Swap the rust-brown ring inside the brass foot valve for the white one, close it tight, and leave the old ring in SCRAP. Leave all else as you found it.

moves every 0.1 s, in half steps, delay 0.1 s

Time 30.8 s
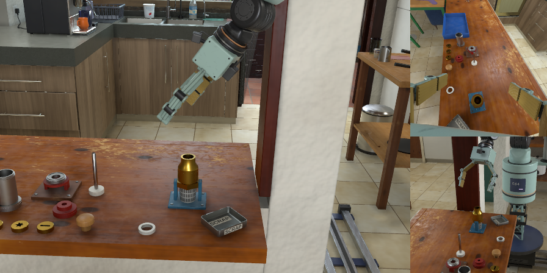C522 R479601539444581517532502595176e596438508

hold
B500505500
B500517500
B500533499
B500545499
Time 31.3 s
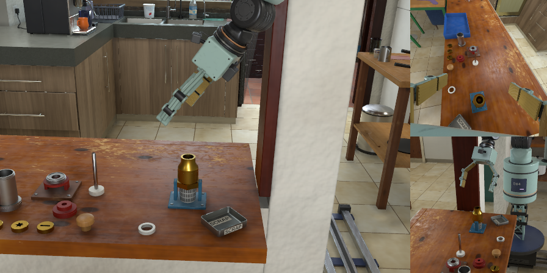C522 R479601533444581517532503595176e596438502

B500549499
B500544500
B500531500
B500515500
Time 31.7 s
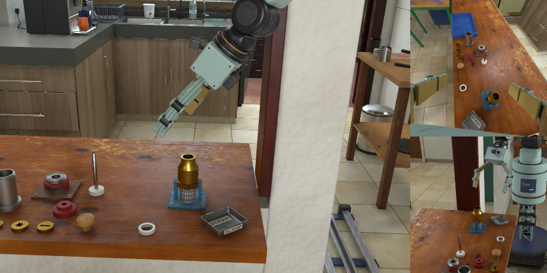C522 R479601515444581518532502595176e595438484

hold
hold
hold
hold
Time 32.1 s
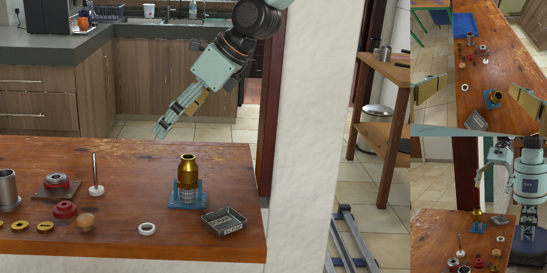C522 R479601515444581517533502595176e595438484

hold
R504514513489502490460
R510528526481504481460
R516542545474498468460
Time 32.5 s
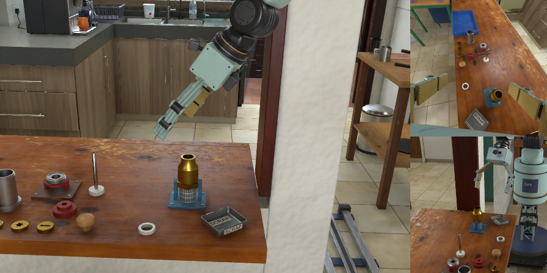C522 R480604517449585513534506594163e594440487

R522548554478490458460
R528558571486482447460
R531564579494478443460
R528554571502480448460
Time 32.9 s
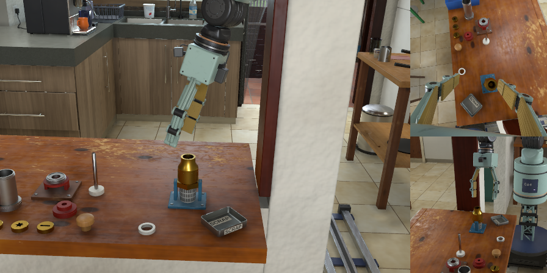C522 R485615530480598498526507596106e582451501

R522540556504484458500
R513522532506492475500
hold
hold
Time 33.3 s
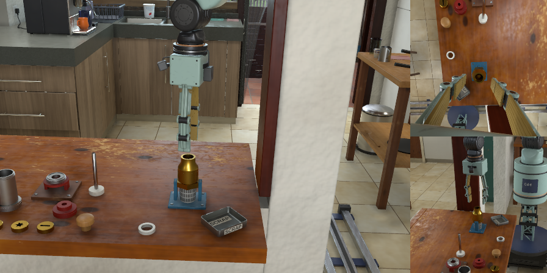C522 R488621538500600499520501598080e573460506

hold
hold
hold
R500528500500498500500
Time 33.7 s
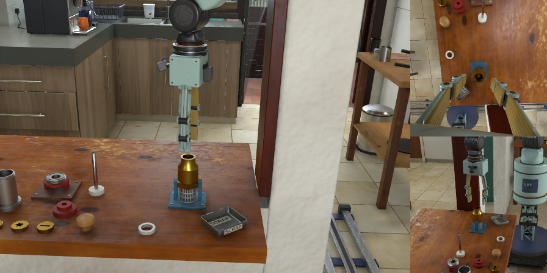C522 R488620538500600500520500598080e573460505

R498562500
R498592502
R500598500
R502586500
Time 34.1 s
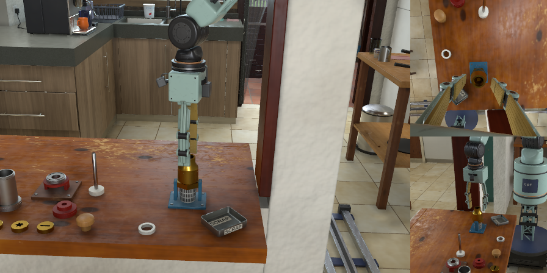C522 R488636538500600500519500598080e566468508

R500568500
R500534500
R500512500
hold
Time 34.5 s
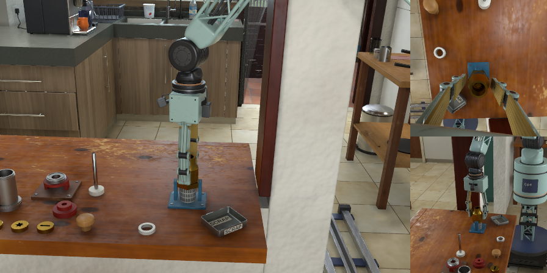C522 R488646538500600500519500598080e562473510

hold
hold
hold
R500500500500500500465
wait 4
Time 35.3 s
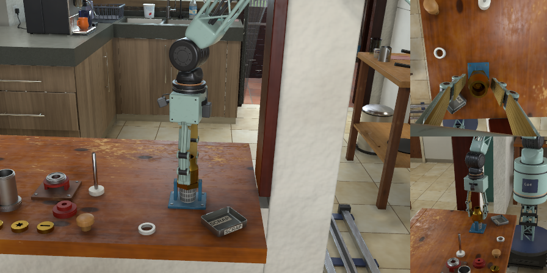C522 R488645538500600500519500598080e562473510

hold
hold
hold
hold
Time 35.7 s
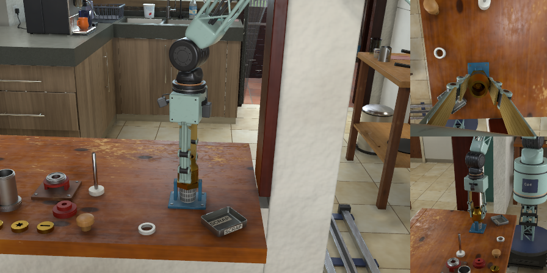C522 R488645538500600500519500598057e562473510

hold
R500500500500482500500
R500500500500448500500
R500500500500422500500
R500500500500412500500
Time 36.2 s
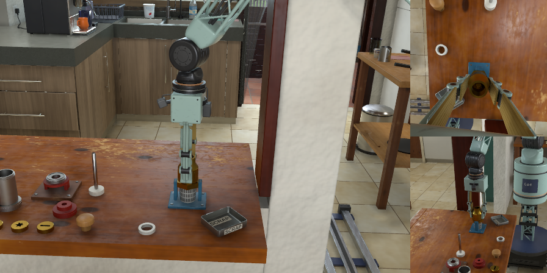C522 R488645538500600500497500600057e562473510

R500500500500412500500
R500500500500412500500
R500500500500412500500
R500500500500412500500
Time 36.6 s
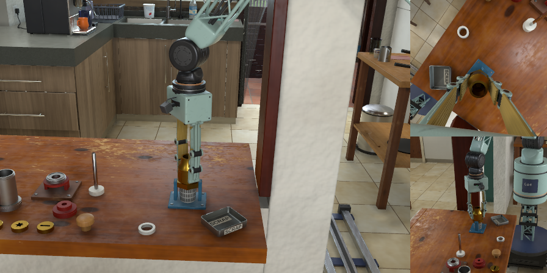C522 R488645538500600500438500578057e562473510

R500500500500414500500
R500500500500414500500
R500500500500412500500
R500500500500412500500
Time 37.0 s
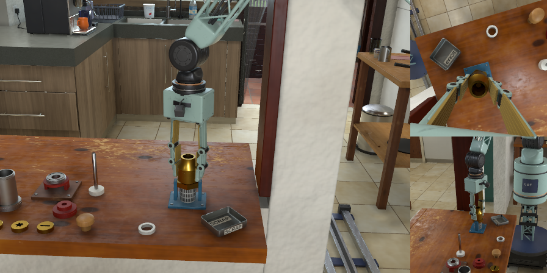C522 R488645538500600500404500527057e562473510

R500500500500414500500
R500500500500414500500
R500500500500414500500
R500500500500414500500
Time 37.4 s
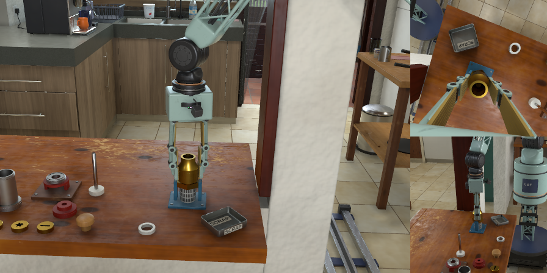C522 R488645538500600500406500465057e562473510

R500500500500412500500
R500500500500412500500
R500500500500414500500
R500500500500414500500
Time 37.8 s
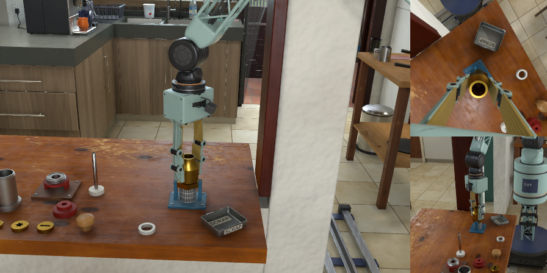C522 R488645538500600500445500417057e562473509

R500500500500412500500
R500500500500412500500
R500500500500414500500
R500500500500414500500
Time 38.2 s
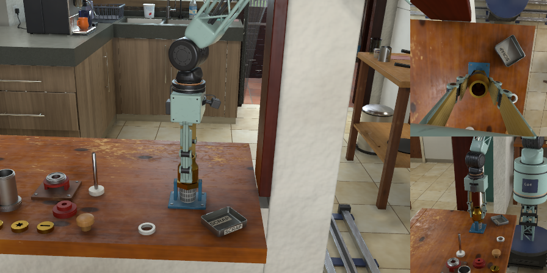C522 R488645538500600500504500400057e562473509

R500500500500414500500
R500500500500414500500
R500500500500412500500
R500500500500412500500
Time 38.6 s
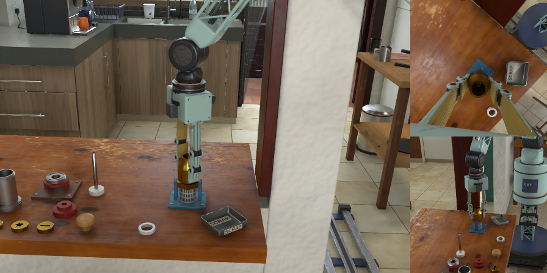C522 R488645538500600500562500421057e562473509

R500500500500414500500
R500500500500414500500
R500500500500412500500
R500500500500412500500
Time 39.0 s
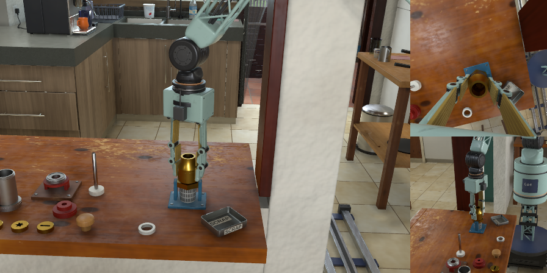C522 R488645538500600500596500473057e562473509

R500500500500414500500
R500500500500414500500
R500500500500414500500
R500500500500412500500
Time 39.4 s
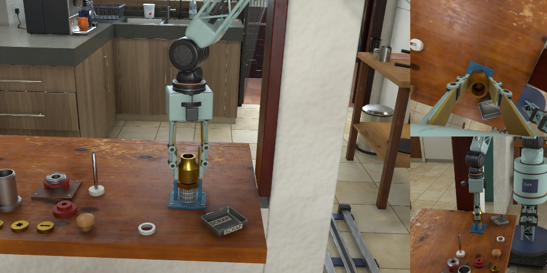C522 R488645538500600500594500535057e562473509

R500500500500414500500
R500500500500414500500
R500500500500438500500
R500500500500472500500
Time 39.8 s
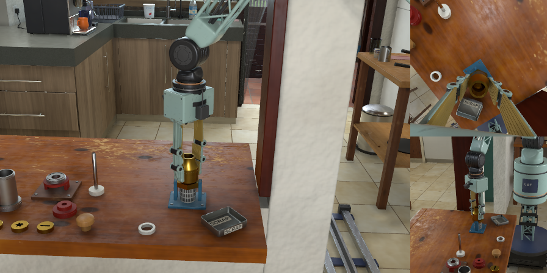C522 R488645538500600500557500582057e562473509

hold
hold
R500500500500500500510
hold
hold
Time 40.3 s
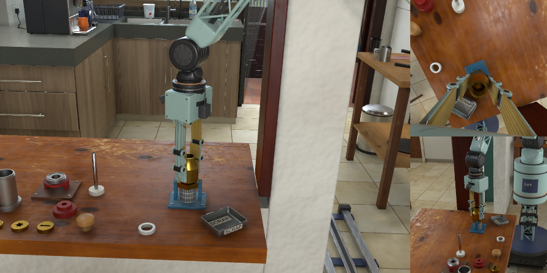C522 R488645538500600500552500585059e562473509

hold
hold
hold
R500500500500510500500
R500500500500542500500
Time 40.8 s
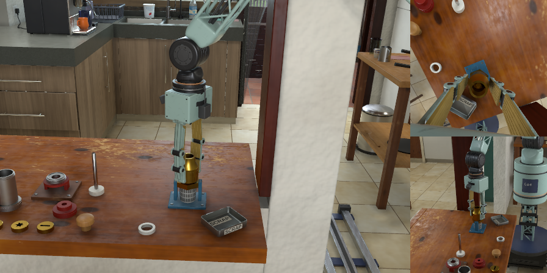C522 R488645538500600500552500585068e562473509

R500500500500572500500
R500500500500586500500
R500500500500586500500
R500500500500586500500
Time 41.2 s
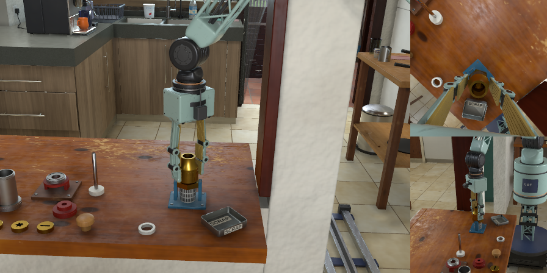C522 R488645538500600500587500550068e562473509

R500500500500588500500
R500500500500588500500
R500500500500586500500
R500500500500586500500
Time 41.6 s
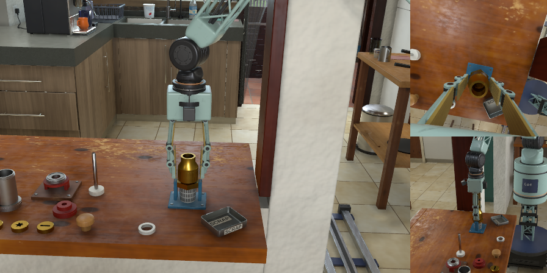C522 R488645538500600500599500489068e562473509

R500500500500586500500
R500500500500586500500
R500500500500586500500
R500500500500588500500
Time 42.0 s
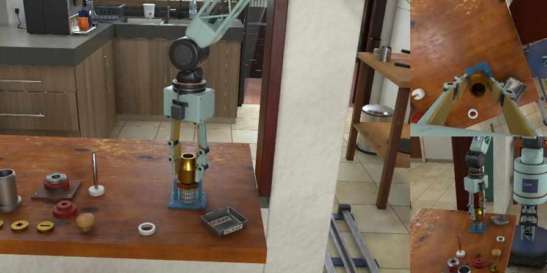C522 R488645538500600500574500433068e562473509

R500500500500588500500
R500500500500586500500
R500500500500586500500
R500500500500586500500
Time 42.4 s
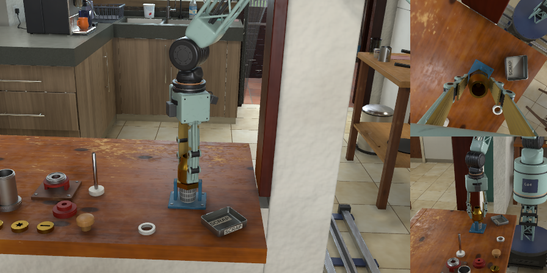C522 R488645538500600500521500402068e562473509

R500500500500586500500
R500500500500586500500
R500500500500588500500
R500500500500588500500
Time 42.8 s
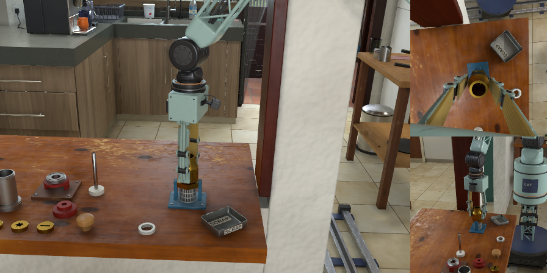C522 R488645538500600500459500409068e562473509

R498500500500586500500
R498500500500586500500
R500500500500586500500
R500500500500588500500
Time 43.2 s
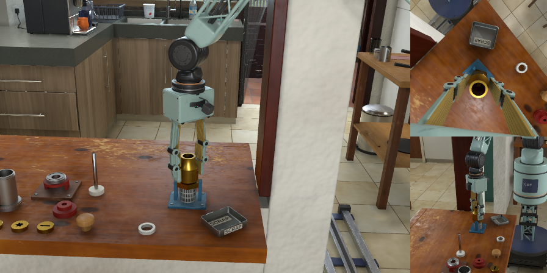C522 R488645538500600500413500450068e562473509

R500500500500588500500
R500500500500586500500
R500500500500586500500
R500500500500586500500
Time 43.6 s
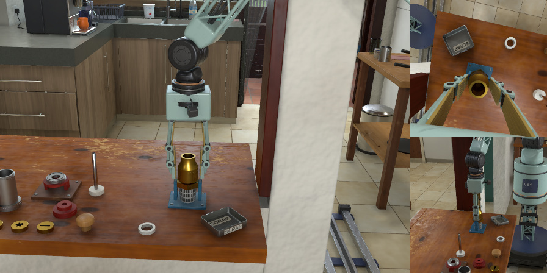C522 R488645538500600500401500511068e562473509

R500500500500586500500
R500500500500586500500
R500500500502588500500
R500500500502588500500
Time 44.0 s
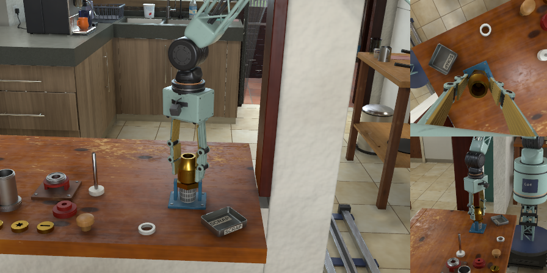C522 R488645538500600500426500567068e562473509

R500500498500586500500
R500500500500586502500
R500502500500586500500
R500500500500586500500
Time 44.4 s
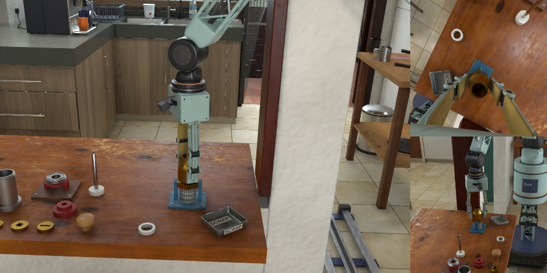C522 R488645538500600500479500598068e562473509

R500500500500572500500
R500500500500538500500
hold
R500500500500500500500
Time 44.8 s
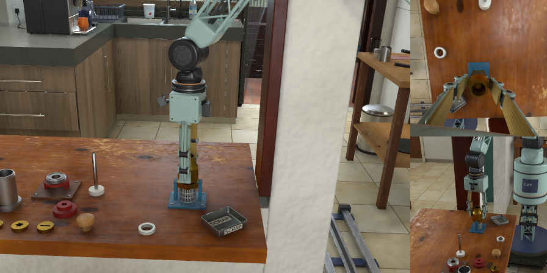C522 R488645538500600500520500598068e562473509

hold
hold
R500500500500500500477
R500500500
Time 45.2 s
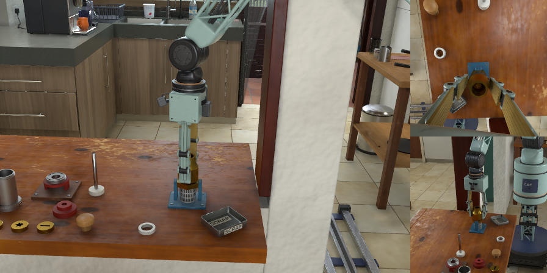C522 R488645538500600500520500598068e562473509

hold
hold
hold
hold
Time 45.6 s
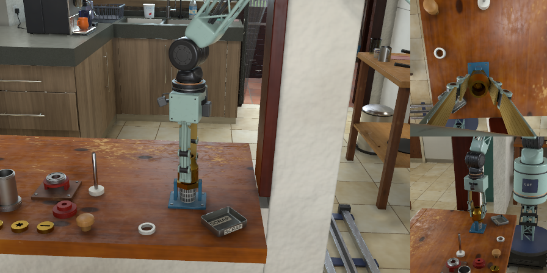C522 R488645538500600500520500598057e562473509

R500502500500484500500
R498500500500450500500
R498500500500424500500
R498500500500414500500
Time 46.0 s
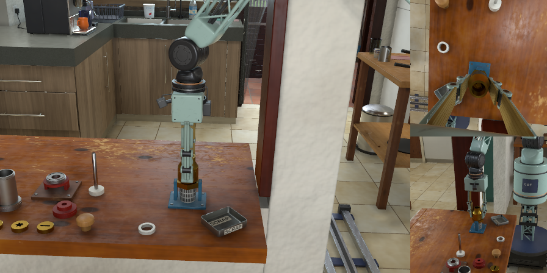C522 R488645538501600500490500599057e562473509

R500500500500412500500
R500500500500412500500
R500500500500414500500
R500500500500414500500
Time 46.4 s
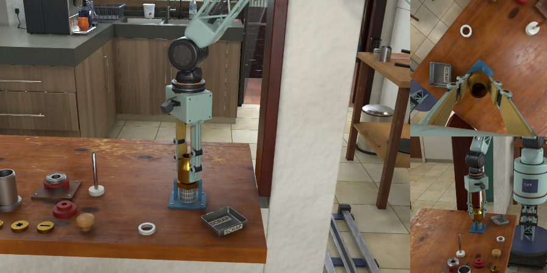C522 R488645538500600500433500574057e562473509

R500500500500412500500
R500500500500412500500
R500500500500414500500
R500500500500414500500
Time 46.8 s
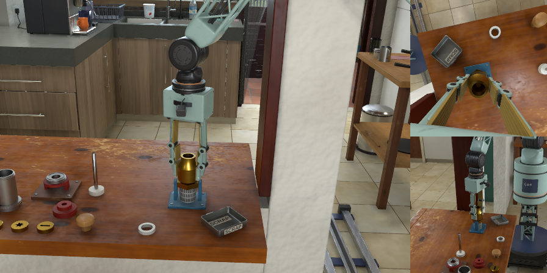C522 R488645538500600501402500521057e562473509

R500500500500412500500
R500500500500412500500
R500500500500414500500
R500500500500414500500
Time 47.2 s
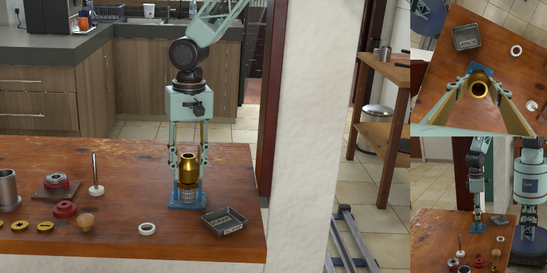C522 R488645538500600500409500459057e562472509

R500500500500414500500
R500500500500412498500
R500500500500412498500
R500500500500414498500
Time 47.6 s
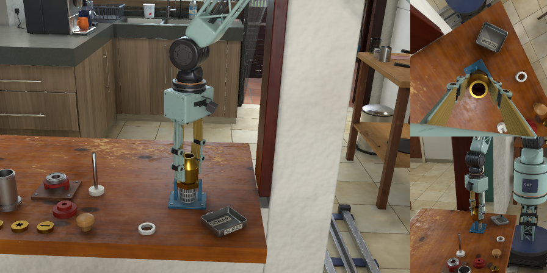C522 R488645538500600500450500413057e562473509

R500500500500414500500
R500500500500414500500
R500500500500412500500
R500500500500412500500
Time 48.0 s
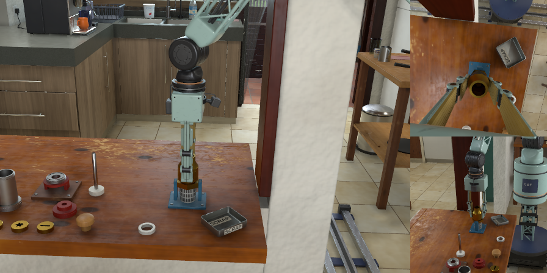C522 R488645538500600500510500401057e562473509

R500500500500414500500
R500500500500414500500
R500500500500412500500
R500500500500412500500
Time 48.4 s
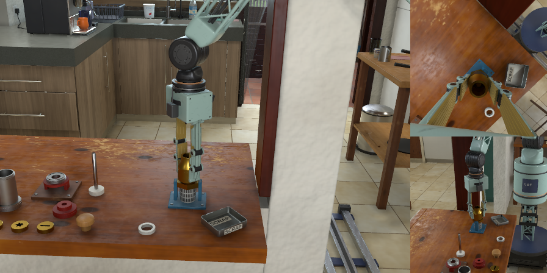C522 R488645538500600500567500426057e562473509

R500500500500414500500
R500500500500414500500
R500500500500414500500
R500500500500412500500
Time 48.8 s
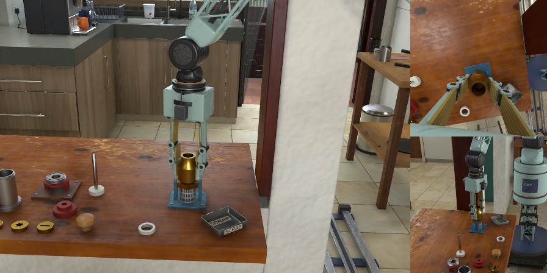C522 R488644538500600500598500479057e562472509

R500500500500412500500
R500500500500414500500
R500500500500414500500
R500500500500414500500
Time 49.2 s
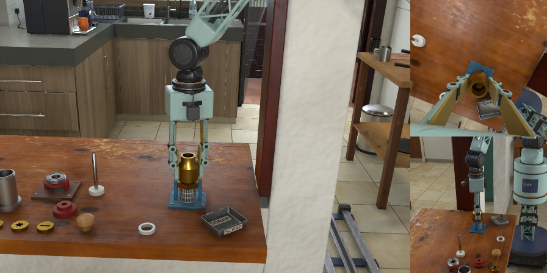C522 R488644538500600500592500540057e562472509

R500500500500412500500
R500500500500414500500
R498500500500434500500
R498500500500468500500
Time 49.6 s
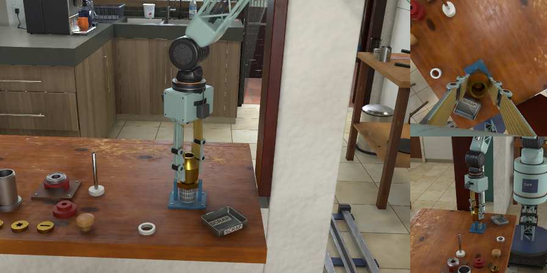C522 R488644538500600500555500584057e562472509

hold
hold
R498500500500502500510
hold
hold
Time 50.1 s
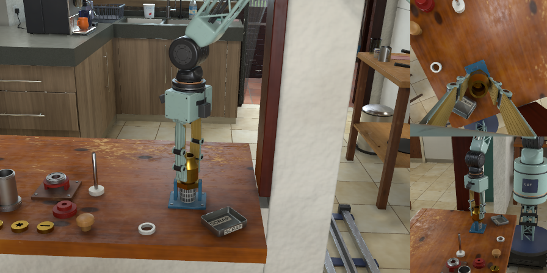C522 R488644538500600500552500586059e562472509

hold
hold
hold
R502500500500508500500
R502500500500538500500
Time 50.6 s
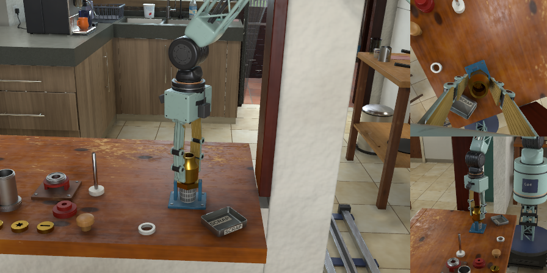C522 R488644538500600500552500585067e562473509

R500500500500568500500
R498500500500584500500
R500500500500588500500
R500500500500588500500
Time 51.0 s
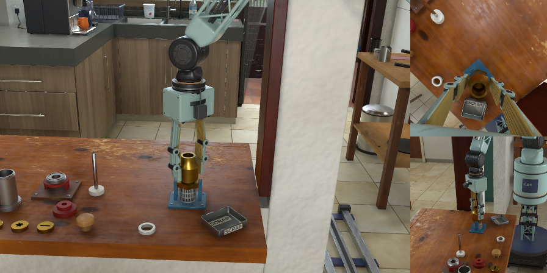C522 R488644538500600500586500551067e562472509

R500500500500588500500
R500500500500586500500
R500500500500586500500
R500500500500586500500
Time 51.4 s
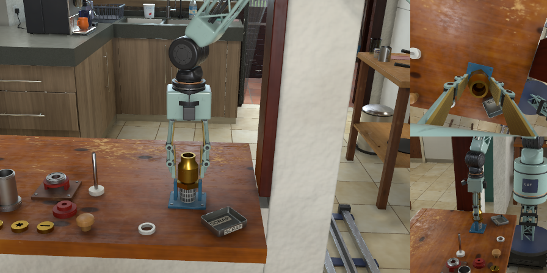C522 R488644538500600500600500491067e562472509

R500500500500586500500
R500500500500588500500
R500500500500588500500
R500500500500586500500
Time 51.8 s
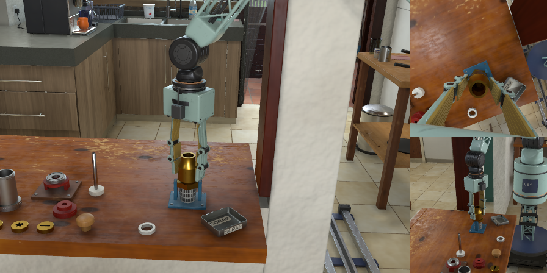C522 R488644538500600500575500434067e562472509

R500500500500586500500
R500500500500586500500
R500500500500586500500
R500500500500586500500
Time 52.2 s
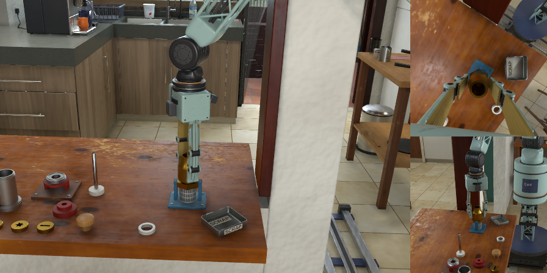C522 R488644538500600500522500402067e562472509

R500500500500588500500
R500500500500588500500
R500500500500586500500
R500500500500586500500
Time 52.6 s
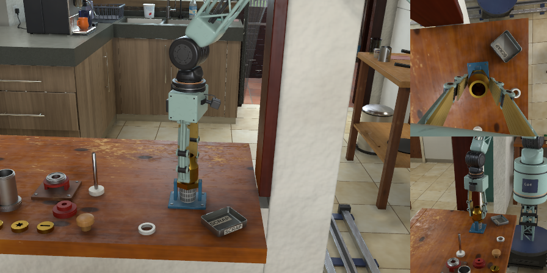C522 R488644538500600500460500408067e562472509

R500500500500586500500
R500500500500586500500
R500500500500586500500
R500500500500588500500
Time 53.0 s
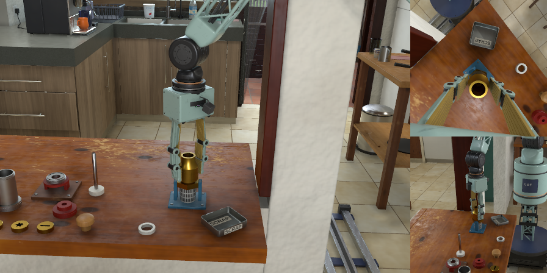C522 R488644538500600500414500449067e562472509

R500500500500588500500
R500500500500586500500
R500500500500586500500
R500500500500586500500
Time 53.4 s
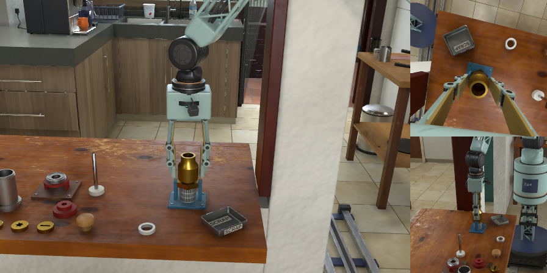C522 R488644538500600500400500509067e562473509

R500500500500586500500
R500500500500588500500
R500500500500588500500
R500498500500586500500
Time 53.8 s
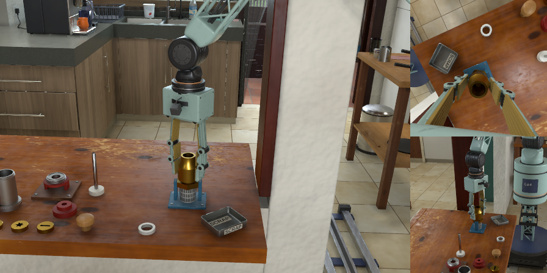C522 R488644538501600500425500566067e562473509

R500500500500586500500
R500500500500586500500
R500500500502588500500
R500500500502588500500
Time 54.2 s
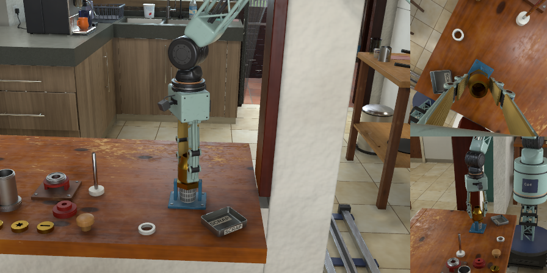C522 R488644538501600500478500597067e562473509

R500500500500574500500
R500500500500540500500
R500500500500512500500
hold
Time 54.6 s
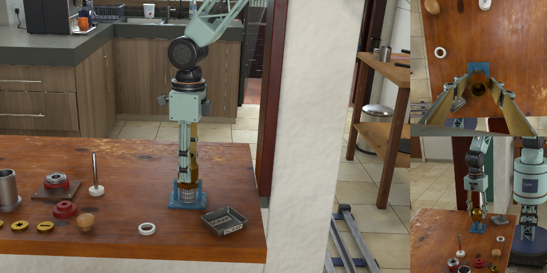C522 R488644538501600500520500598067e562473509

hold
R500500500500500500478
hold
hold
hold
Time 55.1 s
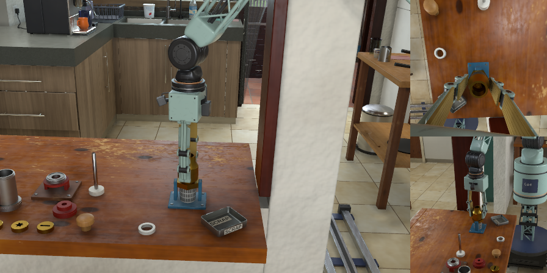C522 R488644538501600500520500598058e562473509

hold
hold
R500500500500486500500
R500500500500454500500
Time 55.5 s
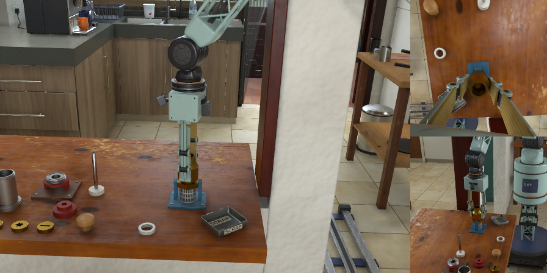C522 R488644538501600500517500599058e562473509

R500500500500426500500
R500500500500414500500
R500500500500414500500
R500500500500414500500
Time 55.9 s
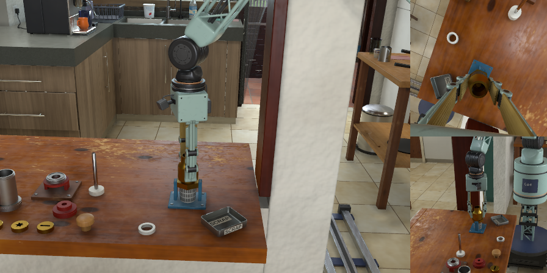C522 R488644538500600501461500592058e562472509

R500500500500414500500
R500500500500412500500
R500500500498412500500
R500500500498414500500
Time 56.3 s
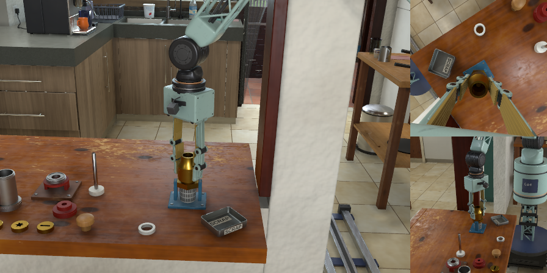C522 R488644538500600500414500551058e562472509

R500500500500414500500
R500500500502412498500
R500500500502412498500
R500500500500414500500
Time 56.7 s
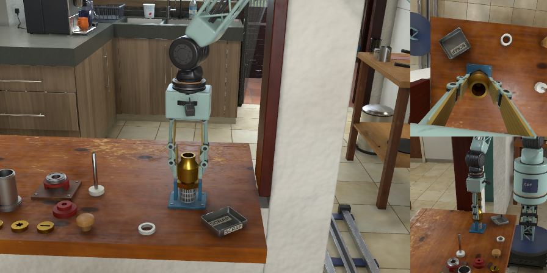C522 R488644538500600501400500491058e562472509

R500500500498414500500
R500500500498412500500
R500500500500412500500
R498500500502414500500
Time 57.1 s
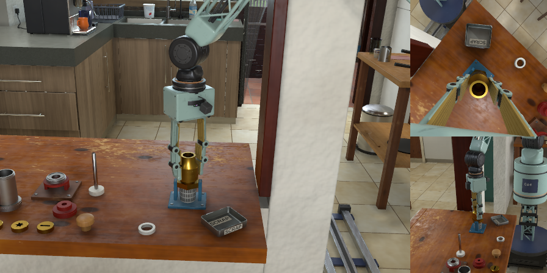C522 R488644538500600499425500434057e562472510

R498500500502414500500
R498500500500414500500
R498500500500412500500
R498500500500412500500
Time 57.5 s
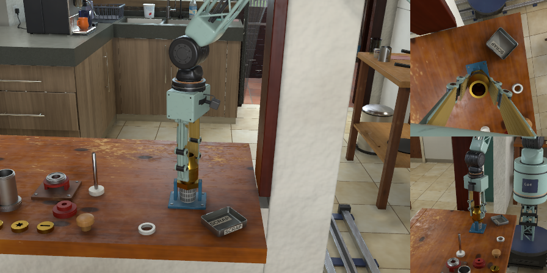C522 R488644538501600500478500403057e562472509

R498500500502414500500
R498500500500414500500
R500500500500414502500
R500500500500414502500
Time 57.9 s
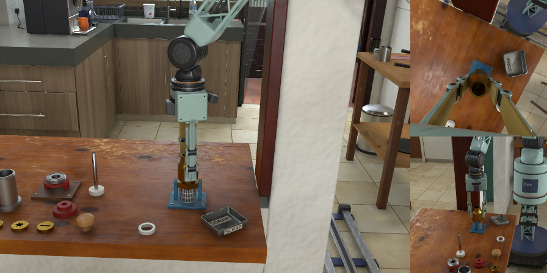C522 R488644538501600500539500408057e562472509

R500500500500412500500
R500500500500412498500
R500500500500412500500
R500500500500414502500
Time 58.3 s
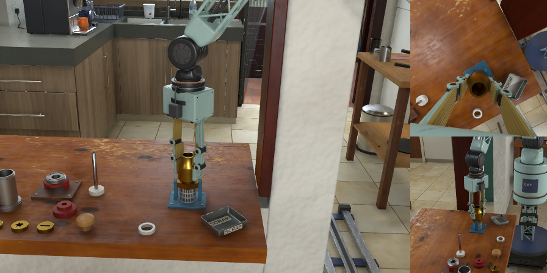C522 R488644538500600500586500449057e562472509

R500500500500414500500
R500500500502414498500
R500500500500412500500
R500500500500412500500
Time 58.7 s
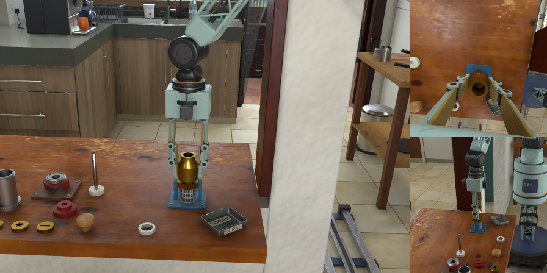C522 R488644538500600501600500509057e562472509

R500500500500414500500
R500500500500414500500
R500500500500414500500
R500500500500414500500
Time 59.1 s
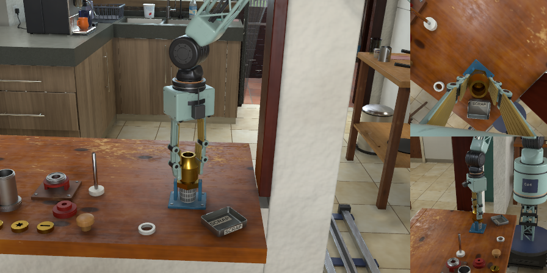C522 R488644538500600500576500565057e562472509

R500500500500432500500
R500500500500464500500
hold
hold
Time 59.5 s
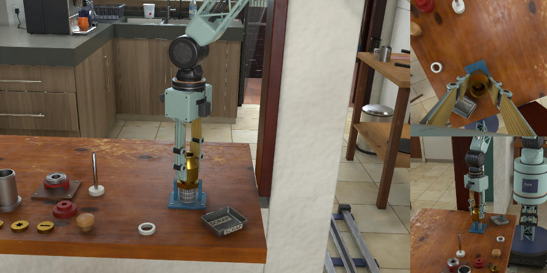C522 R488644538500600500552500586057e562472509

R498500500500500500510
hold
hold
hold
R502500500500506500500
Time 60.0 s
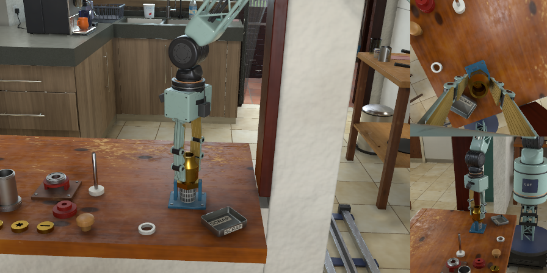C522 R488644538500600500552500586067e562472509

R500500500500536500500
R500500500500568500500
R500500500500584500500
R500500500500586500500
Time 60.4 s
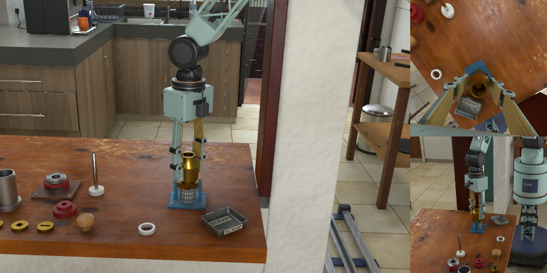C522 R488644538500600500576500565067e562472509

R500500500500588500500
R500500500500588500500
R500500500500586500500
R500500500500586500500
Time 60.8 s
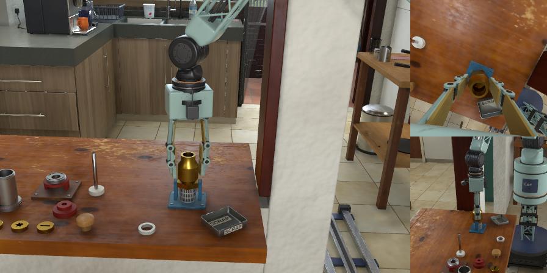C522 R488644538500600500600500508067e562472509

R500500500500586500500
R500500500500588500500
R500500500500588500500
R500500500500586500500
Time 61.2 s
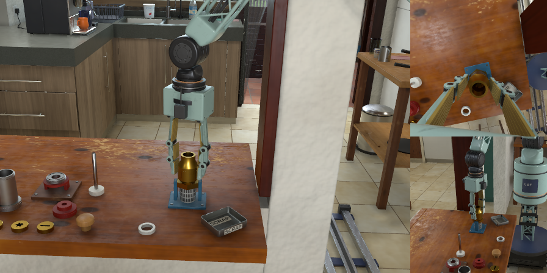C522 R488644538500600500585500448067e563472509

R500500500500586500500
R500500500500586500500
R500500500500586500500
R500500500500586500500
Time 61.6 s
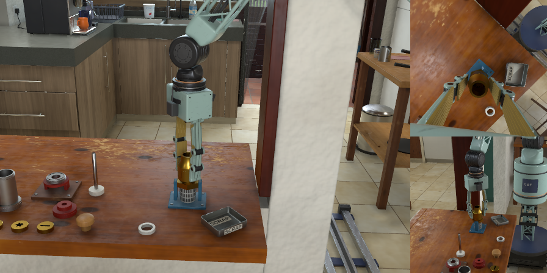C522 R488644538500600500538500408067e563472509

R500500500500588500500
R500500500500588500500
R500500500500586500500
R500500500500586500500
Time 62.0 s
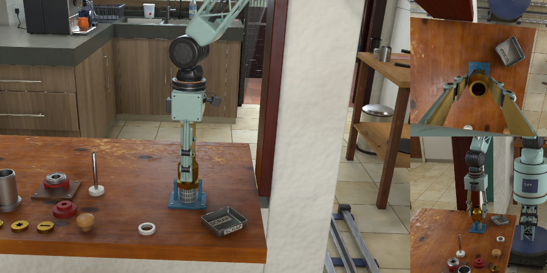C522 R488644538500600500477500403067e563472509

R500500500500586500500
R500500500500586500500
R500500500500588500500
R500500500500588500500
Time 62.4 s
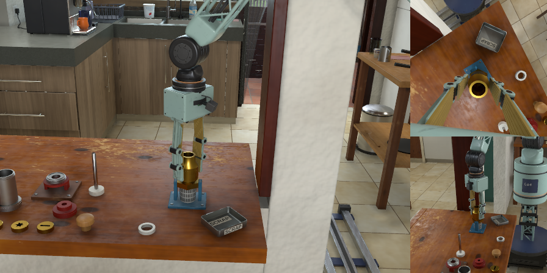C522 R488644538500600500424500435067e562472509

R500500500500586500500
R500500500500586500500
R500500500500586500500
R500500500500586500500
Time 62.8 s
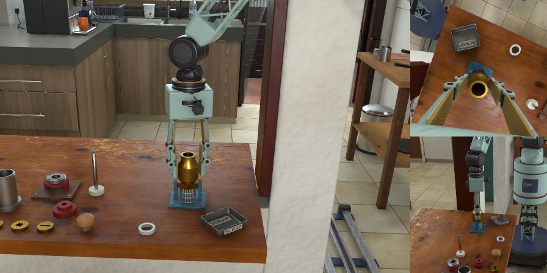C522 R488644538500600500400500492067e562472509

R500500500500586500500
R500500500500588500500
R500500500500588500500
R500500500500586500500
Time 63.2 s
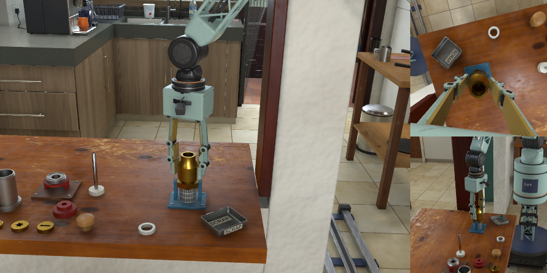C522 R488644538500600500415500552067e562472509

R500500500500586500500
R500500500500586500500
R500500500500586500500
R500500500500586500500
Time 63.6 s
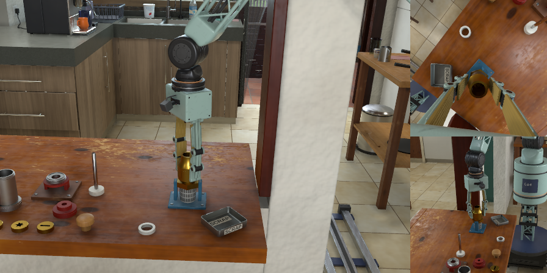C522 R488644538501600500461500592067e562472509

R500500500502588500500
R500500500502578500500
R500500498500544500500
R500500500500514500500
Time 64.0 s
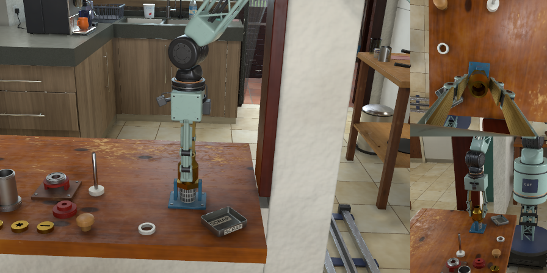C522 R488644538500600500518500598067e562472509

hold
hold
R500500500500500500478
hold
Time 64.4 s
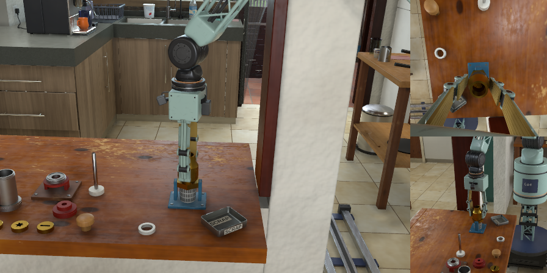C522 R488644538500600500520500598067e562472509

hold
hold
R500500500500488500500
R500500500500458500500
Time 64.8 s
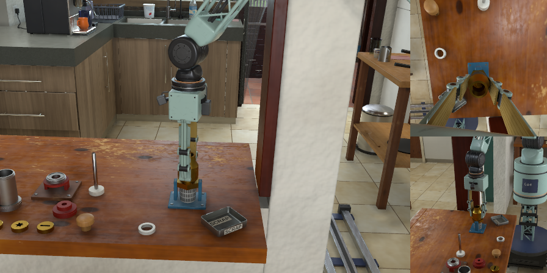C522 R488644538500600500517500598058e562472509

R500500500500428500500
R500500500500414500500
R500500500500412500500
R500500500500414500500
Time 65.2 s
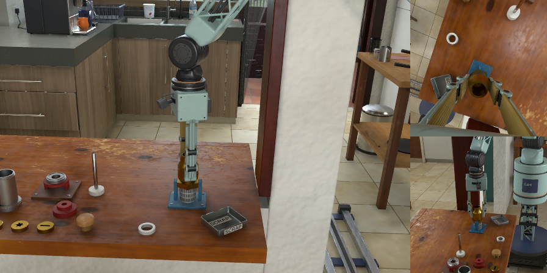C522 R488644538500600501462500592058e562472509

R500500500498414500500
R500500500498414500500
R500500500500414500500
R500500500500412498500
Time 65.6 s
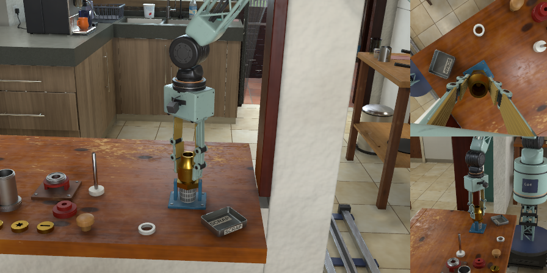C522 R488644538500600500415500553058e563472509

R500500500500412498500
R500500500500414500500
R500500500500414500500
R500500500500414500500
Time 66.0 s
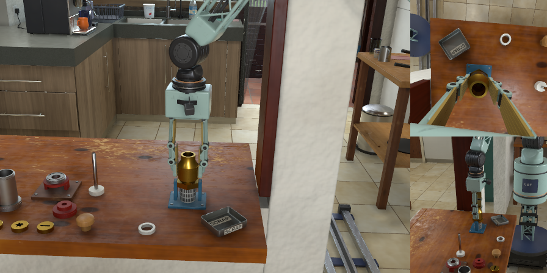C522 R488644538500600500400500493058e563472509

R500500500500412500500
R500500500500412500500
R500500500500414500500
R498500500500414500500
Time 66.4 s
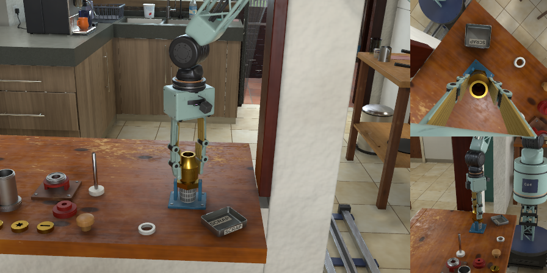C522 R488643538500600500423500436057e563472509

R498500500500412500500
R498500500500412500500
R498500500502414500500
R498500500502414500500
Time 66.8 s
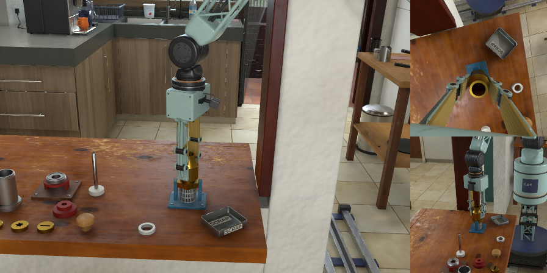C522 R488643538500600500476500403057e562472509

R498500500500414500500
R500500500500412500500
R500500500500412500500
R500500500500414502500
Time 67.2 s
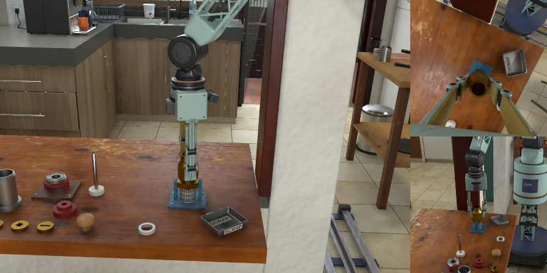C522 R488643538500600500538500407057e562472509

R500500500500414500500
R500500500500414500500
R500500500500412500500
R500500500500412500500
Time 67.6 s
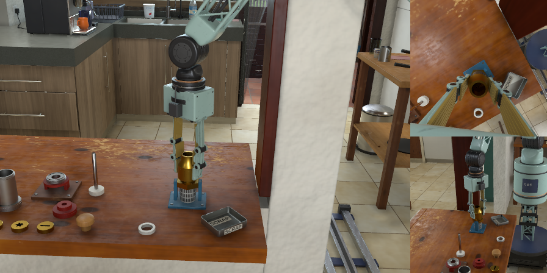C522 R488643538500600500585500447057e563472509

R500500500500414500500
R500500500500414500500
R500500500500412500500
R500500500500412500500
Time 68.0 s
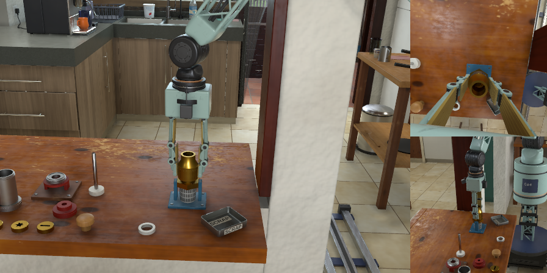C522 R488643538500600500600500507057e563472509

R500500500500414500500
R500500500500414500500
R500500500500414500500
R500500500500414500500
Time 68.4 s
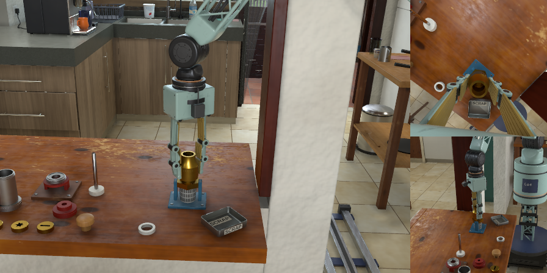C522 R488643538500600500577500564057e563472509

R500500500500428500500
R498500500500460500500
hold
hold
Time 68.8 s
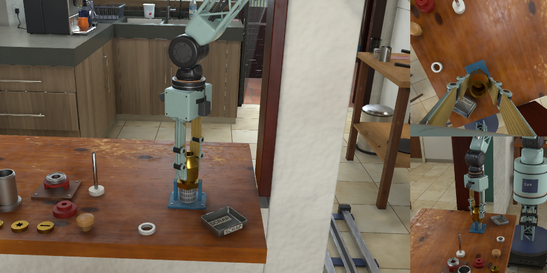C522 R488643538500600500551500586057e563472509

R500500500500502500510
hold
hold
hold
R500500500500504500500
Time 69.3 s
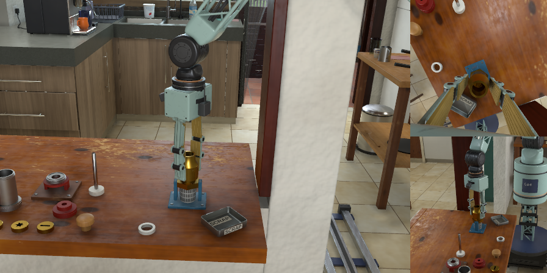C522 R488643538500600500552500585067e563472509

R500500500500530500500
R500500500502562500500
R500500500502582500500
R500500500500584500500
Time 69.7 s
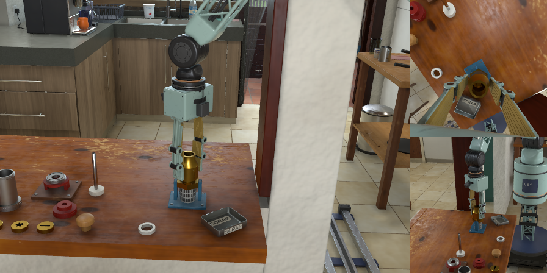C522 R488643538500600500574500567067e563472509

R500500500500584500500
R500500500500584500500
R500500500500584500500
R500500502500584500500
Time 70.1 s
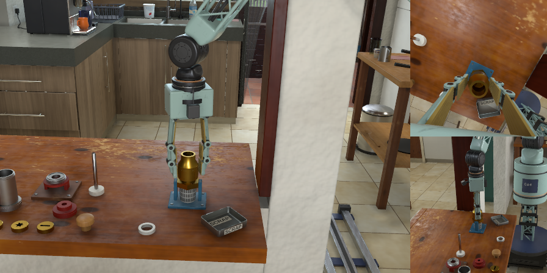C522 R488643538500600500599500512067e563472509

R500502500500584500500
R500500498500584500500
R500500500500584500500
R500500500500584500500
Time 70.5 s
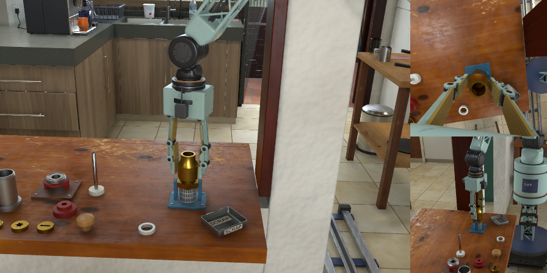C522 R488643538500600500589500453067e563472509

R500500500500572500500
R500500500500540500500
hold
R500500500500500500500
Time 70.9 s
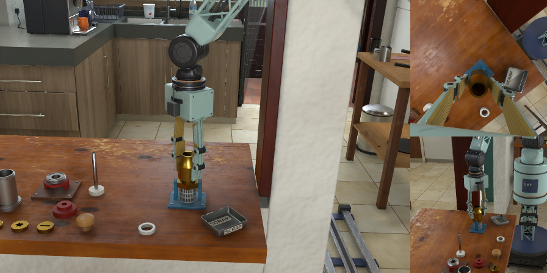C522 R488643538500600500562500422067e563472509

hold
R500500500500500500478
hold
hold
hold
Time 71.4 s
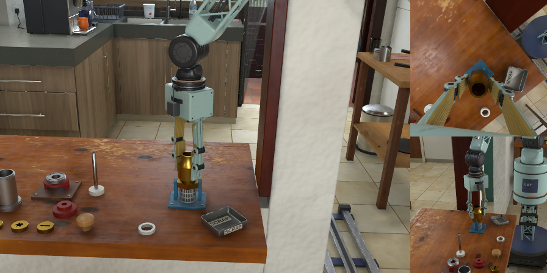C522 R488643538500600500563500422057e563472509

hold
hold
R500500500500488500500
R500498500500456500500
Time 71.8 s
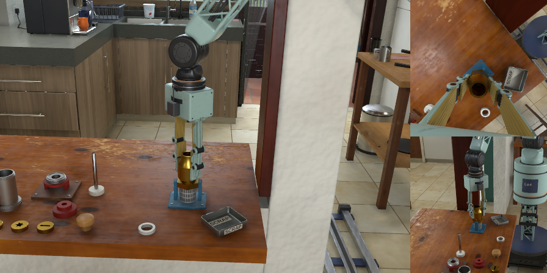C522 R488643538500600500565500424057e563472509

R500498500500428500500
R500498500500416500500
R500496500500416500500
R500496500500416500500
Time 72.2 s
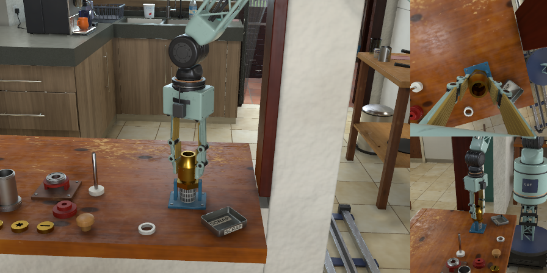C522 R488643538500600500595500469057e563472509

R500496500500416500500
R500494500500416500500
R500494500500416500500
R500494500500416500500
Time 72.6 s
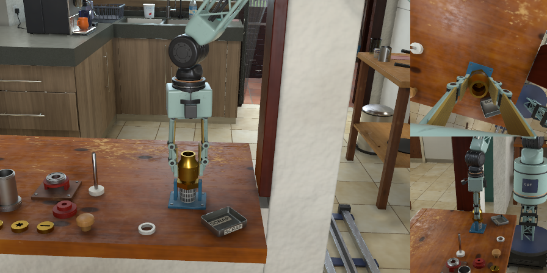C522 R488643538500600500596500529057e563472509

R500492500500416500500
R500492500500416500500
R500492500500416500500
R500496500500440500500
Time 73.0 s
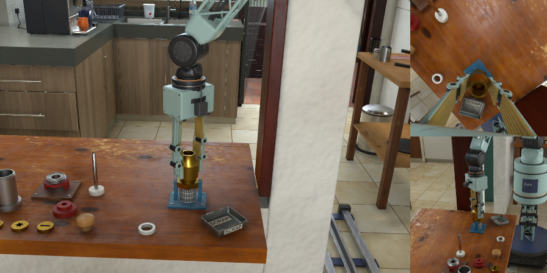C522 R488642538500600500562500579057e563471509

R500498500500472500500
hold
hold
R500480500500524500500
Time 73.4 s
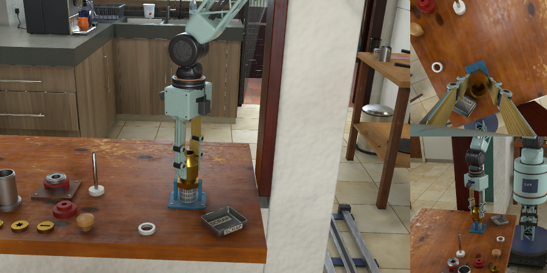C522 R488642538500600500552500586057e563471509

R500460500500548500500
R502440498500566500500
R500432500500576500500
R496436497500582500500
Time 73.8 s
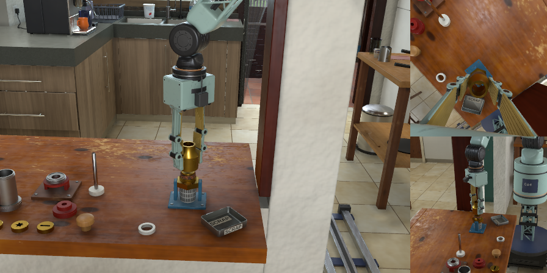C522 R488632538500600500583500556057e568466507

R490446497500584500500
R481474493498584498500
R471498490498584500500
R457522488500582500500
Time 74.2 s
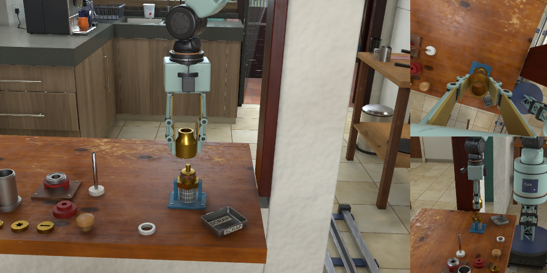C522 R484626537500600500600500498057e568464505

R454536483502580500500
R450542482502578500500
R450544480502580502500
R450542482501580504500
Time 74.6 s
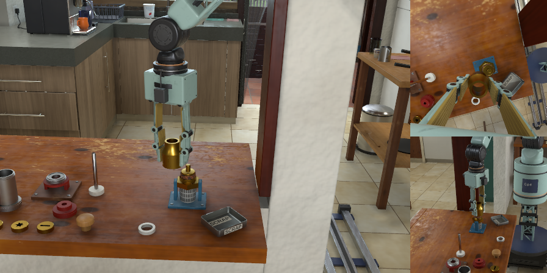C522 R475634533502600500583499444057e559474504

R450542482501580504500
R450542482499578504500
R450542482499580504500
R454544485502580502500
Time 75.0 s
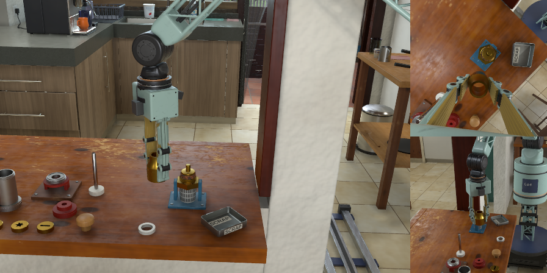C522 R464643530501600500539499408057e551484503

R458546486502582502500
R469556489501580504500
R487566494499574504500
R498568498499552504500
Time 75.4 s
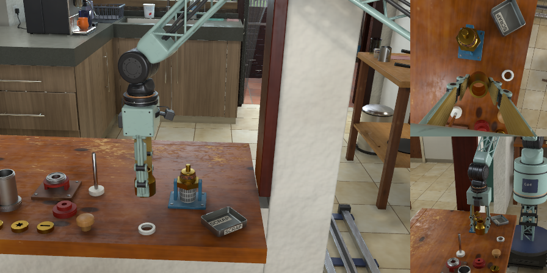C522 R458655528501600500483500401057e544494503

R502558500500526502500
R502536500
R500514500
hold
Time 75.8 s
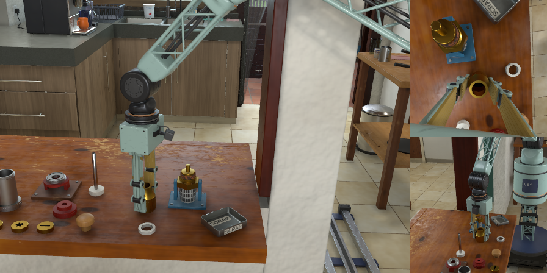C522 R458664528500600500472500404057e541499504

hold
hold
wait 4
R500500500500500500514
hold
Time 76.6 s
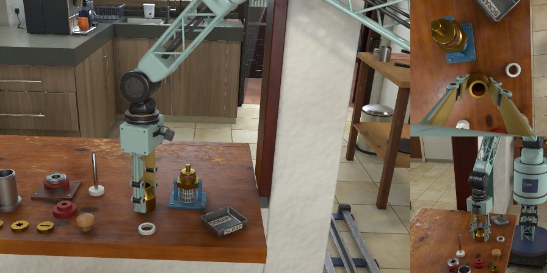C522 R458664528500600500472500404057e541499504

hold
hold
R500486500501500504500
R500458502504500515500
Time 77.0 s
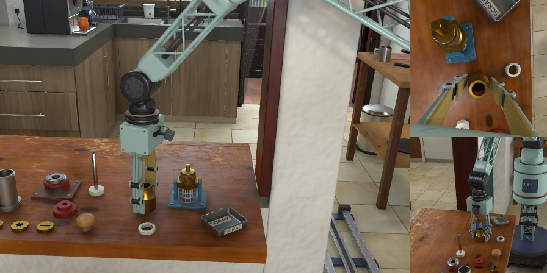C522 R458664528500600500472500404071e542498503

R502426502507500523500
R506404503509500532500
R518404505511502536500
R546414515510504540500
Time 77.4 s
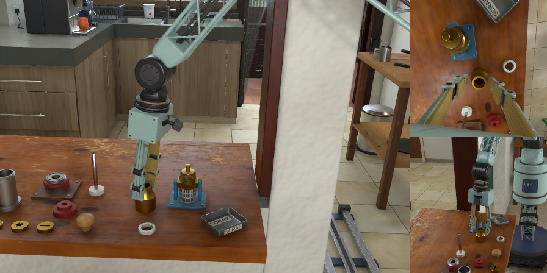C522 R458649528482598506472500404071e555477500

R571436525510504540500
R590458532510506538500
R596470533511508534500
R597480531511508532500
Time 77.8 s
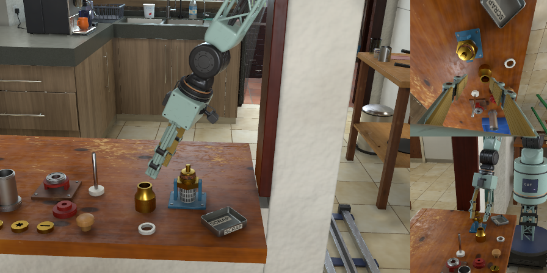C522 R474636533455588515468500405071e571460501

R592488536512508530500
R559512523509506522500
R523536511506504513500
R499536504
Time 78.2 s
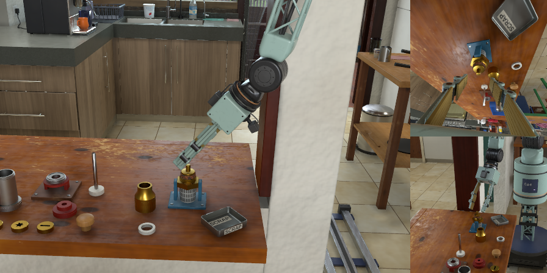C522 R489635538439576523464499407071e573460506

hold
hold
R498502500
hold
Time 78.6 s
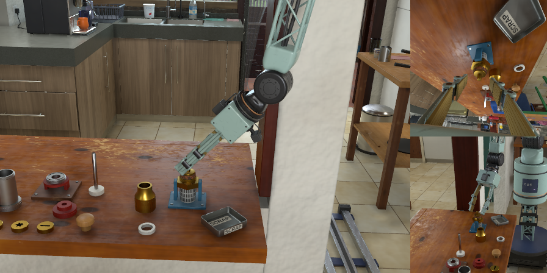C522 R489638538439575524464500407071e572461506

hold
R500500500500500500460
R500500500500500500460
R500500500500500500460
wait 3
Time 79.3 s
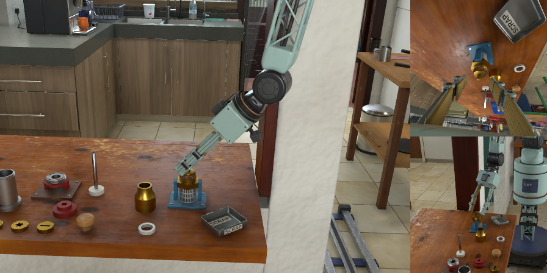C522 R489639538439575524464500407071e571461506

hold
R500500500500500500460
R500500500500500500460
R500500500500500500460
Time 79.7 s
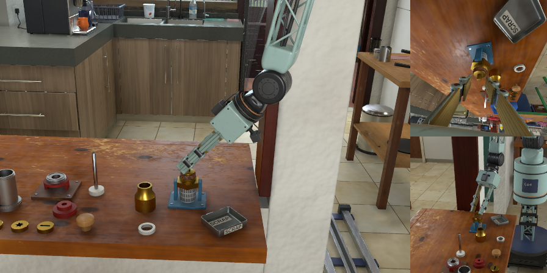C522 R489639538439575524464500407030e571461506

R500500500500500500470
hold
hold
hold
R500484500
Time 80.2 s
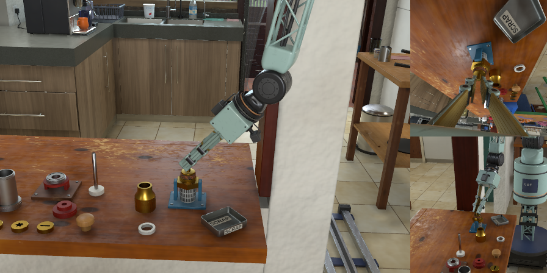C522 R489639538439575524464500407013e571461506

R500454500
R486436502
R456442508
R425478513500498500500
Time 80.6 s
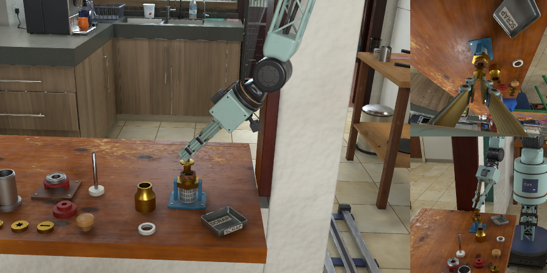C522 R485629539439576524464500407013e578455503

R407514516
R398538519501496504500
R396550521
R398550519
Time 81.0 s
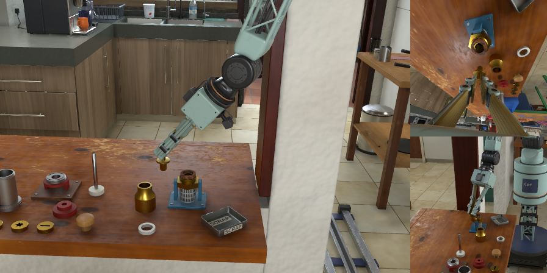C522 R465634543439576522466500406013e568465505

R398550517501498504500
R407558516502498502500
R427570513
R454574507
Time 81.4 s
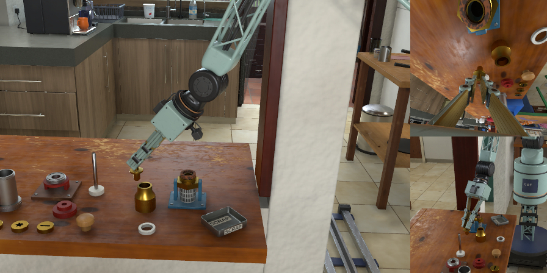C522 R447646546440577522466500406013e555480507

R481566503
R498542502
hold
R502506500
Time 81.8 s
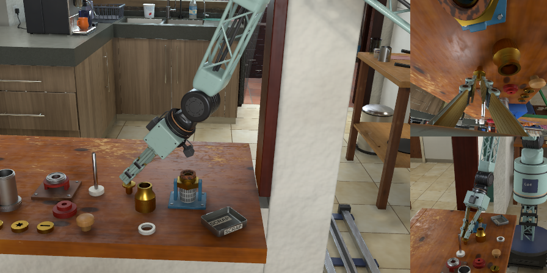C522 R444655547438575522466500406013e550488509

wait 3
R500502500500500500540
R500502500500500500540
R500502500500500500540
R500502500500500500540
R500502500500500500540
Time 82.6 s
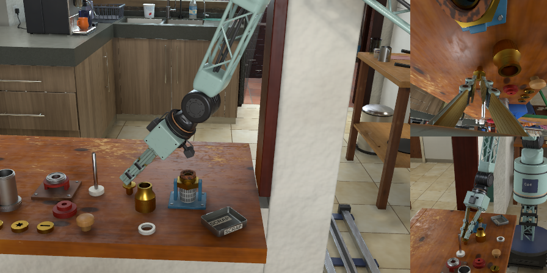C522 R444655547438575522466500406013e550488509

R500502500500500500540
R500502500500500500540
R498500500500500500540
R500498500500500500532
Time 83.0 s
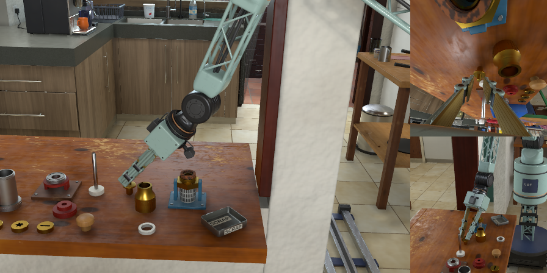C522 R444656547438575522466500406044e550488509

hold
R500500500
hold
R500496500
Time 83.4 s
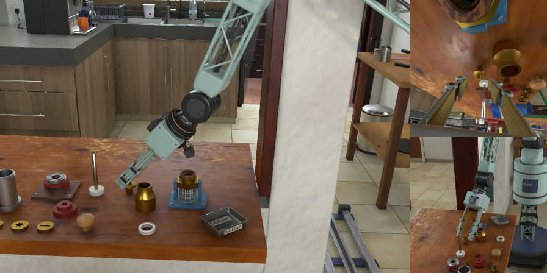C522 R444656547438575522466500406062e550488509

R506476499
R517454496498500498500
R546446491
R575452487499500496500
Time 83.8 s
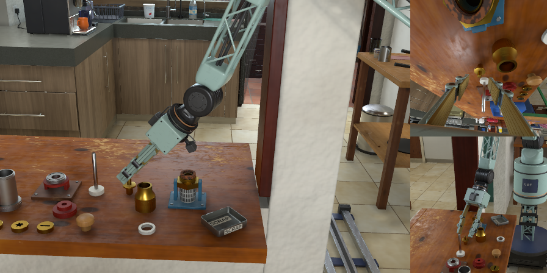C522 R448648546438576522466500406062e555481508

R591460483
R596462482499502496500
R596464482
R595462484499504496500
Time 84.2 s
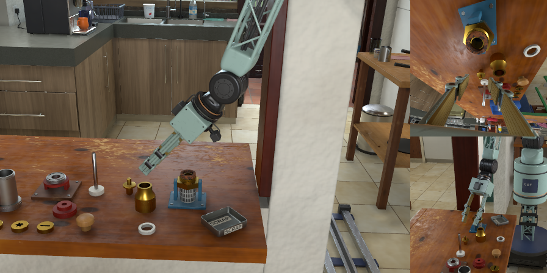C522 R467640542439576522466500406062e565468506

R595462484499504494500
R591468483
R575498487497502493500
R552530492
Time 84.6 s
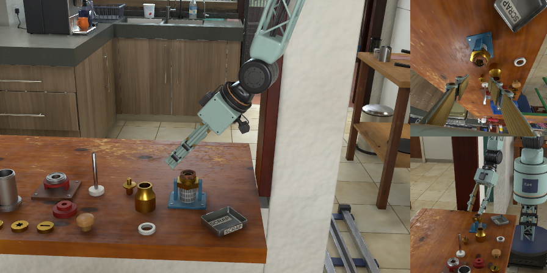C522 R485634538441577523464500407062e574458504

R525550496
R510544500
R504528501
R500510500
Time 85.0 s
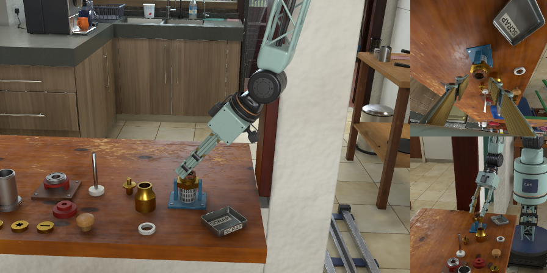C522 R489643538442578523464500407062e570463506

hold
hold
R500502500500500498473
hold
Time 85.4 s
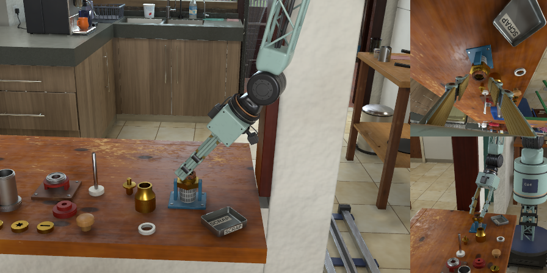C522 R489643538443579523464500407062e570463506

R500500500500500500500
hold
hold
hold
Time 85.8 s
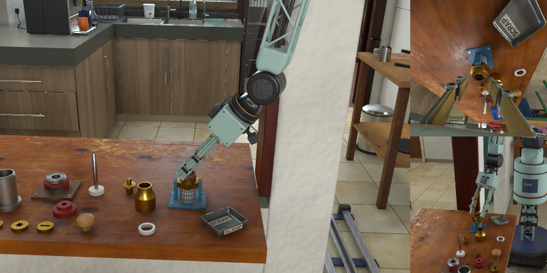C522 R489643538443579523464500407053e570463506

hold
hold
R500496500
R505476493
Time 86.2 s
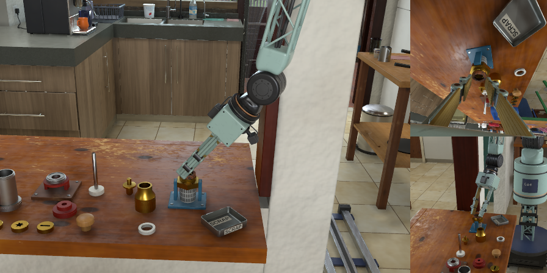C522 R489642538443579523464500407043e570463506

R515460482500502500500
R537474457500504500500
R556506434500504500500
R569528419500506500500
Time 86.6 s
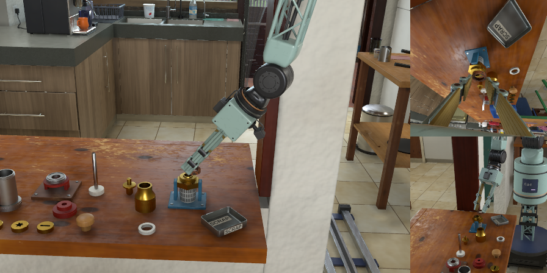C522 R495638530443579523462500408043e573458500

R574530414500506498500
R571530416500504498500
R566534421500504498500
R552544439
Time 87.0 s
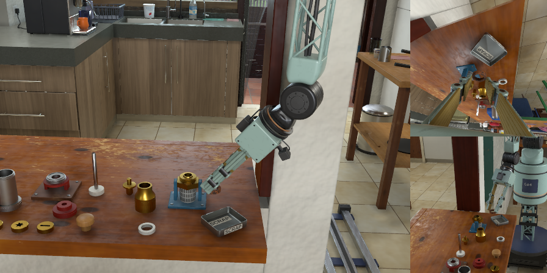C522 R510644513443578526458500409043e567460489

R530554462
R513540484
hold
hold
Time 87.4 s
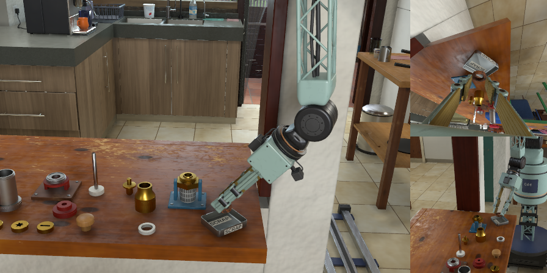C522 R514651508444578527458501409043e560467486

hold
hold
hold
R504528499
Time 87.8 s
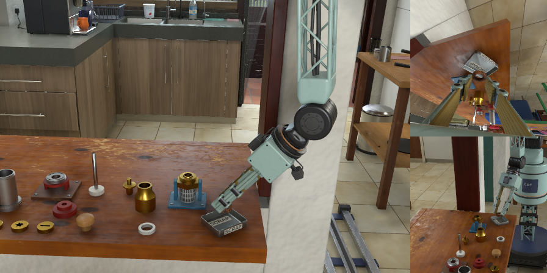C522 R514651508444579526458500409043e561467486

R509552497
R505560497
R505548497500500500500
R502526498
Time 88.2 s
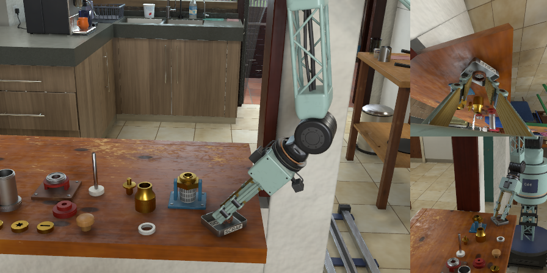C522 R515661507444578526458500409043e552477487

R500512500
hold
hold
R498500500500500500510
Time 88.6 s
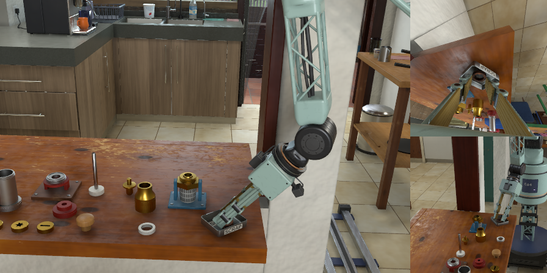C522 R515663507444579526458500409043e551479487

R500500500500500500509
hold
hold
R500494500
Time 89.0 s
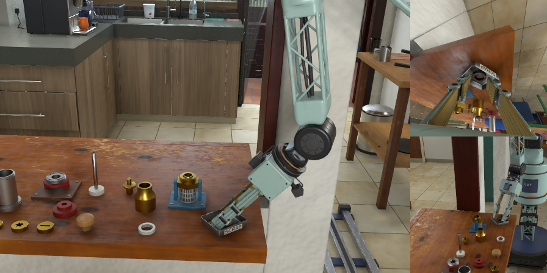C522 R515663507444579526458500409052e551479487

R498470500
R492446499500498500500
R461446492500494500500
R423464488500488500500
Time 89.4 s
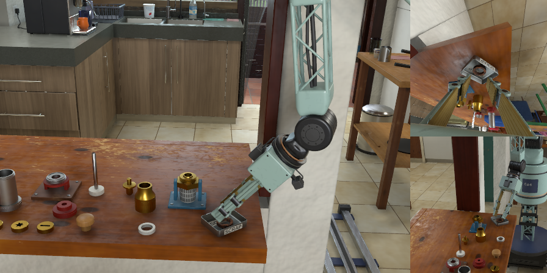C522 R512654507443578525460500408052e557470486

R397486483500484500500
R393494482500482502500
R390502481499482504500
R387504483499482504500
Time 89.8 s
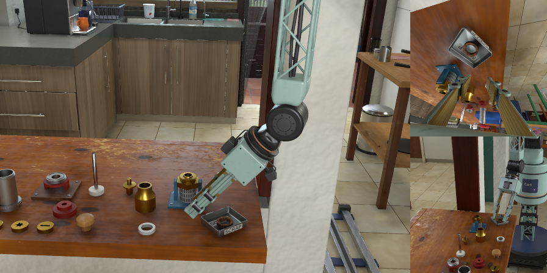C522 R491653503441578519470501405052e557470484

R390500481499482504500
R393502482499482504500
R411512485499486504500
R435518490499490506500
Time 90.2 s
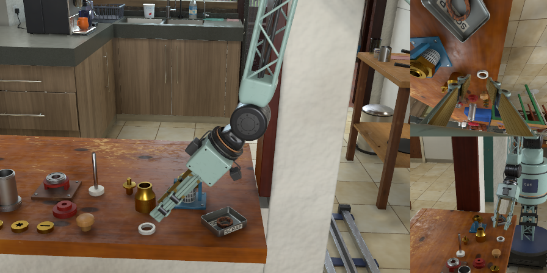C522 R469654500439578513481501402052e554474484

R465516493
R488508498499496504500
hold
hold
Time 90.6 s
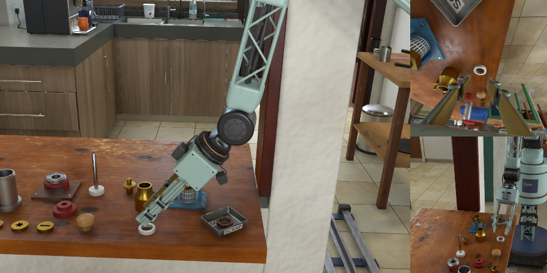C522 R465656499437577511484501401052e551478485

R494520499498500502508
R490536500
R490544500
R496534499
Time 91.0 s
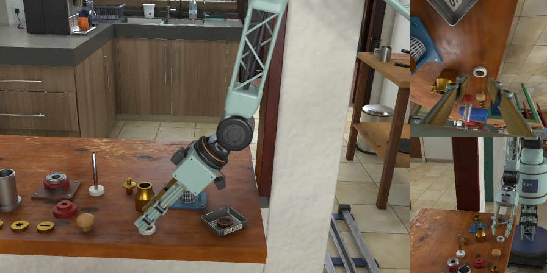C522 R463662499437577510483499401060e548483486

R500518500
hold
hold
hold
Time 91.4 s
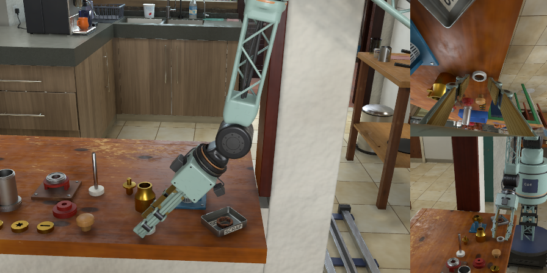C522 R463664499436576510484499401060e546485486

R500502500500500500475
hold
R500500500
hold
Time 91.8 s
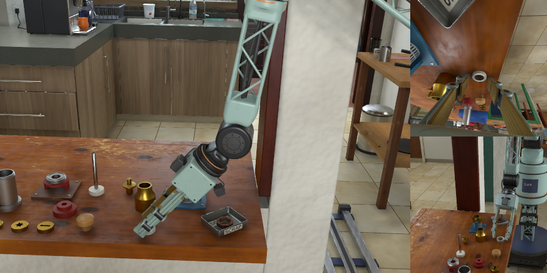C522 R463664499436577510484499401047e546485486

hold
hold
R500496500
R500470500
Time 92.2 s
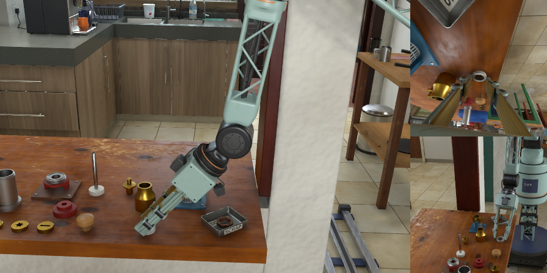C522 R463664499436576510484499401043e546485486

R503442505500500500490
R517424523500502498500
R531426549500506498500
R546440572500510500500
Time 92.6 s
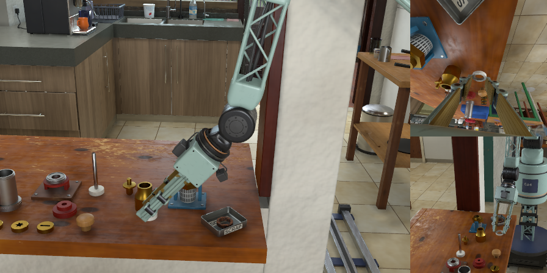C522 R466651504437577512482500402042e555473487

R554454585500512500500
R555466589500514500500
R557466591500516500500
R559464590502516498500
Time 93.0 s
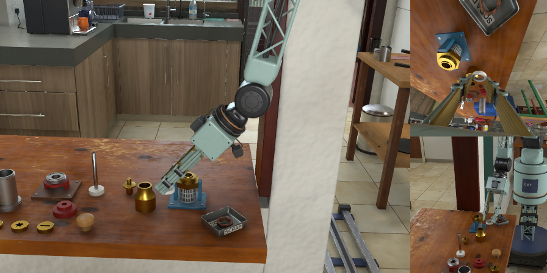C522 R478642522437576516473499404042e565465498

R556466587502516498500
R548478574502514498500
R534490556502510498500
R518498531502506498500
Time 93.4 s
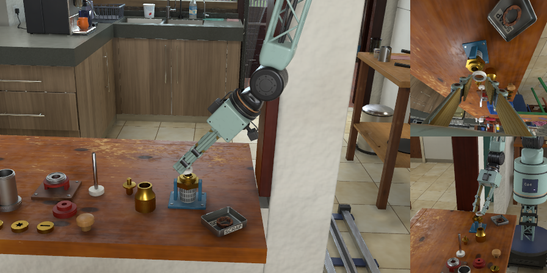C522 R488637537439576522465499406042e573460505

hold
hold
hold
R500514498
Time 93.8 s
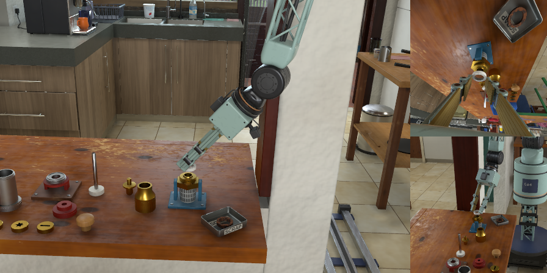C522 R489637538440577523464500407042e573460505

R500526498
R498528500
R500518500
R500514500500502500500
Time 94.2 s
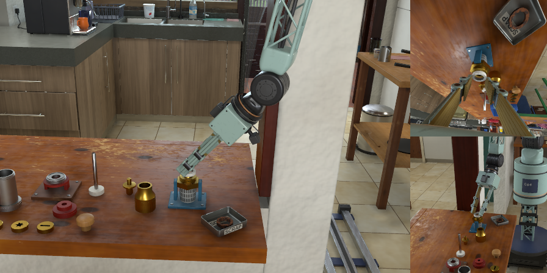C522 R489641538440577523464500407042e570463506

R500514500
hold
hold
R500502500
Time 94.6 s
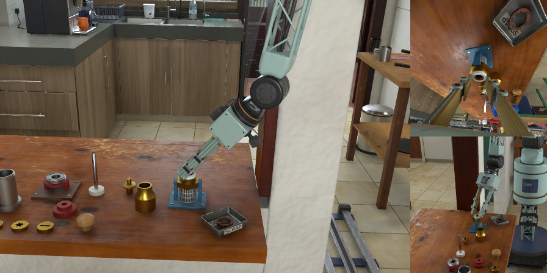C522 R489643538440577524463500407042e569464506

hold
R500502500500500500515
hold
hold
hold
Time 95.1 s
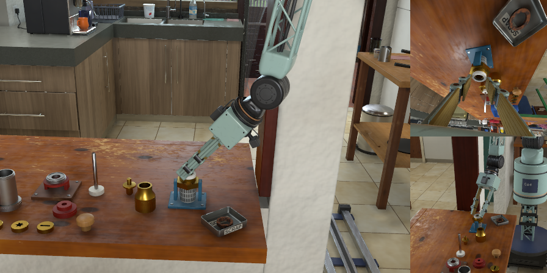C522 R489643538440577524463500407058e569465507

R500496500
R500474500
R494454501
R465458507500498500500
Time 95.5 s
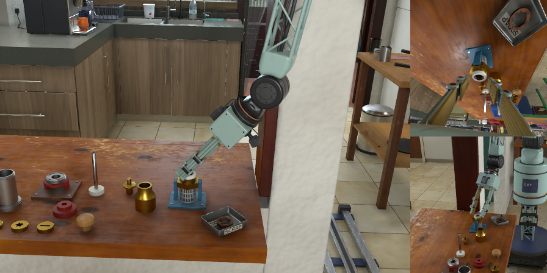C522 R489640538440576524463500407058e572461505

R431484512
R411512517500498500500
R407520516502498502500
R404524518
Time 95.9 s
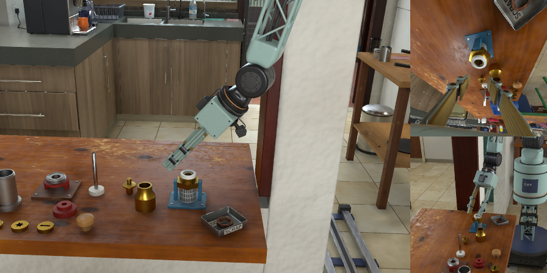C522 R475638540440577523464500407058e567465505

R404528518501498504500
R406526518
R409528517501498504500
R423532513
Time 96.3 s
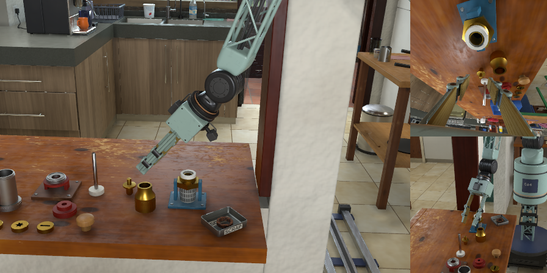C522 R456643544440576522465500406058e558476507

R444530510501498504500
R469520505
hold
hold
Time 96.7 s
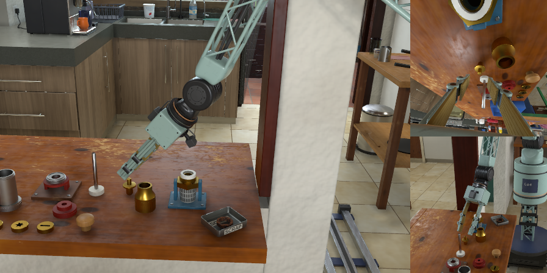C522 R445648546439576522466500406058e554482508

hold
hold
hold
R495516503500500500486
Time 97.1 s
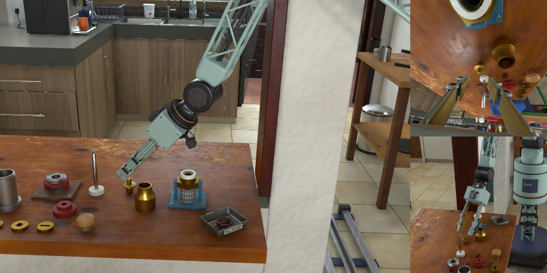C522 R446648546438575522466500406058e554482508

R491532505
R491540503
R498532500
R500514500
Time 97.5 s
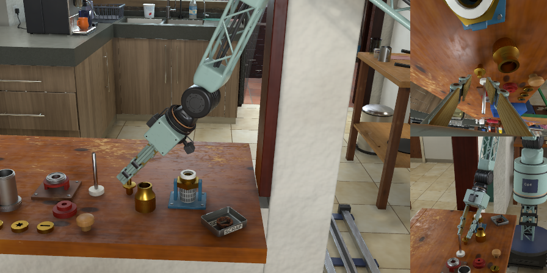C522 R444654547438575522466500406044e550487509

hold
R500500500
hold
R500502500500500500460
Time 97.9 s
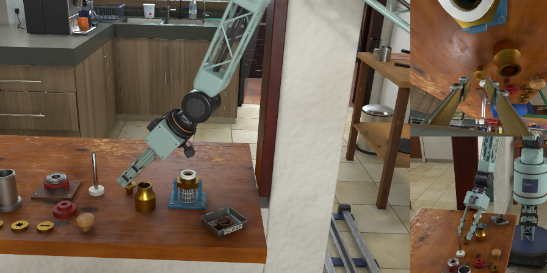C522 R444655547438575522466500406044e550488509

R500500500500500500460
R500500500500500500460
hold
R500500500500500500465
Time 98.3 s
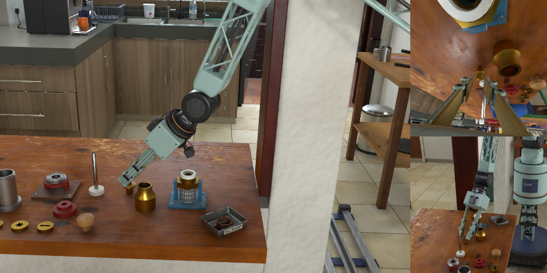C522 R444655547438575522466500406021e550488509

hold
hold
hold
R502496500
R506472499
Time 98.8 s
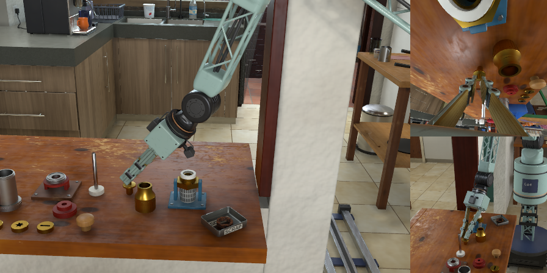C522 R444655547438575522466500406013e550488509

R517446496
R548434491
R577438485
R594442482500502500500
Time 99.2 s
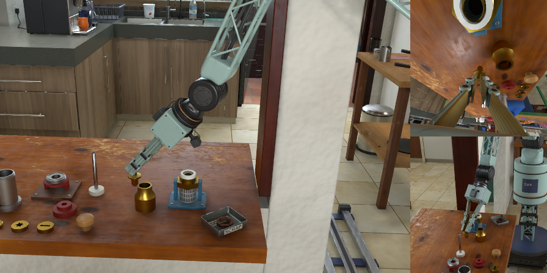C522 R453644545438575522466500406013e558476507

R598444482
R598446482498502498500
R598446482498502498500
R596446482
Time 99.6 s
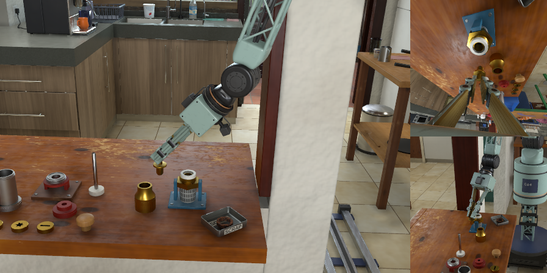C522 R473632541437574523465500406013e571462505

R591452483499502496500
R572476489
R548504493
R519518497500502498500
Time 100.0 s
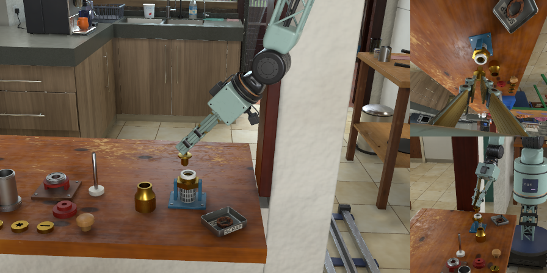C522 R488627538438575523464500407013e580453503

hold
hold
hold
R502516500
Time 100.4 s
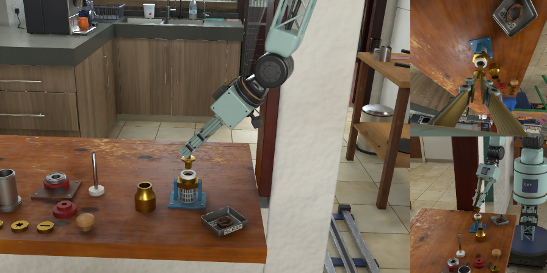C522 R489628538439575524463500407013e579454503

R502530502
R500536502
R500530500
R500530498
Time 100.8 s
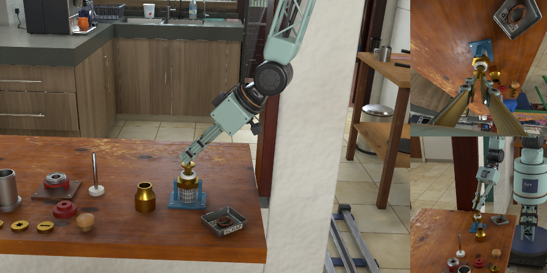C522 R489634538438575524464500407013e574458505

R500532500
R502520500
hold
hold
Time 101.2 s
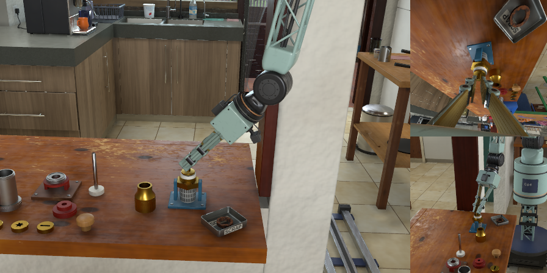C522 R489639538438575524464500407013e571462506

R498500500
hold
hold
R500502500500500500540
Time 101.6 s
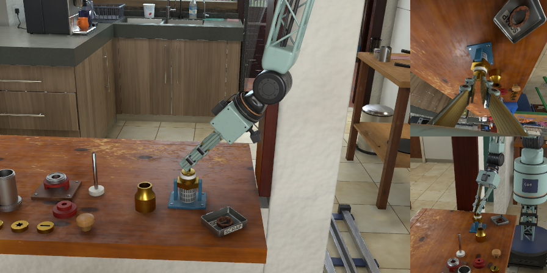C522 R489639538439575524463500407013e571462506

R500502500500500500540
R500502500500500500540
R500500500500500500540
R502498500500500500540
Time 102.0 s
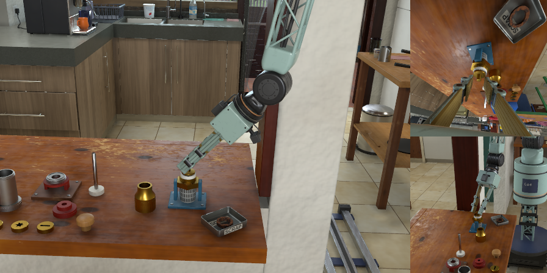C522 R489639538439575524463500407050e571462506

R500500500500500500530
R500500500
hold
R496492499497500493500
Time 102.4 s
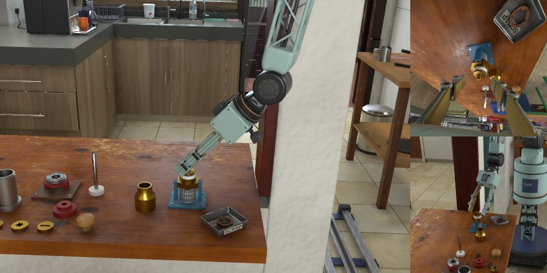C522 R489639538439575524463500407080e571462506

R490480497494498483500
R475480492490498472500
R456494485487496466500
R436510480485494463500
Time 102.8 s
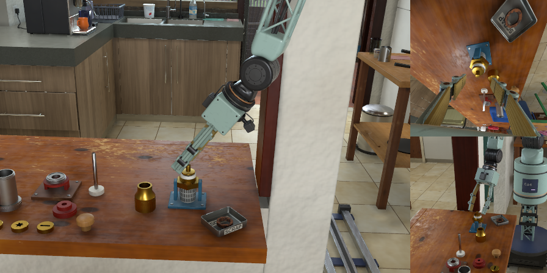C522 R484636536451585518465500406080e574458503

R433516478488494462500
R433516476488494462500
R431518474488494462500
R431518475487494464500
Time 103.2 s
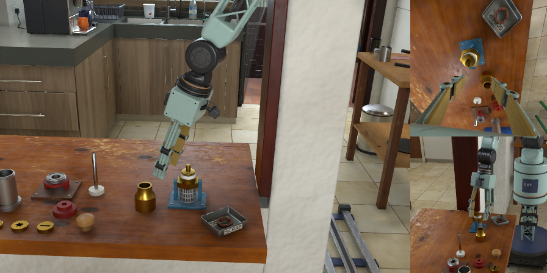C522 R470639532477597508469501405080e563468501

R437520476487494466500
R446522480488496470500
R462520486493496477500
hold
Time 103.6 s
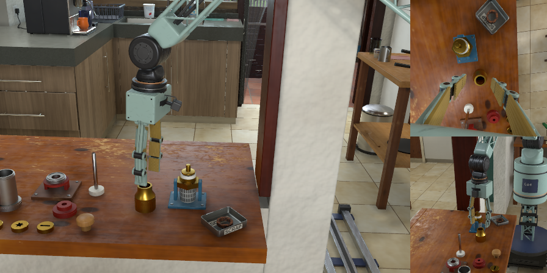C522 R458643528500600500472500404080e549486502

hold
R504500501
hold
hold
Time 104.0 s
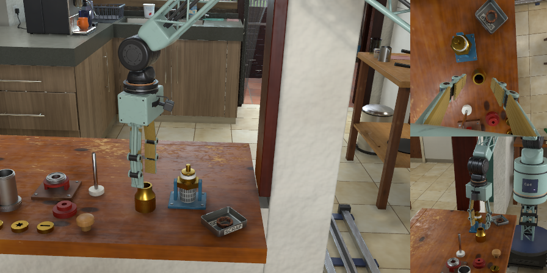C522 R458644528500600500473500404080e548487502

R500524498500502502496
R500552498
R502580498
R500582500
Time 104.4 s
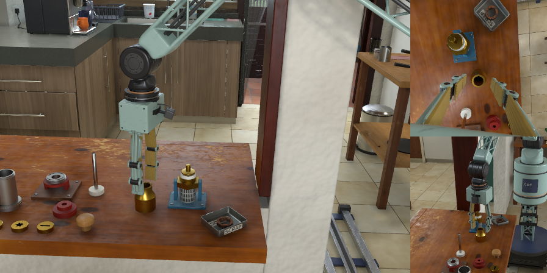C522 R458653528500600500472500404076e545492502

R500570500
R498552500
R502524498
R500508500
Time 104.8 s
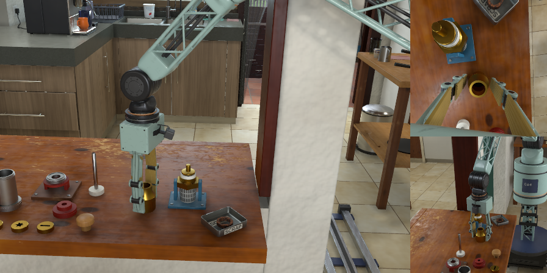C522 R458664527500600500472500404076e541499503

hold
hold
R500500500500500500469
hold
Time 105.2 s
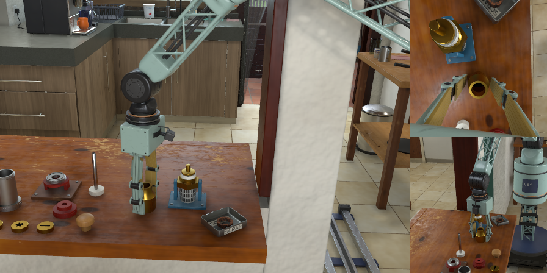C522 R458664528500600500472500404076e541499504

hold
hold
hold
hold
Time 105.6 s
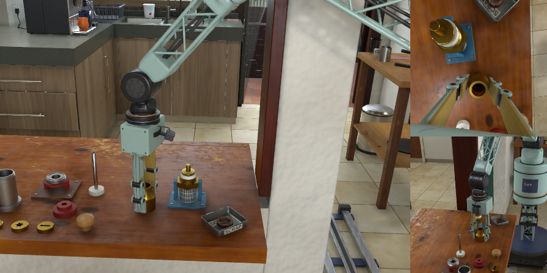C522 R458664528500600500472500404057e541499504

R500498500500496500500
R500484500500478500500
R500466500500458500500
R500446500500438500500
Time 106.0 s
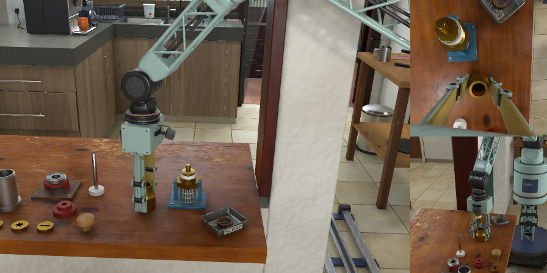C522 R458661528499600500487500401057e542497503

R500436500500426500500
R500434500500420498500
R500434500500420498500
R500438500500420498500
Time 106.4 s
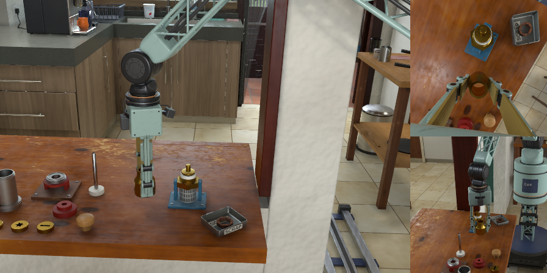C522 R458648528500600500541500409057e547489502

R502438500500420500500
R512442504500420500500
R523452509500420500500
R536464514498420498500
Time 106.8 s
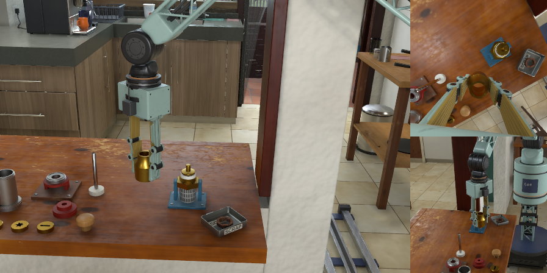C522 R460637528499600500584501446057e552482501

R548472519498420498500
R555478522500420498500
R559480523500420500500
R560478521500418498500
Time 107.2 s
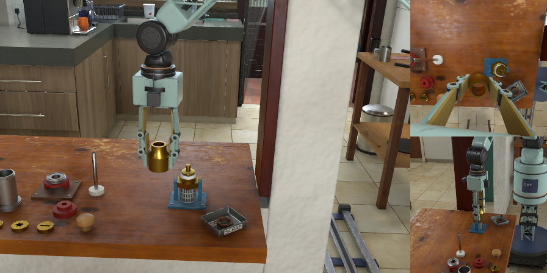C522 R471633532499600500600501501057e559473504

R560478521500418498500
R559478523501420496500
R559482523500420498500
R548496517500420498500
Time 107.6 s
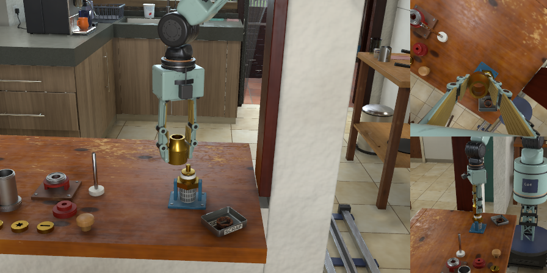C522 R483629537499600500582501557057e567466506

R534512513500424498500
R517534507501446496500
R508546501501470496500
R500534500500486498500
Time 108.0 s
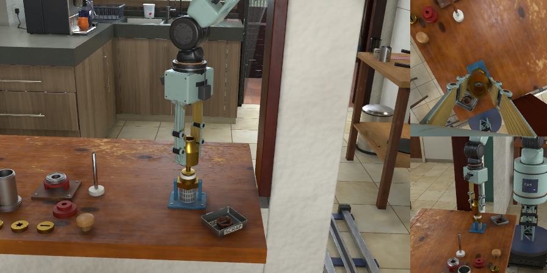C522 R488635538500600499554500584057e566467508

hold
R500496500502500502500
hold
R500498498
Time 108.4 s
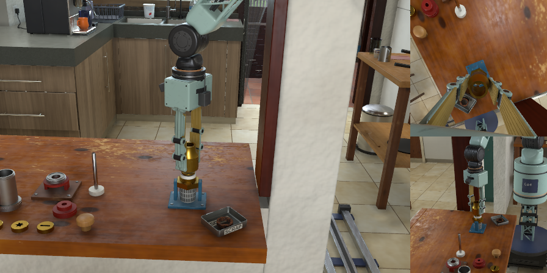C522 R488636539500600500552500586057e566468508

hold
hold
R500512500
R500526500
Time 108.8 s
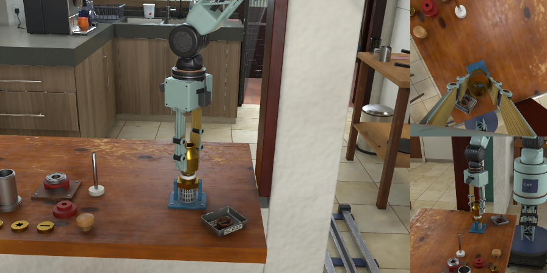C522 R488637538500600500552500585057e565468508

R498530500
R498520500
R500512500
R500512500
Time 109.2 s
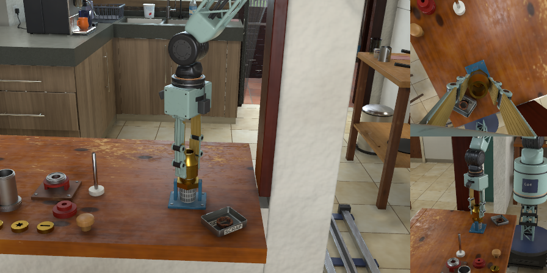C522 R488642538500600500552500585057e563471509

R502506500
R500500500
hold
hold
R500500500498534500500
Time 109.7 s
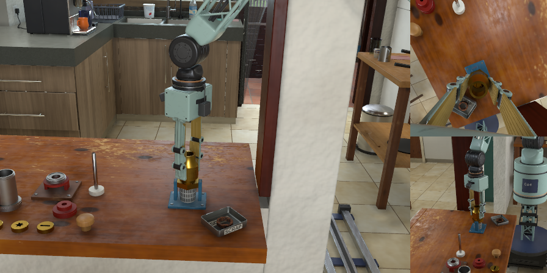C522 R488643538500600500552500585057e563472509

R500500500498570500500
R500500498498588500500
R500500498500588500500
R500500498500586500500
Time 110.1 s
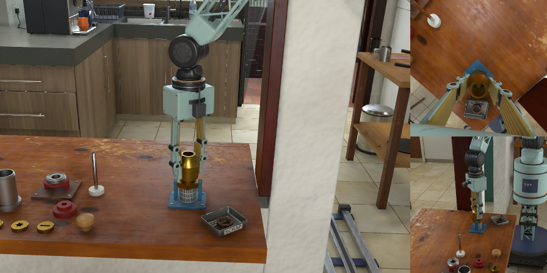C522 R488643538500600500589500545057e563472509

R500500498500586500500
R500500498500586500500
R500500498500588500500
R500500498500588500500
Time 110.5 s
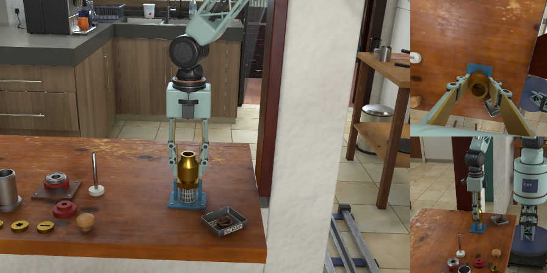C522 R488643538500600500599500484057e563472509

R500500498498586500500
R498500498498586500500
R498500498498586500500
R498500498500588500500
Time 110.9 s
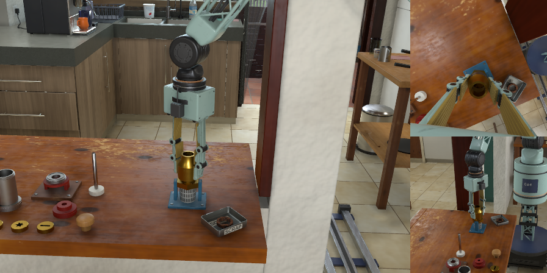C522 R488643538500600500571500430057e563472509

R498500498500588500500
R498500498498586500500
R498500500498586500500
R498500500498586500500
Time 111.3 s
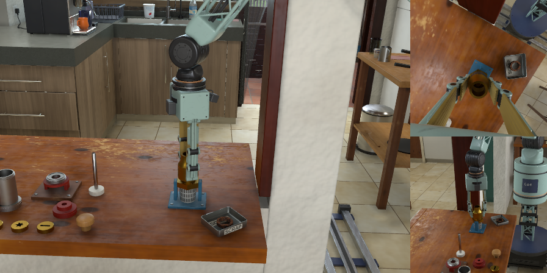C522 R488644538500600500516500401057e563472509

R498500500500588500500
R498500500500588500500
R498500500500588502500
R498500500500586500500
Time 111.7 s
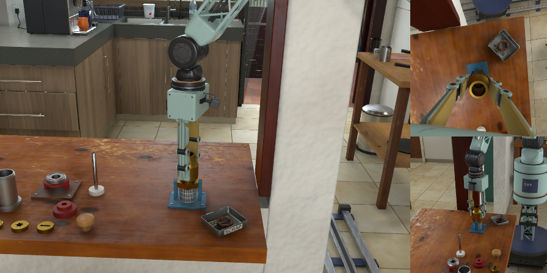C522 R488644538500600500454500411057e562472509

R498500500500586500500
R498500500500586500500
R498500502500586500500
R498500502500588500500
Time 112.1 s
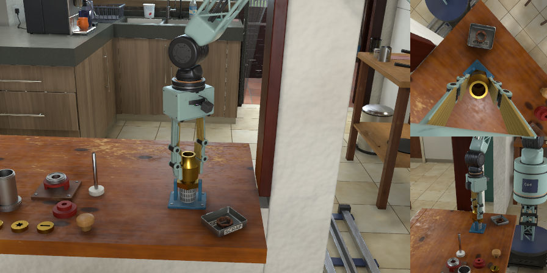C522 R488644538500600499411500454057e562472509

R500500502500588500500
R500500500502586500500
R500500500502586500500
R500500500502586500500
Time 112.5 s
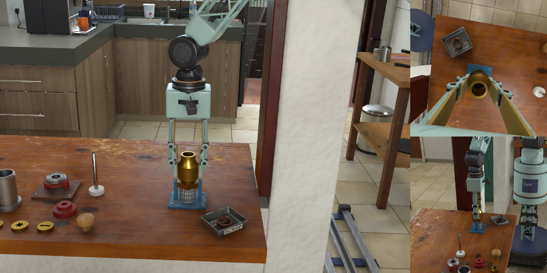C522 R488644538500600500401500515057e562472509

R500500502500588500500
R500500502498588500500
R500500502500588500500
R500500500500586500500
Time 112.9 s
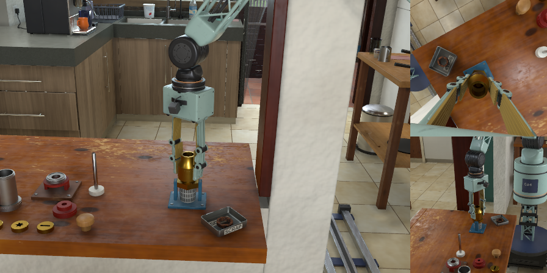C522 R488644538500600500429500571057e562472509

R500500500500586500500
R502500500500586500500
R502500500500588500500
R502500500500588500500
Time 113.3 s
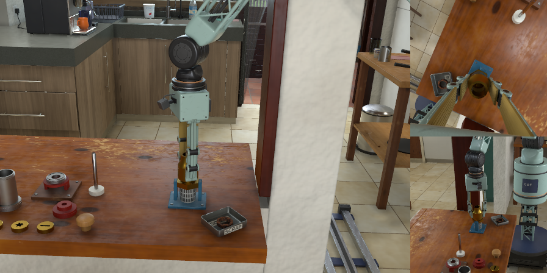C522 R488644538500600500484500599057e562472509

R502500500500576500500
R502500500500544500500
R502500500500516500500
hold
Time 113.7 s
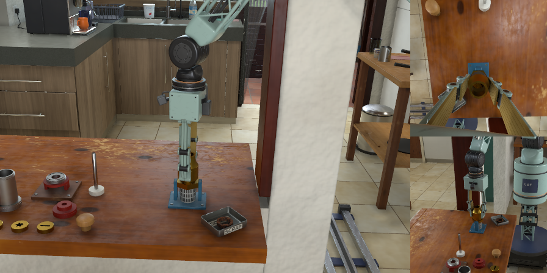C522 R488644538500600500520500598057e562472509

hold
R500498500500500500500
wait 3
R500500500500500500510
hold
hold
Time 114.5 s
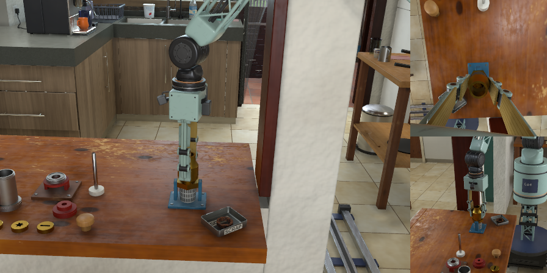C522 R488644538500600500521500598064e562472509

hold
R500500500500494500500
R500502500500466500500
R502502500500438500500
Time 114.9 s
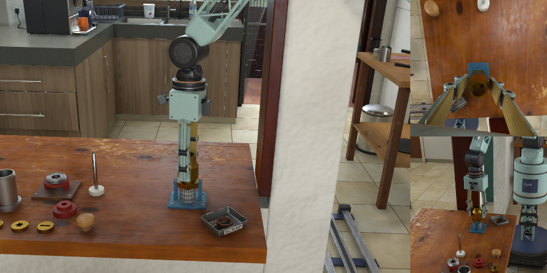C522 R488644538500600500517500599067e562472509

R502502500500420500500
R500500500500414500500
R500500500500414500500
R500500498500414500500
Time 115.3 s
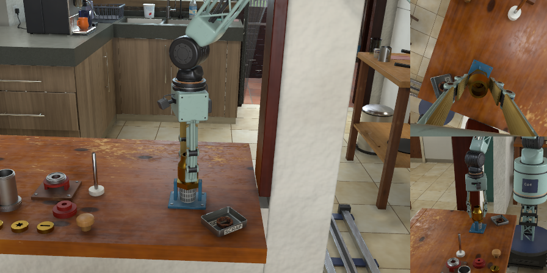C522 R488644538500600500461500592067e562472509

R500500500500414500500
R500500500500412500500
R500500500500412500500
R500500500500414500500
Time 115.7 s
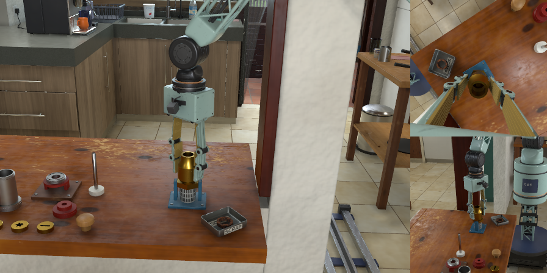C522 R488644538500600500414500551067e562472509

R500500500500414500500
R500500500500414500500
R500498500500412500500
R500498500500412500500
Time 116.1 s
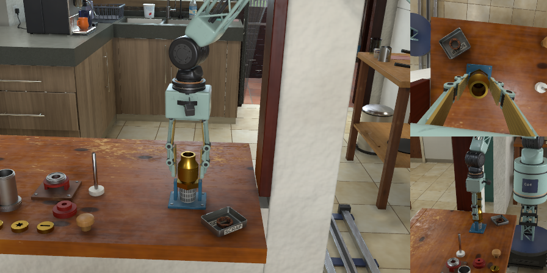C522 R488644538500600500400500491067e562472509

R500500500500414500500
R500500500500414500500
R500500500500414500500
R500500500500414500500
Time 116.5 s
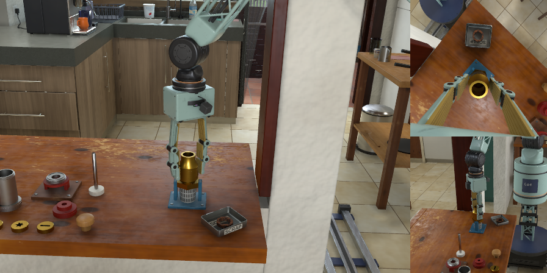C522 R488644538500600500425500434067e562472509

R500500500500414500500
R500500500500414500500
R500500500500412500500
R500500500500412500500
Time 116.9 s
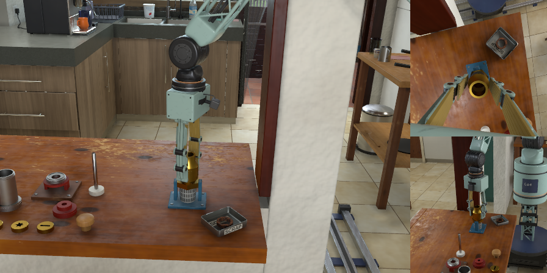C522 R488644538500600500477500403067e562472509

R500500500500414500500
R500500500500414500500
R500500500500414500500
R500500500500414500500
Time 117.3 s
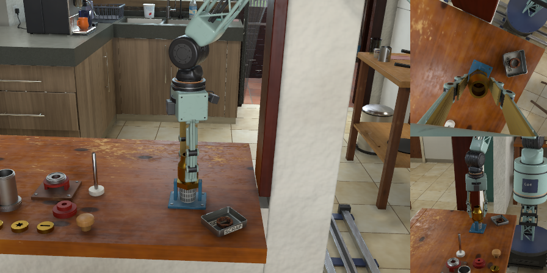C522 R488644538500600500539500408067e562472509

R500500500500414500500
R500500500500412500500
R500500500500412500500
R500500500500414500500
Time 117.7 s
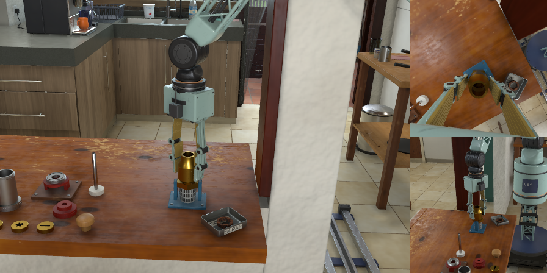C522 R488644538500600500586500449067e562472509

R500500500500414500500
R500500500498414500500
R500500500498414500500
R500500500500414500500
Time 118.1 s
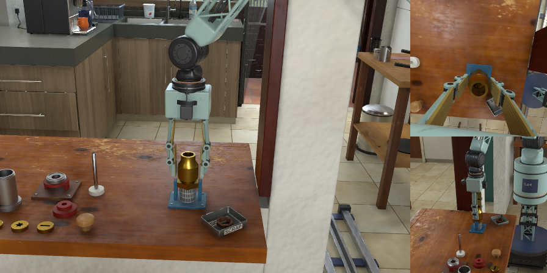C522 R488644538500600500600500508067e562472510

R500500500500412502500
R500500500500412502500
R500500500500414500500
R500498500500420500500
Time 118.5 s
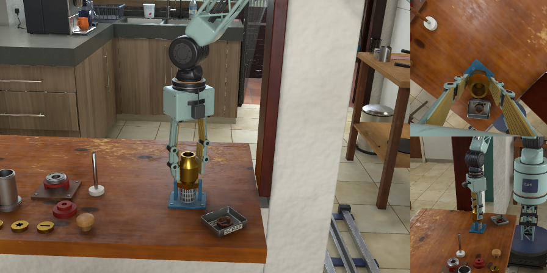C522 R488644538500600500576500566067e562472509

R500500500500448500500
R500500500500480500500
hold
hold
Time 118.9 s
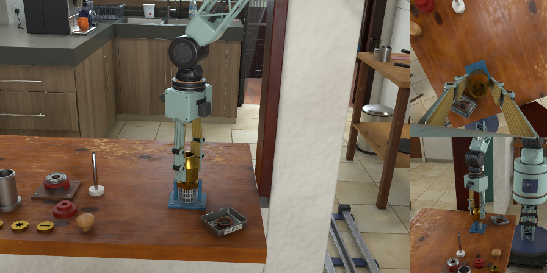C522 R488644538500600500552500586067e562472509

R500500502500500500478
hold
R500500500
hold
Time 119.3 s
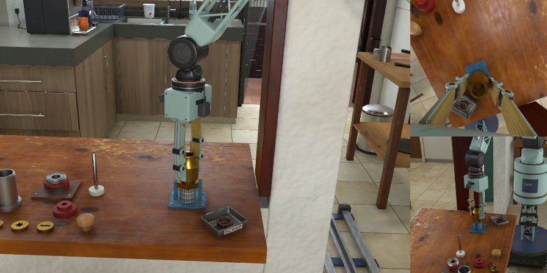C522 R488644538500600500552500586058e562472509

R500500500500506500500
R500500500500536500500
R500500500500568500500
R500500498500584500500
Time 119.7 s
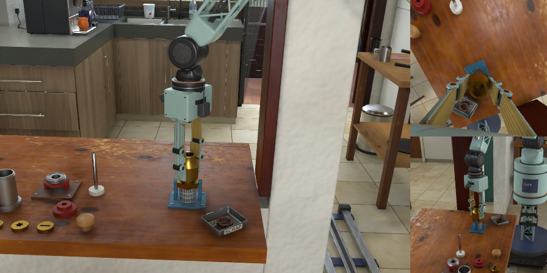C522 R488644538500600500565500576058e562472509

R500500498500586500500
R500500498500586500500
R500500500500588500500
R500500500500588500500
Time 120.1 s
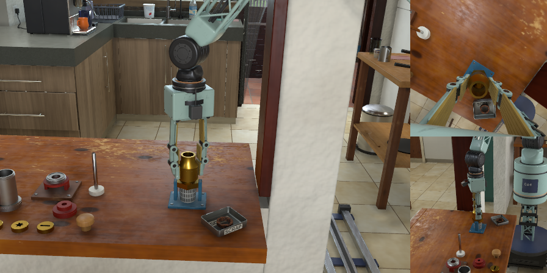C522 R488644538500600500597500524058e562472509

R500500498500586500500
R500500498498586500500
R500500498498588500500
R500500500498588500500
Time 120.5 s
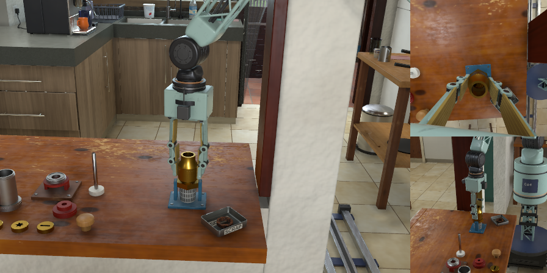C522 R488644538500600500592500462058e562472509

R500500500500586500500
R500500500500586498500
R500500500500586498500
R498500500498586500500
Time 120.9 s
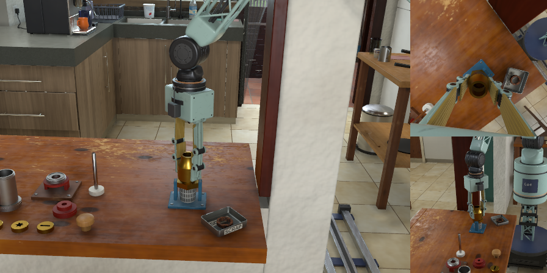C522 R488644538500600500552500415057e562472509

R500500500498588500500
R500500500500588500500
R500500500500586500500
R500500500500586500500
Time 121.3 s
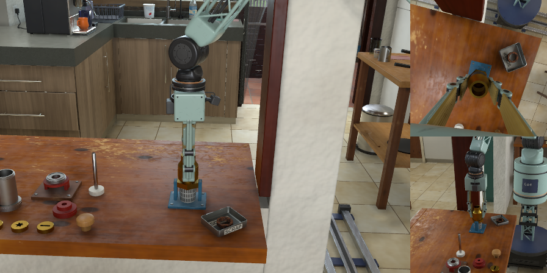C522 R488644538500600500492500400057e562473509

R500500500500588500500
R500500500500588500500
R500500500500586500500
R500500500500586500500
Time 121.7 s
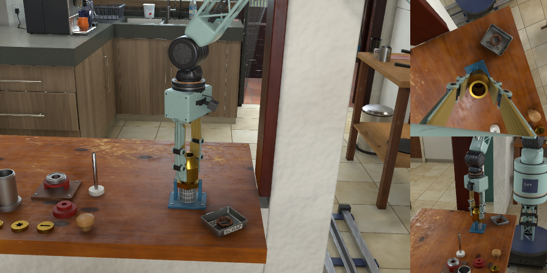C522 R488644538500600500435500424057e562472509

R500500500500586500500
R500500500500588500500
R500500500500588500500
R500500500500586500500
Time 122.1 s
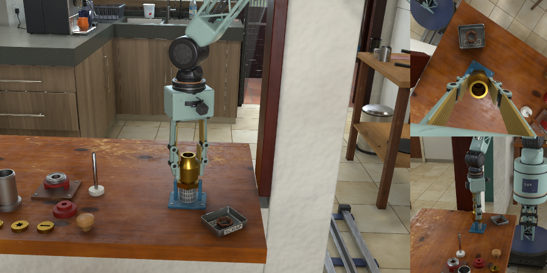C522 R488644538500600500403500477057e562472509

R500500500500586500500
R500500500500586500500
R500500500500586500500
R500500500500588500500
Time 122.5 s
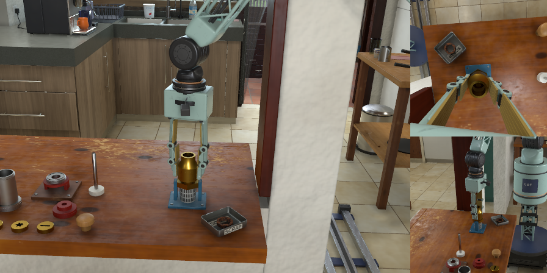C522 R488644538500600500407500538057e562472509

R500500500500588500500
R500500500500586500500
R500500500500586500500
R500500500500588500500
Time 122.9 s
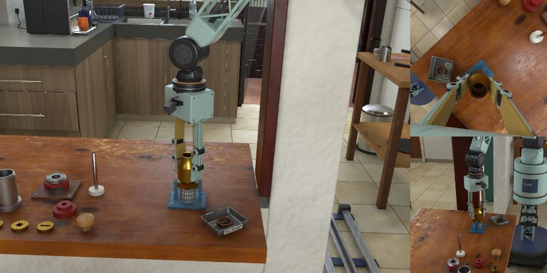C522 R488644538500600500447500585057e562472509

R500500500500588500500
R500500500498586500500
R500500500498576500500
R500500500498546500500
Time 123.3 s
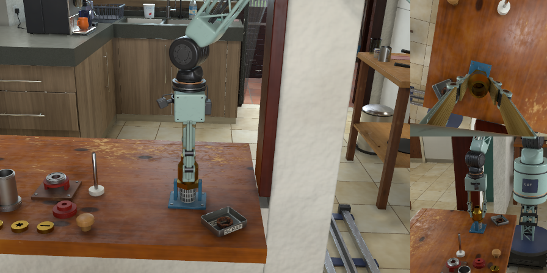C522 R488644538500600500507500600057e562472509

hold
hold
R500500500498500500510
hold
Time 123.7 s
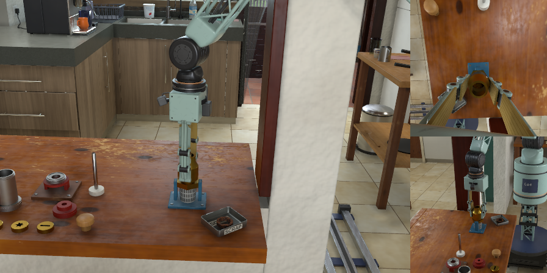C522 R488644538500600500520500598057e562472509

hold
hold
R500500500500498500500
R500500500500474500500
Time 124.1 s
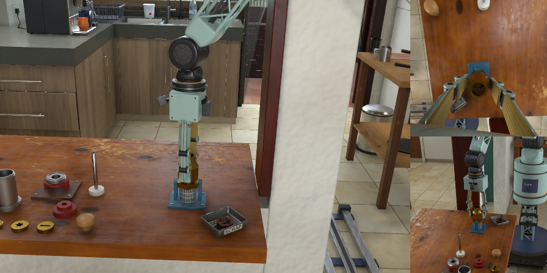C522 R488644538500600499520501598067e562473510

R500500500500440500500
R500500500500418500500
R500500500500414500500
R500500500500414500500
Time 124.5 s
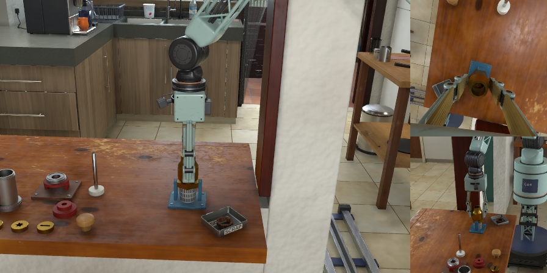C522 R488644538500600499477501597067e562473510

R500500500500412500500
R500500500500412500500
R500500500500414500500
R500500500500414500500
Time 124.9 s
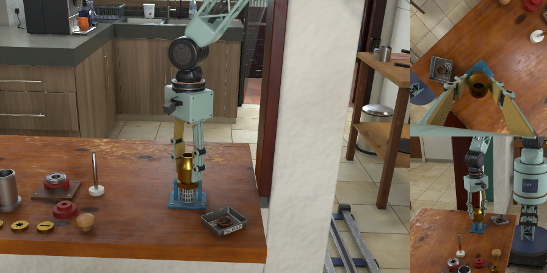C522 R488644538500600500424500565067e562473509

R500500500500414500500
R500500500500412500500
R500500500500412500500
R500500500498414500500
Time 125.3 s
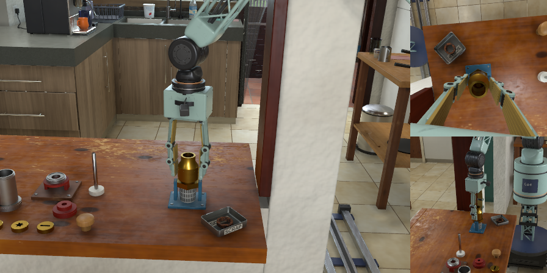C522 R488645538500600500400500508067e562473509

R500498500498414500500
R500500500500414502500
R500500500500414502500
R500500500500414500500
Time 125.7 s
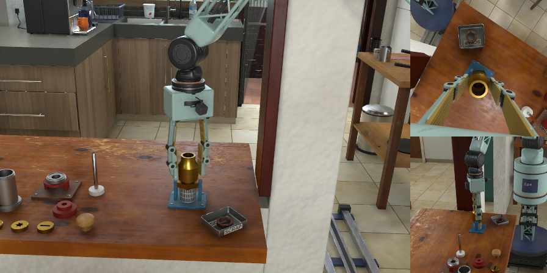C522 R488644538500600500414500448067e562472510

R498500500500412500500
R500500498500412500500
R500500500500414500500
R500500500500414500500
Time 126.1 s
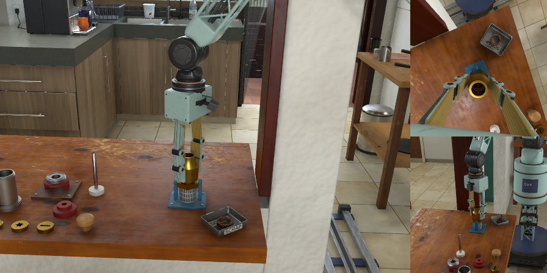C522 R488644538500600500461500408067e562473509

R500500500500414500500
R500500500500414500500
R500500500500412500500
R500500500500412500500
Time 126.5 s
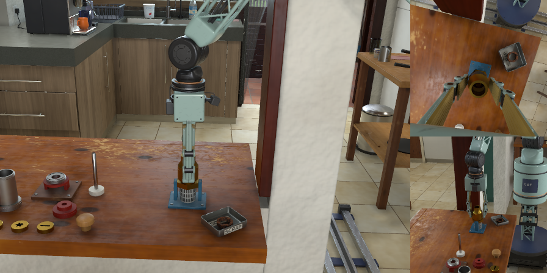C522 R488644538500600500522500403067e562473509

R500500500500414502500
R500500500500414502500
R500500500500414500500
R500500500500414500500
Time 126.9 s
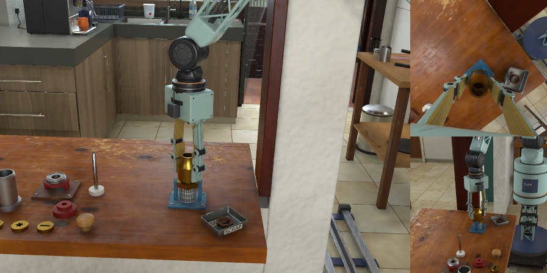C522 R488644538500600500575500434067e562472509

R500500500500412500500
R502500500500412500500
R500500500500414500500
R500500500500414500500
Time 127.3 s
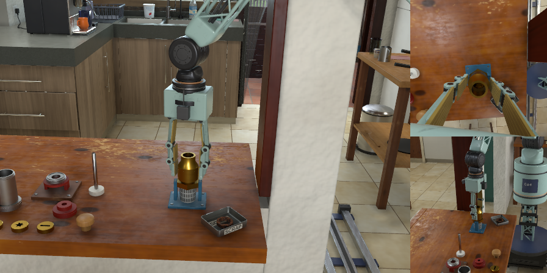C522 R488644538500600500600500492067e562473509

R500500500500414500500
R500500500500414500500
R500500500500414500500
R500500500500412500500
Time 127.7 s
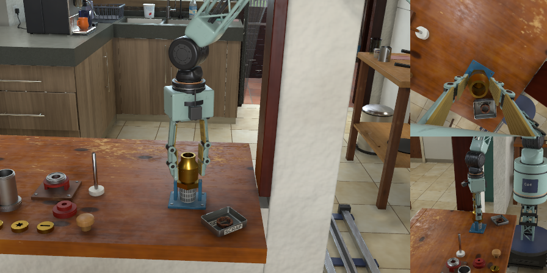C522 R488644538500600500586500551067e562473509

R500500500500416500500
R500500500500444500500
hold
hold
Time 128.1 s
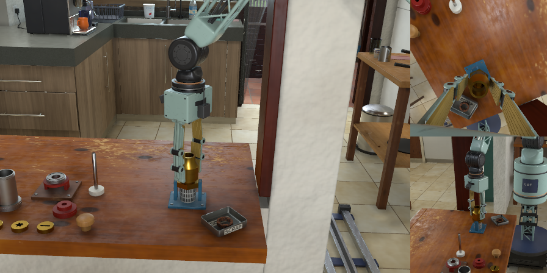C522 R488644538500600500552500586067e562472509

hold
R500500500498500500478
hold
hold
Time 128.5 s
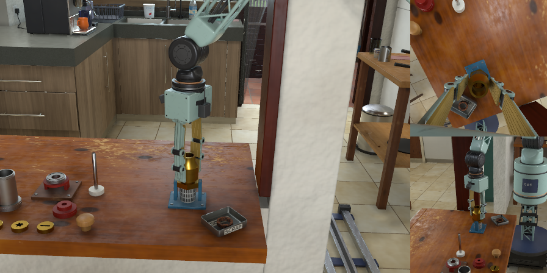C522 R488644538500600499552500586058e562473510

hold
R500500500500504500500
R500500500500532500500
R500502500500566500500
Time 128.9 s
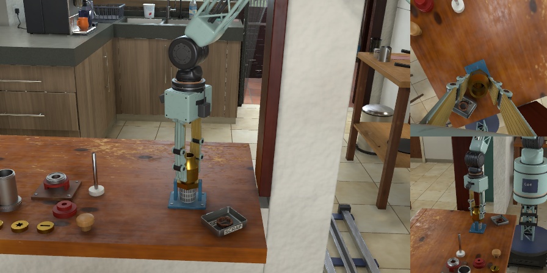C522 R488644538500600499559500581058e562473510

R500502500500584500500
R500502500500586500500
R500502500500586500500
R500502500500586500500
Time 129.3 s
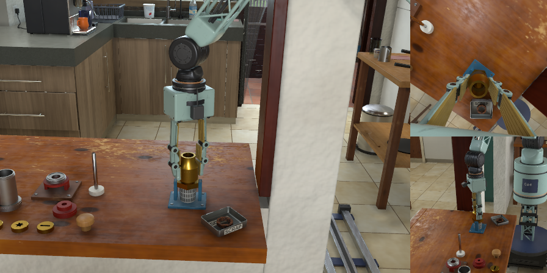C522 R488644538500600499595500533058e562472510

R500502500500588498500
R500502500500588498500
R500502500500586498500
R500500500500586498500
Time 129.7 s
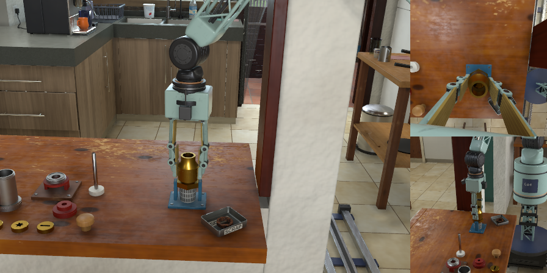C522 R488644538500600499596500471058e562472510

R500500500500586498500
R500500500500586498500
R500500500500588500500
R500500500500588500500
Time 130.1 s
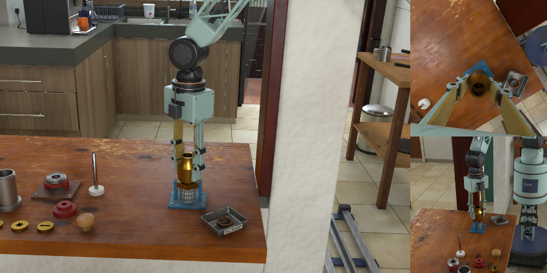C522 R488644538500600500560500420058e562473509

R500500500498586500500
R500500500500586500500
R500500500500588500500
R500500500500588500500
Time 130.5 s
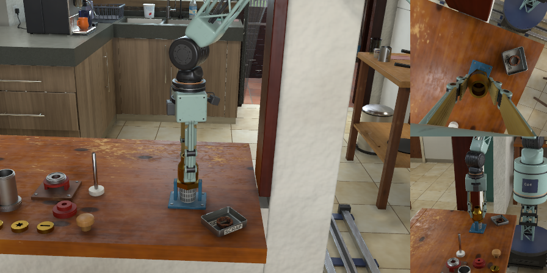C522 R488645538500600500502500400058e562473509

R500500500500586500500
R500500500500586500500
R500500500500586500500
R500500500500588500500
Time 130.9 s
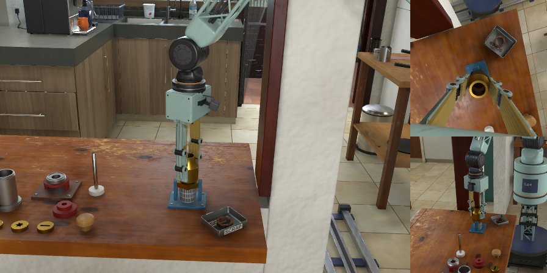C522 R488645538500600500443500418058e562473509

R500500500500588500500
R500500500500588500500
R500500500500586500500
R500500500500586500500
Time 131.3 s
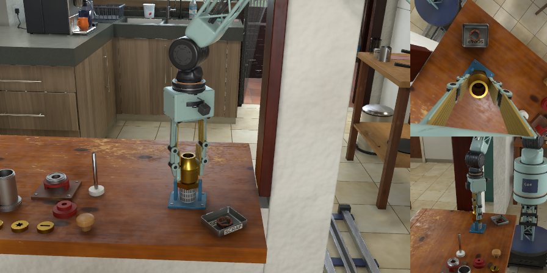C522 R488645538500600500405500468058e562473509

R500500500500586500500
R500500500500586500500
R500500500500586500500
R500500500498588500500
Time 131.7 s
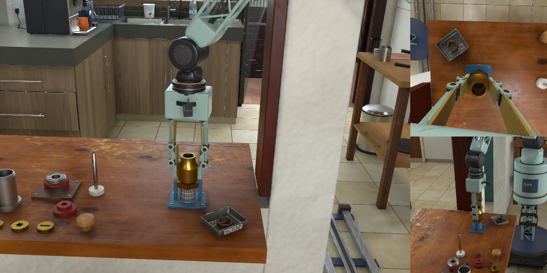C522 R488645538500600500404500529058e562473509

R500500500498588500500
R500500500500586500500
R500500500500586498500
R500500500500586498500
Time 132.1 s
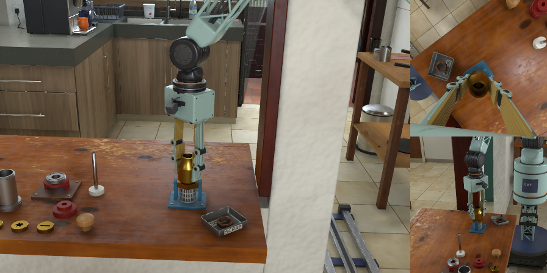C522 R488645538500600500440500580058e562473509

R500502500500588500500
R498502500500588500500
R500502500500588500500
R500502500500578500500
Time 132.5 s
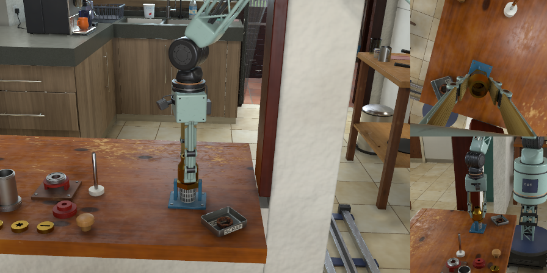C522 R488645538501600500498500600057e562473509

R500500500500548502500
R500500500500518500500
hold
hold
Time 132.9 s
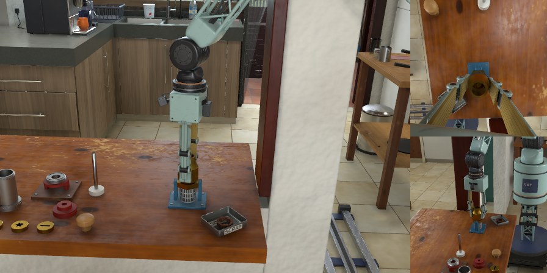C522 R488645538501600500520500598057e562473509

R500500500500500500510
hold
hold
R500500500
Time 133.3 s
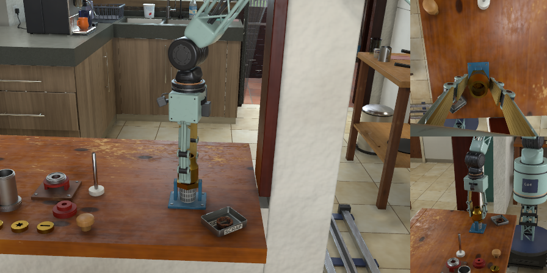C522 R488645538501600500520500598068e562473509

R500500500500492502500
R500500500500460502500
R500500500500430500500
R498500500500416500500
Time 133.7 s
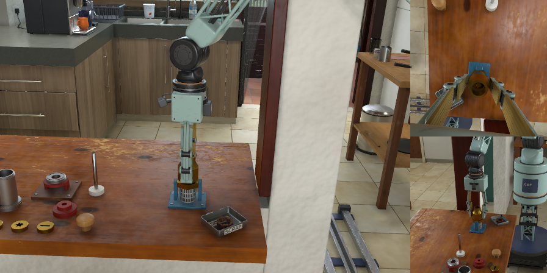C522 R488645538500600500494500600068e562473510

R498502500500414500500
R500500500500412500500
R500500500500412500500
R500500500500412500500
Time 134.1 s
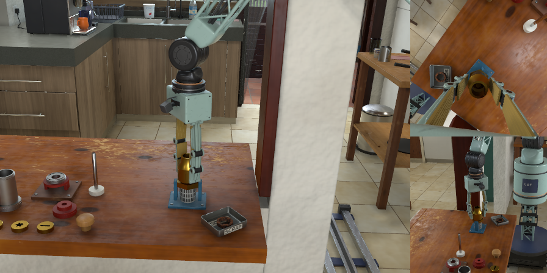C522 R488645538500600500437500577068e562473509

R500498500500414500500
R500500500500414500500
R500500500500414500500
R500500500500412500500
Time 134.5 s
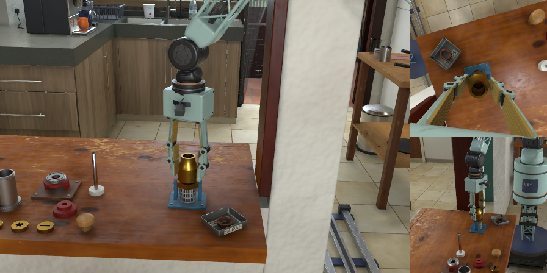C522 R488645538500600500403500526068e562473509

R500500500500412500500
R500500500500414500500
R500500500498414500500
R500500500498414500500
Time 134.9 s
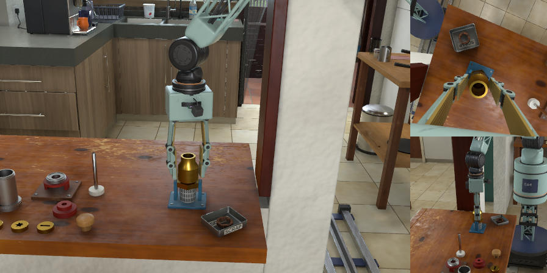C522 R488645538500600500407500464068e562473510

R500500500500414500500
R500500500500414500500
R500500500500412500500
R500500500500412500500
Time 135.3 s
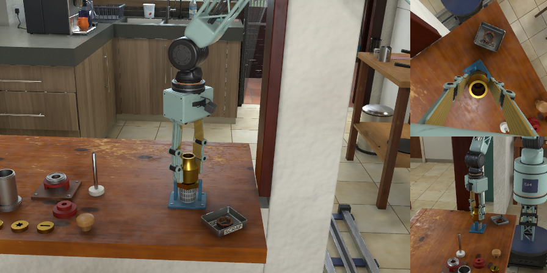C522 R488645538500600500446500416068e562473510

R500500500500414502500
R500500500500414502500
R502500500500414500500
R500500500500414500500
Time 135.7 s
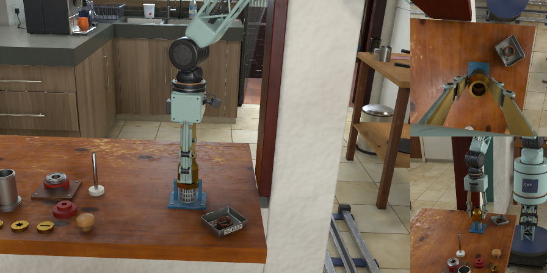C522 R488645538500600500505500400068e562473510

R500500500500412500500
R500500500500412500500
R500500500500414500500
R500500500500414500500
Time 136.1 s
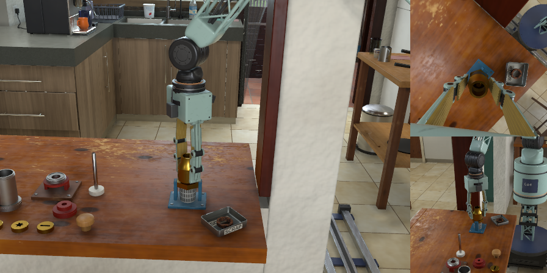C522 R488645538500600500563500422068e562473510

R500500500500414500500
R500500500500414500500
R500500500500414500500
R500500500500412502500
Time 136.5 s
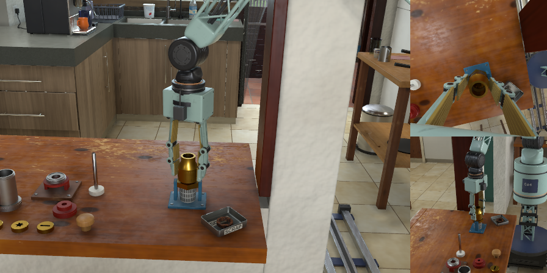C522 R488645538501600500597499474068e562473509

R500500500500412502500
R500500500500414500500
R500500500500414500500
R500500500500414500500
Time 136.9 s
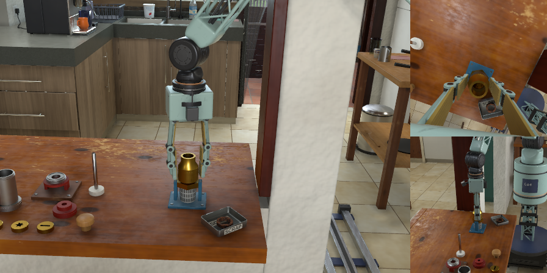C522 R488645538500600500593500536068e562473509

R500500500500414500500
R498500500500414500500
R500500500500426500500
R500500500500458500500
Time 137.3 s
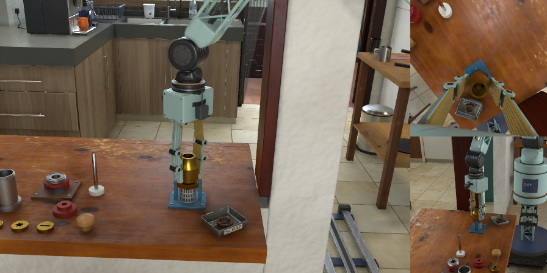C522 R488645538500600500557500582068e562473509

R500500500500486500500
hold
hold
R500500500500502500477
hold
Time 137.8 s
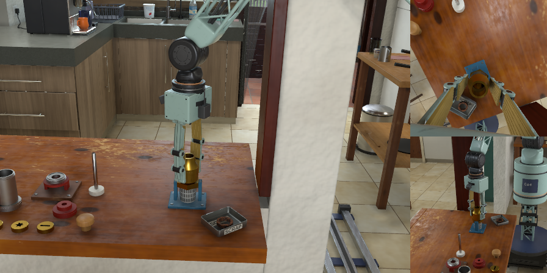C522 R488645538500600500552500585068e562473509

hold
hold
hold
hold
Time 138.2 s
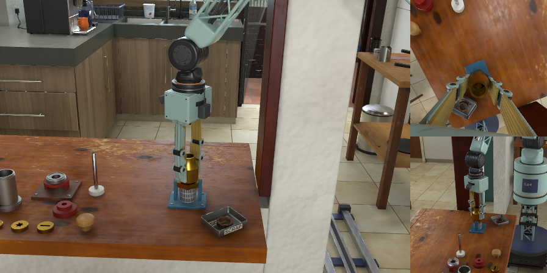C522 R488645538500600500552500585058e562473509

R500500500500512500500
R500500500500544500500
R500500500500574500500
R500500500500586500500
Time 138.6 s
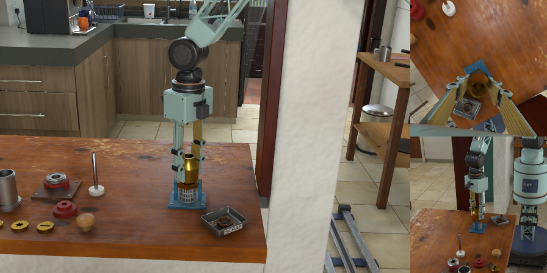C522 R488645538500600500574500567058e562473509

R500500500500586500500
R500500500500586500500
R500500500500588500500
R500500500500588500500
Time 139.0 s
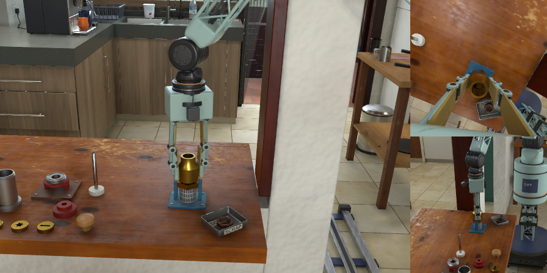C522 R488645538500600500599500511058e562473510

R500500500500586500500
R500500500500586500500
R500500500500586500500
R500500500500588500500
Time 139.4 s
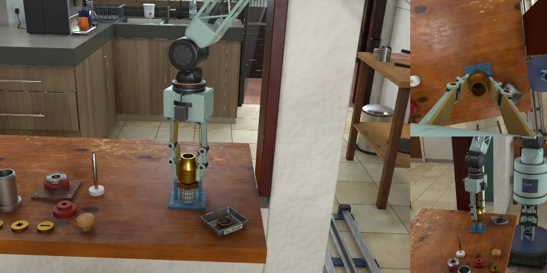C522 R488645538500600500587500451058e562473510

R500500500500588500500
R500500500500586500500
R500500500500586500500
R500500500500586500500
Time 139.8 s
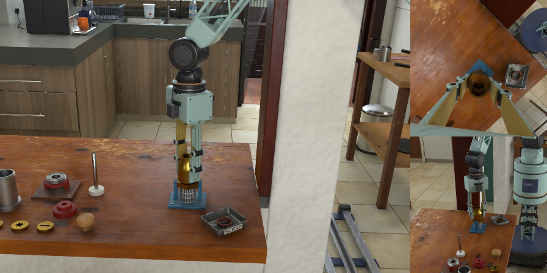C522 R488645538500600500541500409058e562473510

R500500500500588500500
R500500500500588500500
R500500500500586500500
R500500500500586500500
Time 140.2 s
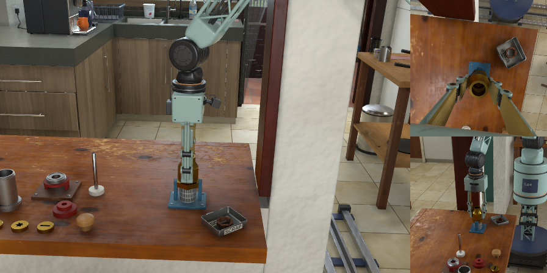C522 R488645538500600500480500402058e562473510

R500500500500586500500
R500500500500588500500
R500500500500586500500
R500500500500586500500
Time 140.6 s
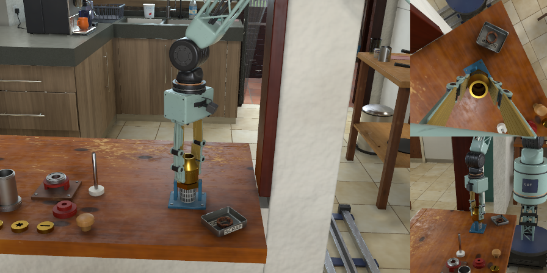C522 R488645538500600500426500433058e562473510

R500500500498586500500
R500500500498588500500
R500500500500588500500
R500500500500586500500
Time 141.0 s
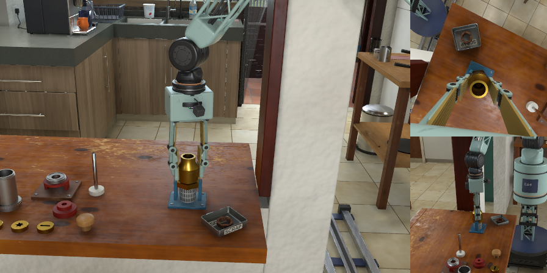C522 R488645538500600499401500489058e562473510

R500500500500586500500
R500500500498588500500
R500500500500588500500
R500500500500586498500
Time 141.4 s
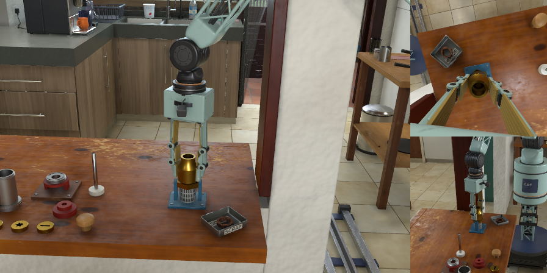C522 R488645538500600500413500550058e562473510

R500500500500586498500
R498500500500586500500
R500500500498586500500
R500500500498588500500
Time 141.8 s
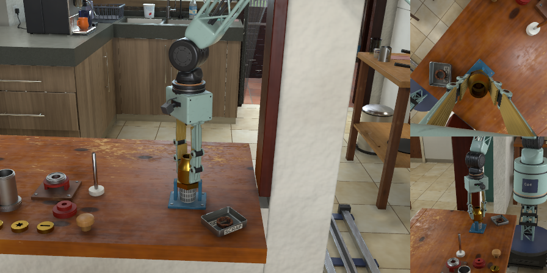C522 R488645538500600500458500591058e562473510

R500500500500588500500
R498500500500586500500
R498500500500568500500
R500500500500536500500
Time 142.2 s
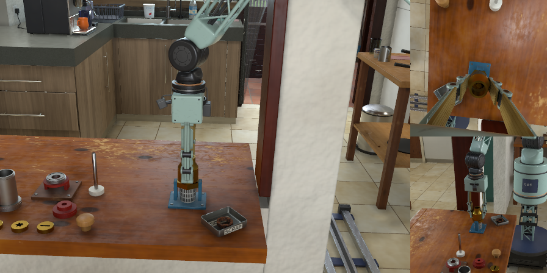C522 R488645538500600500516500599058e562473510

hold
hold
R500500500500498500510
hold
hold
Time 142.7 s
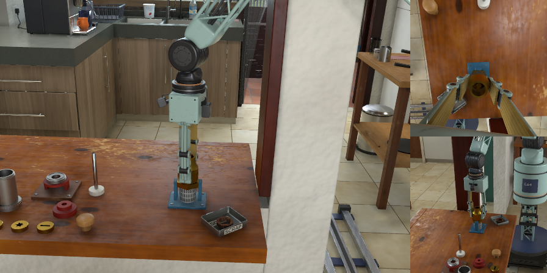C522 R488645538500600500520500598058e562473510

hold
R500500500500494500500
R500500500500466500500
R500500500500434500500
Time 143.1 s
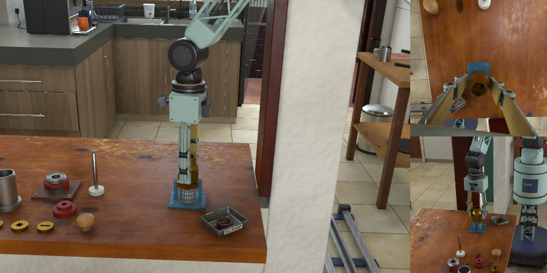C522 R488645538500600500516500599068e562473510

R500500500500418500500
R500500500500414502500
R500500500498414502500
R500500500498414500500
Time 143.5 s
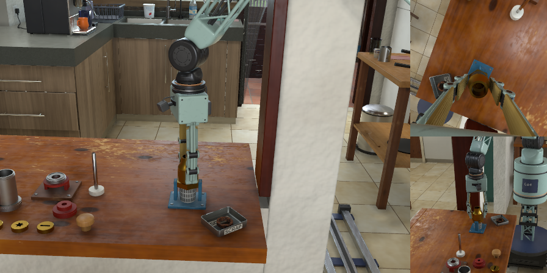C522 R488646538500600500459500591068e562473510

R500500500500414500500
R500500500500414500500
R500500500500414500500
R498502500500414500500
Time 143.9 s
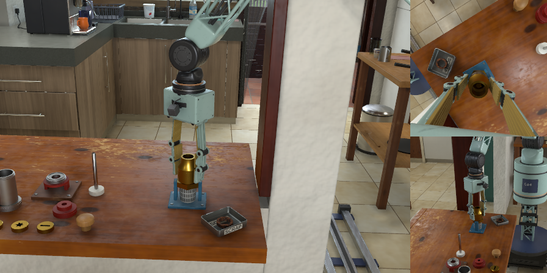C522 R488645538500600499413500550068e562473510

R500500500500414500500
R500498500500414500500
R500500500500414500500
R500500500500414500500
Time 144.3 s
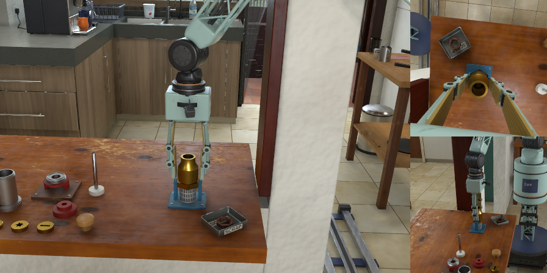C522 R488645538500600500400500490068e562473510

R500500500500416502500
R500500500500416502500
R500500500500414500500
R500500500500420500500
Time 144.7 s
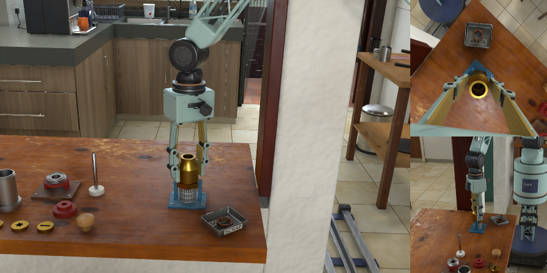C522 R488646538500600500424500434068e562473510

R500500500500448500500
hold
hold
hold
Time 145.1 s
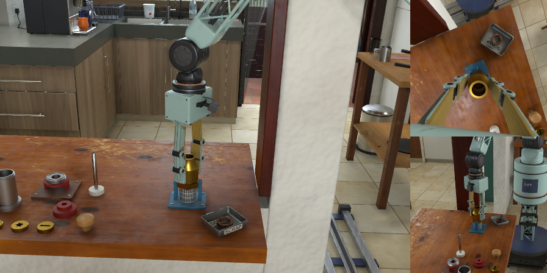C522 R488645538500600500448500414068e562473510

R500500500500500500477
hold
hold
hold
hold
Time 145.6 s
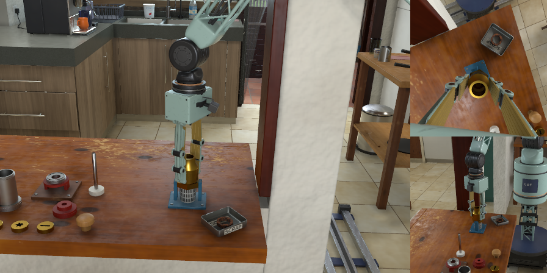C522 R488645538500600500448500414058e562473510

hold
R500500500500516500500
R500500500500542500500
R500500500500562500500
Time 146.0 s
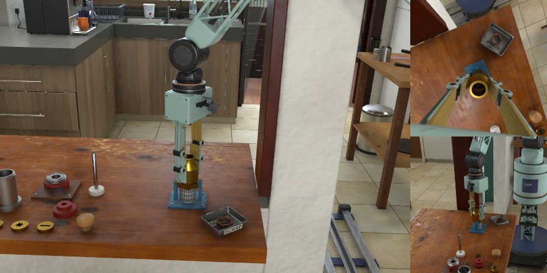C522 R488645538500600500442500419058e562473510

R500500500500570500500
R500500500500570500500
R500500500500570500500
R500500500500570500500
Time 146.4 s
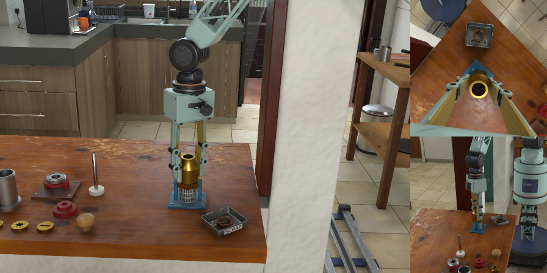C522 R488646538500600500410500456058e562473510

R500500500500570498500
R500500500500568498500
R500500500500568500500
R500500500500570498500
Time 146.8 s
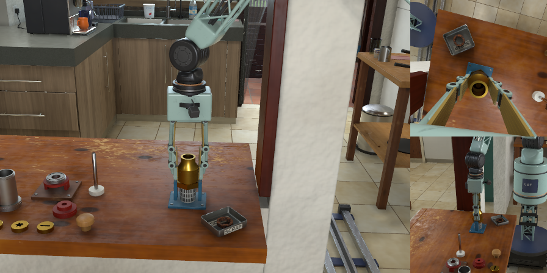C522 R488646538500600500400500505058e562473510

R500500500500570498500
R500500500500570500500
R500500500500572500500
R500500500500572500500
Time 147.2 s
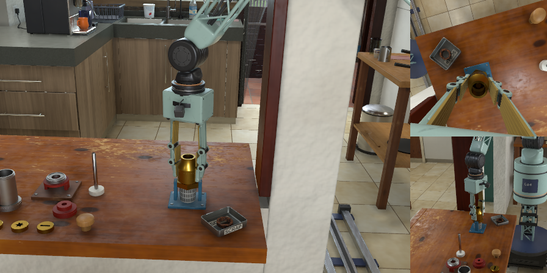C522 R488646538500600500414500552057e561473510

R500500500500572500500
R500500500498574502500
R502500500500572502500
R502500500500556500500
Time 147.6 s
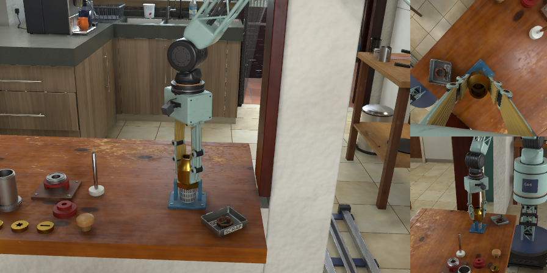C522 R488646538499600500450500587058e562473510

R500500500498532498500
hold
hold
R500500500502502500531
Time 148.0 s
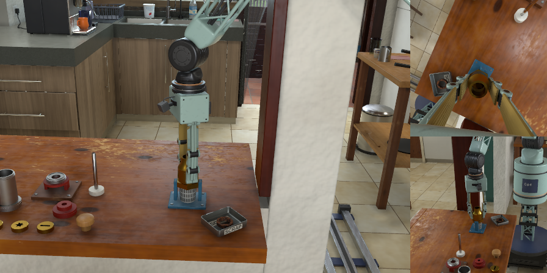C522 R488646538500600499468501595058e562473510

hold
hold
R500500500500500500500
hold
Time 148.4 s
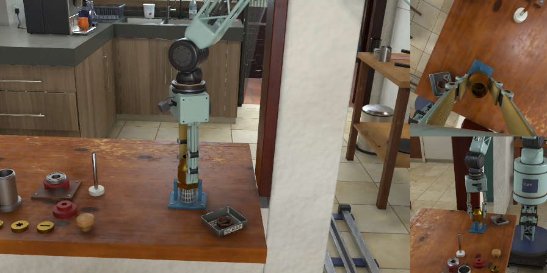C522 R488646538500600500468500595075e562473510

hold
R500496500
R500474500501500504500
R498448500503500509500
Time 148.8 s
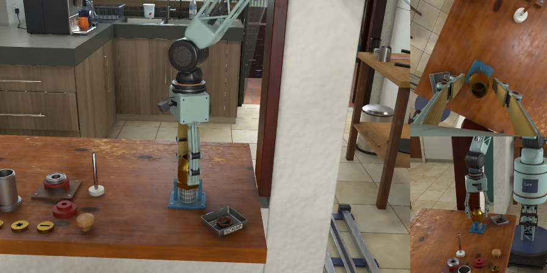C522 R488645538500600500468500595089e563472509

R500420500504500511500
R502408500506500513500
R509402497509500522500
R519408493510500530500
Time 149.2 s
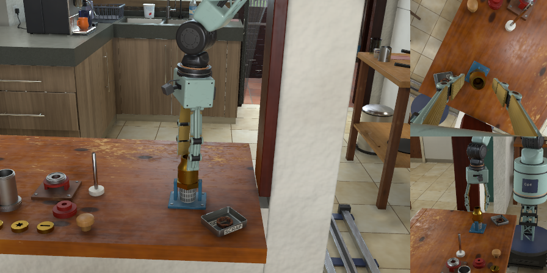C522 R488629538491600504468494595089e575458504

R532430487513500536500
R541452486514500539500
R545468484516500541500
R543472484514500539500
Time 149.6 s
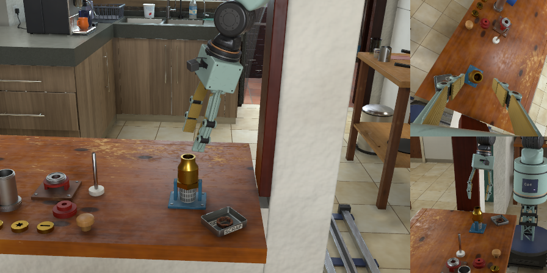C522 R495615536465593513472476593089e593442497

R541476484513500536500
R535478485511500532500
R524484489509500524500
R509492495504500511500
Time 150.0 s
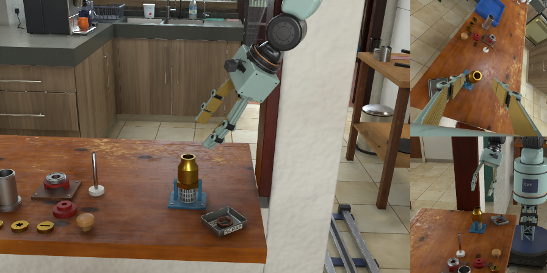C522 R503610533443579522481461590089e600437495

R500500500
hold
hold
hold
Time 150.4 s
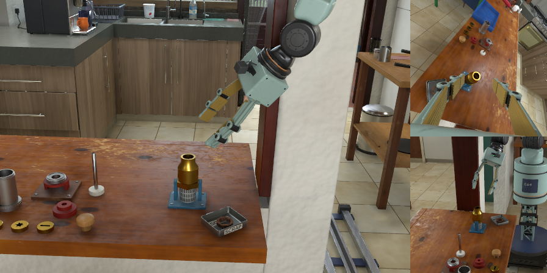C522 R504610532441577523482459590089e600437495

hold
hold
hold
hold
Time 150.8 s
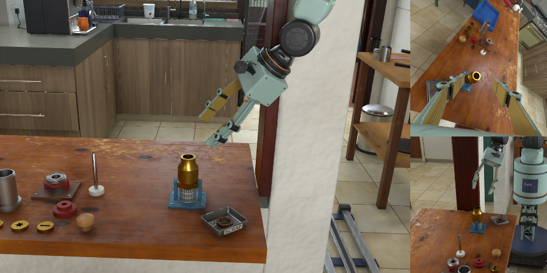C522 R504610532441577523482460590089e600437495

hold
hold
hold
hold
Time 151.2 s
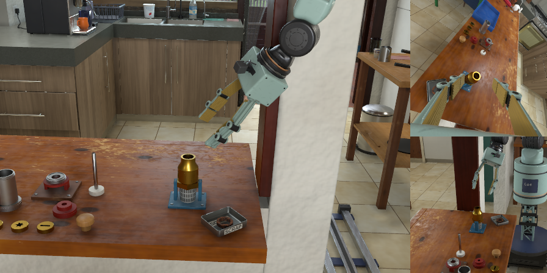C522 R504610532441577523482460590089e600437495

done
